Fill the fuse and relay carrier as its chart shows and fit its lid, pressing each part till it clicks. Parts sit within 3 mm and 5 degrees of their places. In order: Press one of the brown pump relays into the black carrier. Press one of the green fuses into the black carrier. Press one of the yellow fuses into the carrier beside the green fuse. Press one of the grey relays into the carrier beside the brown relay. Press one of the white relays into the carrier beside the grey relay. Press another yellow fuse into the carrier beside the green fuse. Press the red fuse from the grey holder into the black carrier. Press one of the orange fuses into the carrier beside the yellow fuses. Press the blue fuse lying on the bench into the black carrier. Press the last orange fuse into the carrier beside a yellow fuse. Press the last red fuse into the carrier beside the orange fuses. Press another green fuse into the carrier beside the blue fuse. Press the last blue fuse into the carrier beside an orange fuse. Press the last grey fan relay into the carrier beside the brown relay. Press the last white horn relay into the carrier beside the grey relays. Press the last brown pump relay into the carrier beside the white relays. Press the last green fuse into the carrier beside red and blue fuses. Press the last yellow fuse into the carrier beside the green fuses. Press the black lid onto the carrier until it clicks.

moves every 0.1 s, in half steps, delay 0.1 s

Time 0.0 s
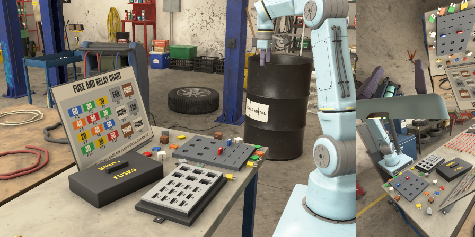C518 R583561594500600501453500412072e605509516

hold
R498486499
R498464499499496502463
R483456498498476508500
R462464495493450517500
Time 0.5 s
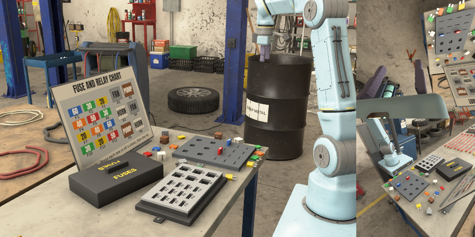C518 R581555594498600500460499409053e605509516

R447478494490430522500
R444496495490422527500
R441514495489422528500
R440528497489420528500
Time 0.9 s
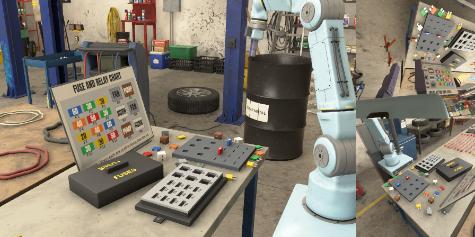C518 R569554593483598487515489402035e605512523

R440546497489420528500
R442564498490420527500
R443590501490424527500
R447610501490434522500
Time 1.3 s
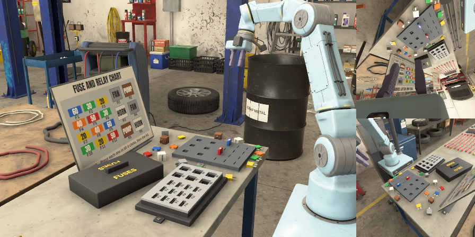C518 R558565592478593469565490425035e603517533

R457622499492446519500
R466626500494458515500
R477628501496470512500
R484632500498480508500
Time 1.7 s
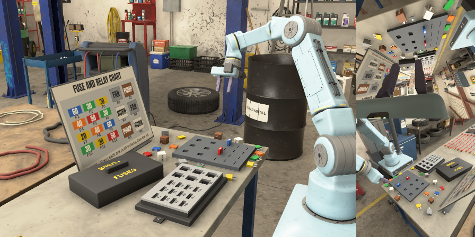C518 R549591593481588456589497455035e600527546

R488630501500486504500
R493628501501490503500
R496606500501496503500
R500576500
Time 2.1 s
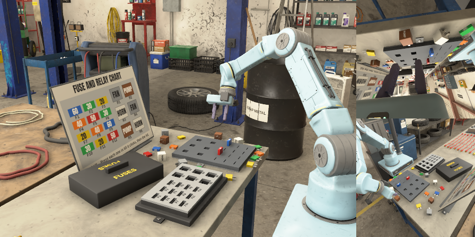C518 R547622593483587453594499465035e597540558

R500544500
R500518500
hold
R502500501500500500500
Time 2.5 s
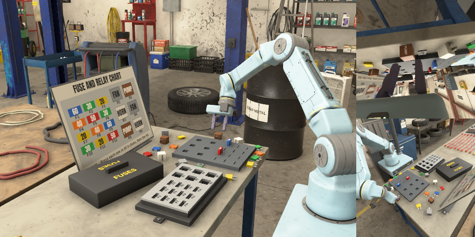C518 R546628593482587453593500464035e597542560

hold
R500498500
hold
hold
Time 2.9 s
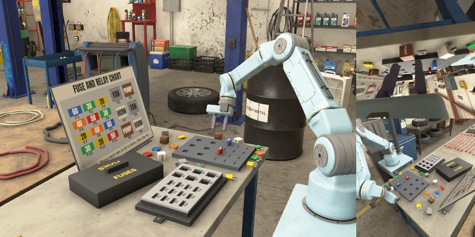C518 R547628593482587453593500464035e597542560

R500502500
R500514500
R500526500502498501500
R500530500
R500526500
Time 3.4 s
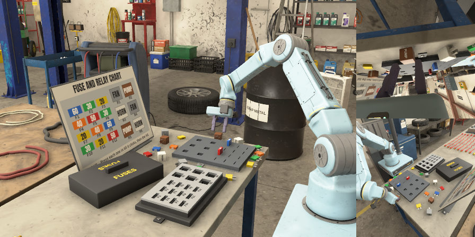C518 R547632593483587454594500465035e597544562

R500520500
R500512500
hold
hold
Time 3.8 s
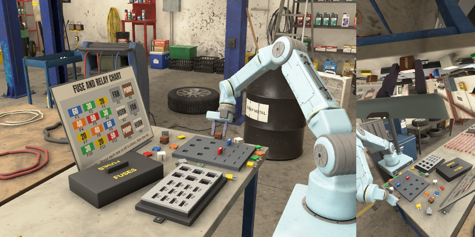C518 R547635593482587454594500465035e597545563

R500500500501500498465
hold
R500500500500500500500
hold
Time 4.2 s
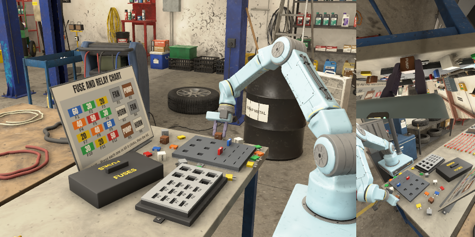C518 R546635593483587454594500465027e596545563

hold
hold
hold
hold
R498478499
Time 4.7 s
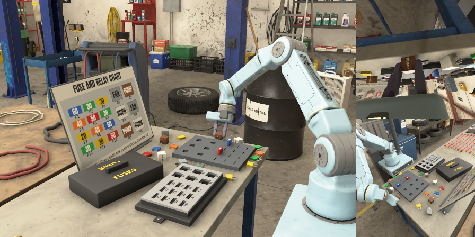C518 R547635593483587454594500465027e596545563

R497454494497504496500
R489434474486518483500
R478430452472534469500
R469442435465546456500
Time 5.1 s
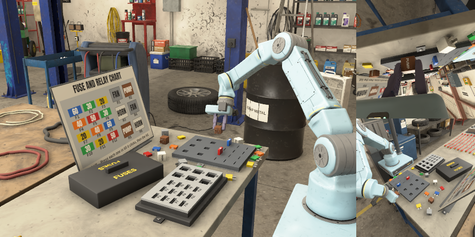C518 R545625589485585450590490457027e595541559

R465460426465552447500
R461472424465552442500
R462478427468552442500
R461484429472552442500
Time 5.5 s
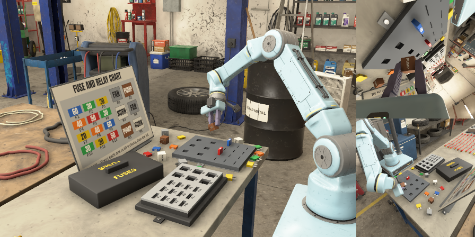C518 R537616573494574433555446436027e585538553

R459486428476554439500
R459490428477552437500
R460492431479552438500
R459496430482554438500
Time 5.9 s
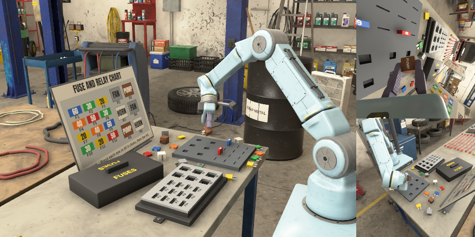C518 R527614556495561421489421439027e573536545

R460498431484554437500
R460500431484554437500e452490446
R460502431483554439500e454488443
R459504428483556439500e457488440
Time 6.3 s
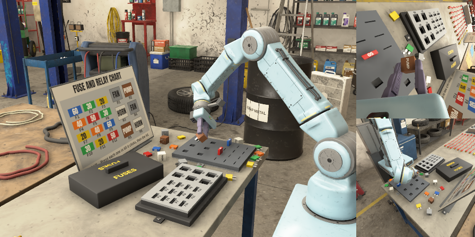C518 R520613542490556417439431461027e565534536

R463506430484558441500e463486439
R462508427484560441500e464486433
R463510425482560445500e466486429
R465514426480560448500
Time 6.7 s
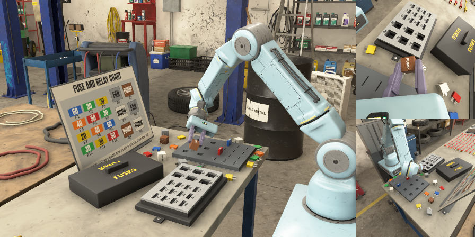C518 R510615524475552418405469509027e555530519

R467516427480558453500
R474516443482546465500
R484516462487532477500
R492510482492516489500
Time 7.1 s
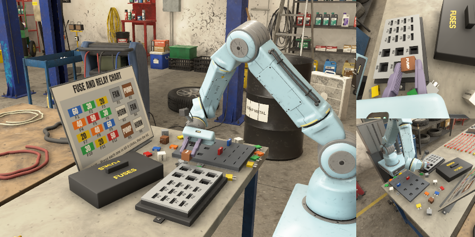C518 R504619512461550423411498545027e550529507

R497504494
R500500500500500500500
hold
hold
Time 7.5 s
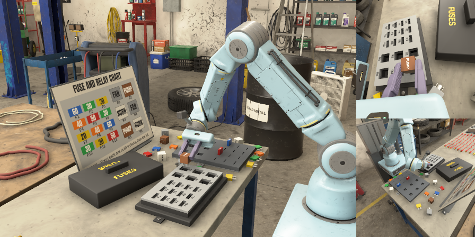C518 R504619511460550423412500547027e549529506

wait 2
R497504501
R495510502499502502500
R496514503
R499516502
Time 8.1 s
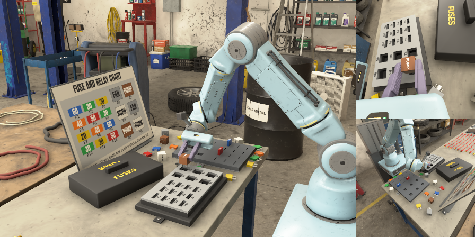C518 R503621511459550424412499547027e549530507

R500520500
R500528500
R500530500
R500526500500500500500
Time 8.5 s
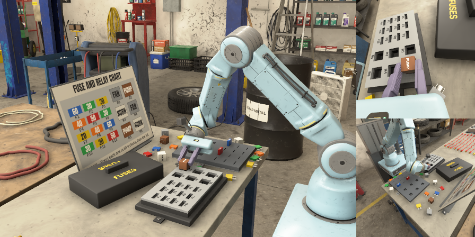C518 R503625511458549423412499548027e546534509

R500520500
hold
R500512500
R500514500
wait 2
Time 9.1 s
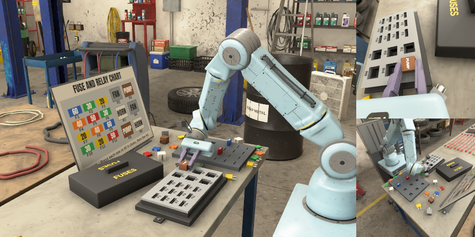C518 R503627511458548423412500548027e545535510

R500502500502500501500
R500502500503500499510
R500502500503500499508
hold
hold
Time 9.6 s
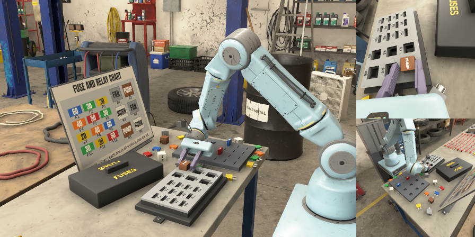C518 R503627511458549424412500548035e545535509

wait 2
R497500501
R496498503
R500486509
R506472515
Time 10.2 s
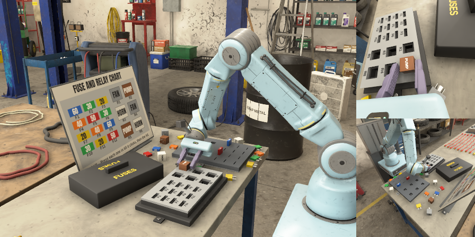C518 R503627512458549424412500548035e546534509

R508460511
R510454510498504495500
R534460530498522474500
R562470554498540453500
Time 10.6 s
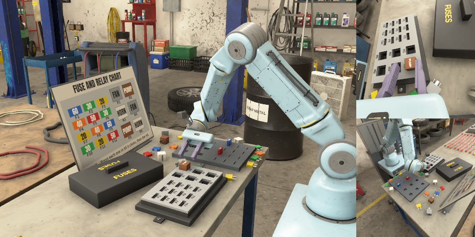C518 R505618515458551425414503551035e552528507

R579480568498550444500
R586492572498554440500e522478480
R587500570497554439500e510488482
R587502570497554439500e501496489
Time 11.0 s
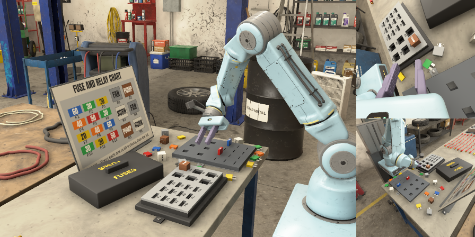C518 R523614530457568440447535577035e558522503

R591504572496556436500e492504493
R590504569498556437500e480514498
R589506567498554437500
R589508567498554437500
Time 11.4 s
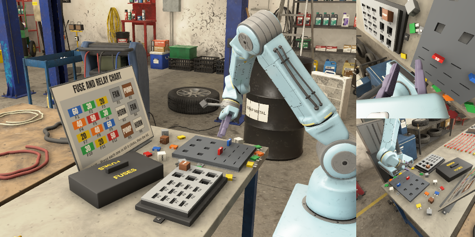C518 R540614543468582453496549587035e556523502

R590510569498556437500
R589512567498554437500
R589516567496554436500
R587522566496554436500
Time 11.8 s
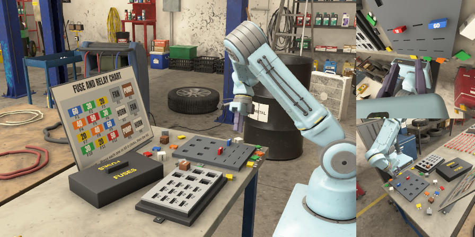C518 R562616559494591459558537573035e545536511

R586534563497554439500
R579546556499550443500
R554550539500534459500
R530548521498518478500
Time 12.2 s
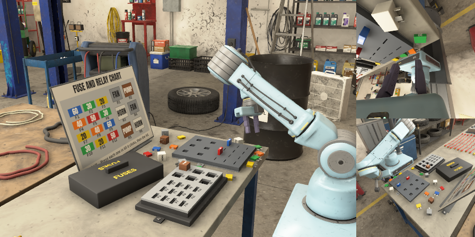C518 R579624572516588455590505543035e536556526

R511530508499506493500
hold
hold
R500500500500500500500
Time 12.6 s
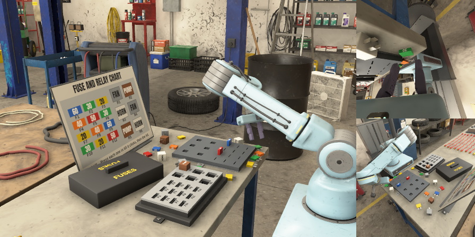C518 R581629574519587454592500538035e535560528

R500500500
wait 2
R498508499502498501500
R496514500502496501500
R496512500
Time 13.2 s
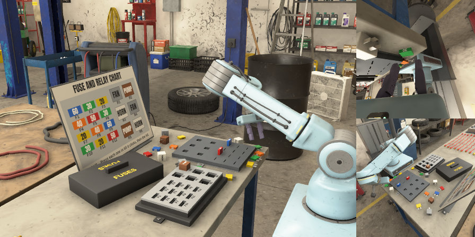C518 R581630573519587455592500539035e535561528

hold
R500502500
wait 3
R500502500
R500508500
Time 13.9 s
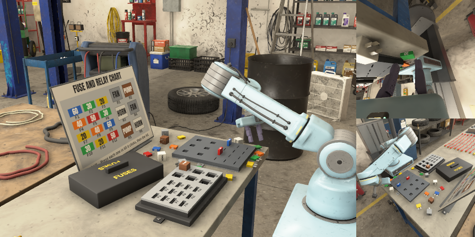C518 R581631573520587455592500540035e534562528

R500510500
R500512500
R500512500
R500512500
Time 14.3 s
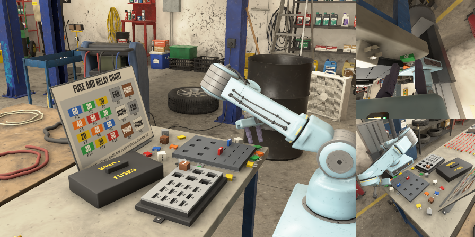C518 R581633573520587455592500540035e534563528

R500510500e495514502
R500510500
R500510500
R501506498
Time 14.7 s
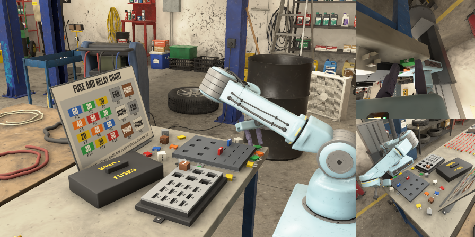C518 R581636574520587455592500540035e533566529

R500504500
R500502500
hold
hold
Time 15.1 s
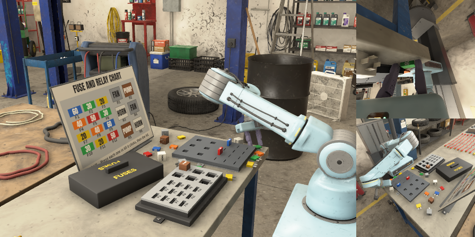C518 R581637573520587455592500540035e533567529

hold
R500500500500500500465
hold
hold
hold
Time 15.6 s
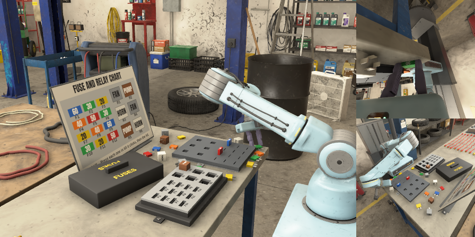C518 R581637573520587455592500540028e533566529

hold
hold
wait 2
R500478500
R496452495499496502500
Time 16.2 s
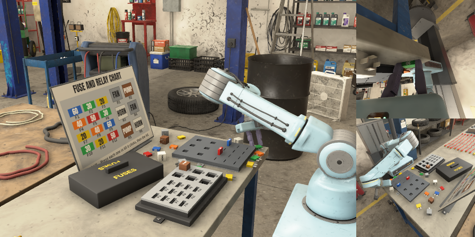C518 R581637573520587455592500540028e533565529

R479434472487478511500
R459434446474458522500
R444448427466444529500
R438468416461436534500
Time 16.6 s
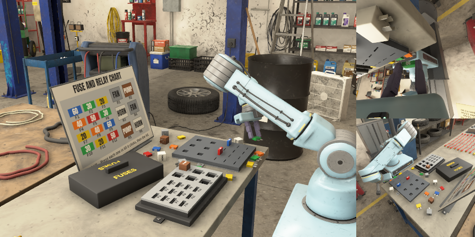C518 R575623565520583449580516558028e539548519

R434482412458434536500
R433486409458434536500
R433492409459436537500
R432494406458436539500
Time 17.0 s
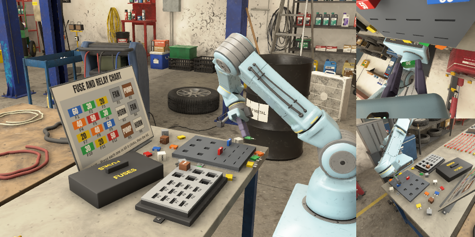C518 R560619546529572437535553577028e544536510

R432496406457436541500
R432496404456436540500
R431498401456438540500
R432498399456438540500
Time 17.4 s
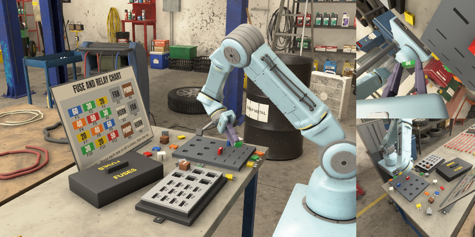C518 R546618526541562433480578559028e547531504

R434498400455440541500
R434496400455440541500e487504473
R435496398453440540500
R437498398454442539500
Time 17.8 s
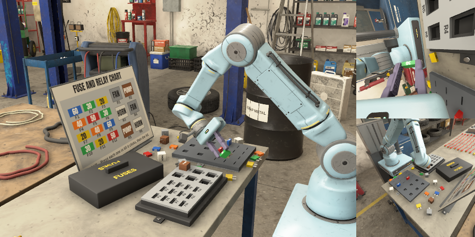C518 R531617504555554436438577512028e545532498

R439498399452442538500
R440498397451442540500
R440500397449442539500
R443500399450442537500
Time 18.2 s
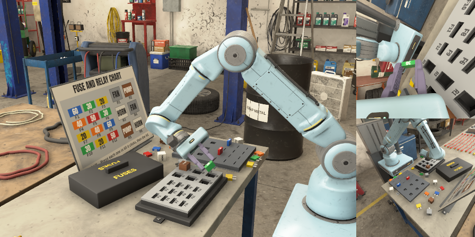C518 R518617481567549444426551456028e539536494

R443502399450444534500
R449502406452448533500
R459506428462458525500
R474510452474472518500
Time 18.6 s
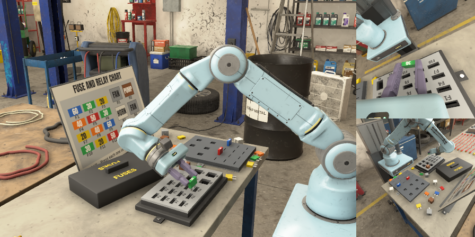C518 R506617460575549457446510417028e532545490

R487508477486486508500
R497502494
hold
hold
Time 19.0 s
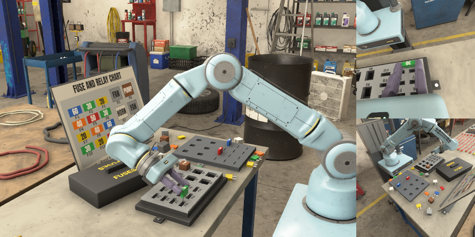C518 R503618456577550460454500411028e530547489

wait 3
R497504501
R492510502499500502500
R490514501
R496518500
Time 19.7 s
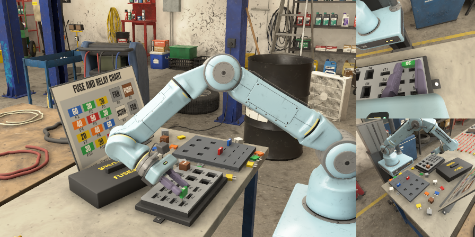C518 R502620456576550459453499411028e529549490

R500522500
R500530500
R500534500
R500532500
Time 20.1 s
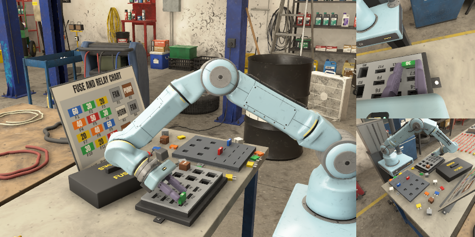C518 R502625456577550459453499412028e527552489

hold
R500514500501500503500
hold
hold
hold
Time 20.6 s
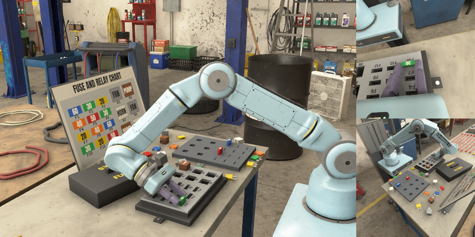C518 R502627456577549459453500412028e526553489

hold
R500500500501500503500
R500500500500500504510
R500500500500500504507
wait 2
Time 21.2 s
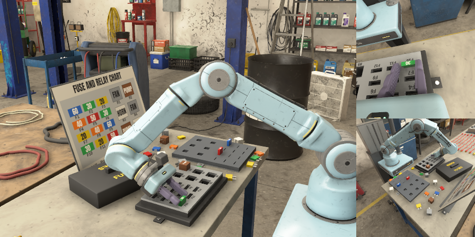C518 R502627456576550459453499412035e527552489

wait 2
R499500497
R497498496
R494490499
R491480504
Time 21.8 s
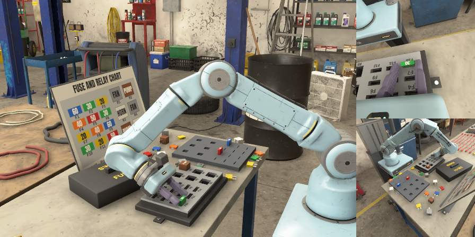C518 R501626455576551459453499412035e527552489

R493464508
R497454514504500502500
R500458555516504513500
R501470598527506526500
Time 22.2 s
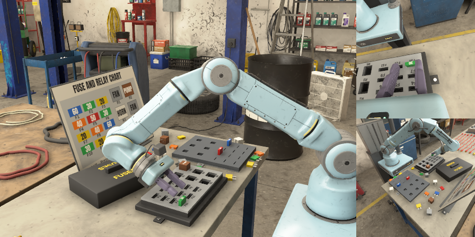C518 R500618458575553461453501412035e531546491

R503478629532508533500
R502488635536510535500
R501494637536512533500
R500496639538512534500
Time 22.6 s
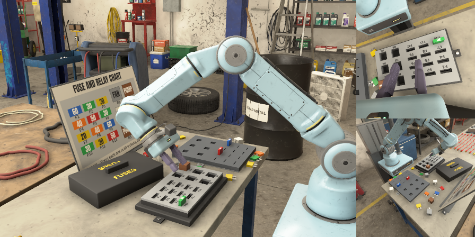C518 R501614486556578472445509417035e544532496

R500498639536512535500
R502500640536512535500
R501504644536512535500
R499504640536512535500
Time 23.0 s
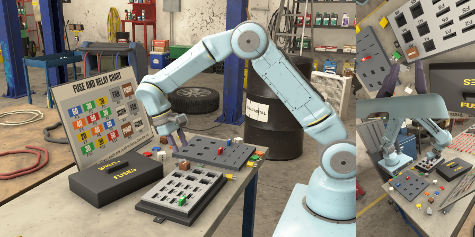C518 R501614517532594491435515426035e553525501

R501506641534512534500
R501508641531512535500
R499512640531512535500
R500514639531512535500
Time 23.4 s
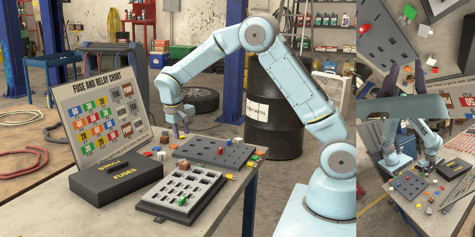C518 R501615547507599512425513436035e558523507

R501518637528510536500
R501524637527508535500
R501536632524506531500
R501546619520506529500
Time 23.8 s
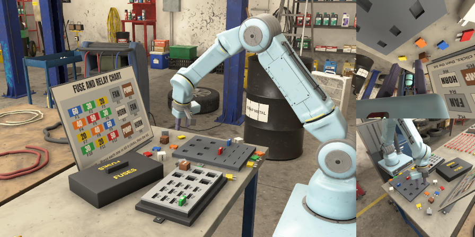C518 R502619577484593533418506443035e559526518

R501548582515504522500
R500544546509502512500
R499530515
R500512504501500503500
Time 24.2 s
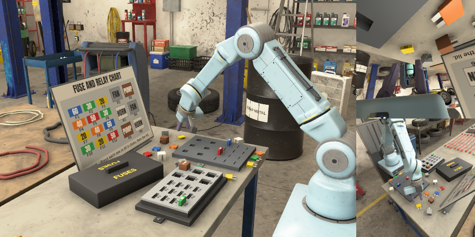C518 R502627592473587541416500445035e558531525

hold
hold
hold
hold
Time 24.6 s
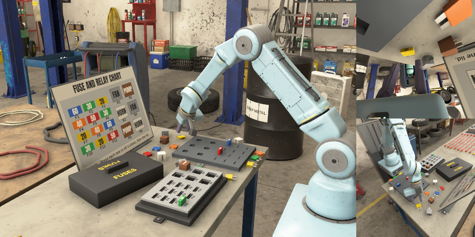C518 R502629593472587542416500445035e558532526

hold
R498514499
R497528496501502498500
R499534497
R500530500
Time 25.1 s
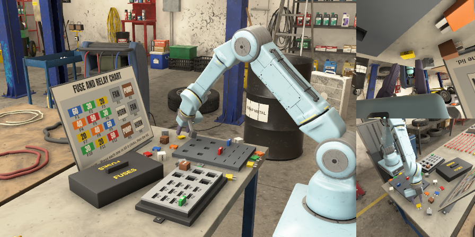C518 R502633593473587542416501446035e555534526

R502520501
R498512499
R498504499
hold
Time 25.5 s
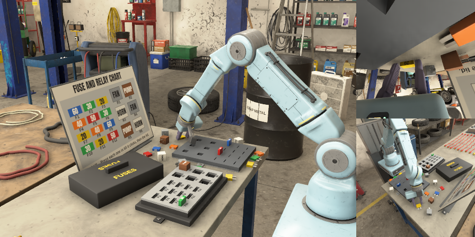C518 R502637593473587542416501446035e553536526

R500500500500500500465
hold
hold
hold
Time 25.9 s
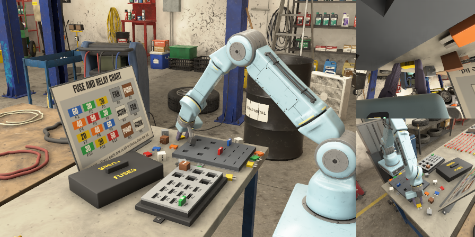C518 R502637593473587542416501446028e553536526

hold
hold
hold
hold
R500478500
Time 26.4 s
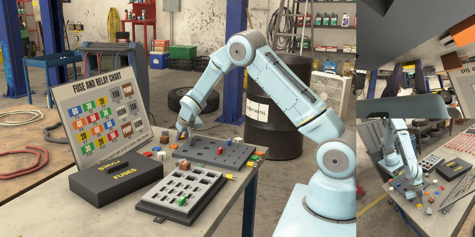C518 R502637593473587542416501446028e553536526

R500452496
R502422476494498494500
R502410451487494486500
R505418416478492477500
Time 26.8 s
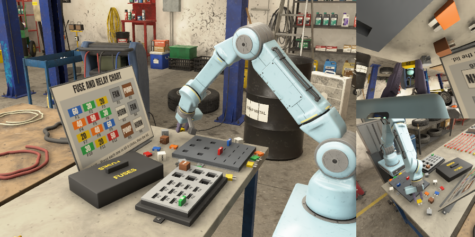C518 R502625589475589539417501445028e557531523

R505442387473490470500
R503460369469488465500
R505470361465486463500
R506480360464486462500
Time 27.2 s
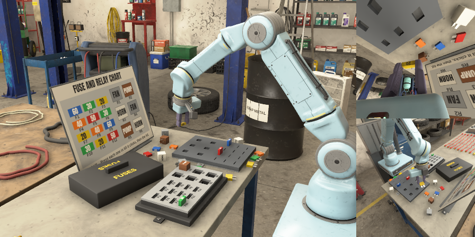C518 R503612561497599516423508437028e562522511

R507486358464488462500
R506492360464488462500
R507496358464486462500
R506500360464486462500
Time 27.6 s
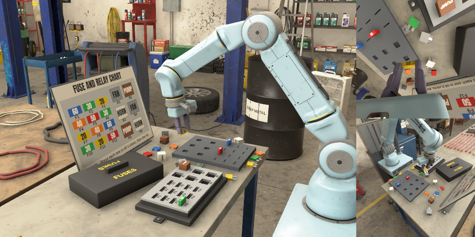C518 R504609530524597491432510427028e558522505

R506502360466488461500
R506504360466488461500
R507508358464486462500
R507514361464488462500
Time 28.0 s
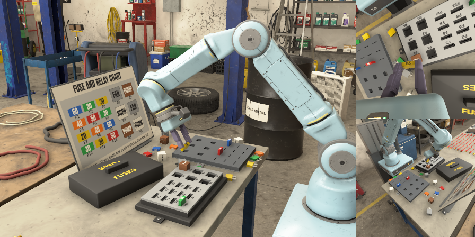C518 R505610500551582472442508419028e549528501

R506518362465488463500
R505524369466488466500
R505532382470490468500
R505538412477494476500
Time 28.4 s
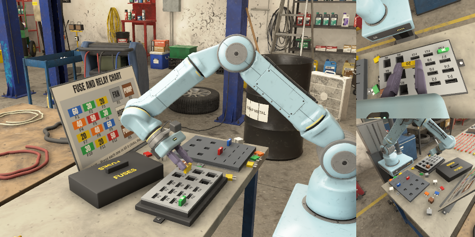C518 R507615472572557461451502413028e537539496

R503538449487496486500
R503524479
hold
R501500498500500500500
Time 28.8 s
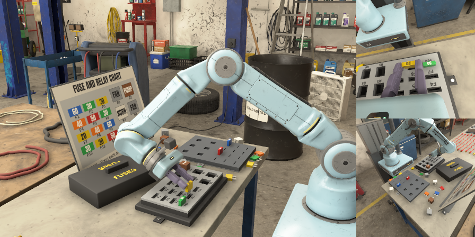C518 R507620465576551459453500412028e532545494

R500500500
hold
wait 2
R500504500
R502510501499498497500
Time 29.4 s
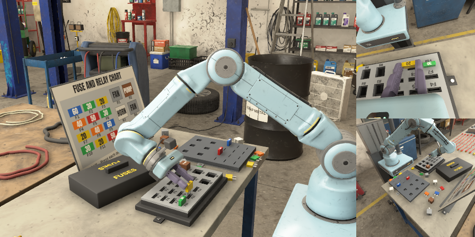C518 R507620465576550459453500412028e532545494

R502520501
R500528500
R500532500
R500530500
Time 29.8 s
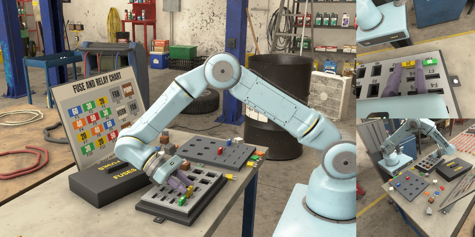C518 R507625465577549459453500412028e530549494

R502524501
R502512501
hold
R502512501
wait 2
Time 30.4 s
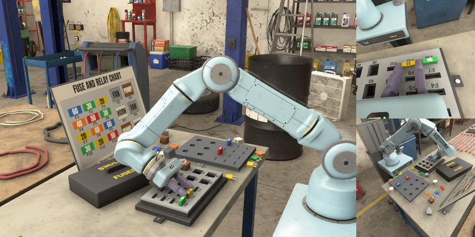C518 R507626465577548459453500412028e529550494

R500502500
R502502501501500503510
R502502501501500503507
hold
hold
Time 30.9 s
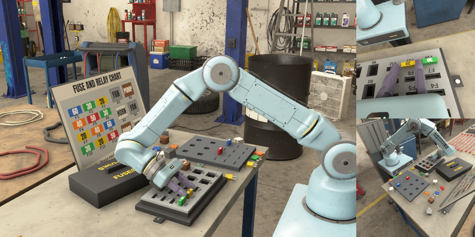C518 R507627465577549459453500412035e530549494

R501500503500500500500
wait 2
R500500500
R498498499
R495490502
R491478504
R493464505
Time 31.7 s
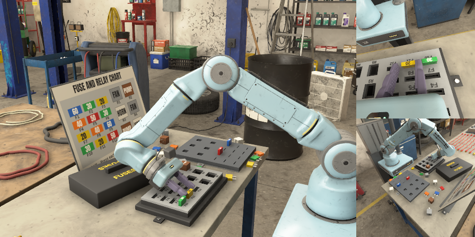C518 R506625465577549459453500412035e530548494

R495452509500504500508
R492440536505518498500
R485436574513536498500
R480450603517550498500
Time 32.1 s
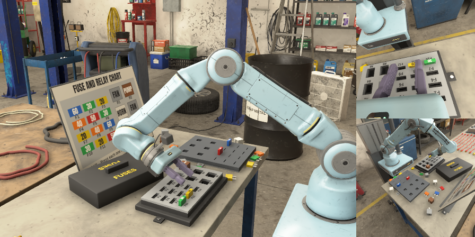C518 R504614471573550454445503416043e536541499

R477470617518558496500
R478482625518560496500
R478488629520562497500
R478492629522562498500
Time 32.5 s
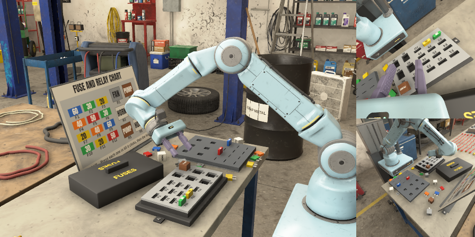C518 R500607497549557434415514449043e543538511

R478496629521562495500
R480498633521564495500
R482500634522564496500
R482502634522564496500
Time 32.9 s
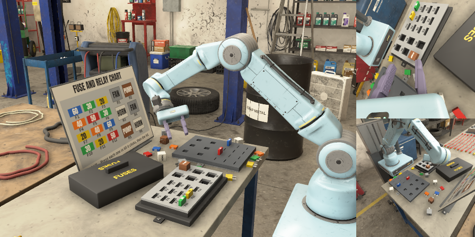C518 R495606526517567428402521497043e547538520

R482506634522564498500
R481508635522566498500
R484510635522566496500
R484516639524568497500
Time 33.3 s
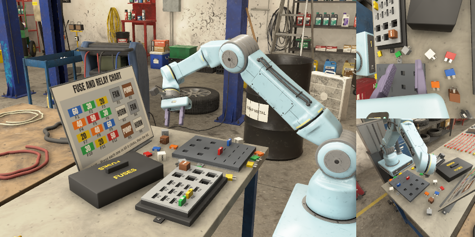C518 R492607551490577437411521540043e547541525

R484520639524568497500
R485526637524568497500
R485534637524568497500e478550524
R487548629522564496500
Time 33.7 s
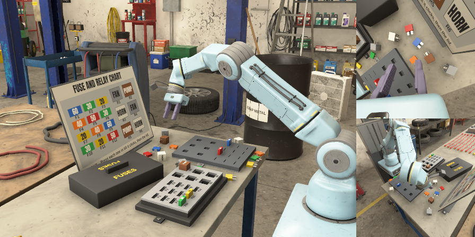C518 R489612586464587467449511585043e545551533

R487560611520556497500
R492562573514538499500
R495554534509520500500
R497532510
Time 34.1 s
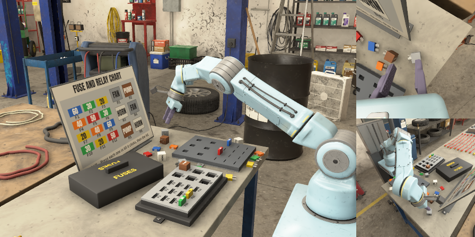C518 R487623606459591492482501598043e541562538

hold
hold
hold
hold
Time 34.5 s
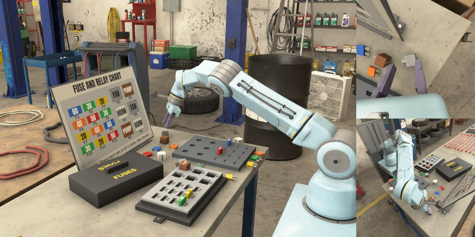C518 R487626607458591493483499599043e541562537

hold
hold
R497512501
R497524501
R499534502502500501500
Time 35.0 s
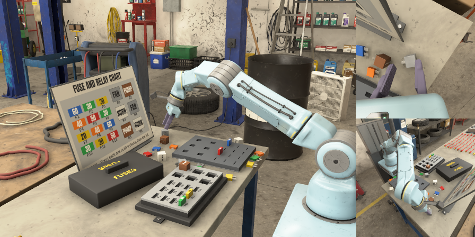C518 R486628607458591493483499599043e540564538

R502534501
R500530500
R500528500
R500518500
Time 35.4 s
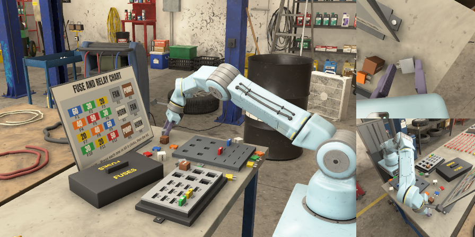C518 R486635607458590494483498599043e539566538

R500510500
hold
hold
R500500500500500500460
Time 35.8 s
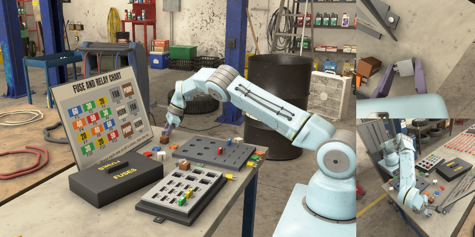C518 R486637607458590494483499599043e539567538

R500500500500500500460
R500500500500500500460
R500500500500500500463
hold
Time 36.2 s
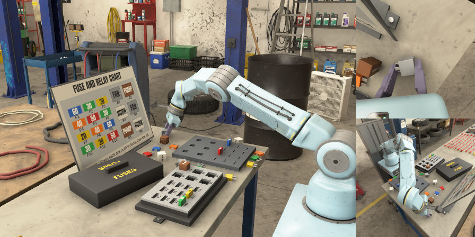C518 R486637607458590494483499599036e539567538

hold
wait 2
R500476500
R501450498
R510420485500490500500
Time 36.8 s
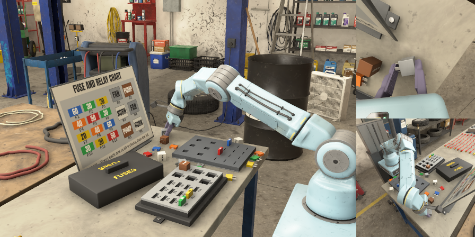C518 R486633607458590494483498599036e540564538

R522404469498478499500
R544408440498460499500
R564428412500442500500
R576454393500432500500e540408451
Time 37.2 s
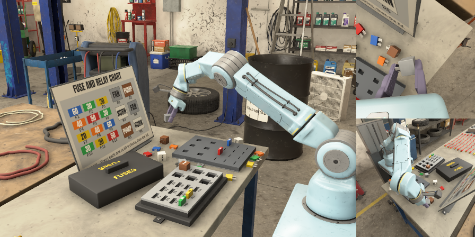C518 R493615597460590485462498592036e547546531

R579472388499428497500
R580488386497426496500
R583496386497426496500
R584506384498426499500
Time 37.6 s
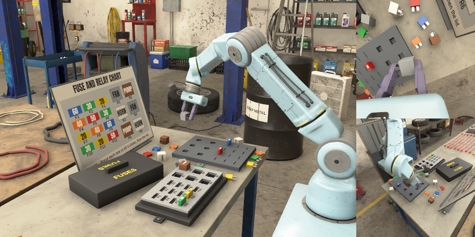C518 R510609574473591467420498560036e557530521

R584516384498426499500
R583528388499428497500
R580540395499432497500
R571558407499440497500
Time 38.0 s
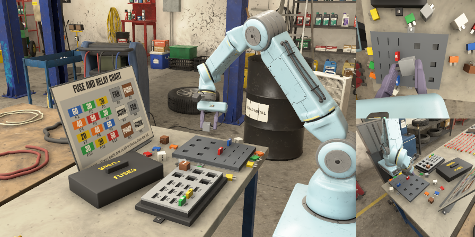C518 R528614549494591458401499511036e565520512

R561574422499450497500
R538570450499468497500
R518558476500484500500
R507536492
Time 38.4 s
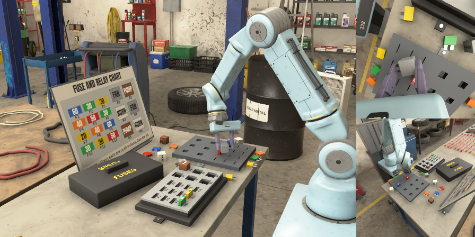C518 R538627536508591458402500482036e564520511

R501520498
R500510500
R500506500
R500502500
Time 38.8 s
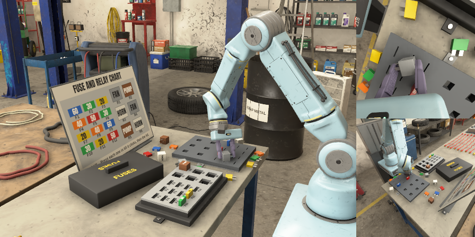C518 R539632535508591459402500479036e561523512

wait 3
R500500500500500500510
R500500500500500500507
hold
hold
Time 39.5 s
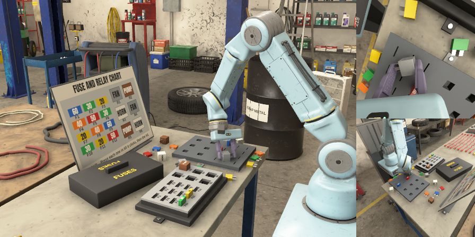C518 R539632535508591459402500479043e561523512

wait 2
R497496501
R496490500
R496474498
R498454499501504498492
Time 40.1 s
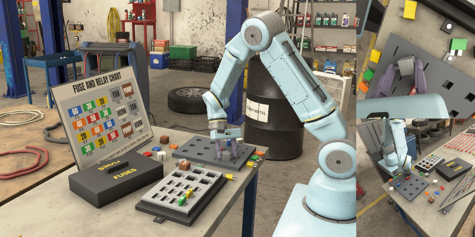C518 R539631535508591458402500479043e562522512

R499430502511518492500
R499416506521532486500
R499430506531548480500
R500458509537560474500
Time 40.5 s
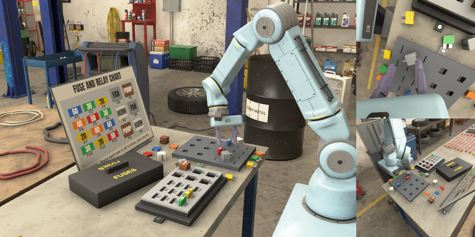C518 R538615536508594467400508498043e571513500

R500478509539564474500
R502488508541566475500e486500442
R502496508541566475500
R502502508540566472500
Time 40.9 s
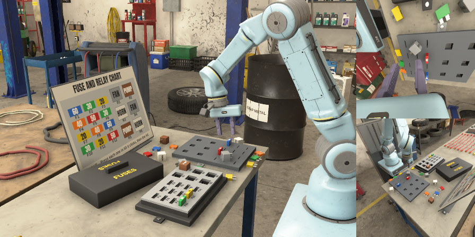C518 R539611537517598490415519548035e569513488

R507508508540566472500
R506514506539564474500
R506526506541564475500
R506538506538560475500
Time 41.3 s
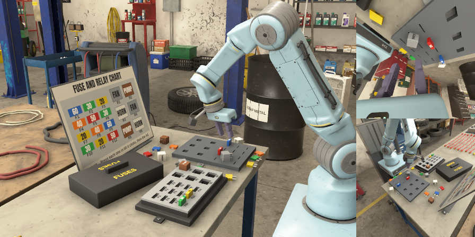C518 R540612539533594505447514584035e560518480

R504546502526542482500
R502548501515524490500
R504530502506510497500
R503510499
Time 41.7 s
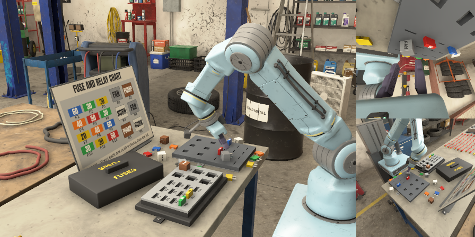C518 R541622539549587510479500598035e543532473

hold
hold
hold
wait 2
R497514501500498500500
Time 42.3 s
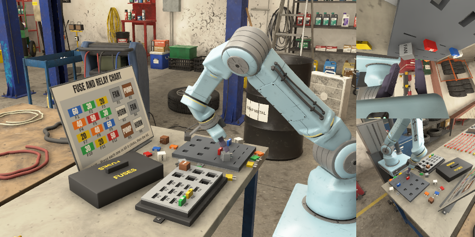C518 R541623539549587510480500598035e543531473

R497528501
R497534501
R500530500
R500522500
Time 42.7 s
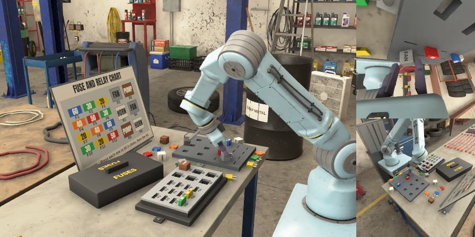C518 R540628539549587511479500598035e540535474

R500512500
R500504500
hold
hold
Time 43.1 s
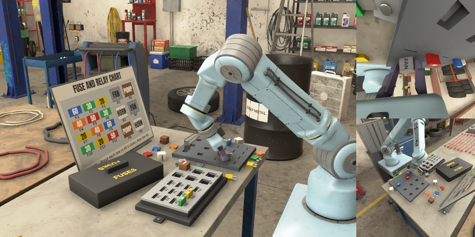C518 R540631539549587511479500598035e539536474

R500500500500500500465
hold
hold
hold
hold
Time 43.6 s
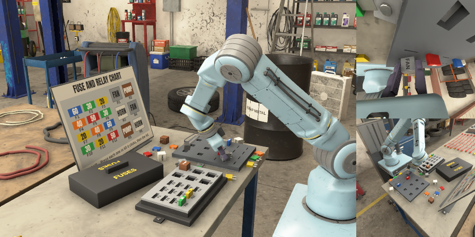C518 R540631539549587511479500598027e539536474

hold
hold
hold
R500480500
R497460496497498505500
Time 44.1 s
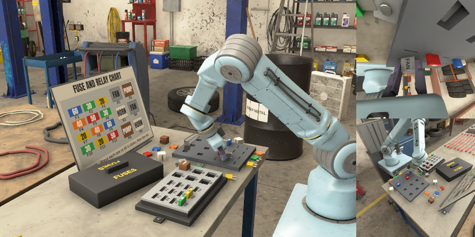C518 R540631539549587511479500598027e539536474

R484450482484490521500
R474452468471480537500
R466466459464474549500
R460480451460472553500
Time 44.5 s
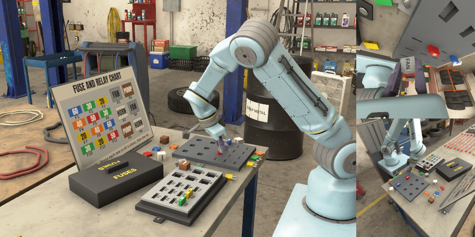C518 R536620535530595502468509594027e556520479

R457488449456470556500
R459494450456470556500
R459496450458472557500
R460498451459472555500
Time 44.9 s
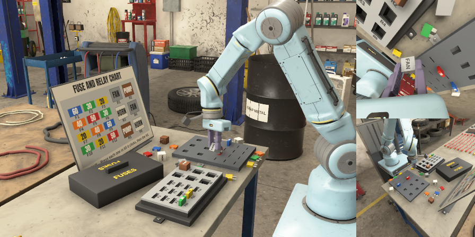C518 R527618524493596473442518580027e569513492

R460500451459472555500
R460502451459472555500
R460504451457472554500
R465508456459474551500
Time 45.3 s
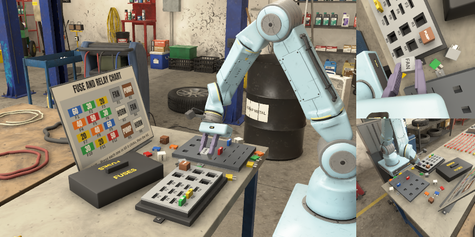C518 R519618513466575443421511560027e567517505

R472512467468480542500
R481514476478486529500
R490510485488492514500
R496504495495498504500
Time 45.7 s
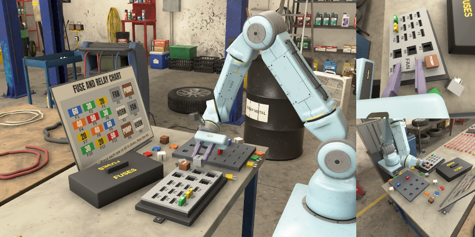C518 R513620506459551424412499548027e561524515

hold
R502502501
hold
hold
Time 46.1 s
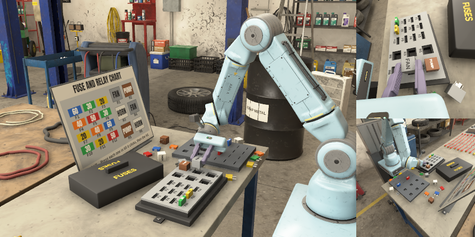C518 R513620506458550424412499547027e561524515

hold
R500504500
R500510500
R500518500
R500526500
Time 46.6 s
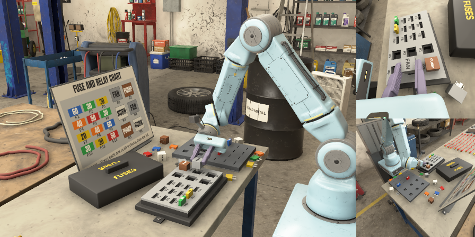C518 R513622506458550424412499547027e560525516

R500530500
R500528500
R500522500
hold
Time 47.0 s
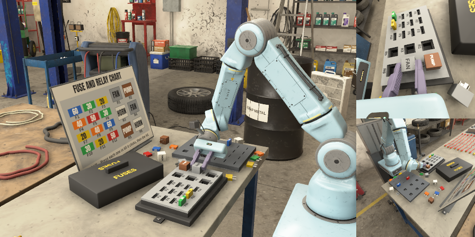C518 R513627506458549423412499548027e557528519

hold
hold
R501514498
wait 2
R500500500503500499500
R500500500503500499510
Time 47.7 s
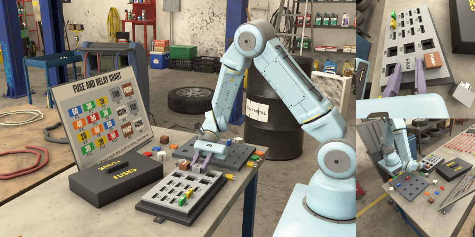C518 R513627506458549424412499548027e557528518

R500500500503500499508
hold
R501498498
hold
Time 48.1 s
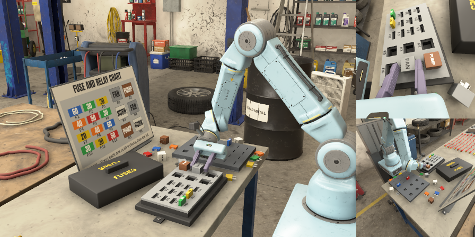C518 R513627506458550424412499548035e558528518

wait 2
R499500502
R496498503
R500486509
R506472515
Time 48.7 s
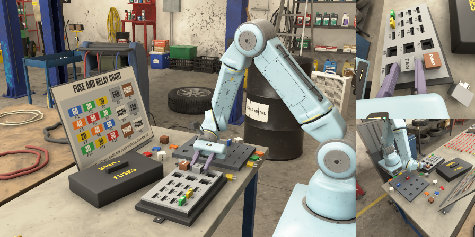C518 R513626506458550424412499548035e558527518

R507460513
R508456511501498494500
R524460540508494473500
R544468574518492450500
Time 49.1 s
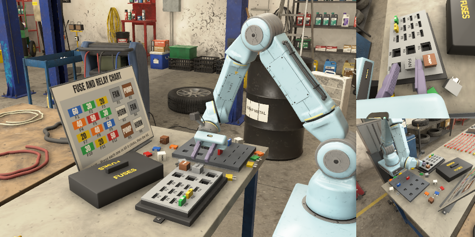C518 R515617510462553424412503547035e564521514

R558482598527494437500
R564492608535496432500
R566500613542502434500
R566504613550506438500
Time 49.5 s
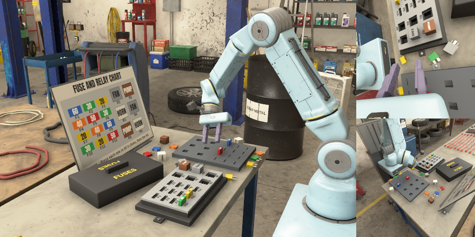C518 R528613531495578438418532548035e565520512

R569506612557510445500
R568508614563512450500
R569510615569514458500
R569514617572514464500
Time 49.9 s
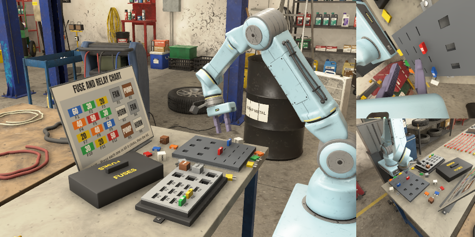C518 R541614553522593469436537567035e561521509

R567524611572512473500e448530474
R562532604568512480500
R542538573550508488500
R524538540530502496500
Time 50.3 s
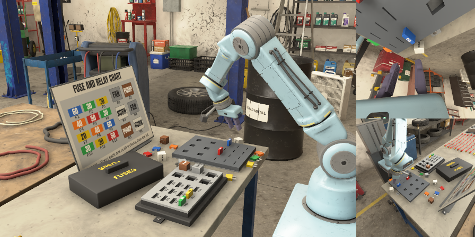C518 R556620579542589517450507586035e549529504

R510524515513500498500
R504510505
hold
R500500500
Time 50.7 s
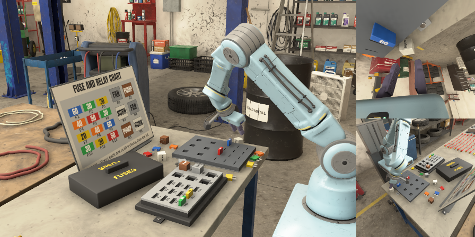C518 R558624582543587525451500587035e546532504

hold
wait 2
R498508499502500501500
R496516498
R496514498
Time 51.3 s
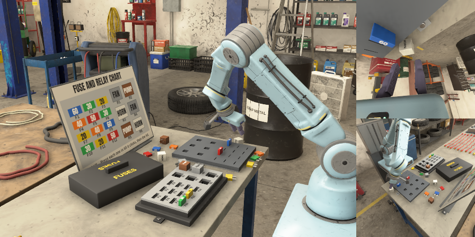C518 R558625582543587525451499587035e545532504

hold
R500502500
hold
hold
hold
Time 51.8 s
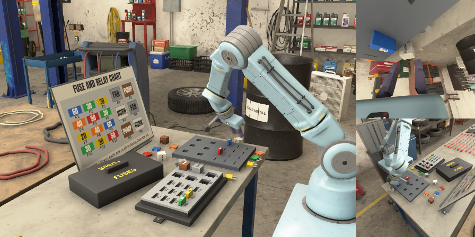C518 R558627582543587525451499587035e545533504

R500502500
R500508500
R500512500
R500512500
R501510498
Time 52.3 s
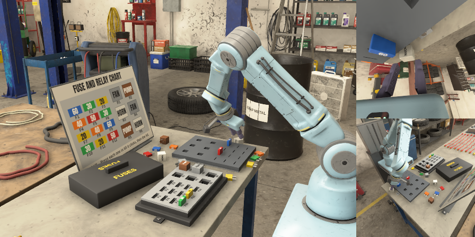C518 R558629582543587525450499587035e544534505

R501510498
R500512500
R500512500
R500510500
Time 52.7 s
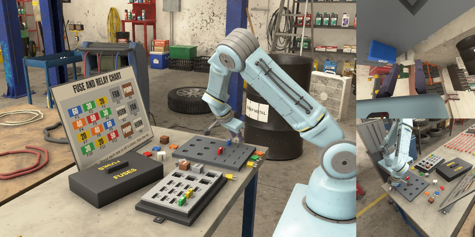C518 R558631582543587525451499587035e543535506

R500506500
R500504500
R500502500
hold
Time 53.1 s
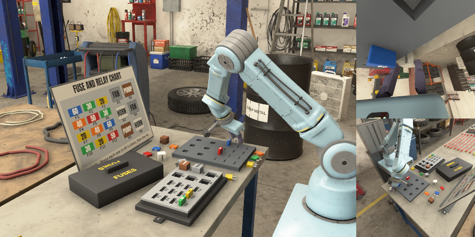C518 R558632582543587525451499587035e543536506

hold
R500500500500500500465
hold
hold
hold
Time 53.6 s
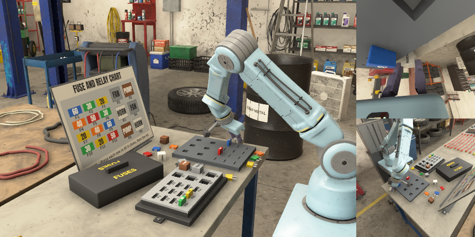C518 R558632582543587525451499587027e543536506

hold
hold
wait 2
R500478500
R497452496499498502500
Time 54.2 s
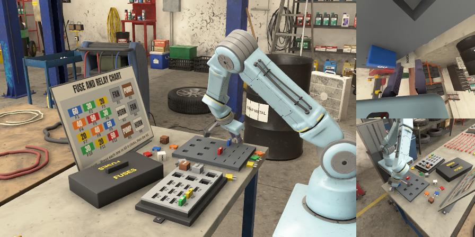C518 R558632582543587525451499587027e543535506

R488428475490496510500
R478418449478492520500
R466430416463486535500
R455452387452482547500
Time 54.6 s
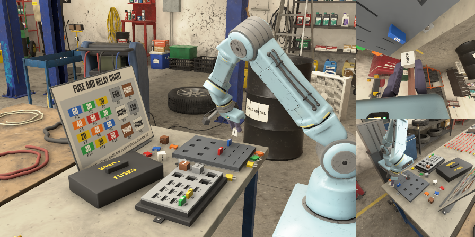C518 R555618576535591520448502585027e554524502

R447472371445480552500
R445484367444478554500
R443492367443478555500
R444496365443478555500
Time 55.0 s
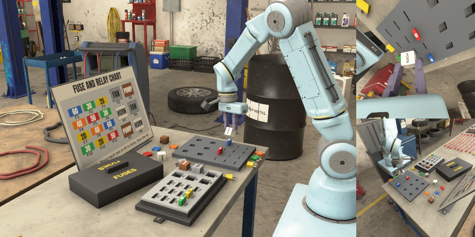C518 R543611546495598480431511572027e579510501

R445506367443478555500
R445512367443478555500
R447524376445480552500
R453534390452482547500
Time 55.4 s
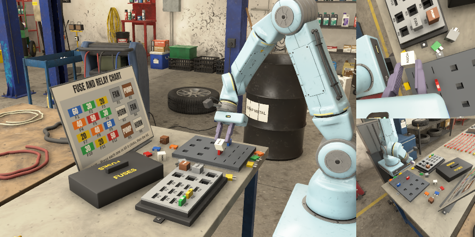C518 R532612521469577445418507557027e579511505

R467542423466488534500
R484540457481494519500
R495524484491496509500
R498510495
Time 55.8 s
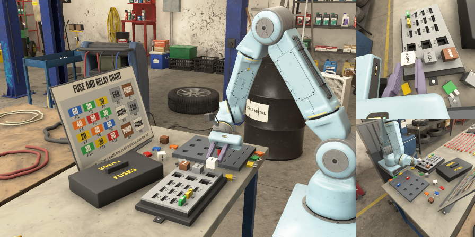C518 R525620503459550424412499547027e567521517

hold
hold
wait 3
R500504500
R498510499500502500500
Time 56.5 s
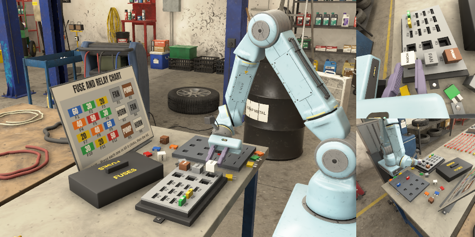C518 R525621503459550424412499547027e567521517

R498518499
R500522500
R500526500
R500526500
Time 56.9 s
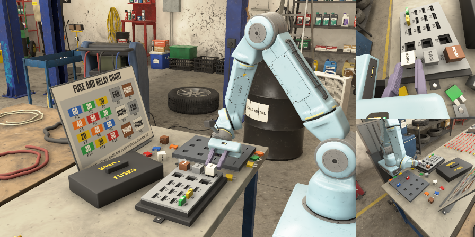C518 R525625503458549424412499547027e564524520

R500524500
R500514500
hold
R500512500
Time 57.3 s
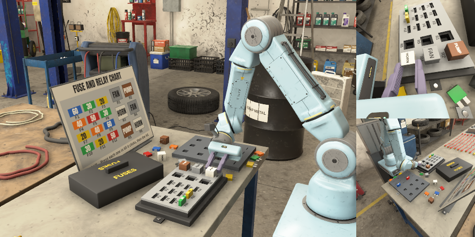C518 R525627503458548423412499548027e563525521

R500514500
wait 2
R500500500503500499500
R500498500504500497510
R500498500504500497508
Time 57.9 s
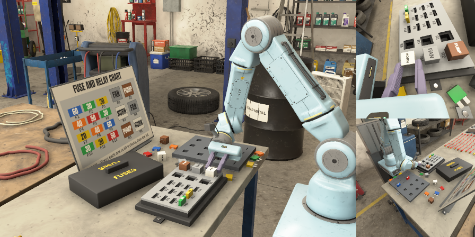C518 R525627503458549423412500548027e563525520

hold
hold
R501500498
hold
hold
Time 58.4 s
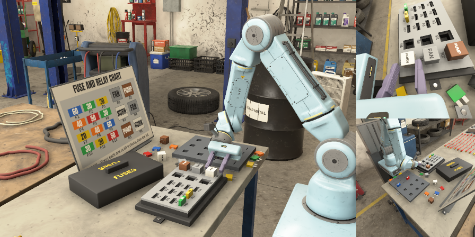C518 R525626503458550424412500548035e563524520

R497500501
R496498503
R500486509
R506472515
R506460510
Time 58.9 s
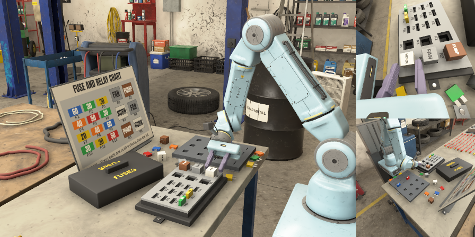C518 R524625504459550424412500548035e564524520

R505454507500502496500
R522460519504512472500
R538470534507526449500
R549484540511534438500
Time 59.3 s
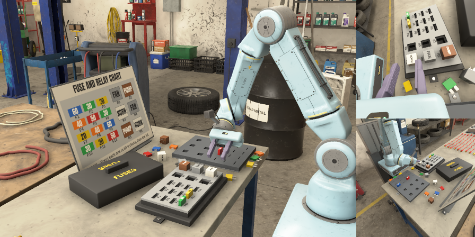C518 R528615508461557428416511554035e574515511

R553494545515538435500
R558500548518544437500
R560504549521548441500
R561506547525550445500
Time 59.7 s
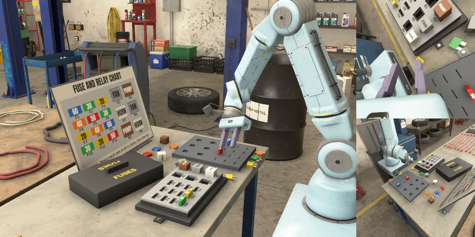C518 R541614518474580446449536578035e582509501

R561508547528552449500
R561512547531556455500
R561518547534558462500
R564532546536560467500
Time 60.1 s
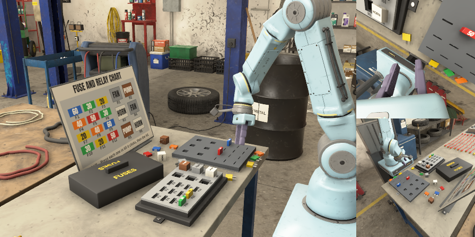C518 R554616528488595472498528596035e587506494

R562550545539560474500
R545558534533548481500
R527556517518526492500
R512542507506510497500
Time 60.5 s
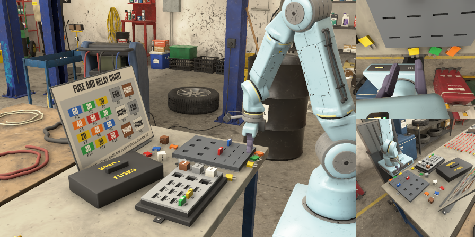C518 R565626536499600498538502593035e580509494

R505518503
R500504500503500499500
R500500500
hold
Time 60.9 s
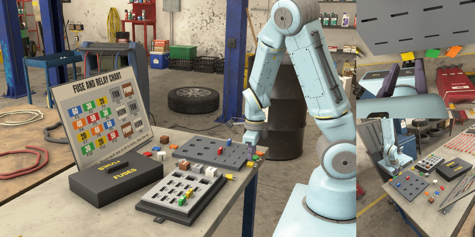C518 R566630537500600501540499592035e578510495

hold
hold
R497514501
R496528500
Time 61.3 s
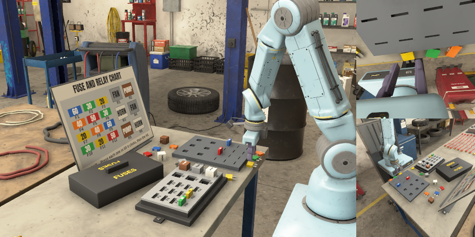C518 R566631537500600501540499592035e577510496

R496532500
R500528500
R501520498
R501512498499500502500
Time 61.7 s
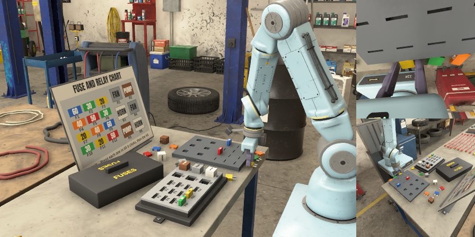C518 R565637537500600501540499592035e572513501

R500506500
hold
hold
R500498500500500500465
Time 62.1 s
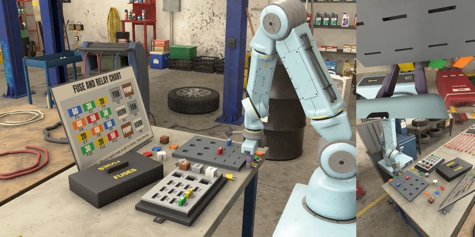C518 R565638537499600500540500592035e572513502

hold
hold
hold
hold
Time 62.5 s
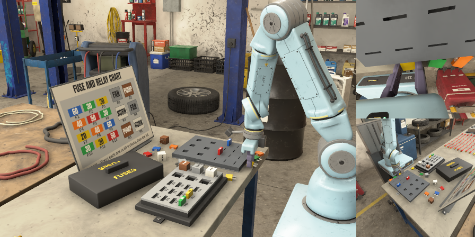C518 R565638537499600500540500592028e572513502

hold
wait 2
R500484500
R494466499500496500500
R467454502500476500500
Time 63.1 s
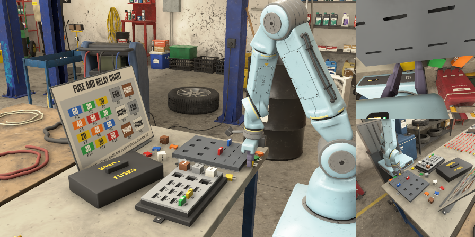C518 R565635537499600500539500592028e574512499

R435454506499452502500
R411474509500436500500
R405498508501430498500
R422520505501444498500
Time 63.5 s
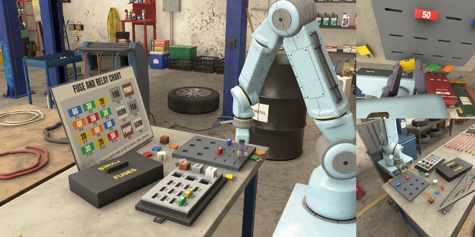C518 R550628538499600500502500600028e572512495

R453528502500466500500
R479526500500484500500
R493518501
R502508501
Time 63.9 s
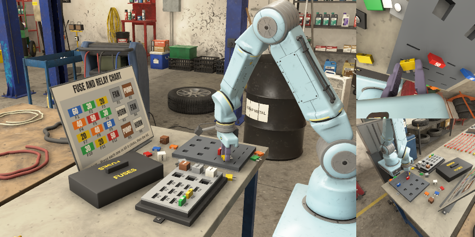C518 R541633539500600500480500598028e566516498

R502508501
R502508501500500500500
hold
hold
R502506501500500500510
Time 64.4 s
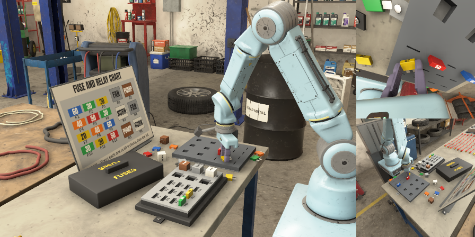C518 R541633539500600500479500598028e566516498

R502502501500500500507
R501502503
R498498504501502498500
R498494504502500488500
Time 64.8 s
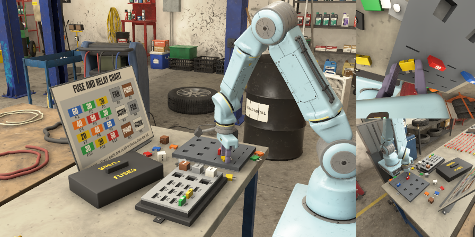C518 R541634539500600500479500598035e565516498

R497492501505500478500
R496492500508500468500
R497494501509500462500
R496498500509500457500
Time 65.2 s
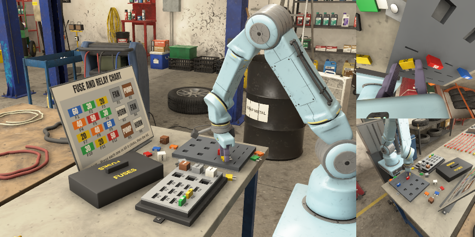C518 R541632540514599503479500598035e559519492

R496502500509500459500
R496506500507500465500
R498506499506500472500
R498504499504500484500
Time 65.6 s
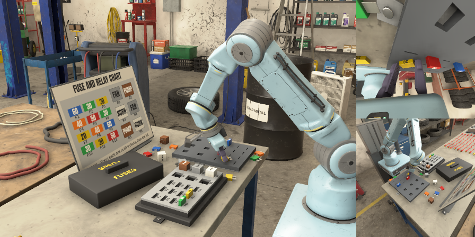C518 R540632539544589510479500598035e544531483

R500502500501500494465
hold
hold
hold
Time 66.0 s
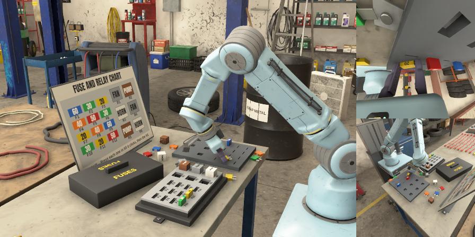C518 R540633539549587511479500598028e542532482

hold
hold
hold
hold
R500480500
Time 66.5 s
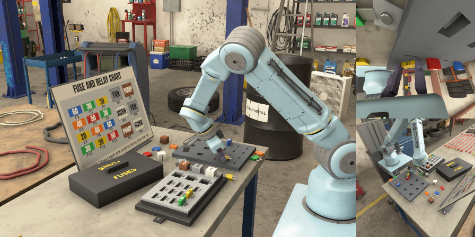C518 R540633539549587511479500598028e542532482

R497456496497498501500
R488430480487488502500
R477420463473474504500
R463436441459460505500
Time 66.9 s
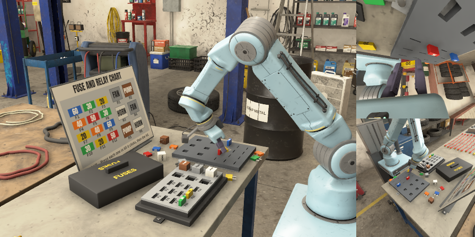C518 R537619535546588506469509595028e552523482

R453460427447452505500
R448476419442446507500
R450484416441446509500
R452490417441446509500
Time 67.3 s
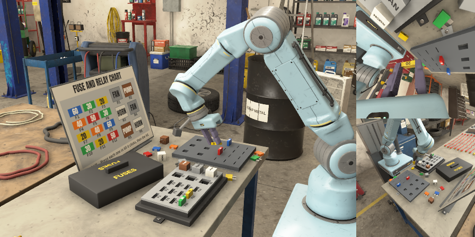C518 R527612518543589487436540565028e558519485

R451494414441446509500
R451498414441446509500
R453500415442446507500
R455500414442446507500
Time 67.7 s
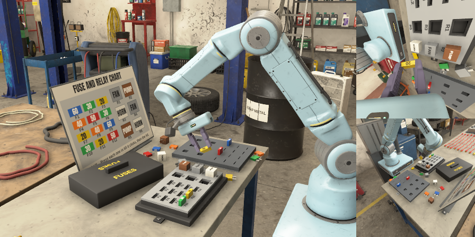C518 R517611502546583470418553520028e555521488

R456502413441446509500
R457504415441446509500
R456506417442446507500
R457508415443446508500
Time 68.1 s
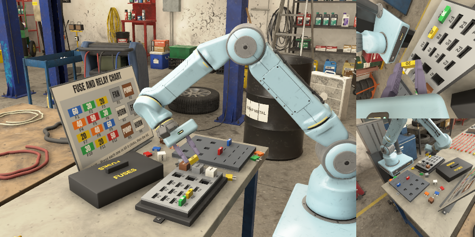C518 R506612481560568457421541456028e543532493

R461512417443448508500
R462518420443450508500
R463528425446452507500
R475534445460464506500
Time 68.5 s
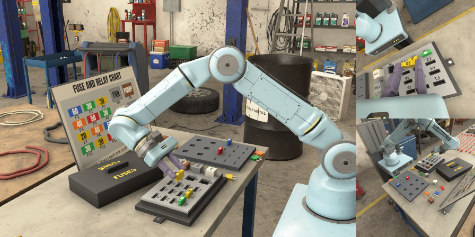C518 R498616464573553457445510417028e530548494

R486534467478480504500
R496522486490492501500
hold
R500500500499500502500
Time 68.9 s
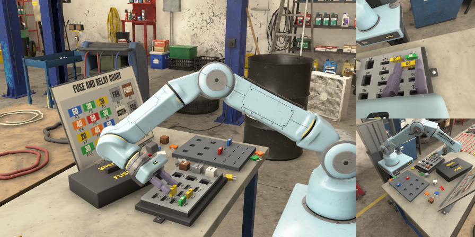C518 R496621459577550459453500412028e526554493

hold
hold
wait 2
R500504500501500498500
R500510500
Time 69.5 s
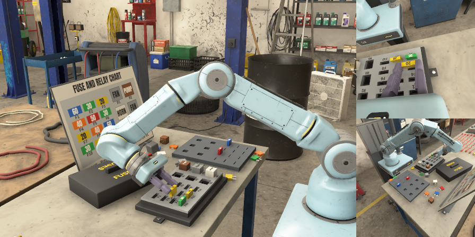C518 R496621459576550459453500412028e526555493

R500520500
R500526500
R500530500
R500528500
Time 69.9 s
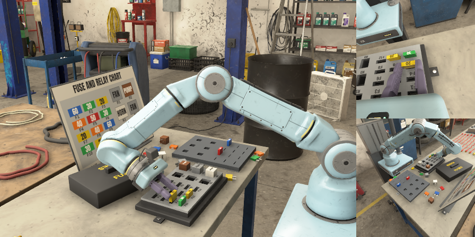C518 R496625459577549459453500412028e525557493

R500524500
R500518500
R500510500
R500512500
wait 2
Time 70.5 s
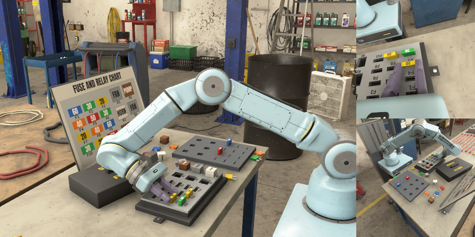C518 R496627459577549459453501412028e524559493

R500502500
R500502500501500503510
R500502500501500503507
hold
hold
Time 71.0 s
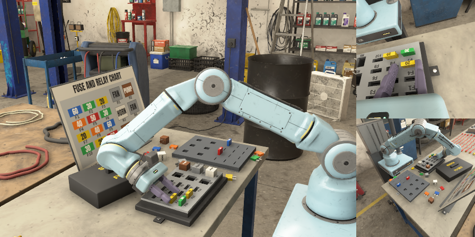C518 R496627459576550459453500412035e524558493

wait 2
R499500497
R497498496
R494490499
R491478504
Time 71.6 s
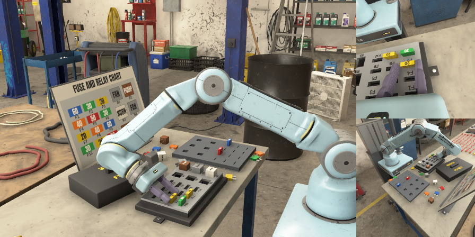C518 R496627459576550459453500412035e524558493

R493466505
R501458510
R521458541502500501500
R540464577503500504500
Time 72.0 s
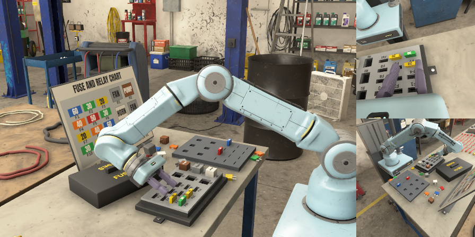C518 R495619461576550459453500412035e528553495

R550474600502500505500
R554484607502498505500
R554492609503498506500
R554496609503500506500
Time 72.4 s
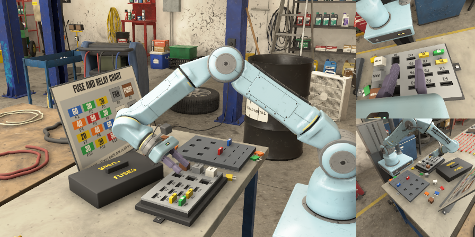C518 R506614483574554460453500412035e538541507

R555498607503500504500
R556500610504498505500
R556502610503498506500
R556504610503498506500
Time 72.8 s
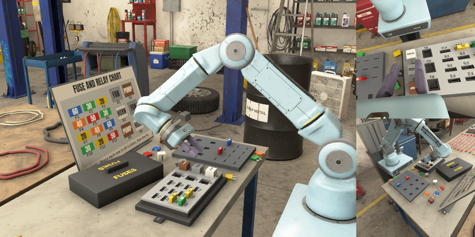C518 R519613506572558462453500412035e548535517

R555508612503500506500
R555512607503500506500
R554518607504498505500
R550522597503498504500
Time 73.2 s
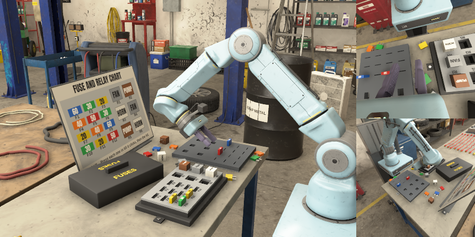C518 R531616530569562463453499412035e556534526

R536528572503500504500
R524530545
R510518519
hold
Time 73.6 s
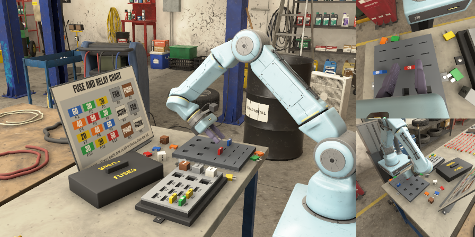C518 R538621543568564464453500412035e557536531

hold
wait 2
R500500500
hold
hold
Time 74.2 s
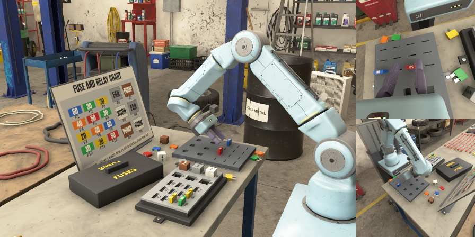C518 R538621544568564464453500412035e557536532

R497514501
R496528500501500503500
R497534501
R501530498
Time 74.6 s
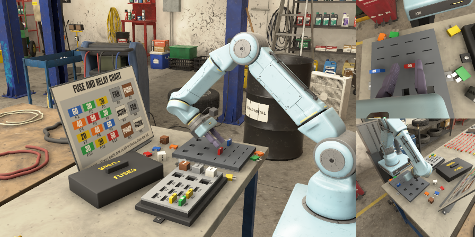C518 R538626544567565464453500411035e556538533

R500522500
R500512500
R500506500
hold
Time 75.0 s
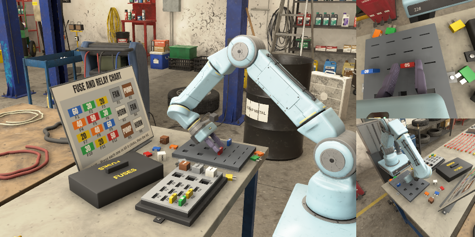C518 R538629544567565464453500412035e555540534

hold
R500500500500500500465
hold
hold
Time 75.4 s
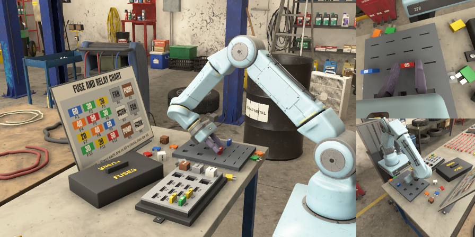C518 R538629545567565465453500412029e555540534

hold
hold
hold
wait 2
R497480496
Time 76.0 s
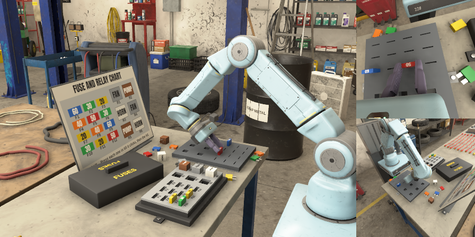C518 R538629545567565465454500411028e555540534

R497456494
R491432475
R483420452
R472432421
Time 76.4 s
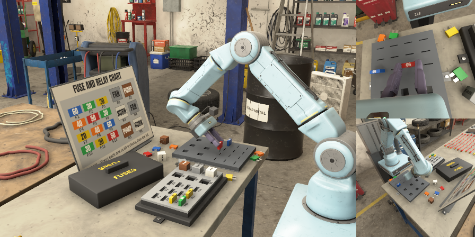C518 R536619541567565465453500412028e558533528

R464454399
R461474388499500497500
R459484387
R459494387
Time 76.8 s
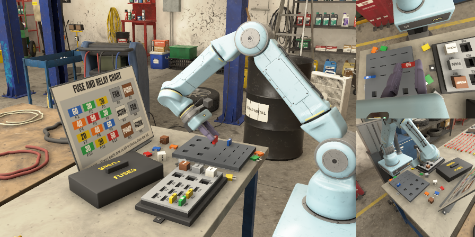C518 R530610522568565465454500411028e557528519

R458500384
R458508384
R458516384500502500500
R462526390
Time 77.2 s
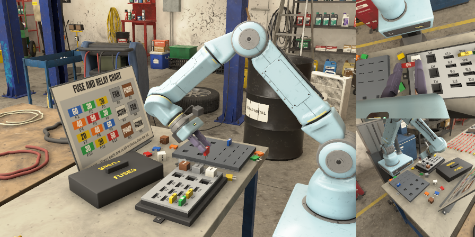C518 R520610497568564465454500411028e551529508

R465536401
R474542431
R488542464
R495526488e486516504
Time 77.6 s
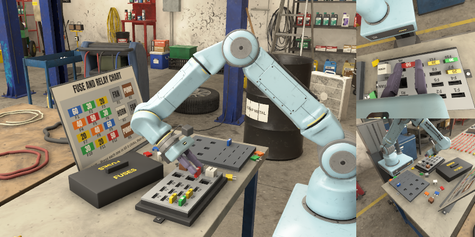C518 R513617476568564465453501412028e543534500

hold
R499500502
hold
hold
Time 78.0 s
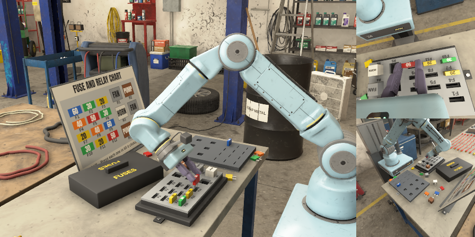C518 R512620474567565464453500412028e541536500

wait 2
R500504500
R500510500
R500518500
R500528500
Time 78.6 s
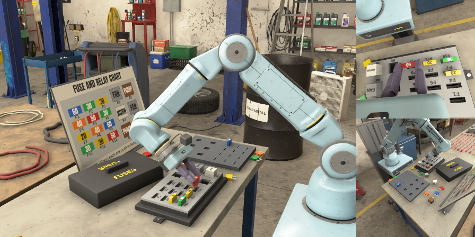C518 R512622474567565464453500412028e540537500

R500532500
R500530500
R500524500499500502500
R500514500
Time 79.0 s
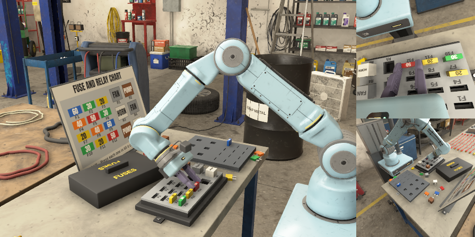C518 R512627474568564464453501412028e538539500

hold
R500512500
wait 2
R500502500499500502500
R500502500499500502510
R500502500501500503507
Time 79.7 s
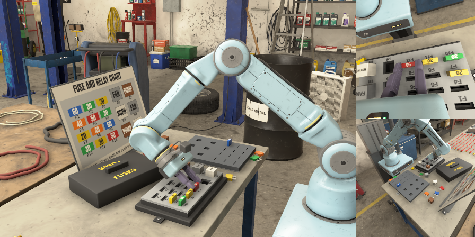C518 R512627474568564463452500412029e538540501

hold
hold
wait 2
R500500500
R498498499
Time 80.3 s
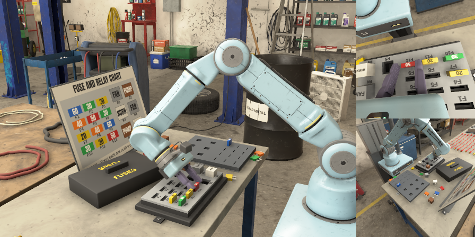C518 R512627474567565464452500412035e538539500

R496488500
R492478502
R493466505
R495458513506502501500
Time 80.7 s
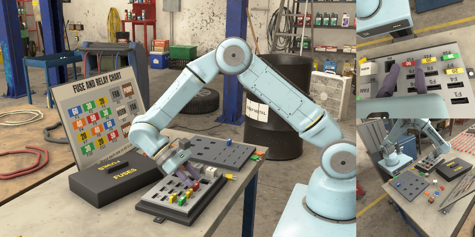C518 R511622475567565464452500412035e539538500

R490460547526512503500
R482470588547524505500
R476482612561532510500
R473490624566538513500
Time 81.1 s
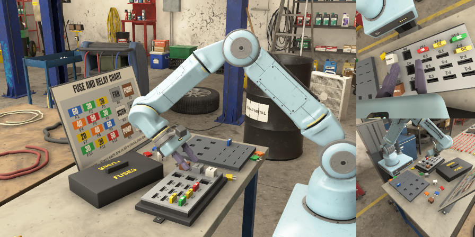C518 R508615491559577476439523425035e545531499

R473498629565540515500
R474502632564540516500
R476504628560542519500
R472506631560542524500
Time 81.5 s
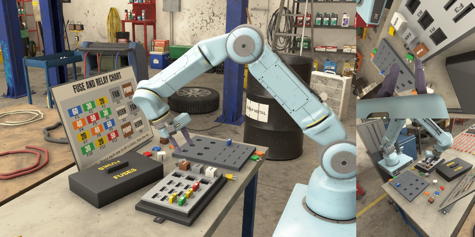C518 R502615519545589499417541463035e547529499

R473508633559542525500
R474510632555544528500
R475516630552544530500
R475522630551542532500
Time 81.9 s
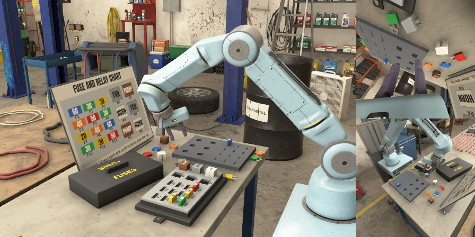C518 R497617548530592524405529508035e545532500

R476534624548538533500
R480544608542532532500
R487548575529522522500
R492546539514512512500
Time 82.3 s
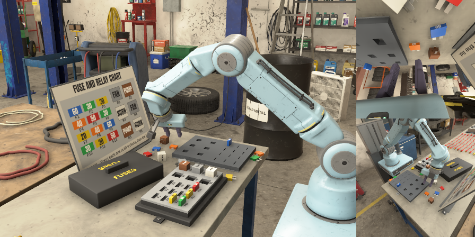C518 R493625570520587545407503536035e538540503

R497528514506504506500
R500512504
hold
hold
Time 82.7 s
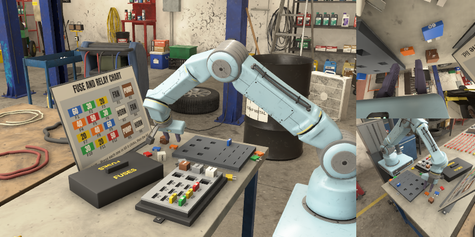C518 R493629572519587547407499538035e536542503

hold
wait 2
R498514499
R496526498498500499500e493512512
R496532498
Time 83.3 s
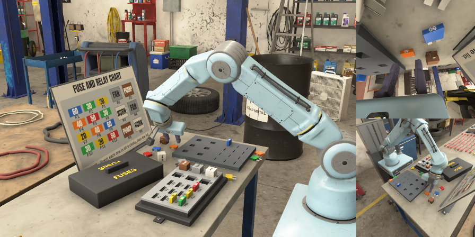C518 R492632572519587546407500538035e536544504

R499528502
R500522500
R500514500
hold
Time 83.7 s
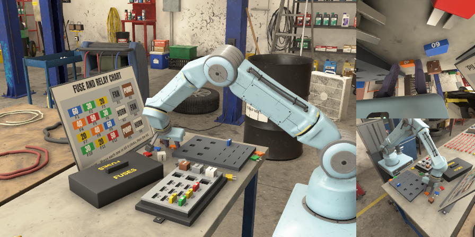C518 R492637572519587546407500538035e534546505

hold
R500500500500500500465
hold
hold
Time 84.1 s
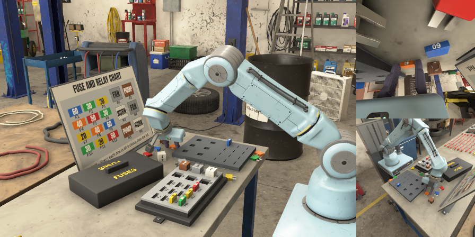C518 R492637572519587546407500538029e534546505

hold
hold
hold
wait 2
R500480500
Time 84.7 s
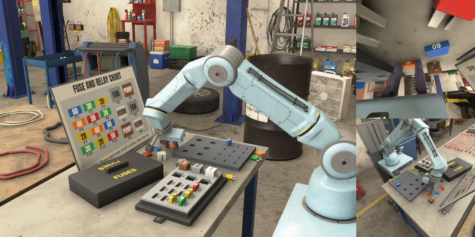C518 R492637572519587546407500538028e534546505

R500454496498498499500
R501426482493496496500
R502412462486492488500
R504422429473482479500
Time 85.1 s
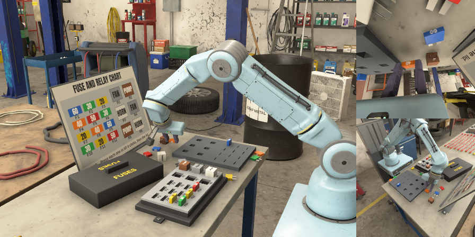C518 R492627570519588544407502536028e538541504

R508440397459474471500
R509460379452468467500
R508474372447466467500
R510486369443464467500
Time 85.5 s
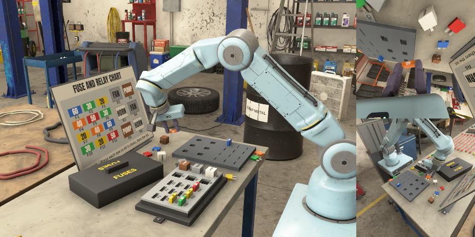C518 R494613547533592521405531511028e543533501

R511490367441462470500
R511494367439462474500
R513498368436462475500
R513502371435464476500
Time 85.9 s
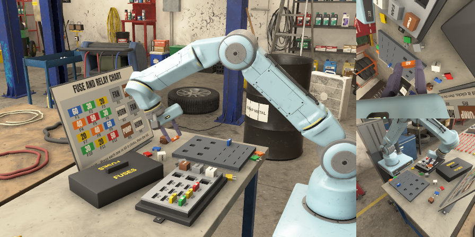C518 R496611518549587494417545468028e542535499

R513504368434464480500
R512508370433466484500
R512512372432468486500
R512522377432468486500
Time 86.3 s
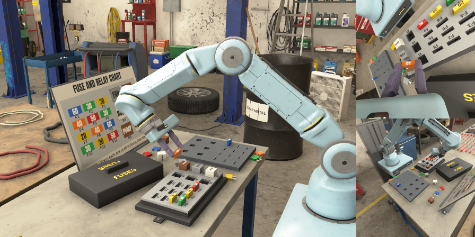C518 R499612490565570471437529429028e537540498

R512530390438472489500
R509536421455482491500
R506536455475490496500
R502524480489496499500
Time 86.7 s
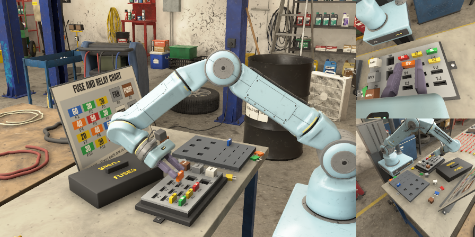C518 R501618470576551460452502412028e530549498

hold
R500502500
hold
hold
hold
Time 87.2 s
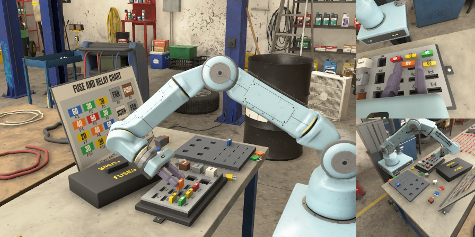C518 R501620468576550459453500412028e529550498

hold
R500504500
R502510501498500499500
R502518501
R500528500
R498532499
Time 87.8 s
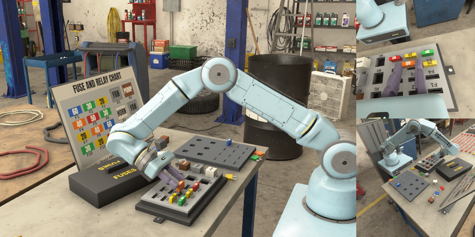C518 R501623469577549459453500412028e528553498

R500530500
R500524500
R500512500
hold
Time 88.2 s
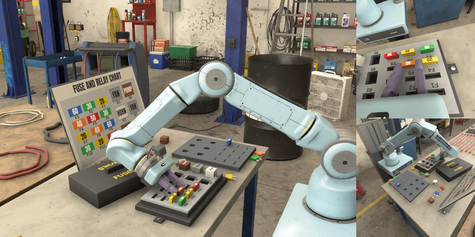C518 R501626468577548459453500412028e527555498

R502512501
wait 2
R500502500499500502500
R500502500499498502510
R500502500500498504507
R500502500501500503500
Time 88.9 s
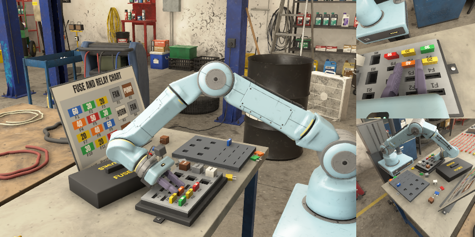C518 R501626468578548459453500411028e527555498

hold
hold
hold
hold
R498498499
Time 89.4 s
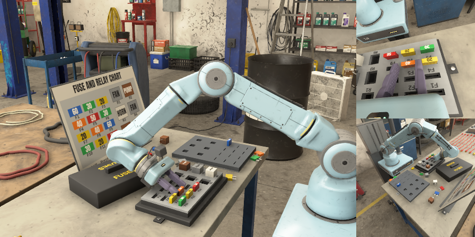C518 R501627468577549459453500412035e527554498

R495490502
R491478504
R492464507
R495456513504504502500
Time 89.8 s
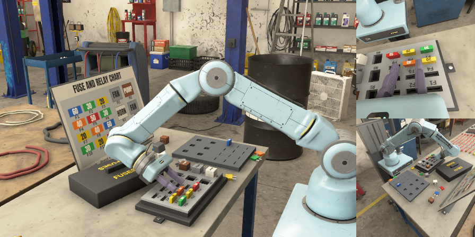C518 R499622469577549459453500411035e528553498

R488458548516514509500
R477468588527526513500
R472480614535534515500
R469490624541538517500
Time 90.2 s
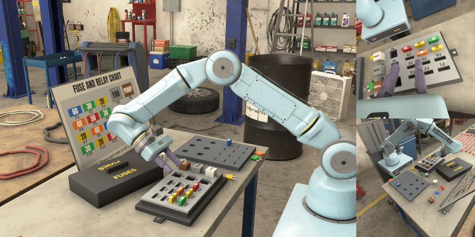C518 R495615486565563457438511422035e534545503

R468496626541540517500
R467500632540542519500
R468502630540544519500
R470504631541546517500
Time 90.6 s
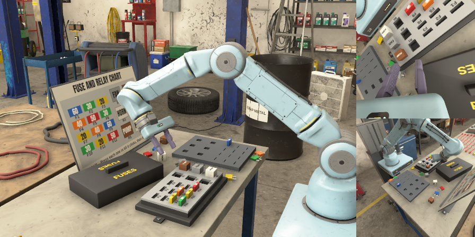C518 R488614514542583462416520450035e539542509

R470510631540546519500
R468514630540546519500
R469518633539548521500
R471526630539546521500
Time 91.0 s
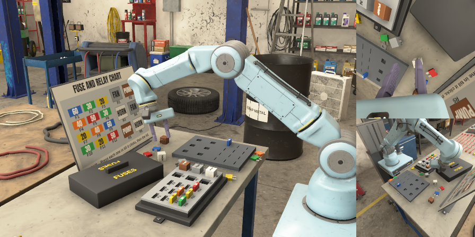C518 R482617543518596478402516489035e540544515

R472540626536546522500
R474550611532542520500
R484554576522528514500
R492548536511514508500
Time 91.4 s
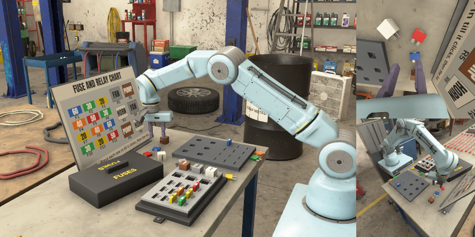C518 R477626566502600497402502520035e538550520

R495530513
hold
R501502498502500501500
hold
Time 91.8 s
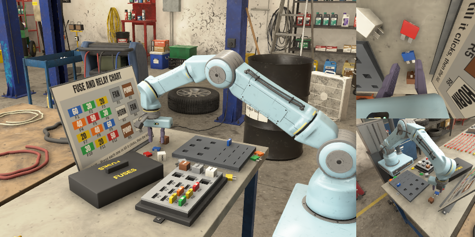C518 R476630568500600500402500522035e537551521

hold
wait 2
R498514499
R496526500
R497532501
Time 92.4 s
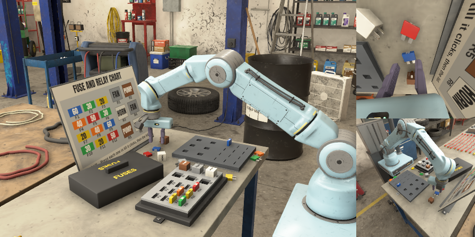C518 R476632568500600500402500522035e536552521

R500530500
R501522498
R500512500
R500504500
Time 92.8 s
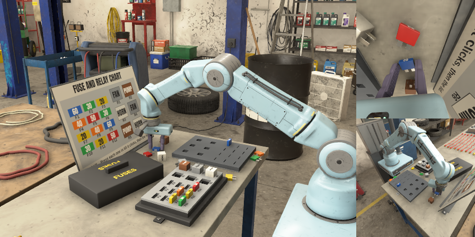C518 R476637568500600500402500522035e535554521

hold
hold
R500500500500500500465
hold
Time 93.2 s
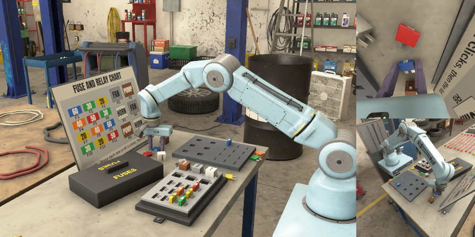C518 R476638568500600500402500522034e535554521

hold
hold
hold
hold
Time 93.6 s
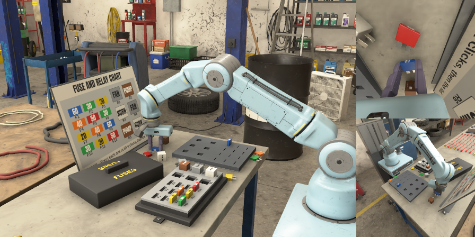C518 R476638568500600500402500522028e535554521

R500478500
R508458498500502500500
R541452483500508500500
R574462468501516498500
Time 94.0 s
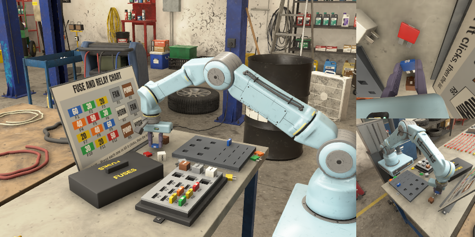C518 R477633568500600500403500523028e536552521

R599470456501522498500
R607484454501524498500
R613496452501526498500
R618502450500530500500
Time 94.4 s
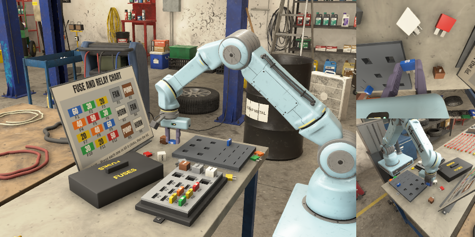C518 R496627559500600501407499537028e547533512

R618508450498530499500
R612514454498528499500
R585520464498524499500
R555524478498516499500
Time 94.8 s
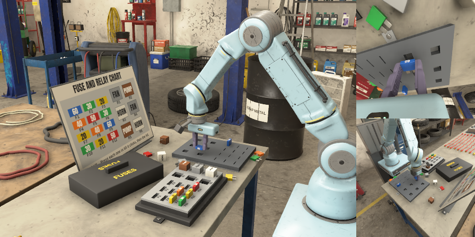C518 R523629548499600501418499558028e561520504

R525522491
R508514498
R500508500
R500506500
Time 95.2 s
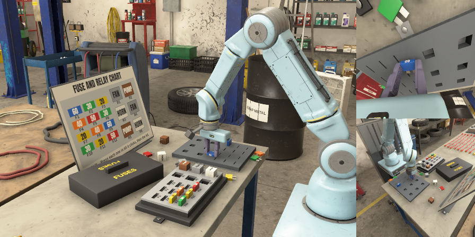C518 R528633546500600500421500561028e561520504

R500504500
hold
hold
R500502500500502500510
R500500500500502500508
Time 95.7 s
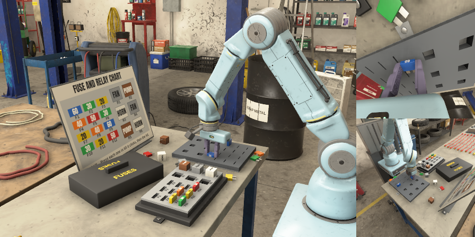C518 R528633546500600500421500561028e561520504

R497500501
R496498503503498499500
R496496503508498493500
R496492500517500486500
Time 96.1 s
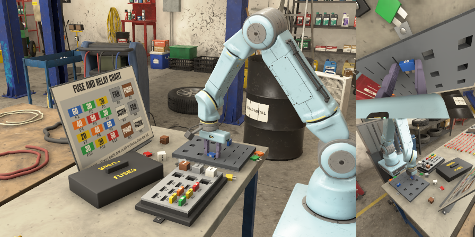C518 R528633546500600501421499561036e560520503

R495492497525500479500
R497494496532500474500
R497498496535500473500
R497500496534500475500
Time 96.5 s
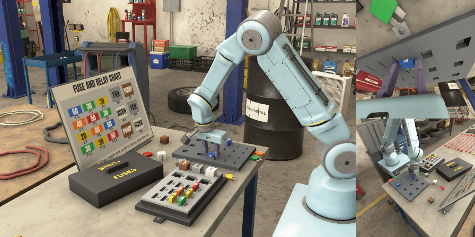C518 R527632546516597521421500561036e551525487

R498504499530500478500
R498506499523500483500e462536448
R499506497515500490500
R501502498505500496464
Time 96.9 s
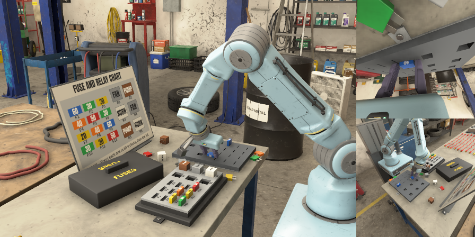C518 R527632545530587539421500561036e543532475

hold
hold
hold
hold
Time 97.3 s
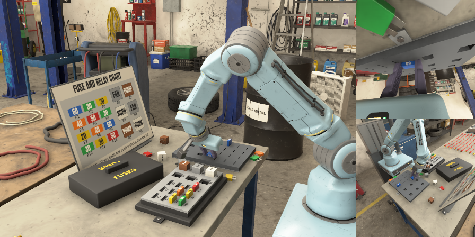C518 R527633545531587539421500561028e543532475

hold
hold
hold
R500478500
R499452497498498499500
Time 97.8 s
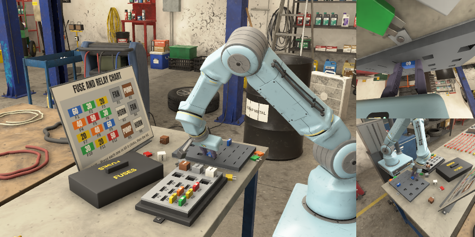C518 R527633545531587539421500561028e543532475

R493426480486488497500
R482416458469476494500
R476432435451462489500
R471458418439454487500
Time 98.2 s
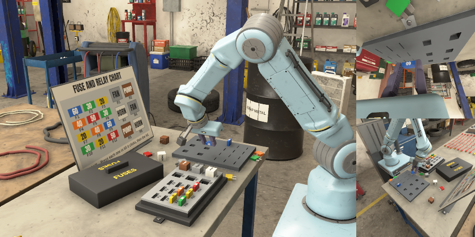C518 R525618540529590532416508553028e554522477

R467476409432448486500
R469484406431448485500
R468492403431448485500
R469496406431448485500
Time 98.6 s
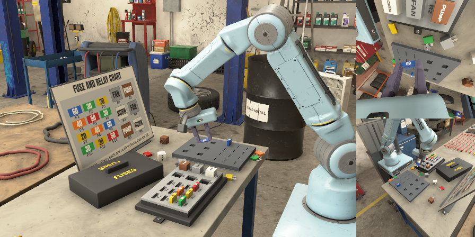C518 R518611519535594495406535503028e558519487

R472500405431446485500
R473504408432448486500
R474508409432450486500
R474512409431448485500
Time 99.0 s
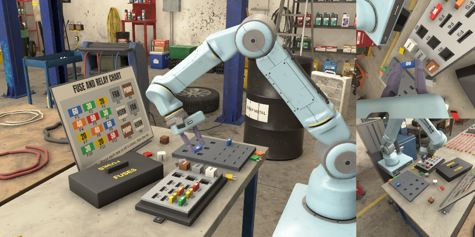C518 R512611499552579468420532449028e548528492

R475522411432450486500
R477530417437452486500
R484538441455466491500
R492540464472480494500
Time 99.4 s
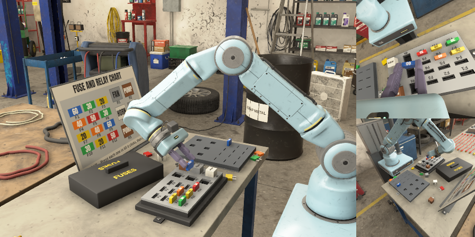C518 R507616481573555459448506415028e534543497

R497524485488492498500
hold
R500500500
hold
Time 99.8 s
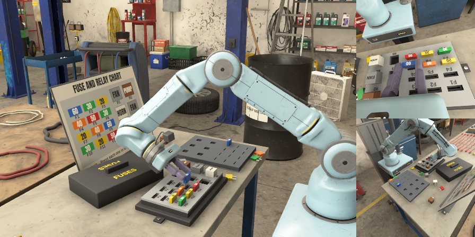C518 R506620478576550459453499412028e532546497

hold
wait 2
R500504500
R503510499499498497500
R503518499
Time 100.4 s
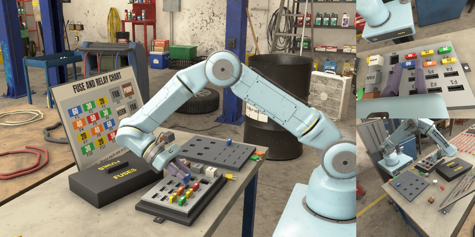C518 R506621478577549459453500412028e532547497

R500526500501500498500
R500530500
R500530500
R500524500
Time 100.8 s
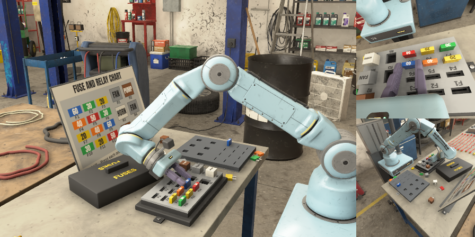C518 R506626478577549460453501412028e529550497

R500512500
hold
R500512500
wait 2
R500500500499500502500
R500500500501500503510
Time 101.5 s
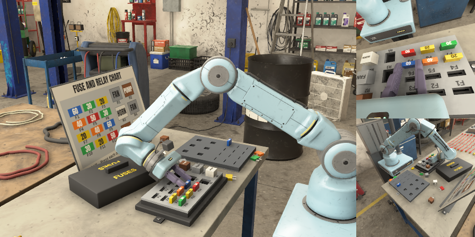C518 R506626478578548459453501412028e529550497

R500500500500500504507
hold
R500500500500500500500
hold
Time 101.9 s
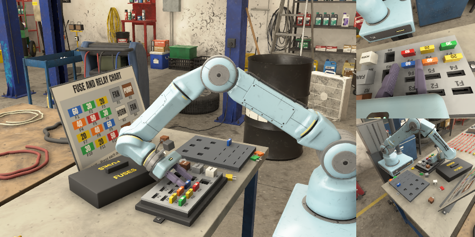C518 R506626478577549459453500412035e530550497

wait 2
R498498499
R493490501
R491480504
R495466504
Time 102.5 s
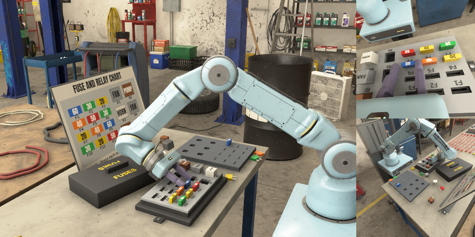C518 R505625478577549459453500412035e530549497

R504458509501500503503
R528458531508504511500
R556464560516508518500
R574474581521512525500
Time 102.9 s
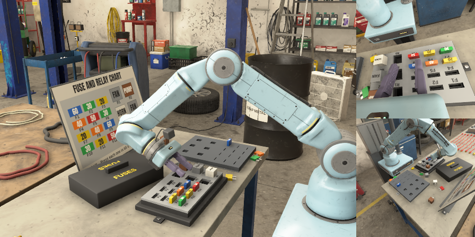C518 R509617483574555460451501413038e539537499

R576488587521512528500
R579492589524512527500
R581496590524512527500
R581500590523512529500
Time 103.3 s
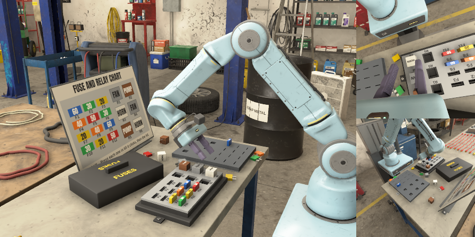C518 R526614501557574464443505418038e558521500

R581502590523512529500
R581502590524514527500
R579506589524512527500
R578510588524512527500
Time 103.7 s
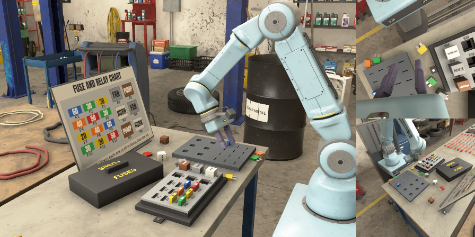C518 R544614521536589474434505425038e576511501

R581512590524512527500
R581518590523512529500
R579526589521512528500
R573538583521512525500
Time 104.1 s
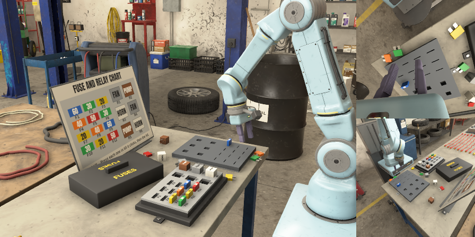C518 R561618540515598487426502432038e589508504

R565548574520512522500
R544550549515508515500
R524546527508504507500
R508528511504500502500
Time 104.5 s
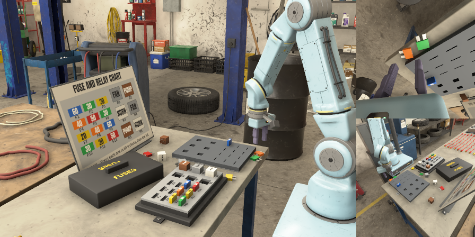C518 R573626553501600498422499438038e591509510

hold
hold
hold
hold
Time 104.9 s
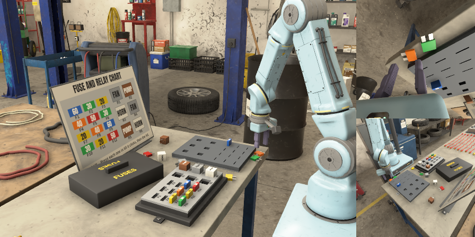C518 R574630554500600500422500438038e589510513

hold
hold
R499508497
R498516495
R497514496
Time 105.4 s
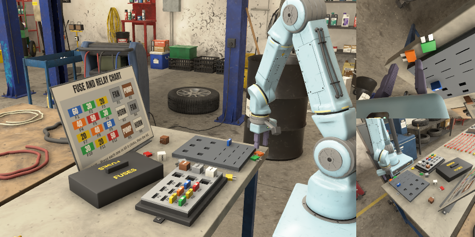C518 R574632554500600499422500438038e589511514

R498508499
hold
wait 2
R500502500
R500506500
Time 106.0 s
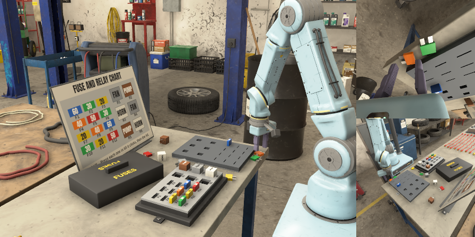C518 R574633554500600499422500438038e588511515

R500510500
R500512500
R500512500
R500512500
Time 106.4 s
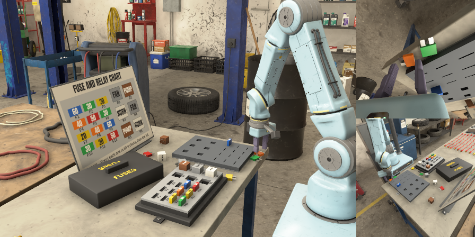C518 R574635554500600499422500438038e587512517

R500512500
R500510500
R500508500
R500508500
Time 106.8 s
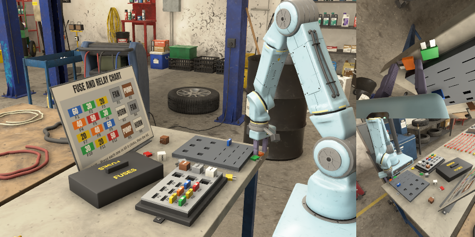C518 R574637554500600499422500438038e586513519

hold
hold
hold
R500500500500500500462
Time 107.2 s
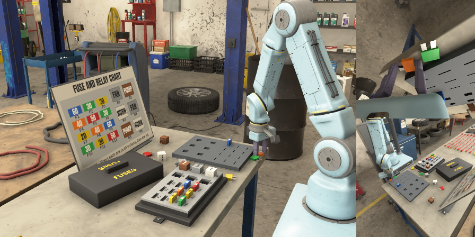C518 R574638554500600499422500438038e586514520

hold
hold
hold
hold
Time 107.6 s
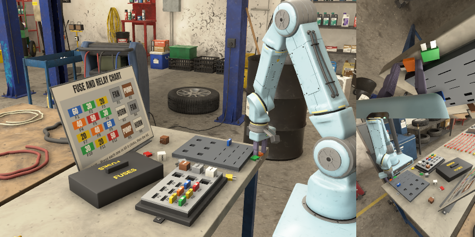C518 R574638554500600499422500438033e586514520

hold
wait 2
R500484500
R496466498
R476456489500502500500
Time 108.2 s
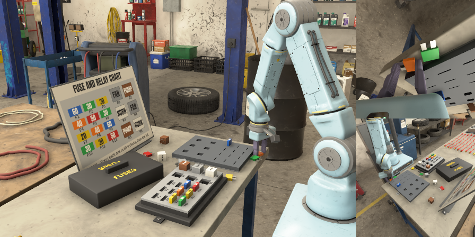C518 R574635554500600499422500438033e587512517

R449456481500506500500
R426468473500508500500
R412486468500510500500
R407502466500510500500
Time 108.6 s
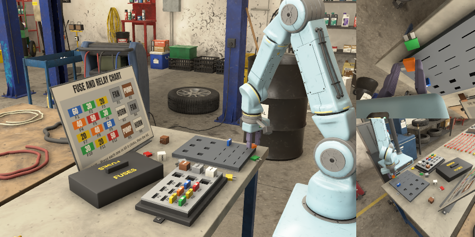C518 R562628549500600500419500442033e583510508

R415512468500510500500
R440522476
R463526484499504502500
R485520494
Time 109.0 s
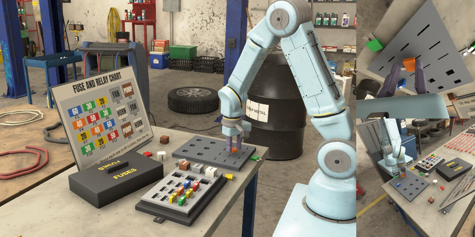C518 R546631543500600500416500446033e574513507

R496514500
R500510500
hold
R500504500
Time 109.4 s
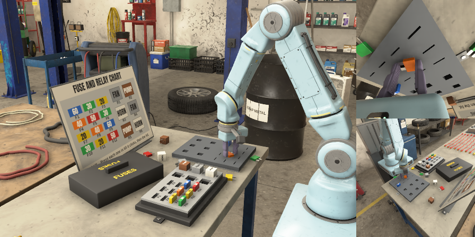C518 R544633543500600500415499447033e573514508

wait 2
R500502500
R500500500500500500510
R500500500500500500507
hold
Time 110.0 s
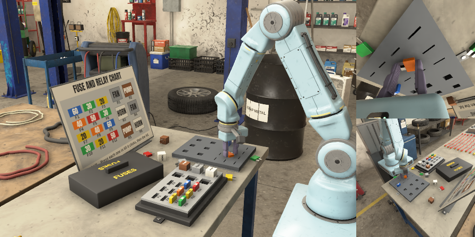C518 R544633543500600499415499447039e573514508

hold
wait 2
R498496499
R496490498
R496476498
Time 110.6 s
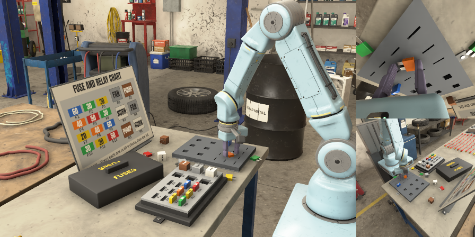C518 R544633542500600499415499447040e573514508

R498456499501504498495
R499432502503518495500
R496418503503534490500
R494432506506552485500
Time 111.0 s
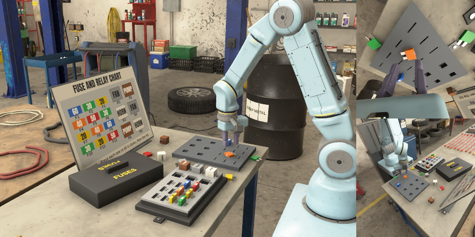C518 R544619542503600501409503459035e580510499

R495456509510566481500
R495478509516572479500
R497490510522574480500
R498500508527572483500
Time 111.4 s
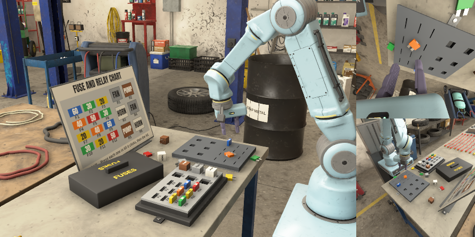C518 R543612544519598506402518511035e575511494

R500504509530568487500e447520467
R501510507533566489500e444524461
R502516505540566490500
R502528505542562493500
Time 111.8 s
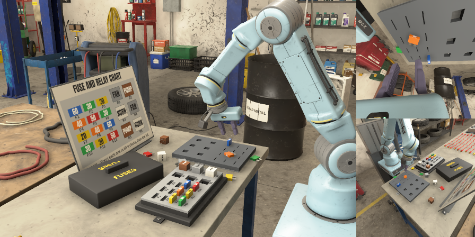C518 R543614546534592517423517562035e563516486

R502538505542556498500
R503544504530540498500
R504544502516522500500
R502528501507510499500
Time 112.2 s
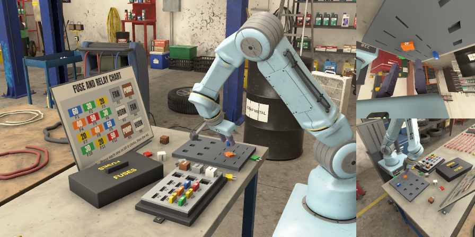C518 R543623547542587526446501584035e550525479

R500510500
hold
hold
hold
hold
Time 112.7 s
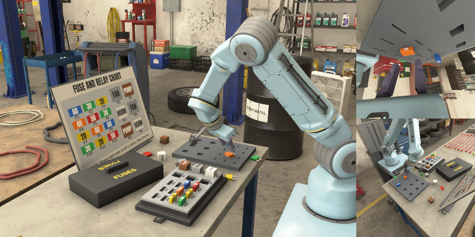C518 R543624547543587526447500585035e549526479

hold
R498514499499500502500
R497528501
R497532501499498502500
R498528499
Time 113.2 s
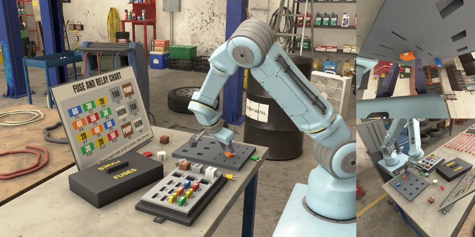C518 R543629547541587526447500585035e546528480

R501520498
R500514500
hold
hold
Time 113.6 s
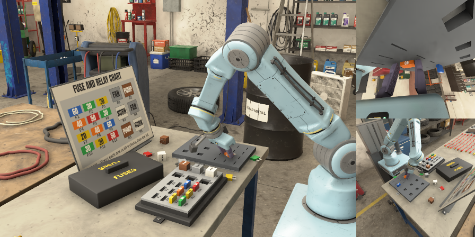C518 R543632547541587526447500585035e544530481

R500500500500500500465
hold
hold
hold
hold
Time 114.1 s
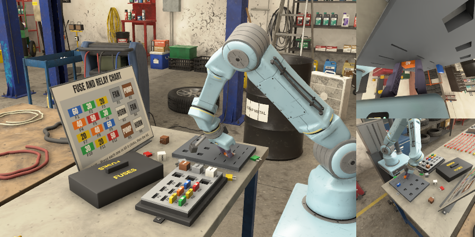C518 R543632547541587526447500585028e544530481

hold
hold
hold
R500478500
R497454496497498501500
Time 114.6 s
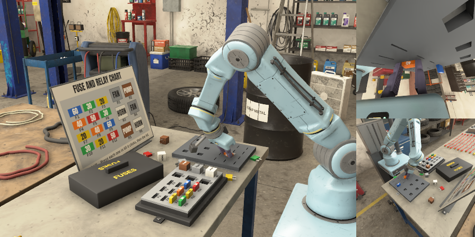C518 R543632547541587526447500585028e545529480

R485430478487488500500
R468420455471476498500
R451434428455462498500
R439458410445452497500
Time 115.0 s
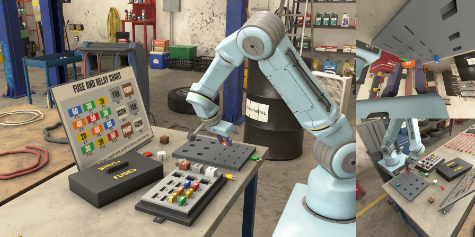C518 R539619542539590520439509579028e555521480

R433474402438446496500
R434484400436446497500
R433492397435446499500
R434496396436446497500
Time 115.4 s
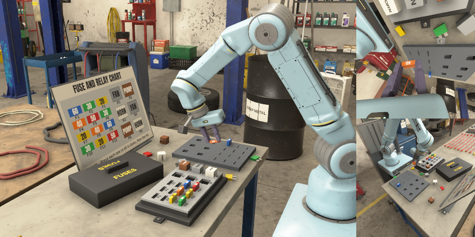C518 R524611519539592492414539533028e558519485

R435498397436446497500
R436502395435444499500
R438504396435446499500
R440506397436446497500
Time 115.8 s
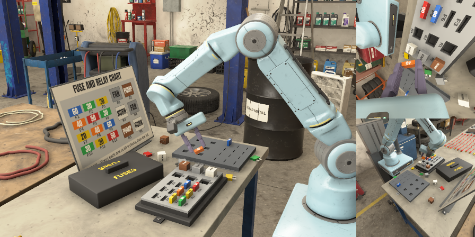C518 R510611496549581468413543476028e548527489

R439510399436446497500
R441514400437448498500
R443522401437448498500
R447530410442452498500
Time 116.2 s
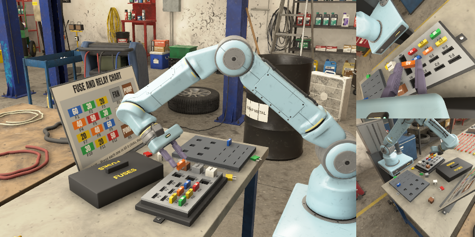C518 R497613475566562458434522429028e532544492

R461538433455464498500
R480538462473480499500
R492524485
R496510495496498500500
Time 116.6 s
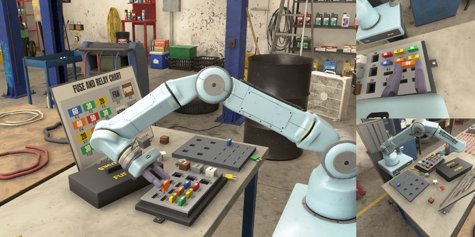C518 R490620463576550459453500412028e524559492

hold
hold
hold
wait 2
R500504500
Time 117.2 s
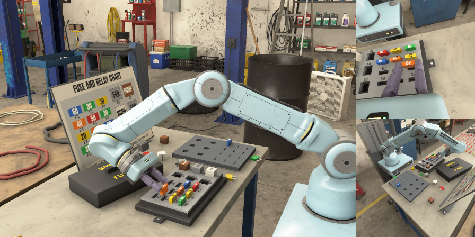C518 R490620462576550459453500412028e523559492

R500510500
R500518500501500498500
R500526500
R500530500
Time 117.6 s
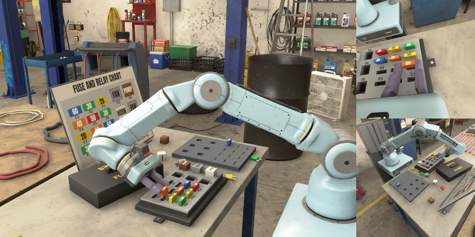C518 R490624462577549459453500412028e522562492

R500528500
R500524500
R502516501
hold
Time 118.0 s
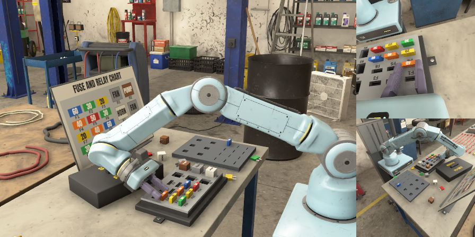C518 R490626462577549459453500412028e521564492

hold
R502514501
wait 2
R500502500
R500502500499500502510
R502502501499500502507
hold
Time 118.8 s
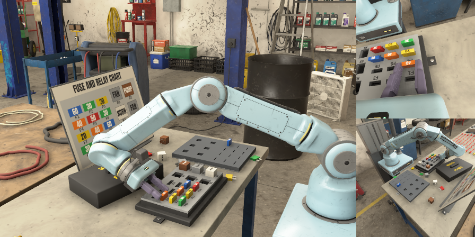C518 R490626462577548459453500412029e522563492

hold
hold
hold
R498500499
R497498496
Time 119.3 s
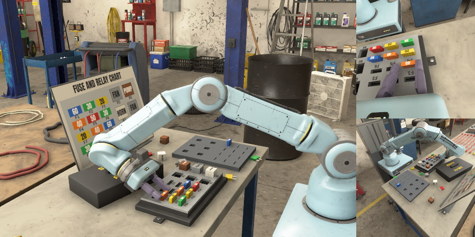C518 R490627462577549459453500412035e522563492

R494490499
R491478504
R492466507502500501500
R494458511504506502500
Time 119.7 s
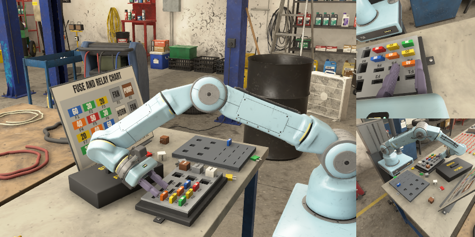C518 R488623463577549459453500412035e522563492

R491458543511526501500
R480466583518548501500
R475478609521560503500
R474488615524566502500
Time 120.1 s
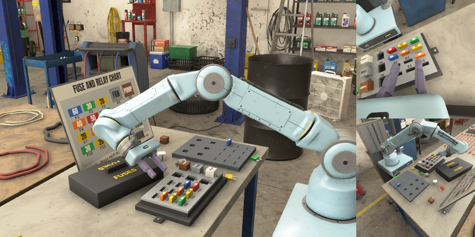C518 R484615478561556444428509431035e528554500

R473496622526570503500
R474500623528570504500
R474502623528570504500
R475502625528570504500
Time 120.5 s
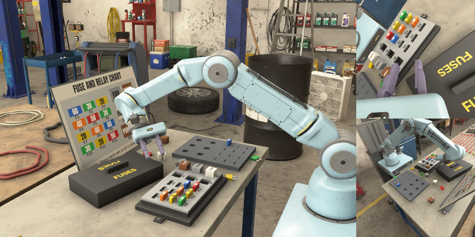C518 R479614505526570433404516479035e534547508

R476508628529572502500
R479512627529572502500
R479516627529574505500
R480522628529574505500e500500500
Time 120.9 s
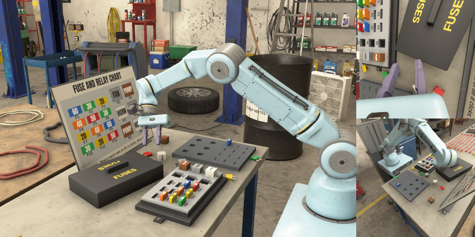C518 R474617533490583445408512536035e537545512

R482536622528570504500e488514498
R485550612526564503500
R489552574518544501500
R493548537511524501500
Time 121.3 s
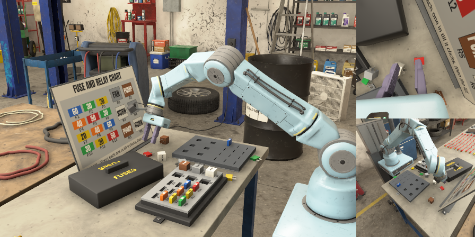C518 R471624555469590468431502573035e535548512

R496532512
hold
R501502498
hold
hold
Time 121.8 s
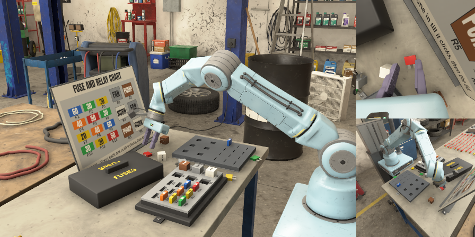C518 R470629558467590473436500577035e533551512

hold
hold
R498514499500502500500
R497526501
R497532501
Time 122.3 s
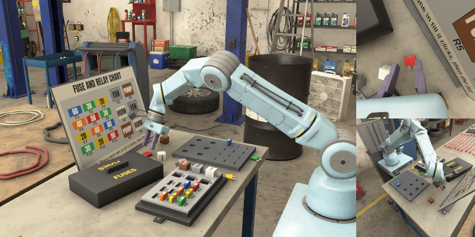C518 R470632558467590473437500577035e532552512

R500528500
R500520500
R500512500
R500506500
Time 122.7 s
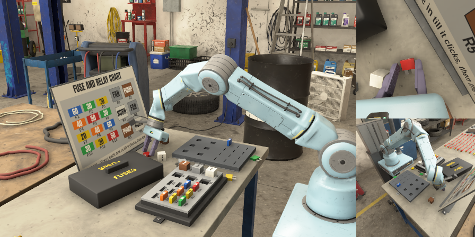C518 R470637558467590473437500577035e531554513

hold
R500500500500500500465
hold
hold
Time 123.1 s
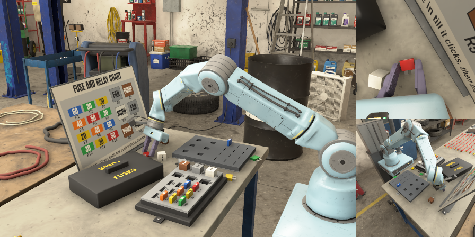C518 R470637558467590473437500577029e531554513

hold
hold
hold
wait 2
R500480500
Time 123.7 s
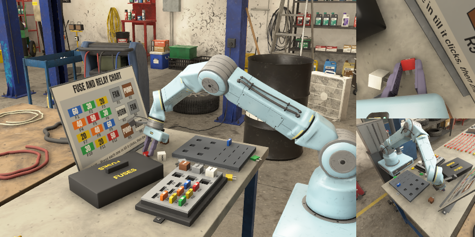C518 R470637558467590473437500577028e531554513

R505458498
R525434495
R550424491498502499500
R581436485496502498500
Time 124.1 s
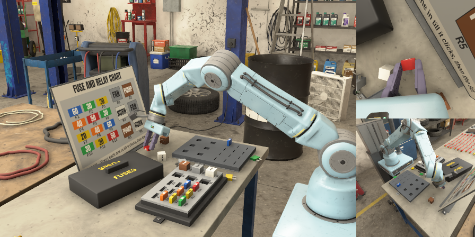C518 R474626557467590473437499577028e537545510

R605460479495498497500
R617482477495494497500
R623494475496490498500e559442489
R623506475500484500500e555450491
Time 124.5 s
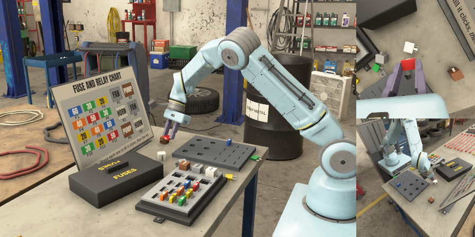C518 R496619553468590470435502576028e550529507

R621516475502480501500
R615532476503478499500
R601546477503480499500
R566550483503486499500
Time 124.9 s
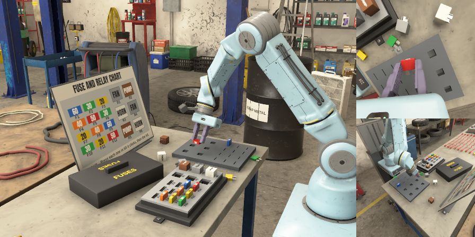C518 R521623547472590467425500566028e559522508

R536548492503492499500
R513534498
R503518499
R500508500
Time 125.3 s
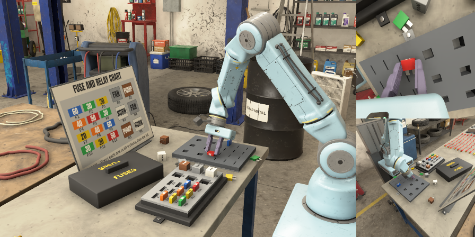C518 R528632546473591467422500562028e558524511

R500506500
hold
hold
hold
R500502500500500500510
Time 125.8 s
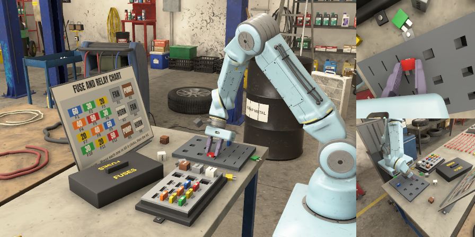C518 R528632546473591467422499562028e557525511

R500502500500500500508
R499500502
R496498503501500498500
R496498503512500491500
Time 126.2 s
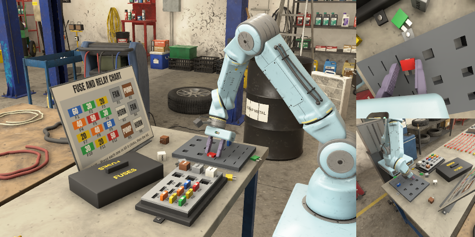C518 R528632546474591467422500562036e557525511

R497498501524500481500
R496496498536500472500
R496498498544500465500
R497500496548500462500e461512399
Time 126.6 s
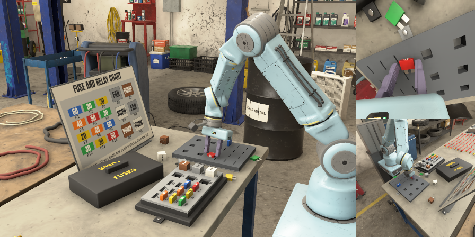C518 R527632546492599490421500562036e552524496

R499500497551500461500e460522401
R498502499551500461500
R496502498548500462500
R497504496540500467500
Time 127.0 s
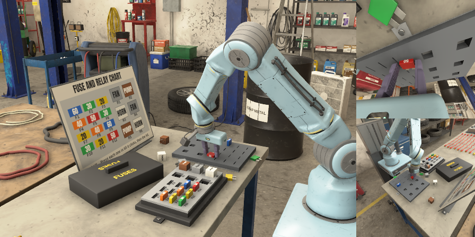C518 R527632545520594526421500562036e541533473

R499504497531500476500
R502502501518500487500
R500502500507500495464
hold
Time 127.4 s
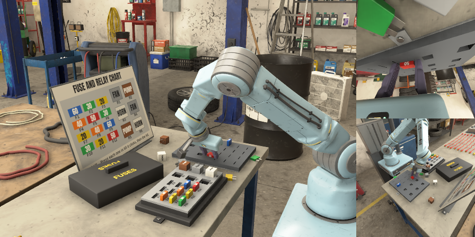C518 R527633545530587539421500562036e535542462

hold
hold
hold
hold
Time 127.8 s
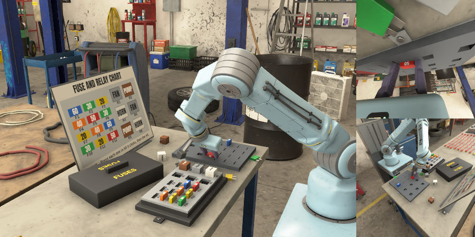C518 R527633545531587540421500562030e535543461

hold
hold
hold
hold
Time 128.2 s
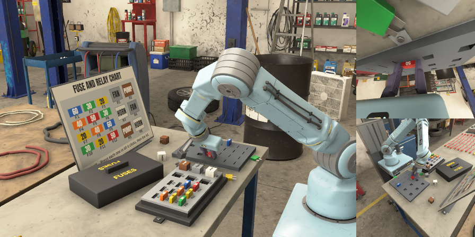C518 R527633545531587540421500562028e535543461

R500478500
R497452496497498501500
R487426477483488498500
R476416455470476493500
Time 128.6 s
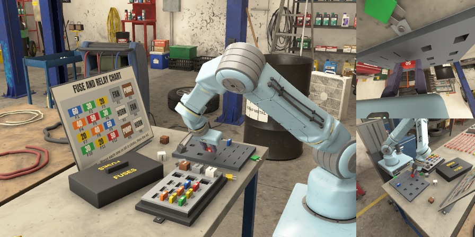C518 R526626544530588538420501560028e538539461

R467430430454462489500
R458454409440452485500
R453474402432448486500
R452484399431448485500
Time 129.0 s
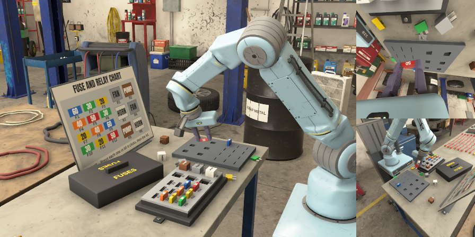C518 R517612525531595508407528522028e552524470

R453490397431448485500
R455496398431448485500
R458500397431448485500
R458502397431448485500
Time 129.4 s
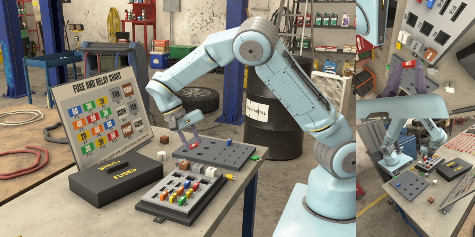C518 R508610503545586477413537468028e547527479

R458508397431448485500
R457514399431448485500
R459522403432450486500
R463530409436452488500
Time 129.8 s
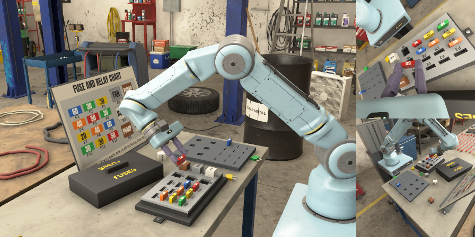C518 R499613482566564461438518424028e534541486

R474538434453466490500
R485538460472482494500
R495524484486492497500
R498510495
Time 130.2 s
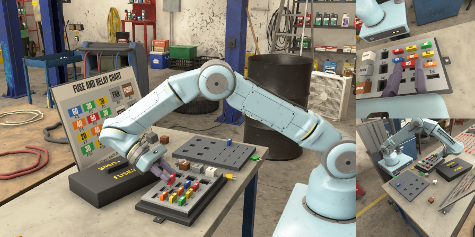C518 R495619472576550459452501412028e527552488

hold
hold
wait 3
R500502500
R499510502
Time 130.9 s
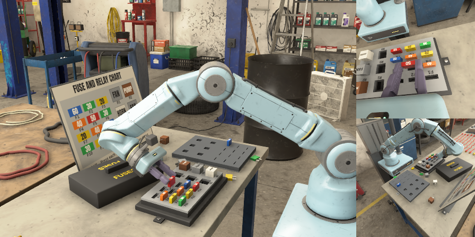C518 R495620472576550459453500412028e526554488

R499520502
R500528500
R500532500
R500530500
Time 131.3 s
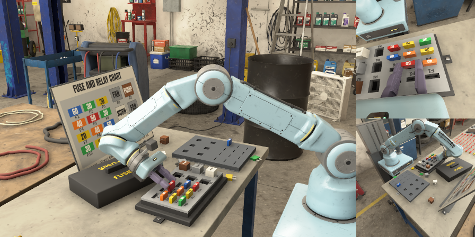C518 R495625472577550459453500412028e524557488

R500524500
R500516500
hold
R502512501
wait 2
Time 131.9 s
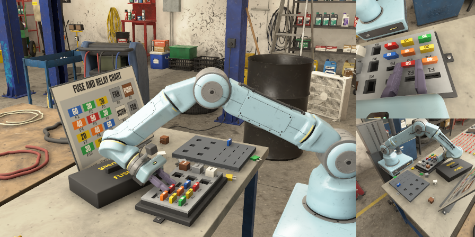C518 R495627472577549459453501412028e524558488

R500502500
R500502500501500503510
R500502500501500503507
hold
hold
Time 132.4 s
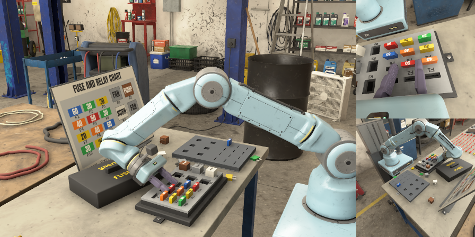C518 R495627472576550459453500412035e524557488

hold
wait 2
R498498499
R495488502
R491478504
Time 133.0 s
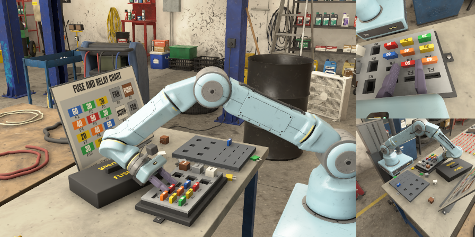C518 R495627471576551459453500412035e524557488

R493466505
R500458509504502500500
R517458541524508511500
R531464576546518520500
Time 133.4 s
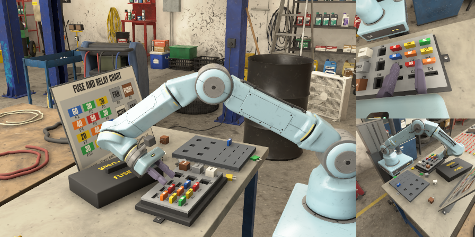C518 R493620473576551460452501412035e526554489

R537476591555528528500
R535492594554536530500
R534502596554544531500
R536504597552550535500
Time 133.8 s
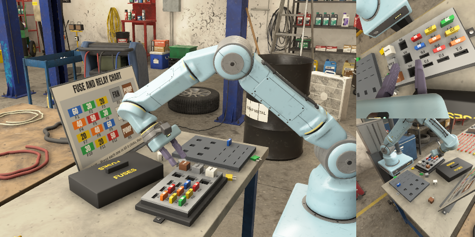C518 R501615491557577470434521428035e539535485

R534510593546552536500
R534514593543556537500
R531524590539558537500e544466485
R530536582535556537500
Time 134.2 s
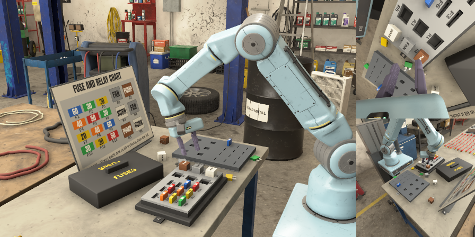C518 R509618514520597487405516474035e555521482

R523544563526544528500
R513544534514526517500
R504530514507510508500
R502512505
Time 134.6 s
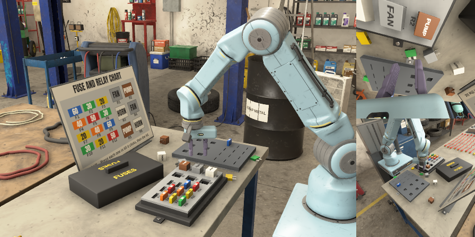C518 R513627525500600499400500504035e555521482

hold
hold
hold
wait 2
R498512499
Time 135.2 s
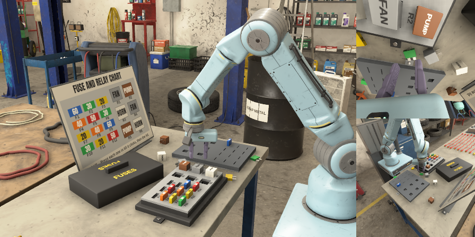C518 R514627526499600500400499503035e555521482

R496526498499500497500
R496534498
R498534499500500500500
R500532500
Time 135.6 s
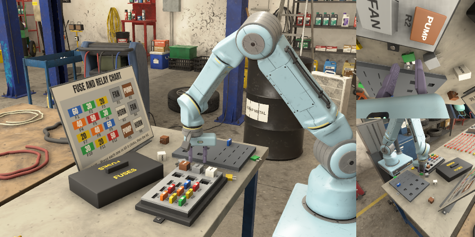C518 R513633525500600500400500503035e551524483

R500528500
R500518500
R500508500
R500502500
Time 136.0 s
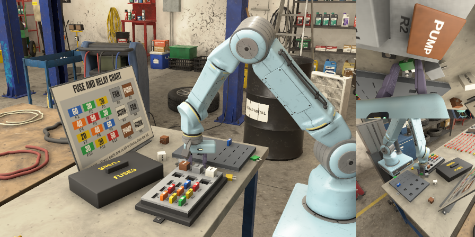C518 R513638525500600500400500503035e549526485

hold
R500500500500500500465
hold
hold
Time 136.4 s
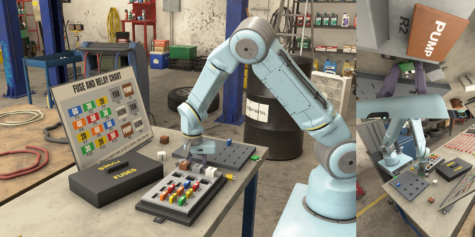C518 R513638525500600500400500503028e549526485

hold
hold
hold
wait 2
R502480501
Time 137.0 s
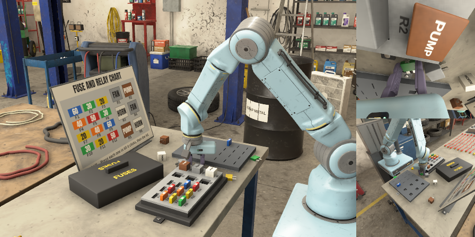C518 R513638525500600500400500503028e549526485

R506458506500504500500
R522450530500528500500
R539458558500552500500
R555478575500566500500
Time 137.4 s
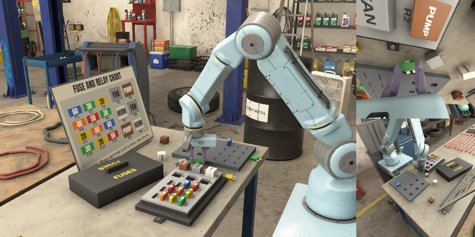C518 R516629530500600500402500518028e554522485

R558500577500570500500
R545518559500554500500
R529526539500534500500
R514524517500516500500
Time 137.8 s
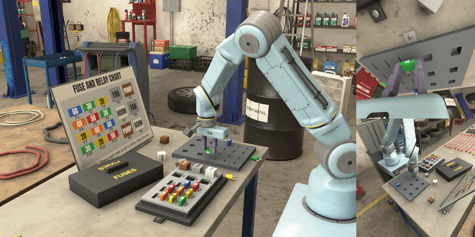C518 R526629543500600500417500556028e553523490

R506516506
R500508500
R498506499
hold
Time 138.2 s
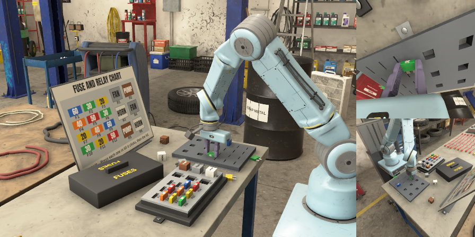C518 R528633546500600500421500562028e550525492

hold
hold
R500502500500500500510
R500500500500500500508
hold
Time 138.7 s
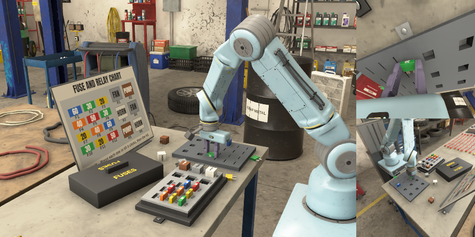C518 R528634546500600500421500562036e550525492

hold
hold
R496500503
R496498503506500497500
R497494501515500490500
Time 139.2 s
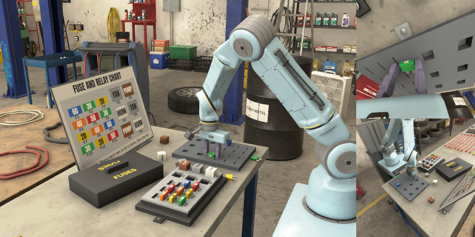C518 R528633546501600502421500562036e550526491

R497492496521500482500
R496492498529500477500
R496496498532500474500
R496500498534500475500
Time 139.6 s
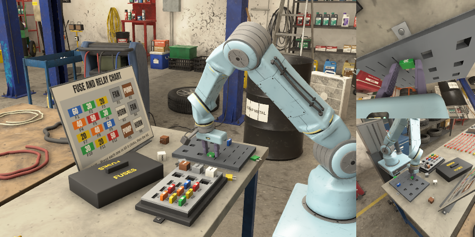C518 R527632546517596521421500562036e542532476

R496502498531500476500
R499504497527500480500
R499506497519500485500
hold
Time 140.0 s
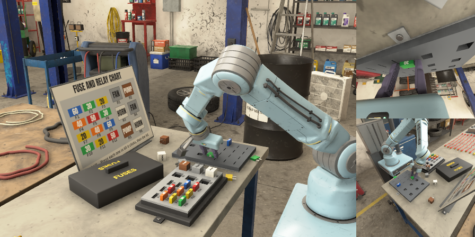C518 R527632545530587539421500562036e535543461

R500502500501500498464
hold
hold
hold
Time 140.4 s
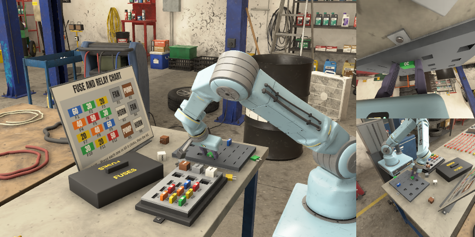C518 R527633545531587539421500562036e535544461

hold
hold
hold
hold
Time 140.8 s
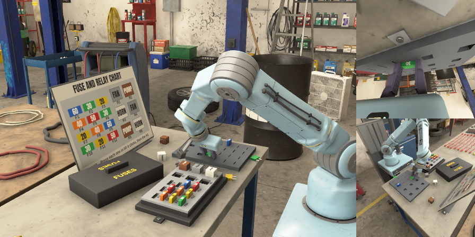C518 R527633545531587539421500562028e535544460

hold
hold
R500478500
R499452497497498501500
R491426479486488497500
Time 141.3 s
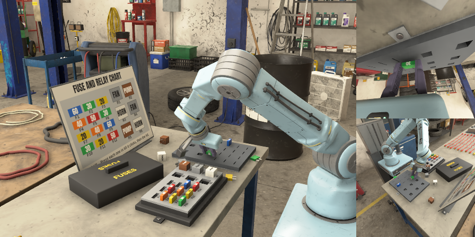C518 R526629545531587539421500562028e535543460

R479414459470476493500e560428515
R470428438451462489500e561428535
R464454424437452486500
R460474415432448486500
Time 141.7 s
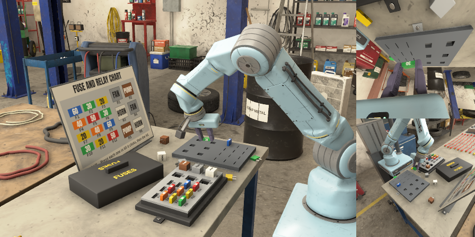C518 R521613532530594517409523535028e549527467

R459482412432448486500
R462490411432448486500
R462496411431446485500
R464500412431446485500
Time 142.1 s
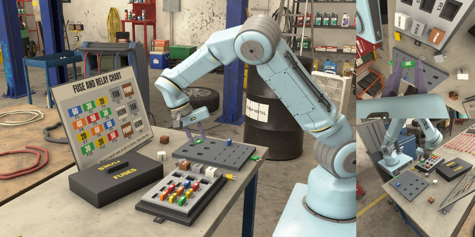C518 R512610513540590484409537482028e549526478

R464504412431448485500
R466508411431448485500
R465512413432448486500
R466520416432450486500
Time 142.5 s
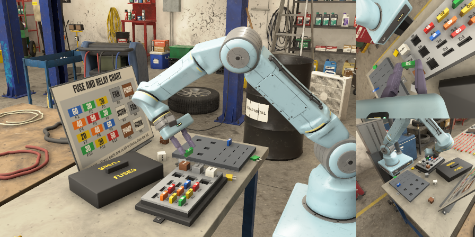C518 R505611494561570463430524432028e539535486

R470530422437454486500
R478538445456466490500
R489540467473480495500
R497526485488492498500
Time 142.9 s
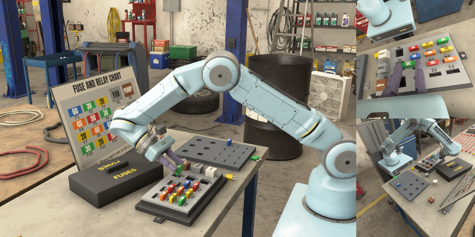C518 R500619482576551460452501412028e529549491

hold
hold
R500500500500500500500
hold
hold
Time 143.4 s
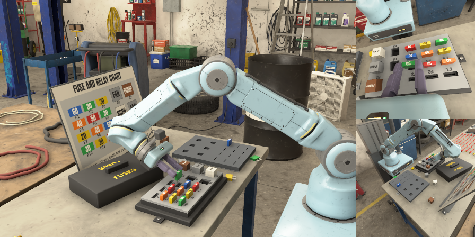C518 R500620481576550459453500412028e528550491

hold
R500504500
R500510500
R502520501
R502528501
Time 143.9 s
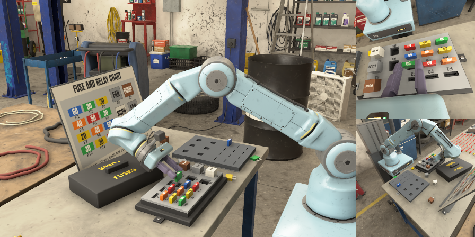C518 R500622481576550459453500412028e528551491

R500532500
R500530500
R500526500499500502500
R500514500
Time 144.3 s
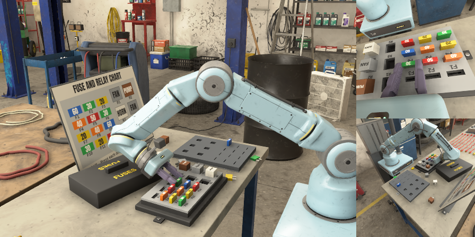C518 R500626481577550459453501412028e526554491

R500510500
hold
R500512500
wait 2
R500500500499500502500
R500500500499500502510
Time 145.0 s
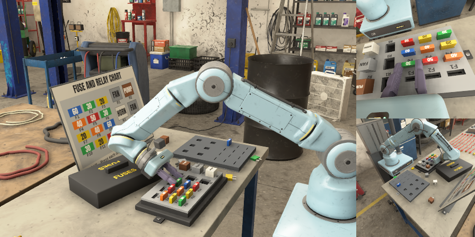C518 R500626481577549459453500412028e526554491

R500500500499500502507
hold
hold
hold
hold
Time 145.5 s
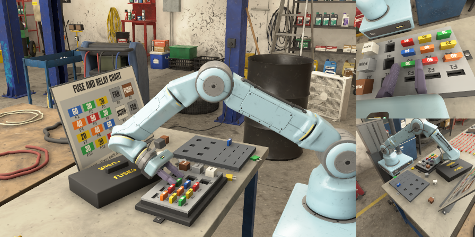C518 R500627481576550459453500412035e526554491

R500498500
R498498499
R493490501
R489480503
R494466506
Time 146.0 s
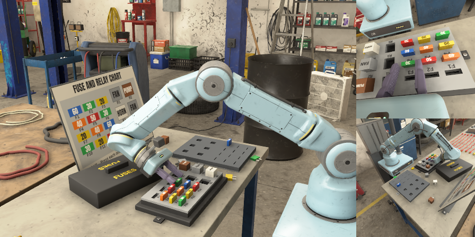C518 R499625481576550459453500412035e526554492

R504456509
R525456538501498503500
R546464575502498505500
R558474598503500506500
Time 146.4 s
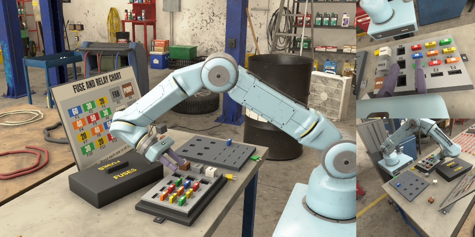C518 R503615490576552460453499412035e532545497

R562486604504500505500
R564492605503500504500e535468540
R563496607502498505500
R564498608503498506500
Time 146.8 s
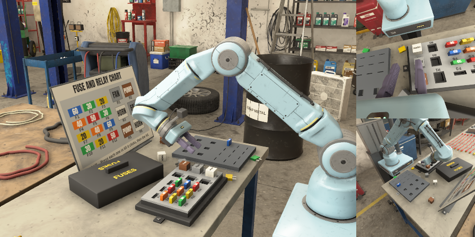C518 R517613513573555461453499412035e541538506

R564500608504498505500
R565504606504498505500
R564506605503498506500
R564508608503500506500
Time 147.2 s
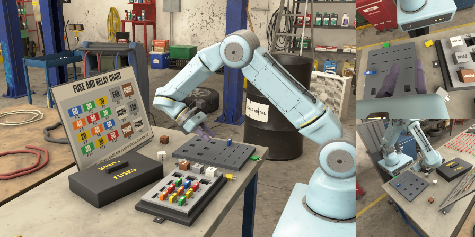C518 R532613536571560463454499411035e548535516

R563512607504500505500
R562520604504498505500
R558524598503498506500
R543528571
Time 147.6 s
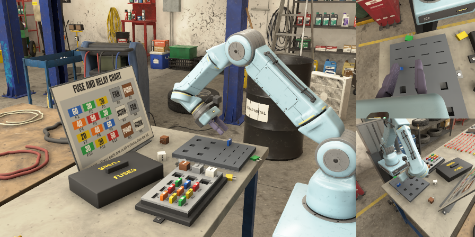C518 R545617559569563464454500411035e553536528

R525530541
R509520516502500501500
hold
R500500500
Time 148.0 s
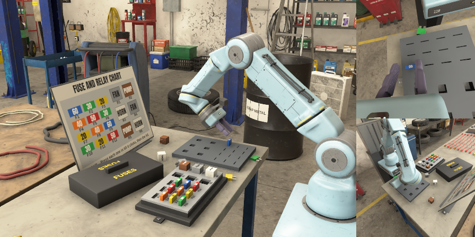C518 R549621564568564465454500411035e553539531

hold
hold
R500500500
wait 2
R500514500500502500500
R500528500
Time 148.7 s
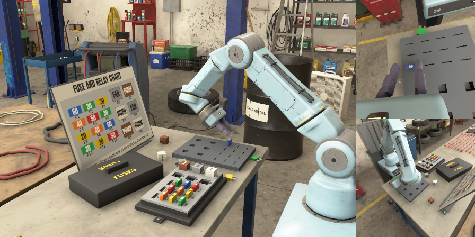C518 R549621564568564465454500411035e553539531

R500532500500502500500
R500530500
R500522500
R500514500
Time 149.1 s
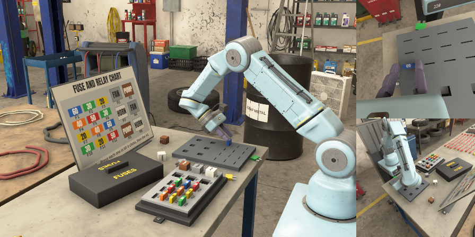C518 R549628565568564464453500412035e551543534

hold
hold
hold
R500500500500500500465
hold
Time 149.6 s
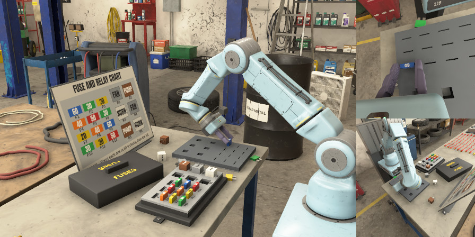C518 R549629564568564464453500412035e551543534

hold
R498500499
hold
hold
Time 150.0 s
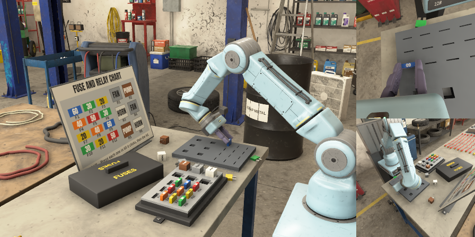C518 R549629565568564464453500412028e551543534

hold
hold
R497480496
R495456493
R481434472
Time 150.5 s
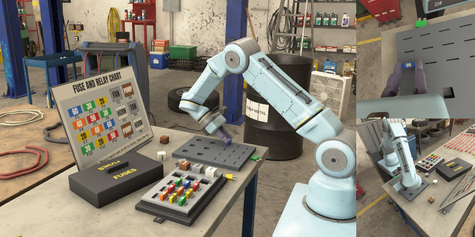C518 R549626565568564464453500412028e552541532

R467428448
R451440423
R439460408
R433474397
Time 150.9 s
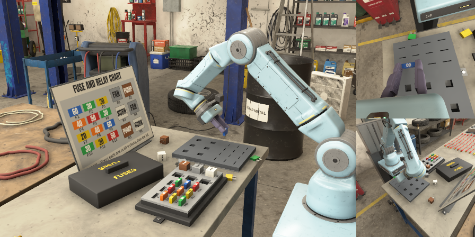C518 R542614554567565464453500412028e553534524

R435482398
R435488398
R431492397
R432494395
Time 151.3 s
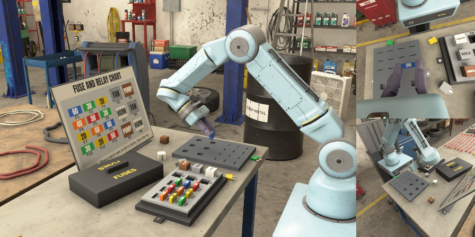C518 R527610532568564464453500412028e549532513

R433498393e468512446
R432502395
R432504395
R435506398
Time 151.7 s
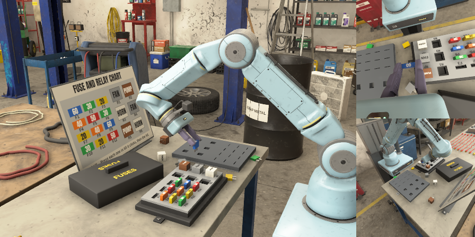C518 R512609509568564464453500412028e543534502

R434508396
R433512397
R433518397
R437526402
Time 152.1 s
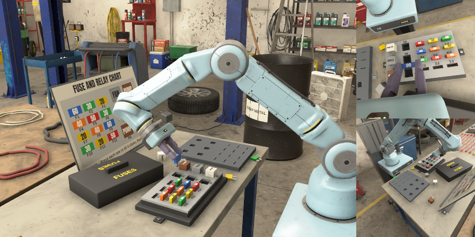C518 R498611486568564464453500412028e535541492

R442534409
R457538436
R476536464
R489524487
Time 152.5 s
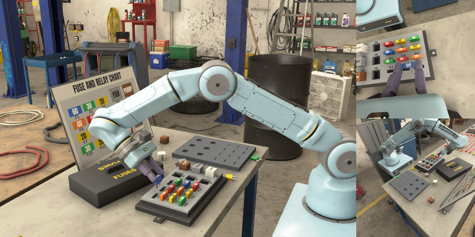C518 R485618466568564464453500412028e525555483

hold
hold
R502500501
hold
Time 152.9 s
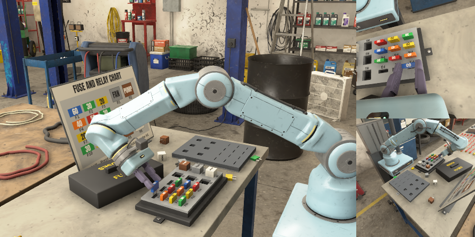C518 R484620465567564464453500412028e525556483

hold
hold
R500504500
R502510501
R502518501499500497500
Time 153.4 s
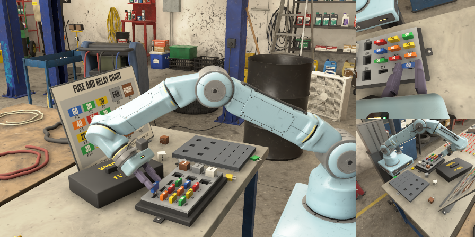C518 R484621465567564464453500412028e524556483

R500526500
R500530500500500500500
R500528500
R500524500
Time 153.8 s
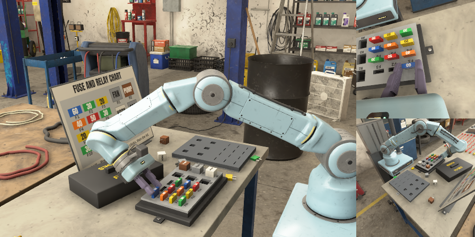C518 R484626465568564464453500412028e523559483

R500516500
hold
R500514500
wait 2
R500502500
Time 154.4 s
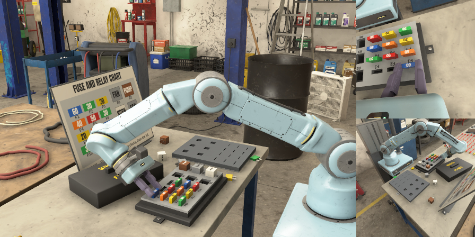C518 R484626465568563464453500412028e523559483

R500502500499498502510
R500502500501500503507
hold
R502500501500500500500
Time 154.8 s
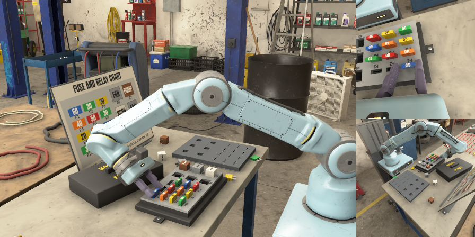C518 R484627465568564464453500412035e523559482

hold
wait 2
R498500499
R497498496
R494488499
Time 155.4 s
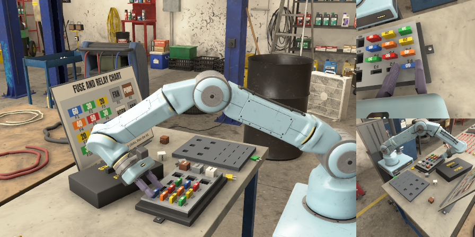C518 R484627465568564464453500412035e523559482

R492478502
R495464504499500502500
R501454507493496505500
R511452526472490521500
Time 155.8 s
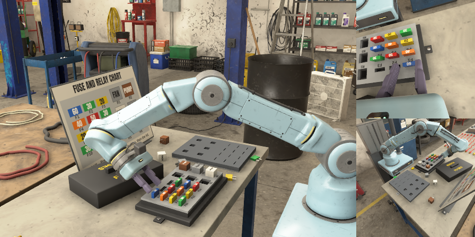C518 R483621466568564463454499411035e524556484

R520460552452484538500
R528468570445484552500
R531478574447486560500
R531486574456488569500
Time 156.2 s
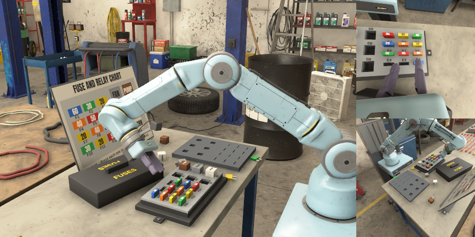C518 R488613477552567447471456415035e536541500

R531490576466492575500
R534494580478498579500e591430554
R535500583489502583500
R534506580506504581500
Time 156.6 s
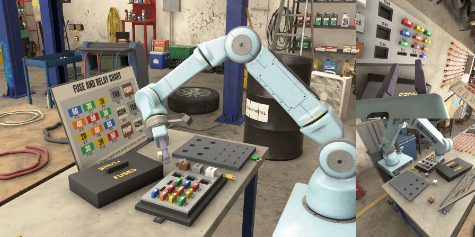C518 R495611494514573433509432428035e556526513

R530512578520508577500
R530518575533512568500e578452495
R529522573542514557500e563460484
R524526565545514543500e549472490
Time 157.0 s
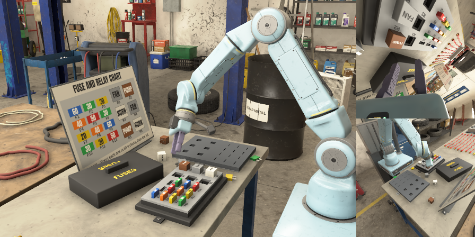C518 R502614511468579447536458417035e573516514

R522536564546514529500
R518542555544514519500
R513540539533512511500e513506527
R506536522519506503500
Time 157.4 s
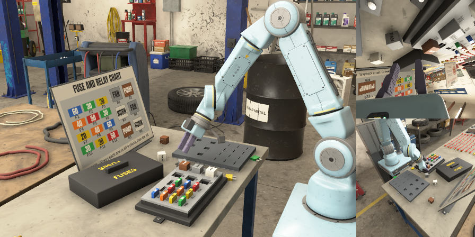C518 R507622523448582478532495405035e578515517

R501524507
R498508499
hold
hold
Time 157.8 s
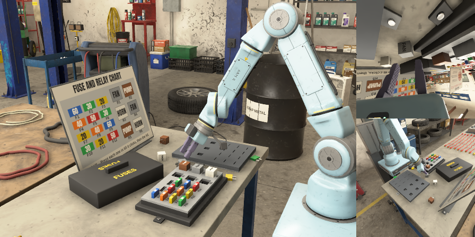C518 R507626525447583483531500405035e578516519

hold
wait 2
R499508502501504503500
R498514504503508504500
R501514503
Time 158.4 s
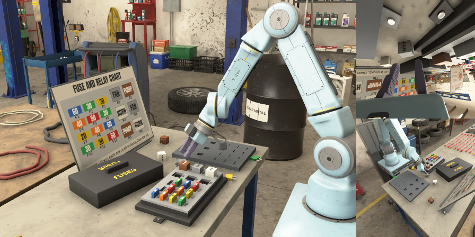C518 R507626525446583483530500404035e578516520

R501508498
R500504500
hold
hold
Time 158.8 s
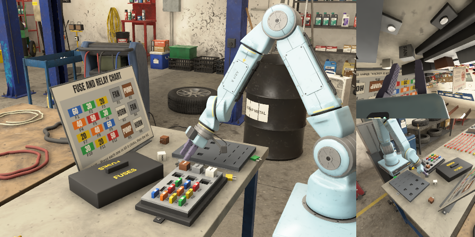C518 R507629525445582485527501404035e577518522

hold
R500504500
R500510500
R500512500
R500512500
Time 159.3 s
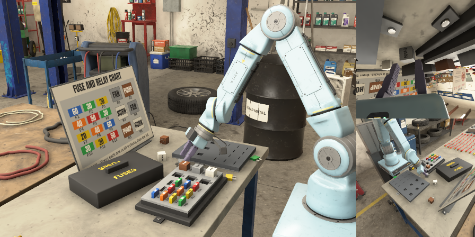C518 R507630525445582485528501404035e577518523

R500512500
R500510500
R500510500
R500510500
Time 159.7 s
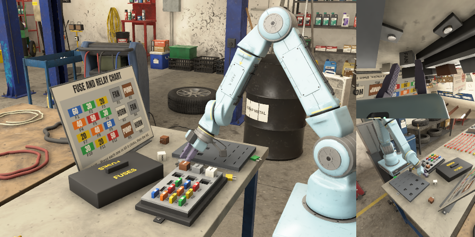C518 R507633525445582485527501404035e575520524

R500508500
R500506500
hold
hold
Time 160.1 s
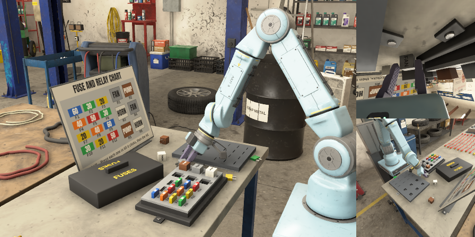C518 R507634526445582485527501404035e573521525

hold
R500500500500500500465
hold
hold
hold
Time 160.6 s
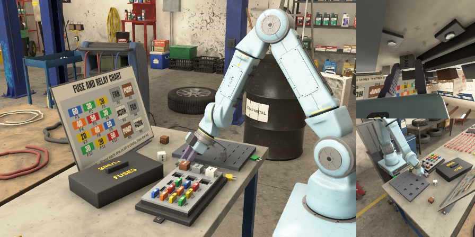C518 R507634526445582485527501404028e573521525

hold
hold
hold
hold
R500486500e517494502
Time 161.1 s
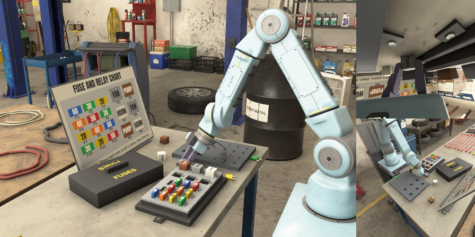C518 R507634526445582485527501404027e573521525

R500470500
R499452497497504501500
R497440496495506502500
R497432489479520500500e522464439
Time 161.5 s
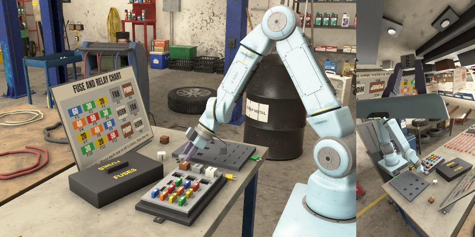C518 R507626525445582485526500403027e580516520

R494428478458538498500e518468437
R488438471441548495500
R488456471434552492500
R488470473432552486500
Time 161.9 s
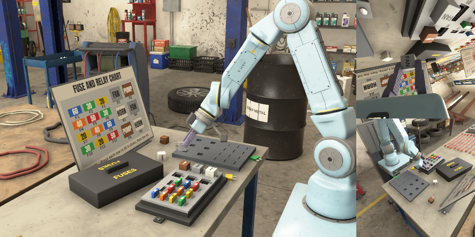C518 R506613521441578477503474404027e583511512

R487478473433548482500
R488484475433546477500
R488490475431544472500
R488494475432542465500
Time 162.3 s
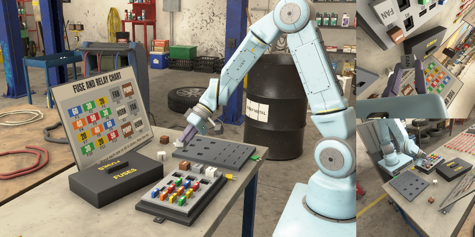C518 R503608515440569460459430441027e581512511

R490500476434540462500
R492504477437538457500
R489508478439536453500
R489514478441534450500
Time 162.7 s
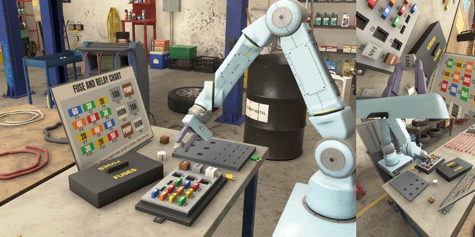C518 R501608510444563446431429488027e577514513

R492520477445532447500
R493528476447532442500
R493536476451530439500
R497542480463522450500
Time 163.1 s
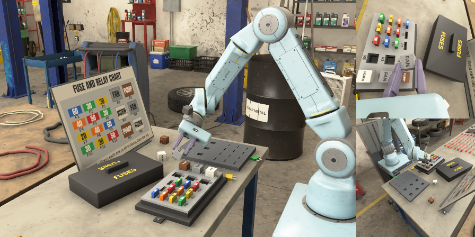C518 R499613504455558432411473536027e565521516

R498544487477516467500
R499532493488508484500
R501512498496502495500
hold
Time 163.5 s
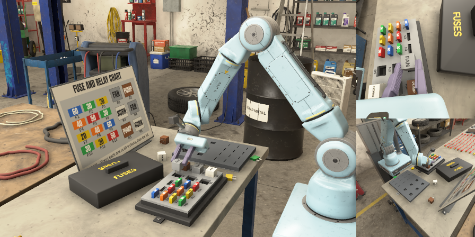C518 R498621502460556427412499547027e560525518

hold
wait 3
R500502500
R499508502
R499516502
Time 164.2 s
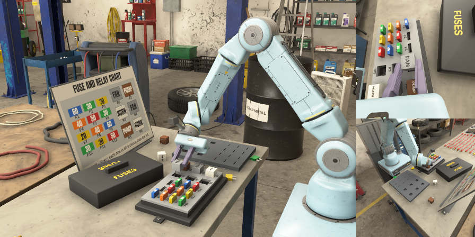C518 R498621502460556427412499547027e560526518

R499524502
R500528500
R500528500
R500526500501500498500
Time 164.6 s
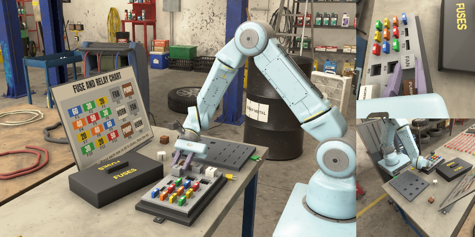C518 R498626502460555426412499547027e557529521

hold
hold
R500514500
R500516500
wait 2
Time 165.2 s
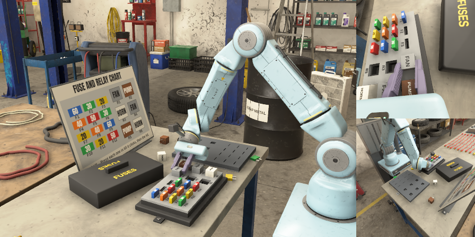C518 R498627502460554426412500547027e556530521

R500502500503500499500
R500502500503500499510
R500502500503500499508
hold
hold
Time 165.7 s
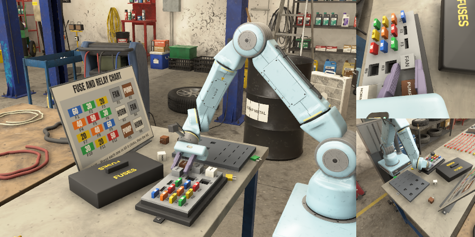C518 R498627502460556427412500547034e557529521

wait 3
R502498501
R503486506
R507470513
R506458510
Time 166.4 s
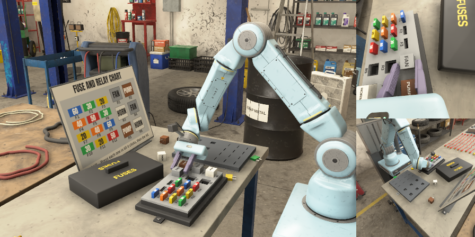C518 R498625503461556427412500547035e558528520

R499454511504496500500
R484454537523482499500
R470460568543466496500
R461474588557458495500
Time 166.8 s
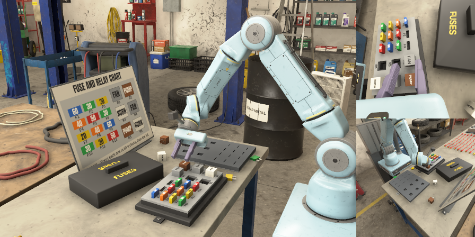C518 R498616507465561429409497542035e562524517

R460494594566454492500
R461510593567456491500
R460522594570456493500
R464544587568460492500
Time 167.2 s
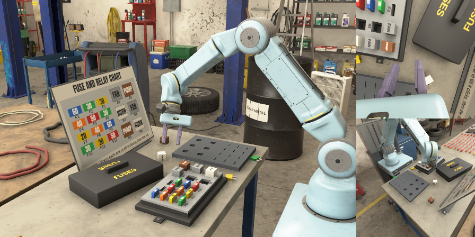C518 R488614530491592462400491502035e553528512

R468560576564466491500
R478564549543478496500
R491554525522490498500
R499532511510496499500
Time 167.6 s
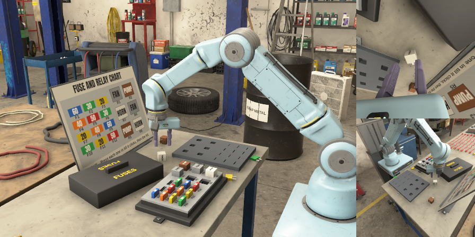C518 R483625542499600496402499480035e545534508

hold
R500502500
hold
hold
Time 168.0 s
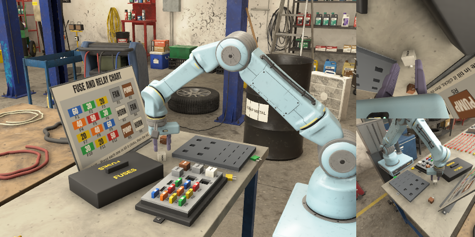C518 R483629544500600500402500478035e542536507

hold
hold
R500514500499500502500
R498526499
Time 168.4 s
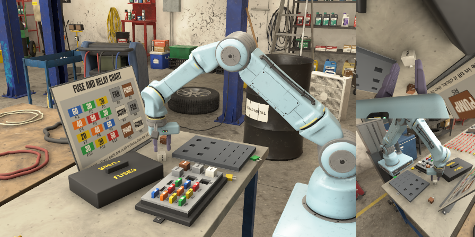C518 R483630544499600500402499478035e542536508

R500532500
R500528500500498500500
R500520500
R498512499
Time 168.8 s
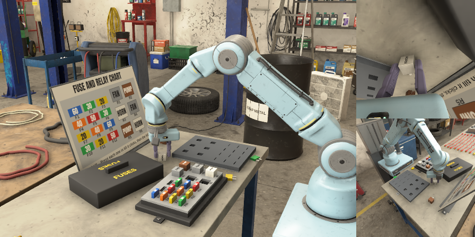C518 R482636544499600500403499477035e540539509

hold
R500502500
R500500500500500500465
hold
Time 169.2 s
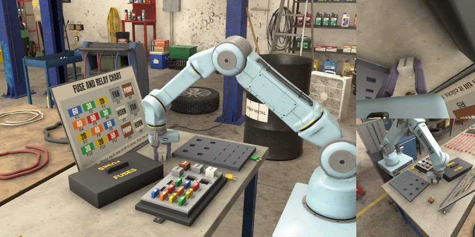C518 R482636544499600500403499477032e540539509

R500500500
hold
hold
hold
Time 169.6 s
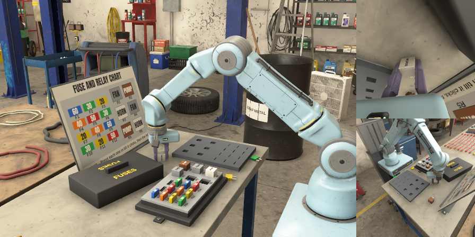C518 R482636544499600500403499477027e540539509

R502478501
R511456501500506500500
R549450502500526500500
R589458503501548498500
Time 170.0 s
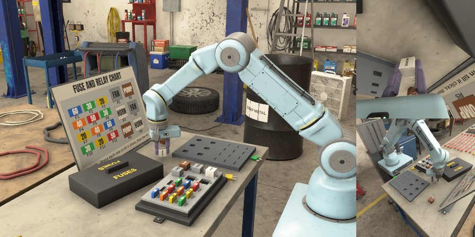C518 R487629544499600500401499486027e545534507

R620474506501564498500
R630490504499572497500
R634504505498576499500
R625512504500570500500
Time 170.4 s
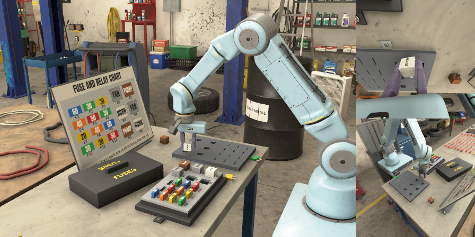C518 R514626545500600500407500537027e558521502

R593522505500554500500
R555524503500534500500
R529522502499516497500
R509516500
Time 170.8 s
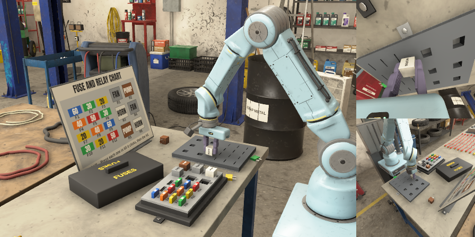C518 R528631546500600500421500562027e561519502

R500512500500500500500
R498508499
hold
hold
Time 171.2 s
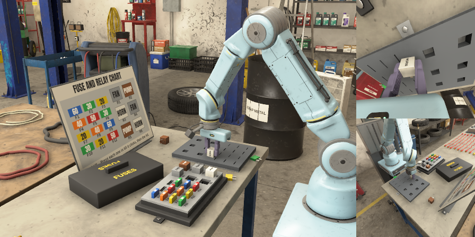C518 R529632546500600500421500562027e560519503

hold
R498504499500500500510
R498502499500500500508
R497500501
R496498503503498499500
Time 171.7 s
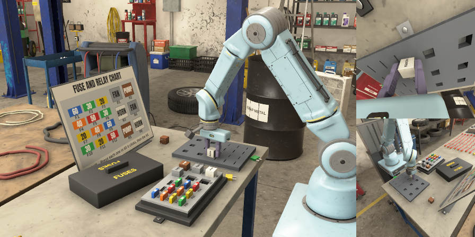C518 R528632546500600500422500562035e560520503

R496494503508500493500
R497492501517500486500
R498490499527500480500
R498494499531500476500
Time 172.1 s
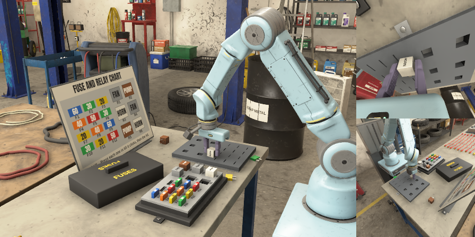C518 R528631546507599509421500562035e556521494

R498496499535500473500
R498500499535500473500
R498504499529500477500
R500506500523500483500
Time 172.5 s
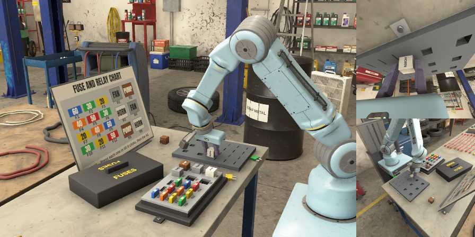C518 R528630546523593530421500562035e547527481

R502504501515500490500
R501502498505500496465
R500500500
hold
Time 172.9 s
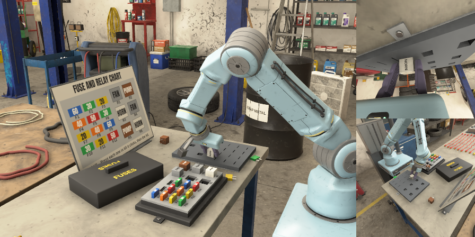C518 R528631546531587539421500562032e542532473

hold
hold
hold
hold
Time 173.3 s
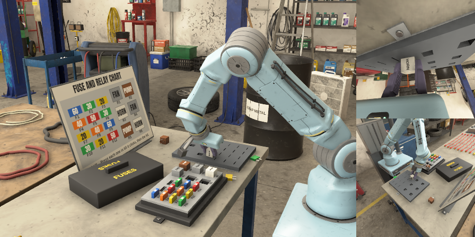C518 R527631546531587539421500562027e542532473

hold
R500482500
R499458497499500502500
R494432485489498508500
R488418468475498516500
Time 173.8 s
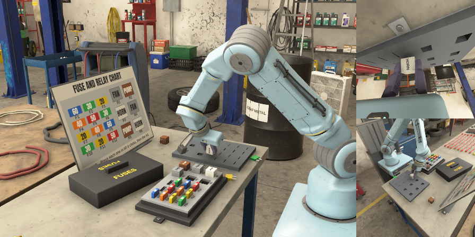C518 R527625545530587538421500561027e548526473

R478428445458496527500
R471454427444494536500
R467472418438494539500
R468482417437494541500
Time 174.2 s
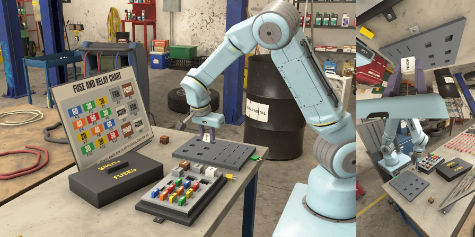C518 R522612532508599507419502558027e568513484

R466492416436492543500
R467498418436492543500
R466506416434494542500
R467514418436494543500
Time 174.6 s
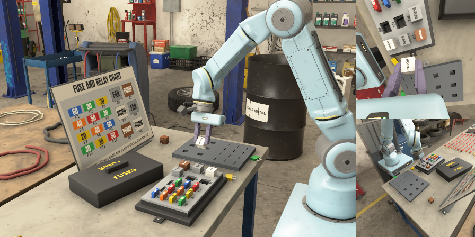C518 R515610514479590462415503552027e572511495

R467526418436494543500
R469536426441494538500e435550560
R479542450458496527500e436552552
R489540474478500515500e454540539
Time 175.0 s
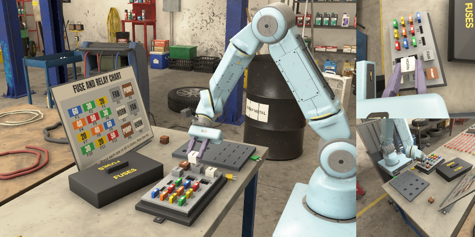C518 R508616497461556427412500547027e561520507

R497526489490500506500
hold
hold
hold
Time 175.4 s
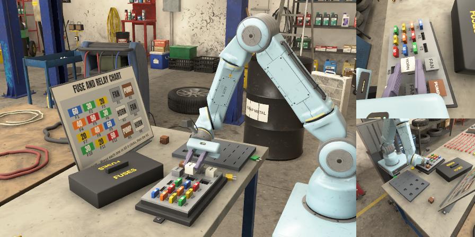C518 R507621495459550424412499547027e557523510

hold
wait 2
R501504498
R500510496
R499518497
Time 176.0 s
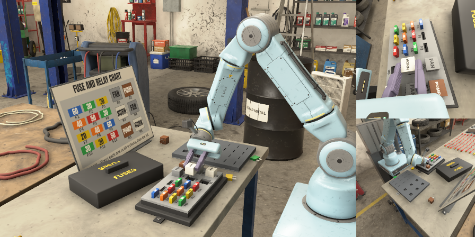C518 R508622495459550424412499547027e557524510

R500526500
R500528500
R501526498
R501522498
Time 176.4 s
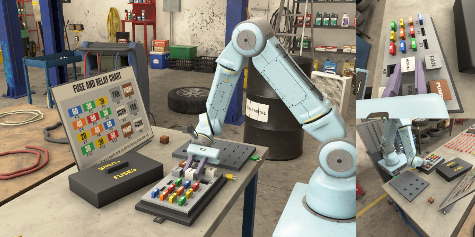C518 R507626495458549423412499548027e554527512

R501516498
hold
R501512498
R501514498
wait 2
R500500500
R501500498503500499510
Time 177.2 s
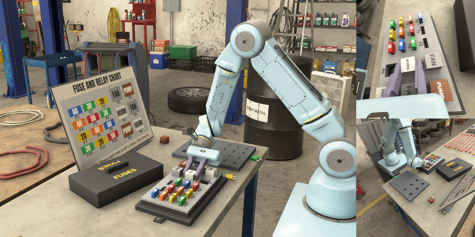C518 R507627495458549423412500548027e554527512

R501500498503500499508
hold
hold
hold
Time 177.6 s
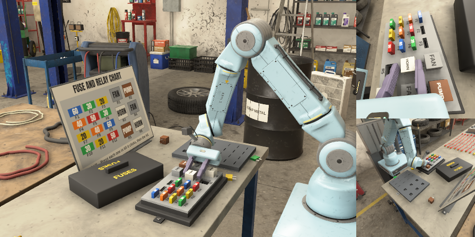C518 R507627495458550424412499548035e554527511

hold
R500500500
R499498502
R502486508
R507472513
R506460510
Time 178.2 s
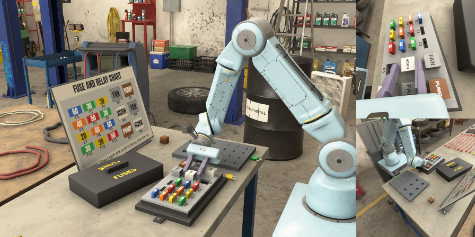C518 R508624496459550424412499547035e556525511

R499458511504496502508
R485458540519482506500
R476460573537468511500
R468470596550458516500
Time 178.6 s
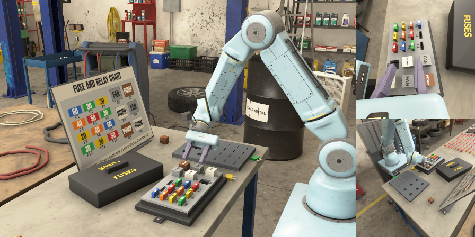C518 R506614505466560427407489535043e562520509

R465482602555454516500
R464492604558452515500
R465496606557452517500
R467502607557452517500
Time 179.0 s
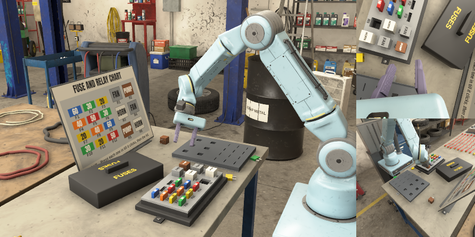C518 R499612525479581445404473498043e560522510

R466506609558452518500
R469510604557454517500
R468512605557454517500
R469518608559452516500
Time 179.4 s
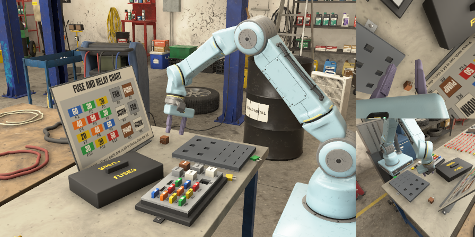C518 R491613551481596480419473448043e556527514

R470526606559452516500
R472538606557454517500
R474548598550458516500
R483550566534472512500
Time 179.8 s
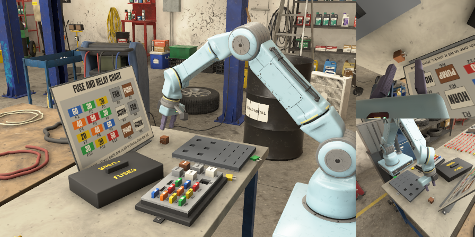C518 R486619571473596508442491419043e553530518

R491546534521484507500
R498530512
R499512502
hold
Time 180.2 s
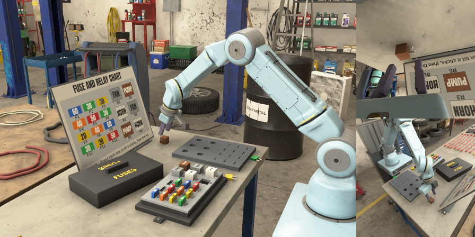C518 R484626578467593518451500413043e551535523

hold
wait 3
R502512501
R502524501502502501500
R502532501
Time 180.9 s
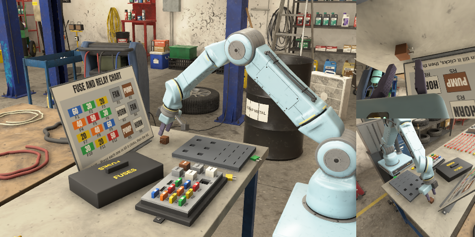C518 R484628578467593518451500413043e551536523

R501534498
R500532500
R500526500
R502516501
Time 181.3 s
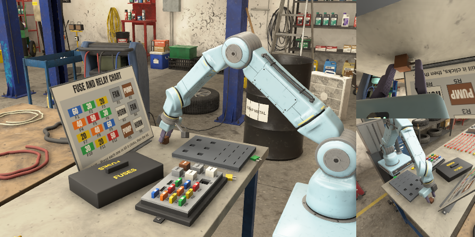C518 R484634578467593519450500413043e549538525

R502508501
R500504500
hold
R500500500501500498460
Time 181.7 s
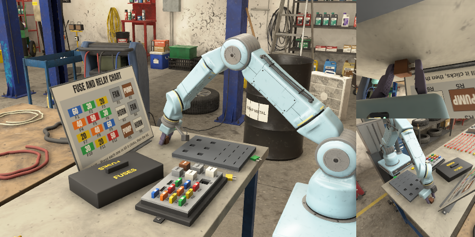C518 R484637578467593519450500413043e549539526

R500500500501500498460
R500500500500500500460
R500500500500500500490
R500500500500500500490
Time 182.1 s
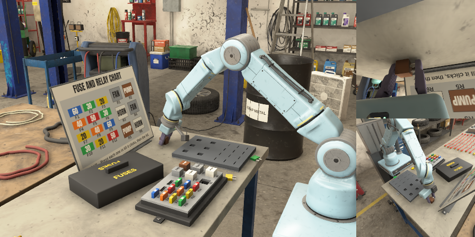C518 R484637578468593519450501413036e548539525

R500500500500500500490
hold
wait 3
R500478500498502499500
R504456497496508500500
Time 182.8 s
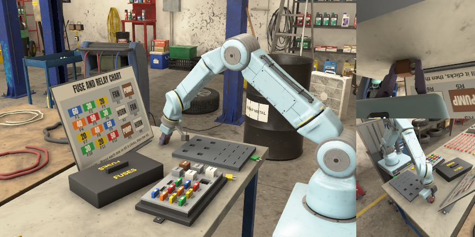C518 R485636578468593519450501413036e549538525

R518454492485532499500
R533466486472558496500
R541478483467572494500
R545484484468578492500e487494466
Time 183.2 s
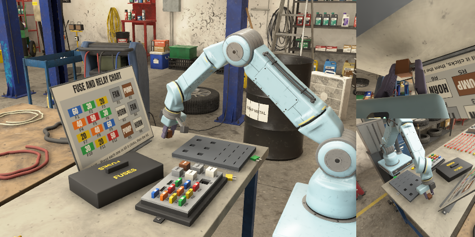C518 R488628577473595516431492428036e550535520

R547492485471580491500e482498465
R548496483474582488500e482502470
R552498485478582486500
R552502485480584482500
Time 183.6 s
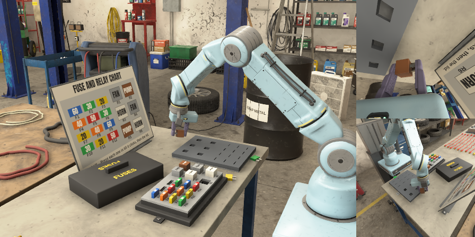C518 R498625573485599507403487481036e547534513

R553502486485582481500
R553504486489582478500
R556504485494582478500
R557506483496584478500
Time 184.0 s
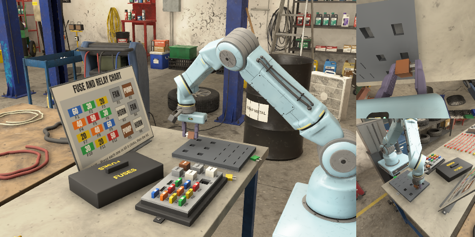C518 R512626570503600499414503550036e542536506

R557504483499582477500
R560506482503582474500
R561508481508582473500
R560506478513582473500e464536462
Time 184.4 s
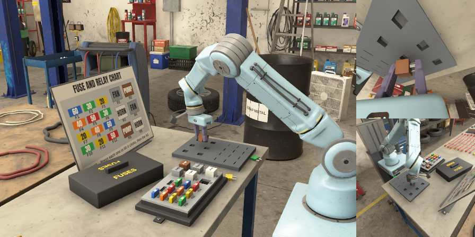C518 R523627566516598493454513588036e538539501

R557508479515578472500e462542461
R554512479517572473500e464544467
R544514483514556478500e470540475
R529516488510538485500
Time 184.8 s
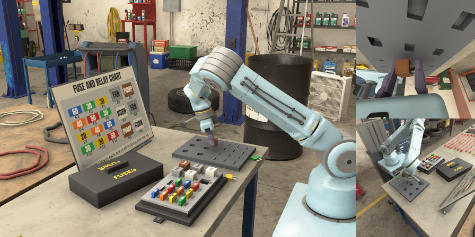C518 R536629561532594490519504598036e529549492

R515516494505520491500
R505514498
R500510500
R500506500
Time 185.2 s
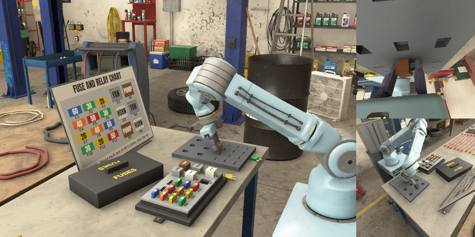C518 R539632560536593488531500595036e527553491

hold
hold
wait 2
R500502500502498501510
R500502500502498501507
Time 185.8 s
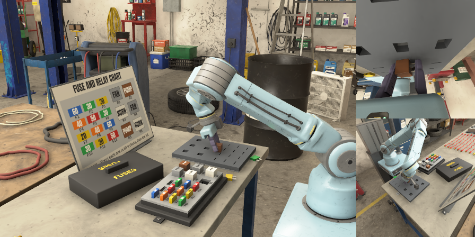C518 R539632560536593488531500595036e527553491

R500500500500500500500
hold
hold
hold
R501496503
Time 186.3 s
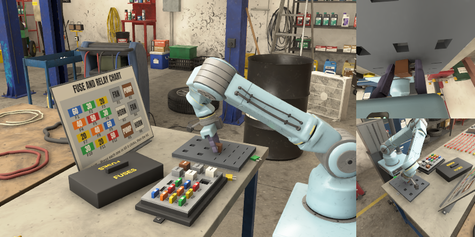C518 R539632560535593488531500595043e527553491

R502490505
R501474503
R500458500501494498492
R495448497502470496500
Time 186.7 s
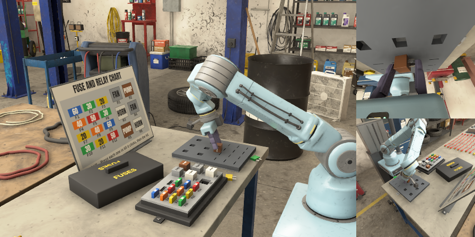C518 R539627561536593489529500596042e529549491

R490446497503446495500
R489458494502430492500
R488476493502422492500
R486490492502422492500
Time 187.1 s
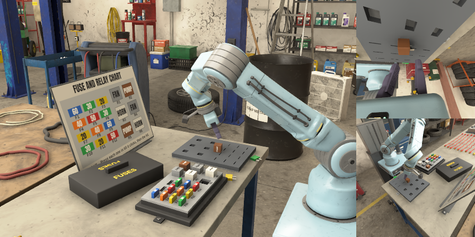C518 R537618560540591510481498598035e534541481

R487496491502420492500
R488502489502420492500
R491504488503420495500
R492508486503422495500
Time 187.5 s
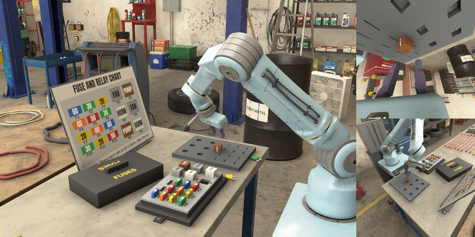C518 R535618557531589534428499569035e541533473

R493512487505428496500
R492520489504444497500
R498522492503464499500
R499516497503482499500
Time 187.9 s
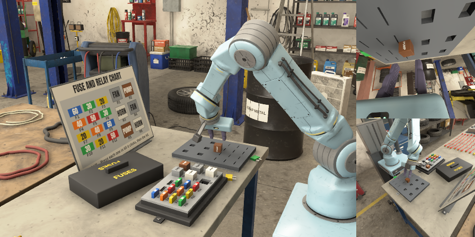C518 R533622555516587547406500533035e548527471

hold
hold
R500500500
hold
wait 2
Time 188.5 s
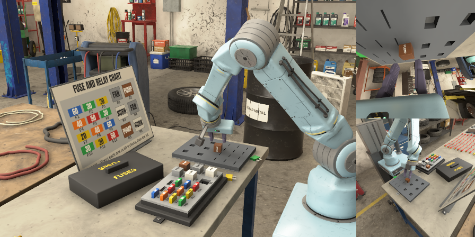C518 R533623555515587548405500531035e547527471

R501514498
R502528496498500499500
R501534498
R500530500
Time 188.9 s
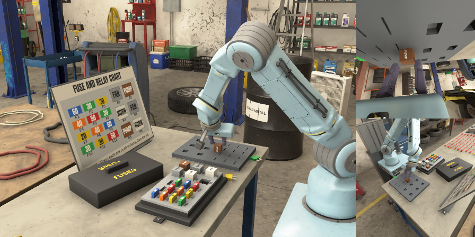C518 R533627555515587547405500531035e545529473

R500522500
R500514500
hold
hold
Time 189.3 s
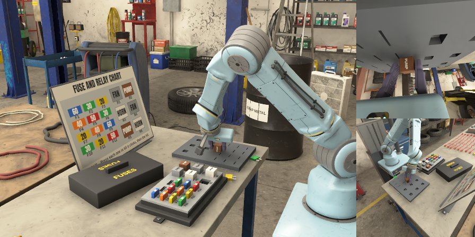C518 R533631555516587547405500531035e543531474

R501500498499500502465
hold
R500500500500500500500
hold
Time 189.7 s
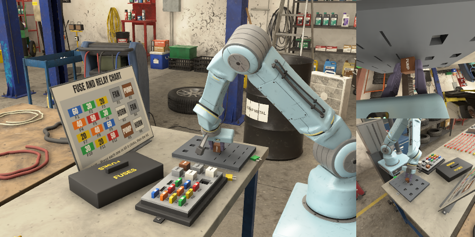C518 R534631555515587547405500531027e543530474

hold
hold
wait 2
R500480500
R499456497497500501500
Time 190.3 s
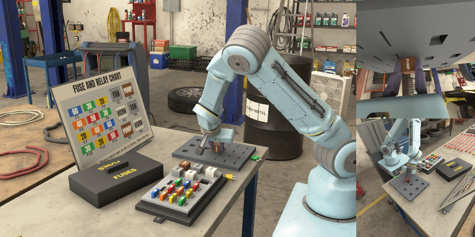C518 R534631555515587547405500531027e544530473

R494432481488502505500
R490420460475504512500
R484432430456504519500
R479452404438504526500
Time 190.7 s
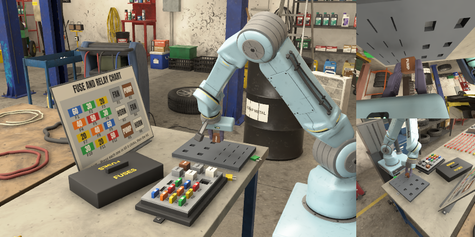C518 R532616548510593535406498533027e561516475

R475470395432506529500
R473480390429506530500
R472492389426506531500
R471498391428506532500
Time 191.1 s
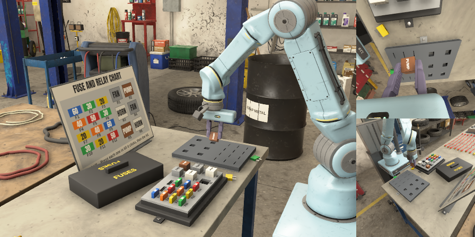C518 R527610528493599492407496538027e574510484

R472506392429506530500
R475514391429506530500e464518533
R475528395431506531500
R477538403436506529500
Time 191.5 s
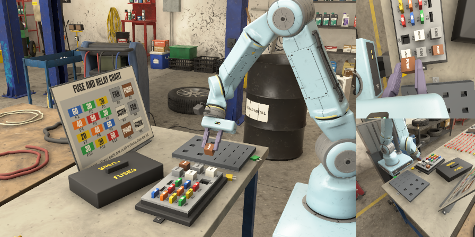C518 R521612502469574441410497544027e569513494

R482542436456504519500
R490540467476504510500
R499526486488502505500
hold
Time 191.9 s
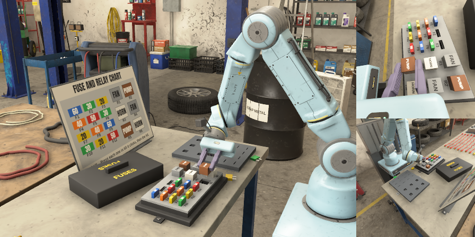C518 R518620490459550424412499547027e557521501

hold
hold
hold
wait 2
R500504500
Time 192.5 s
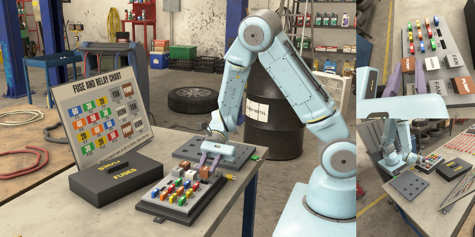C518 R518621490458550424412499547027e557521501

R498510499498500499500
R498516499
R498522499
R500524500
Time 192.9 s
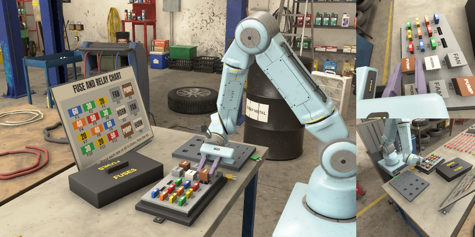C518 R518624490459549423412500547027e554524502

R500524500
R500520500
hold
hold
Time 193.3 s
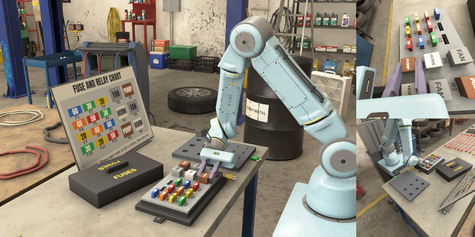C518 R518627490459548423412500547027e552526504

R500510500
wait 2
R500500500
R500500500503500499510
R500500500501500498508
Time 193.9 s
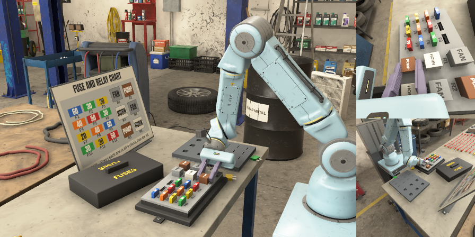C518 R518627490459548423412500547027e552526504

hold
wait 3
R500500500
R499498502
R502486508
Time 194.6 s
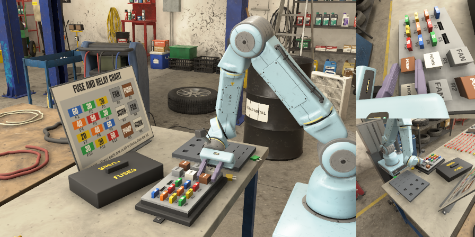C518 R517627490459549423412501547035e552525503

R506470515
R506458510
R503446506
R511424513501510494500
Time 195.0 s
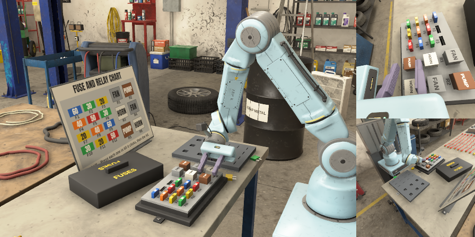C518 R518621492459549423412501548035e557522503

R524406527503522486500
R543416546505538473500
R557442563505550462500
R563464568504556459500
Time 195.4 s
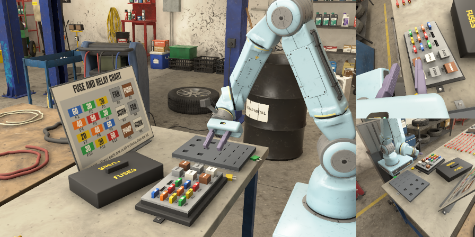C518 R525602500452558435425511565035e584506493

R566478568506558460500
R564490567506556460500
R562496566506554460500
R560502562505552462500
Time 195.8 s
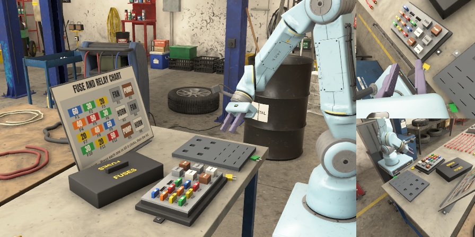C518 R538597513448573456460525588035e600502490

R561506560507554463500
R562510561508554461500
R566520563507556458500
R568528567506560455500
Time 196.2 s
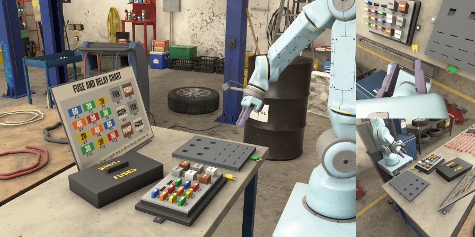C518 R553599528460590481511525596035e613501488

R574544570507562454500
R576566573506566451500
R566590563505558457500e376520540
R548608546504542468500e355534553
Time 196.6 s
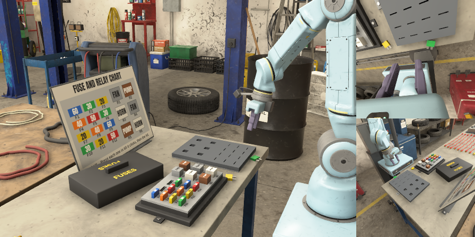C518 R569610543487599497560510579035e597503493

R529600527504526480500
R515576510501512489500
R506544501
R502518501501500498500
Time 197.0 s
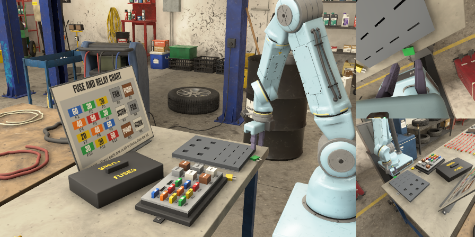C518 R575629548500600500573500568035e579510504

hold
hold
hold
hold
hold
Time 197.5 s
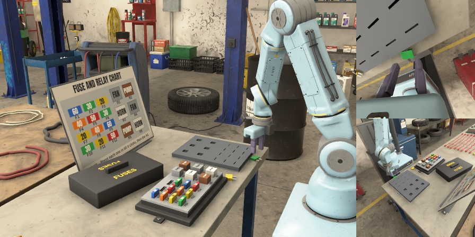C518 R575630548500600501573499568035e579510504

R498514499
R496528498501500503500
R496534498
R500530500
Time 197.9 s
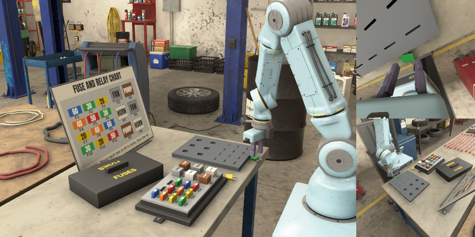C518 R574635548499600501573500568035e577512508

R500522500
R500512500
hold
R500502500
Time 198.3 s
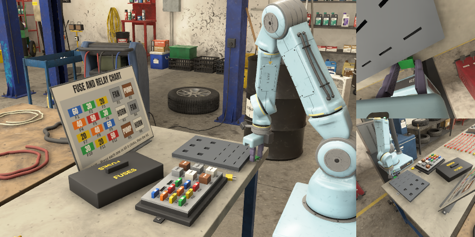C518 R574638548499600501573500568035e575514511

hold
R500500500500500500465
hold
hold
hold
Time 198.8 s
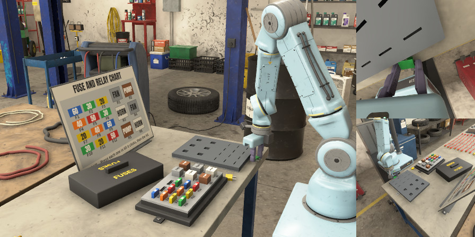C518 R574638548499600501573500568029e575514511

hold
hold
hold
hold
R500480500
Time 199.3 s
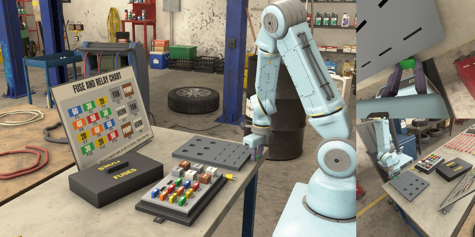C518 R574638548499600501573500568028e575514511

R495462502500496500500
R462454511500470500500
R428458524499442497500
R405472533499424497500
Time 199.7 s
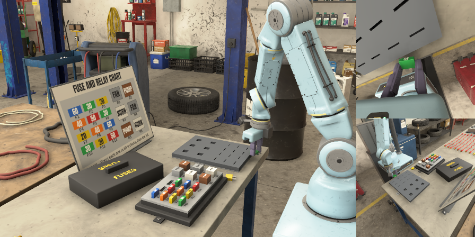C518 R569630550499600501561500579028e576511504

R395488534500418500500
R394504531500418500500
R401512528500422500500
R422520522500438500500
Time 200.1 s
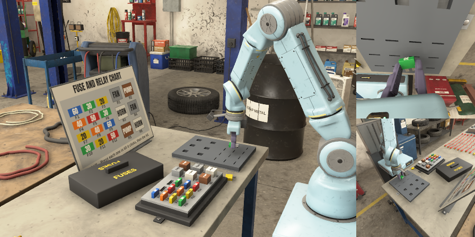C518 R546628556500600500505500600028e567517508

R449526514499462502500
R477522505499482502500
R495514502500494500500
R500508500
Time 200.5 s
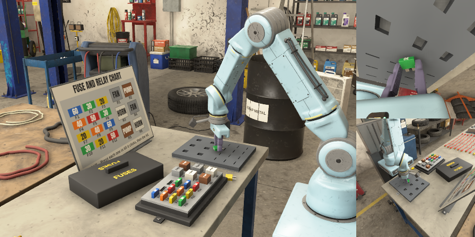C518 R537633559500600500479500598028e563521512

R500506500
hold
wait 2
R500502500500500500510
R500502500500500500508
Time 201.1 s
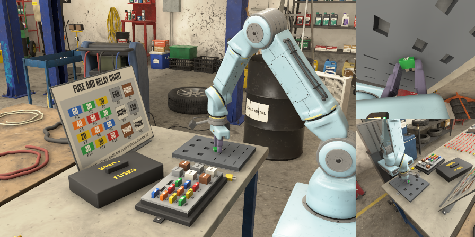C518 R537633559500600500479500598028e563521512

R501500503
R500498504501502498500
R498496504502502488500
R495492502504500475500
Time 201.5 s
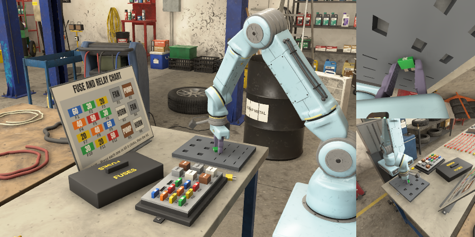C518 R537633560501600500480500598036e561522511

R493492501508500464500
R494494499510500456500e435536460
R492498498512500452500
R494500499511500454500
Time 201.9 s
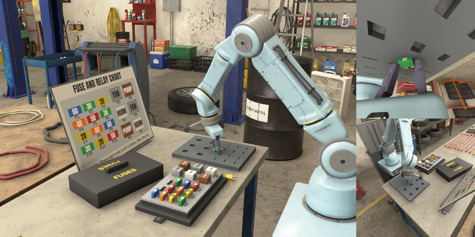C518 R536632560529595506479500598036e548529503

R494504499509500459500
R494506499506500467500
R496506498505500482500
R501502498501500494464
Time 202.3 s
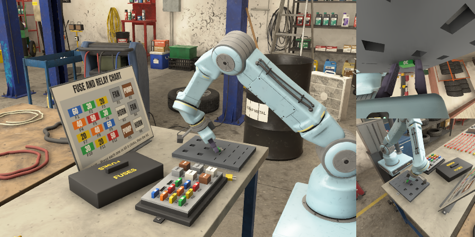C518 R534632559554583512479500598036e538538499

hold
hold
hold
hold
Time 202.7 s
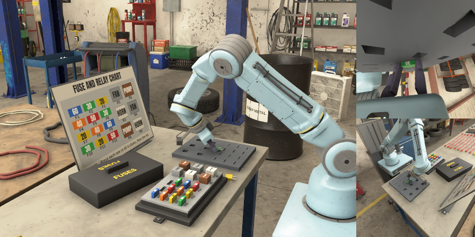C518 R534632559555583512479500598028e538538499

hold
hold
hold
R500480500
R496456498497498501500
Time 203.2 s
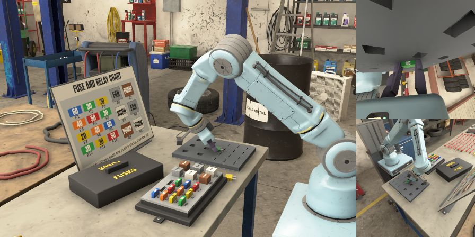C518 R534632559555583511479500598028e538538499

R487432482487488502500
R475422462473474504500
R464434437458460507500
R453456422448452508500
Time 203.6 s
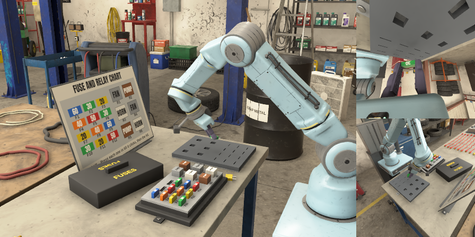C518 R531617553551586507465513593028e545530497

R448476415444448506500
R447486412442446507500
R449490413441446509500
R450494412441446509500
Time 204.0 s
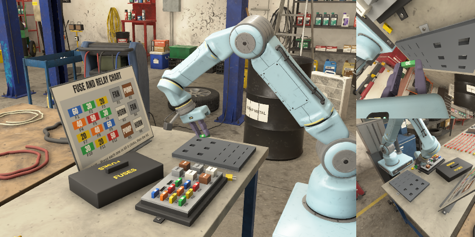C518 R519612535547588490432543560028e551525497

R451498410442446507500
R449500409442444507500
R453500411442446507500
R453502411441446509500
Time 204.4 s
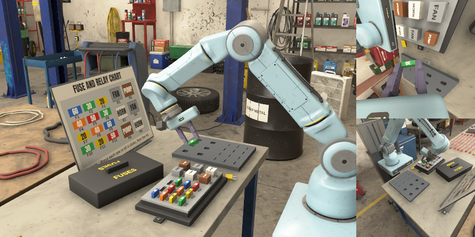C518 R509611515550582473416553505028e548528500

R455504412441446509500
R457504411442446507500
R457508411443448508500
R457512411441446509500
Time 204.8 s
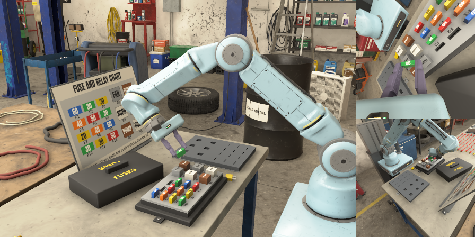C518 R499612496560570462423538450028e540536502

R459518416443448508500
R462526423448452508500
R472534442460464506500
R486536467476480503500
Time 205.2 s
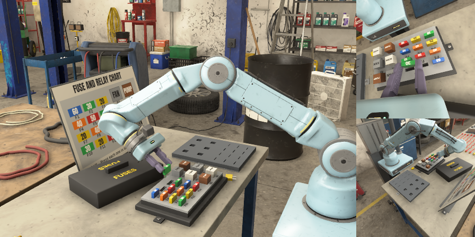C518 R490617477572557461450504414028e527555502

R494522485490492501500
hold
R500500500
R501500503500500500500
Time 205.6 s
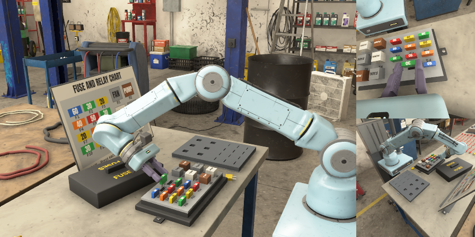C518 R489620475573556461453500412028e525558501

hold
R500500500
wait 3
R500504500
R498510499
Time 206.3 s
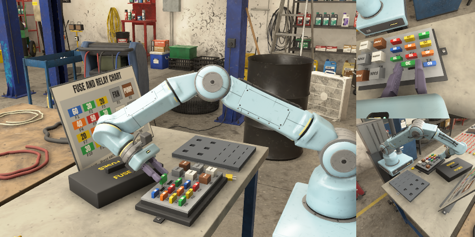C518 R489620475573556461453500412028e525558502

R496520498
R498530499
R500534500
R500530500
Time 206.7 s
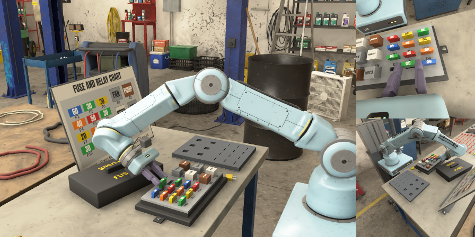C518 R488625475573556461453500412028e524561501

R500524500
R500520500
hold
R500510500
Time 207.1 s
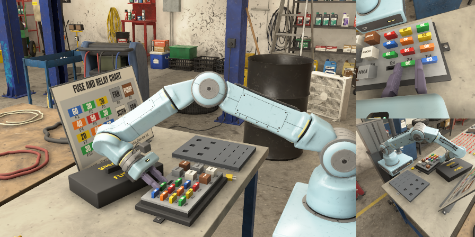C518 R488627475574555461453500412028e523563501

R500512500
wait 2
R500502500500500500500
R500502500499500502510
R500502500501500503507
hold
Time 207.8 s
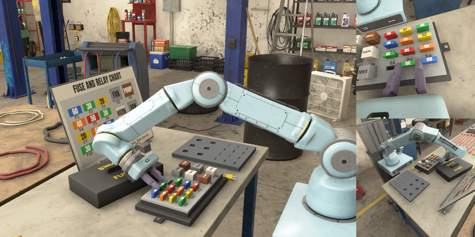C518 R488627475574555461453500412032e523562501

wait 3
R500500500
R498498499
R495490502
R492478502
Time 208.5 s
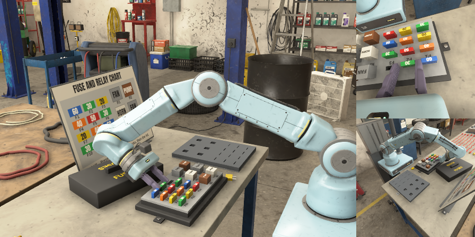C518 R488627475573556461453500412035e523562501

R494464503500502500500
R502456505503508499500
R521460516515530494500
R539472528528552490500
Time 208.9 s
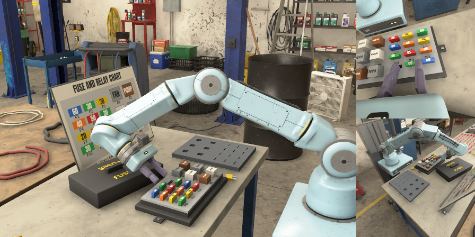C518 R488619476572556459448503414035e527555502

R549482536534566487500
R548490537536572488500
R551496541539574487500
R553498540536572488500
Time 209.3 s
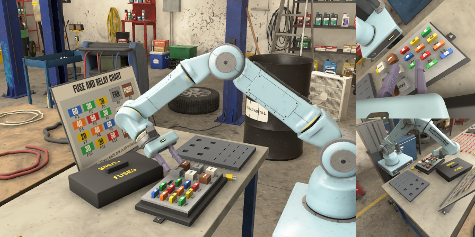C518 R497616483554562444418524447035e537540502

R555500541536572488500
R557500542537572486500
R558502540537572486500
R559504541537572486500
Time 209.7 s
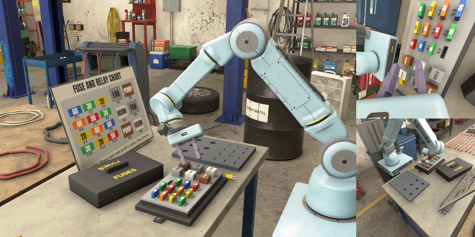C518 R509616492528575440408539506035e551525497

R561504542539572487500
R560506540539572487500
R561508538537572486500
R563508539537572486500
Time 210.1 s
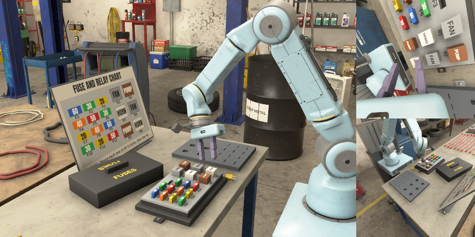C518 R524617501504590457437536569035e569512488

R564512537537572486500
R563518534537570486500
R564528533537570486500
R561536531536566488500
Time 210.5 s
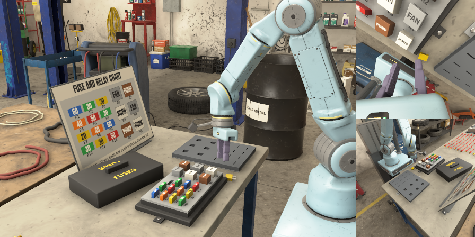C518 R536620509497598480480519596035e577508483

R543544521525548491500
R522544510515526494500
R511530506508512498500
R504510502
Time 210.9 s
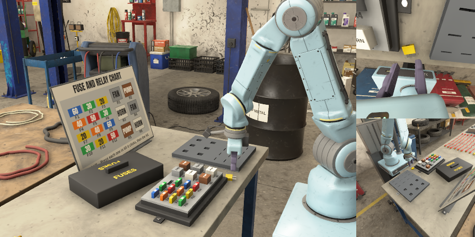C518 R546629513500600500518500598035e573510478

hold
hold
hold
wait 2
R496508500
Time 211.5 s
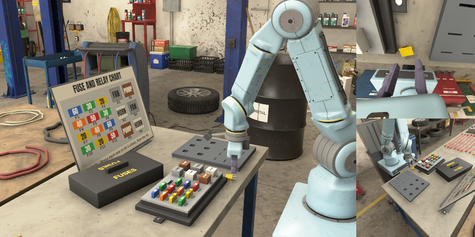C518 R546630513499600501519499598035e573510478

R493516501498498499500
R495514502
R497506501
hold
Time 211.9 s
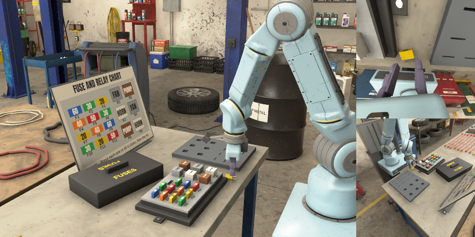C518 R545632514500600500518500598035e570511479

R500502500
hold
hold
hold
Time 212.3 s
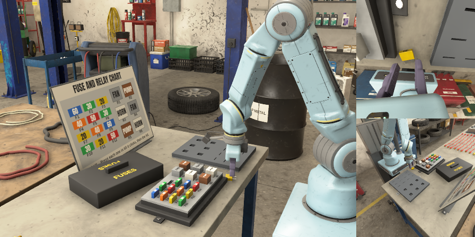C518 R545633513500600500518500598035e569511479

R500504500
R500508500
R500512500
R500512500
R500512500
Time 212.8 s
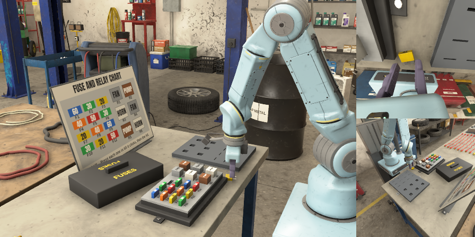C518 R545634513500600500518500598035e567513480

R500510500
R500510500
R500510500
R500508500
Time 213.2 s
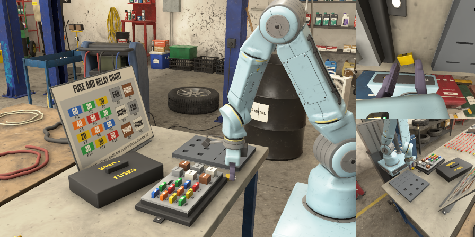C518 R545637514500600500518500598035e565514482

R500506500
hold
hold
hold
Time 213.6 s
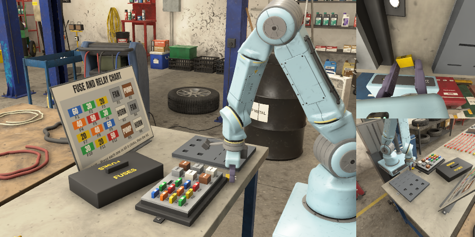C518 R545638514500600500518500598035e565514482

R500500500500500500465
hold
hold
hold
hold
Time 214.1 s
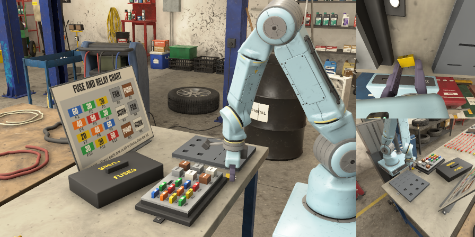C518 R545638514500600500518500598028e565514482

hold
hold
hold
R500484500
R497466505500496500500
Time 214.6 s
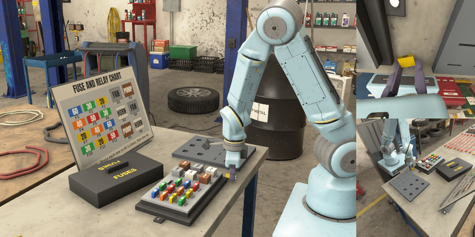C518 R545637514500600500518500598028e566513481

R487456532499480502500
R476454562499462502500
R466470588499448502500
R458486602499438502500
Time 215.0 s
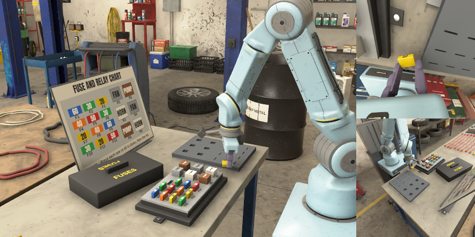C518 R542628523499600499498501600028e570511483

R456504606500438500500
R460512599503440499500
R470522572503456499500
R482526545503472499500
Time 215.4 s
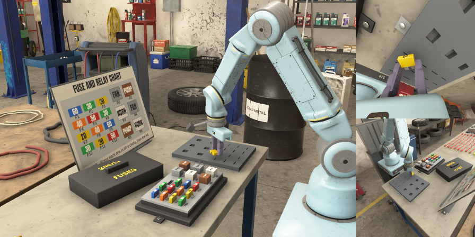C518 R532630546500600499452501588028e561518500

R492522519
R498514504
R500510500
R500506500
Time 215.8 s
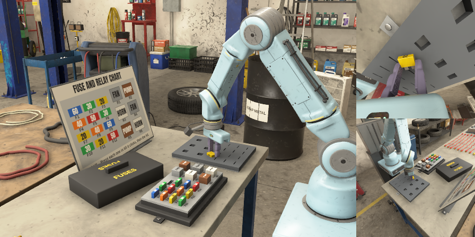C518 R531633548500600500447500585028e559520503

R500506500500500500500
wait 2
R500504500500500500510
R500502500500500500508
R499498502
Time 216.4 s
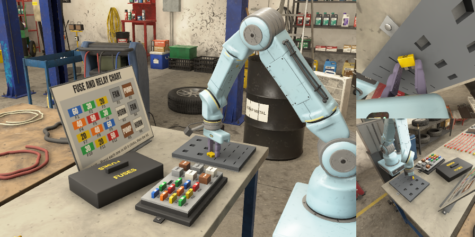C518 R531634548500600499447500585035e559521503

R496498503503500499500
R495496502508500489500
R494492499515500476500
R491492495522500464500
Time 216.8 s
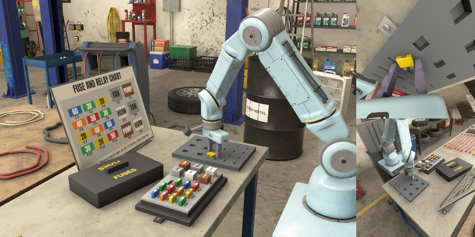C518 R531633549506600504447500585036e554522498

R491494495526500457500
R489496494529500454500
R491500495529500454500
R492504493526500460500
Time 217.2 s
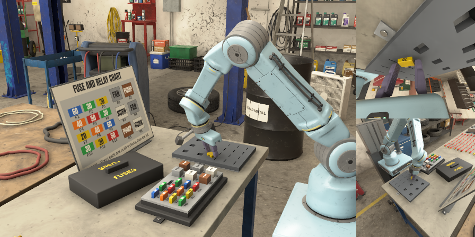C518 R529631548536591522447500585036e539534481

R494506494522500469500
R497504496512500482500
R498502499504500493464
hold
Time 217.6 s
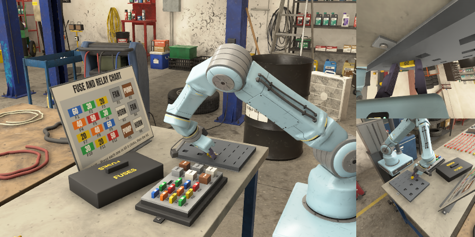C518 R527632547552579533447500585036e533543474

hold
hold
hold
hold
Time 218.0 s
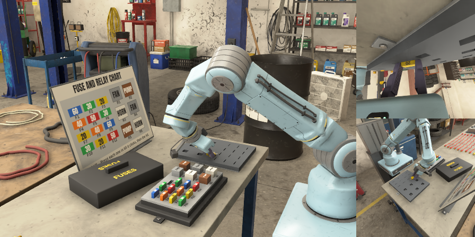C518 R527632547552579533447500585028e533543474

hold
hold
R500480500
R499456497497498501500
R491430484484488500500
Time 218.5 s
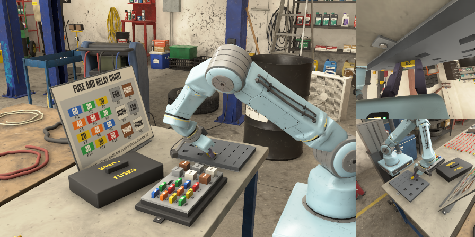C518 R527629547552579533447500585028e535539473

R477418467469474499500
R465432447455460498500
R458460434445452497500
R457478429438448496500
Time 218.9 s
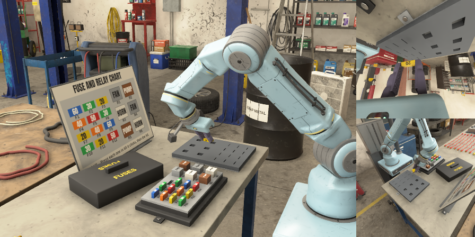C518 R522615538546586522429521567028e547527478

R458486427437446498500
R457492424437446498500
R457494424437448498500
R459498425437448498500
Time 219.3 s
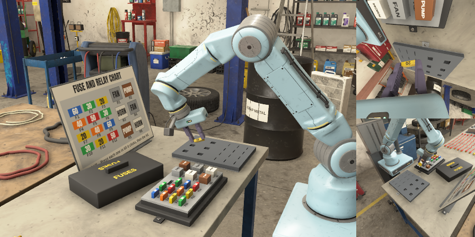C518 R514611524543590502413542525028e549524483

R459502425437446498500
R460504423436446497500
R461506424436448497500
R463508425437448498500
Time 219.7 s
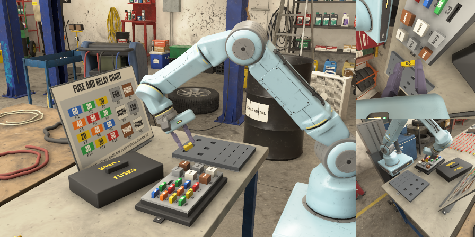C518 R504611505551583477416540463028e543531491

R464512428437448498500
R465520431439448499500
R467528434442452498500
R478536452458466498500
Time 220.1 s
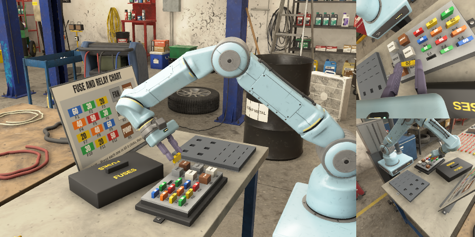C518 R496614490564568464441514420028e533544497

R487538473473480499500
R495524488488490500500
hold
hold
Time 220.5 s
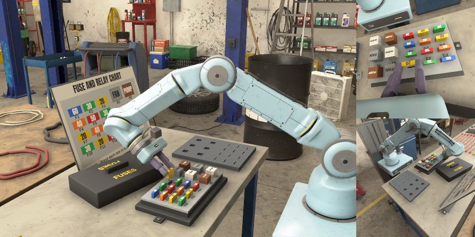C518 R493621484570561463453500412028e529550498

hold
hold
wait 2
R500504500
R500510500498500499500
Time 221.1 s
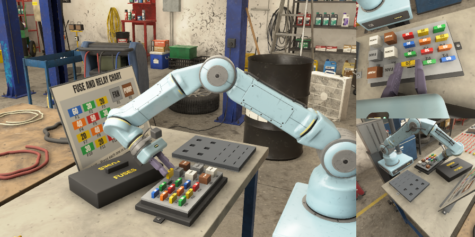C518 R493621484570562463453500412028e529550498

R500520500
R500528500
R502530501
R500530500
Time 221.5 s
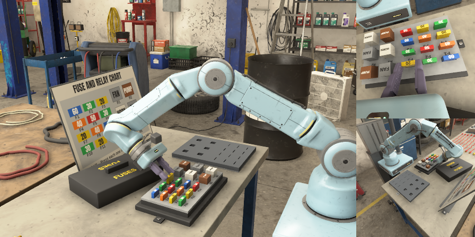C518 R493625484570561462453500412028e528552498

R500524500
R500514500
hold
R500512500
hold
R500514500
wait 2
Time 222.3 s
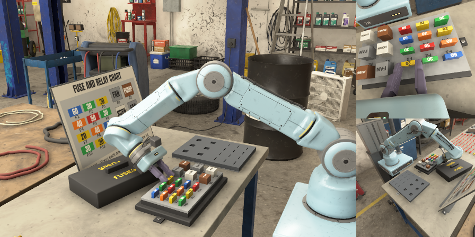C518 R493627484570560462453500412028e527554498

R500500500499500502500
R500500500499500502510
R500502500501500503507
R500500500
hold
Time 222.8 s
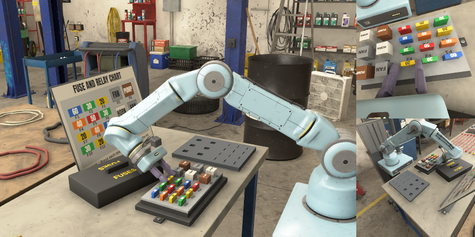C518 R493627484570561462453500412035e527554498

hold
hold
R500500500
R498498499
R495490502
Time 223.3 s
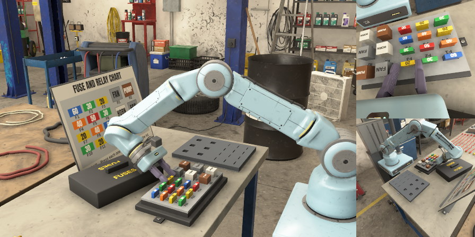C518 R493627484570561462453500412035e527553498

R492480502
R495466502
R499454502499498502490
R507438499496482512500
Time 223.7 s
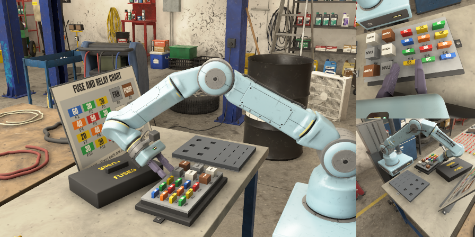C518 R492620485570561463453499412033e529551498

R514428496492464523500
R522440494489450533500
R525464495488442539500
R525478495486436542500
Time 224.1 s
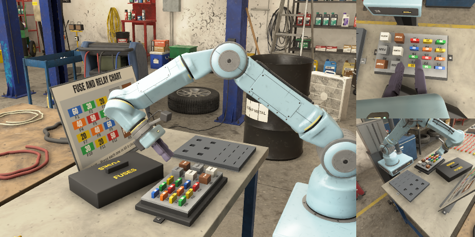C518 R496608484564575481488485402025e538537495

R525486495488436543500
R526492498488436543500
R526494498489438542500
R524498502489438542500
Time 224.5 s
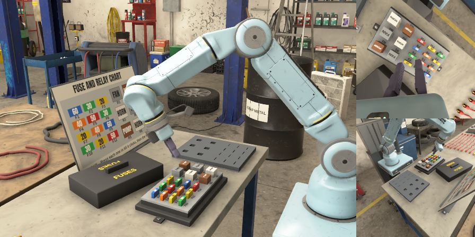C518 R502605483541591499541481411025e553522493

R524502502486436542500
R524506502487440541500
R520510502488442539500
R515512501492456532500
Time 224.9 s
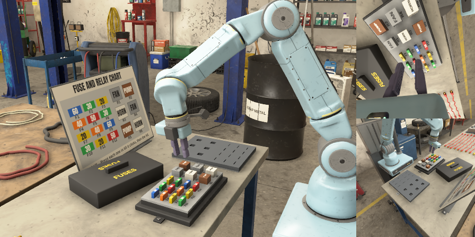C518 R507607483511599502581492442025e569512494

R510514503495470522500
R504510502496484512500
hold
R500500500
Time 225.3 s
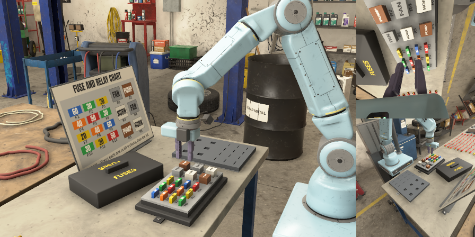C518 R508609484500600500589500454025e573510495

hold
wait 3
R481500506500502500500
R461500513500506500500
R434500521500510500500
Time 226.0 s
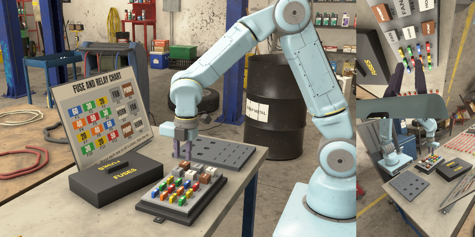C518 R504609485500600500588500452025e571512496

R413500526500514500500
R402502529500514500500
R397502531500516500500
R396504532500516500500
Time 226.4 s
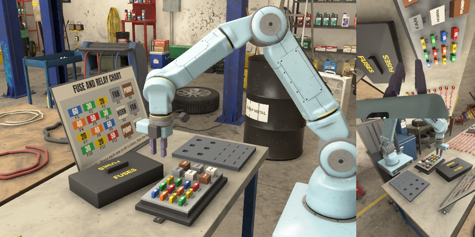C518 R487609490501600500583499444025e560518499

R396508532500516500500
R401510531500514500500
R408514527501514503500
R429520521501510503500
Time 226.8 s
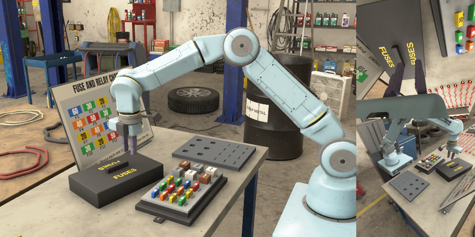C518 R462611498501600500575499434025e540536501

R454520514500506500500
R480512507
hold
hold
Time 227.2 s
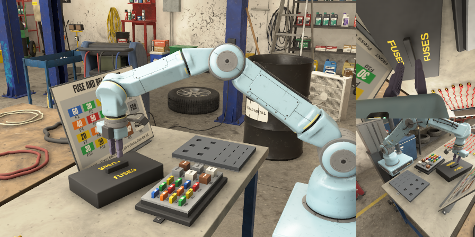C518 R456614500501600500573499432025e535543501

hold
hold
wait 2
R497512501500502500500
R496524503501504503500
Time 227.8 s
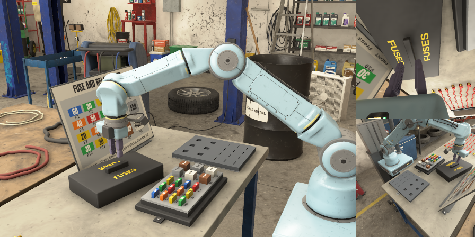C518 R456614500501600500573500432025e535543501

R499534502
R502536501500500500500
R500536500
R500532500
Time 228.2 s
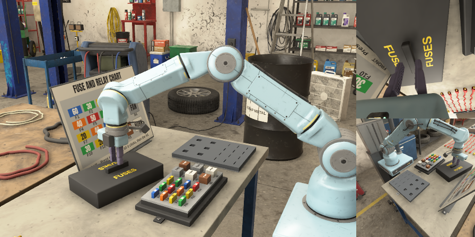C518 R456622500500600500572500431025e533545502

R500520500
R500510500
R500504500
hold
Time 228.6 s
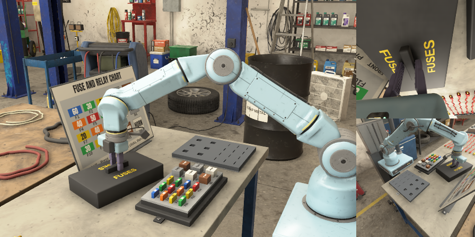C518 R456625500500600500572500431025e532546502

R500500500500500500475
hold
hold
hold
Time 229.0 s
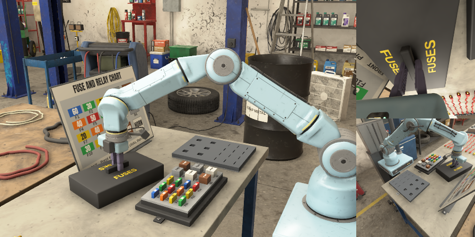C518 R456625500500600500572500431016e532546502

hold
hold
hold
hold
R500478500
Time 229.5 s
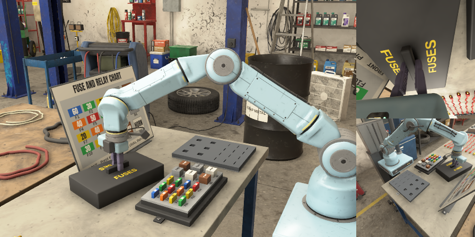C518 R456625500500600500572500431015e532546502

R503454499
R522428494500496500500
R547418485500492500500
R580436475500488500500
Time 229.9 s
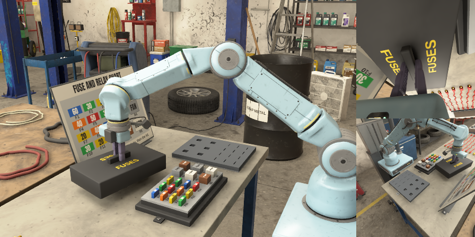C518 R459614499500600500573500432015e536542501

R601466469500486500500
R615486465500482500500
R623492462500480500500
R623496462501482498500
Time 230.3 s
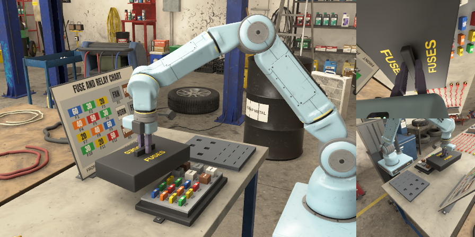C518 R485607491499600500582501443015e558520499

R622502464501482498500
R599508469500484500500
R568512480500490500500
R535510490
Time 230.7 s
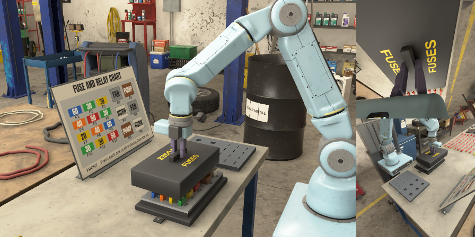C518 R506608485499600501588501452015e572511495

hold
R501500498
hold
R500500500500498500500
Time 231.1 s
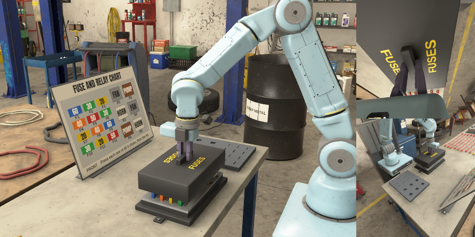C518 R507609484500600501588501452015e573511494

hold
hold
R500506500
R500516500
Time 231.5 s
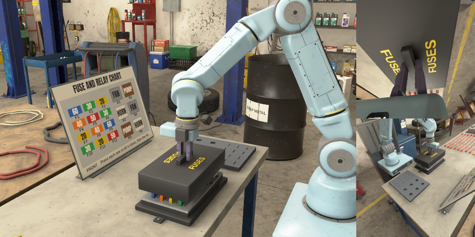C518 R507610484500600501588501453015e573511495

R500522500
R500522500
R500520500
R500516500
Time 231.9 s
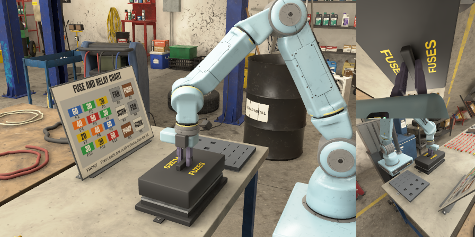C518 R507614484500600501588501453015e570512495

R500514500
R500512500
R500510500
R500506500
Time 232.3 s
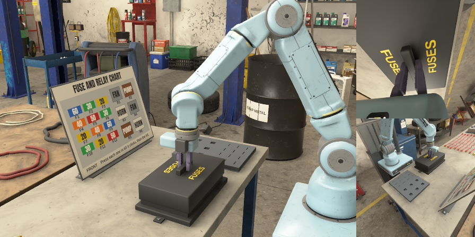C518 R507617484500600501588501453015e568513496

hold
R500500500
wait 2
R500508500
R500516500
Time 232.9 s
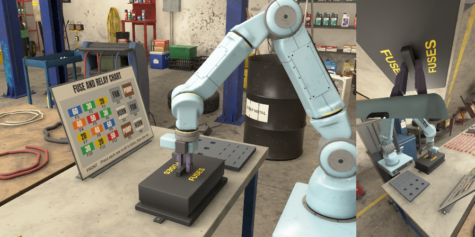C518 R507618484500600501588501453015e567514496

R500520500
R500518500499500502500
R500516500
R500522500
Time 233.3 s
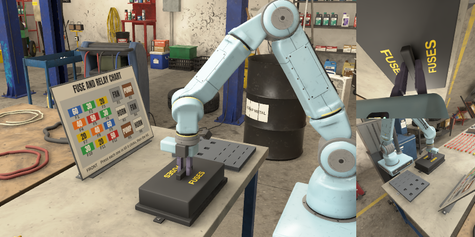C518 R507621484499600501588501453015e566514496

R500524500
hold
hold
R500512500
R500504500499500497520
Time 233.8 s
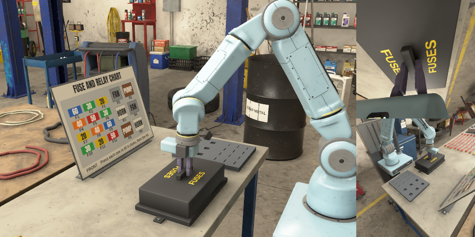C518 R507621484499600501588502453015e566514496

R500502500
hold
hold
hold
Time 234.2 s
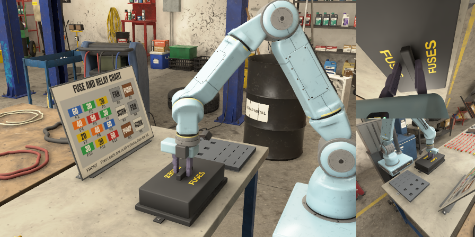C518 R508621484500600500588500453035e566515496

hold
R501496498
R504492497
R504484497
R502478501500500500537
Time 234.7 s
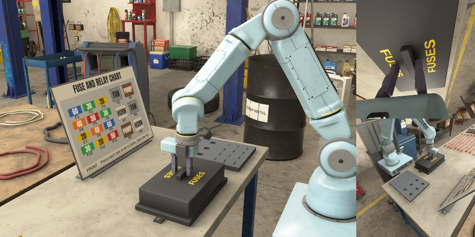C518 R508620484500600500588500453035e567514496

R500462500
R502446501
R509428500
R514416499
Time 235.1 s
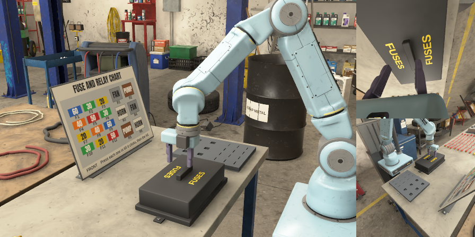C518 R508610484500600501588501453068e575510494

R527412496
R536418497
R540434497
R538450498
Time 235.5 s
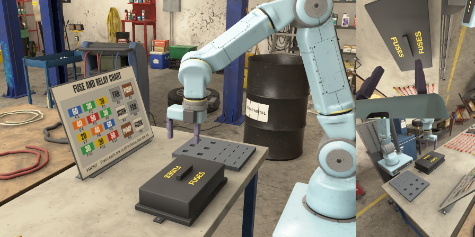C518 R515592483499600501588501453072e590504489

R528468499
R517482498
R510492499
R503498499
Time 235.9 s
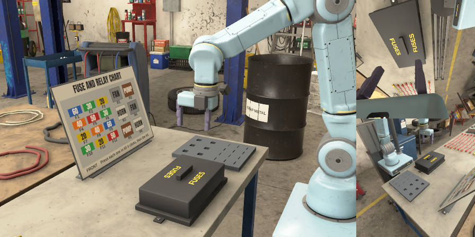C518 R520585483500600500588501453072e596503486

hold
hold
hold
hold
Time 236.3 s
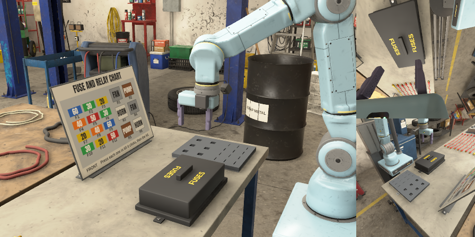C518 R520585483500600500588500453072e596503486

hold
hold
hold
hold
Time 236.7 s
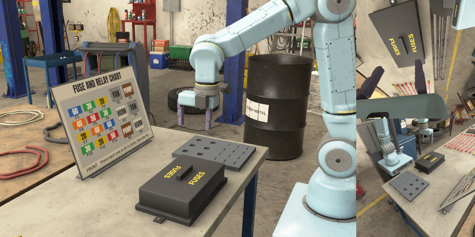C518 R520585483500600500588500453072e596503486

hold
hold
hold
hold
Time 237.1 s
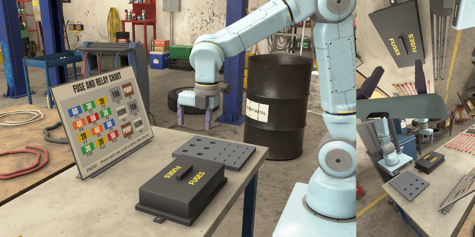C518 R520585483500600500588500453072e596503486

done
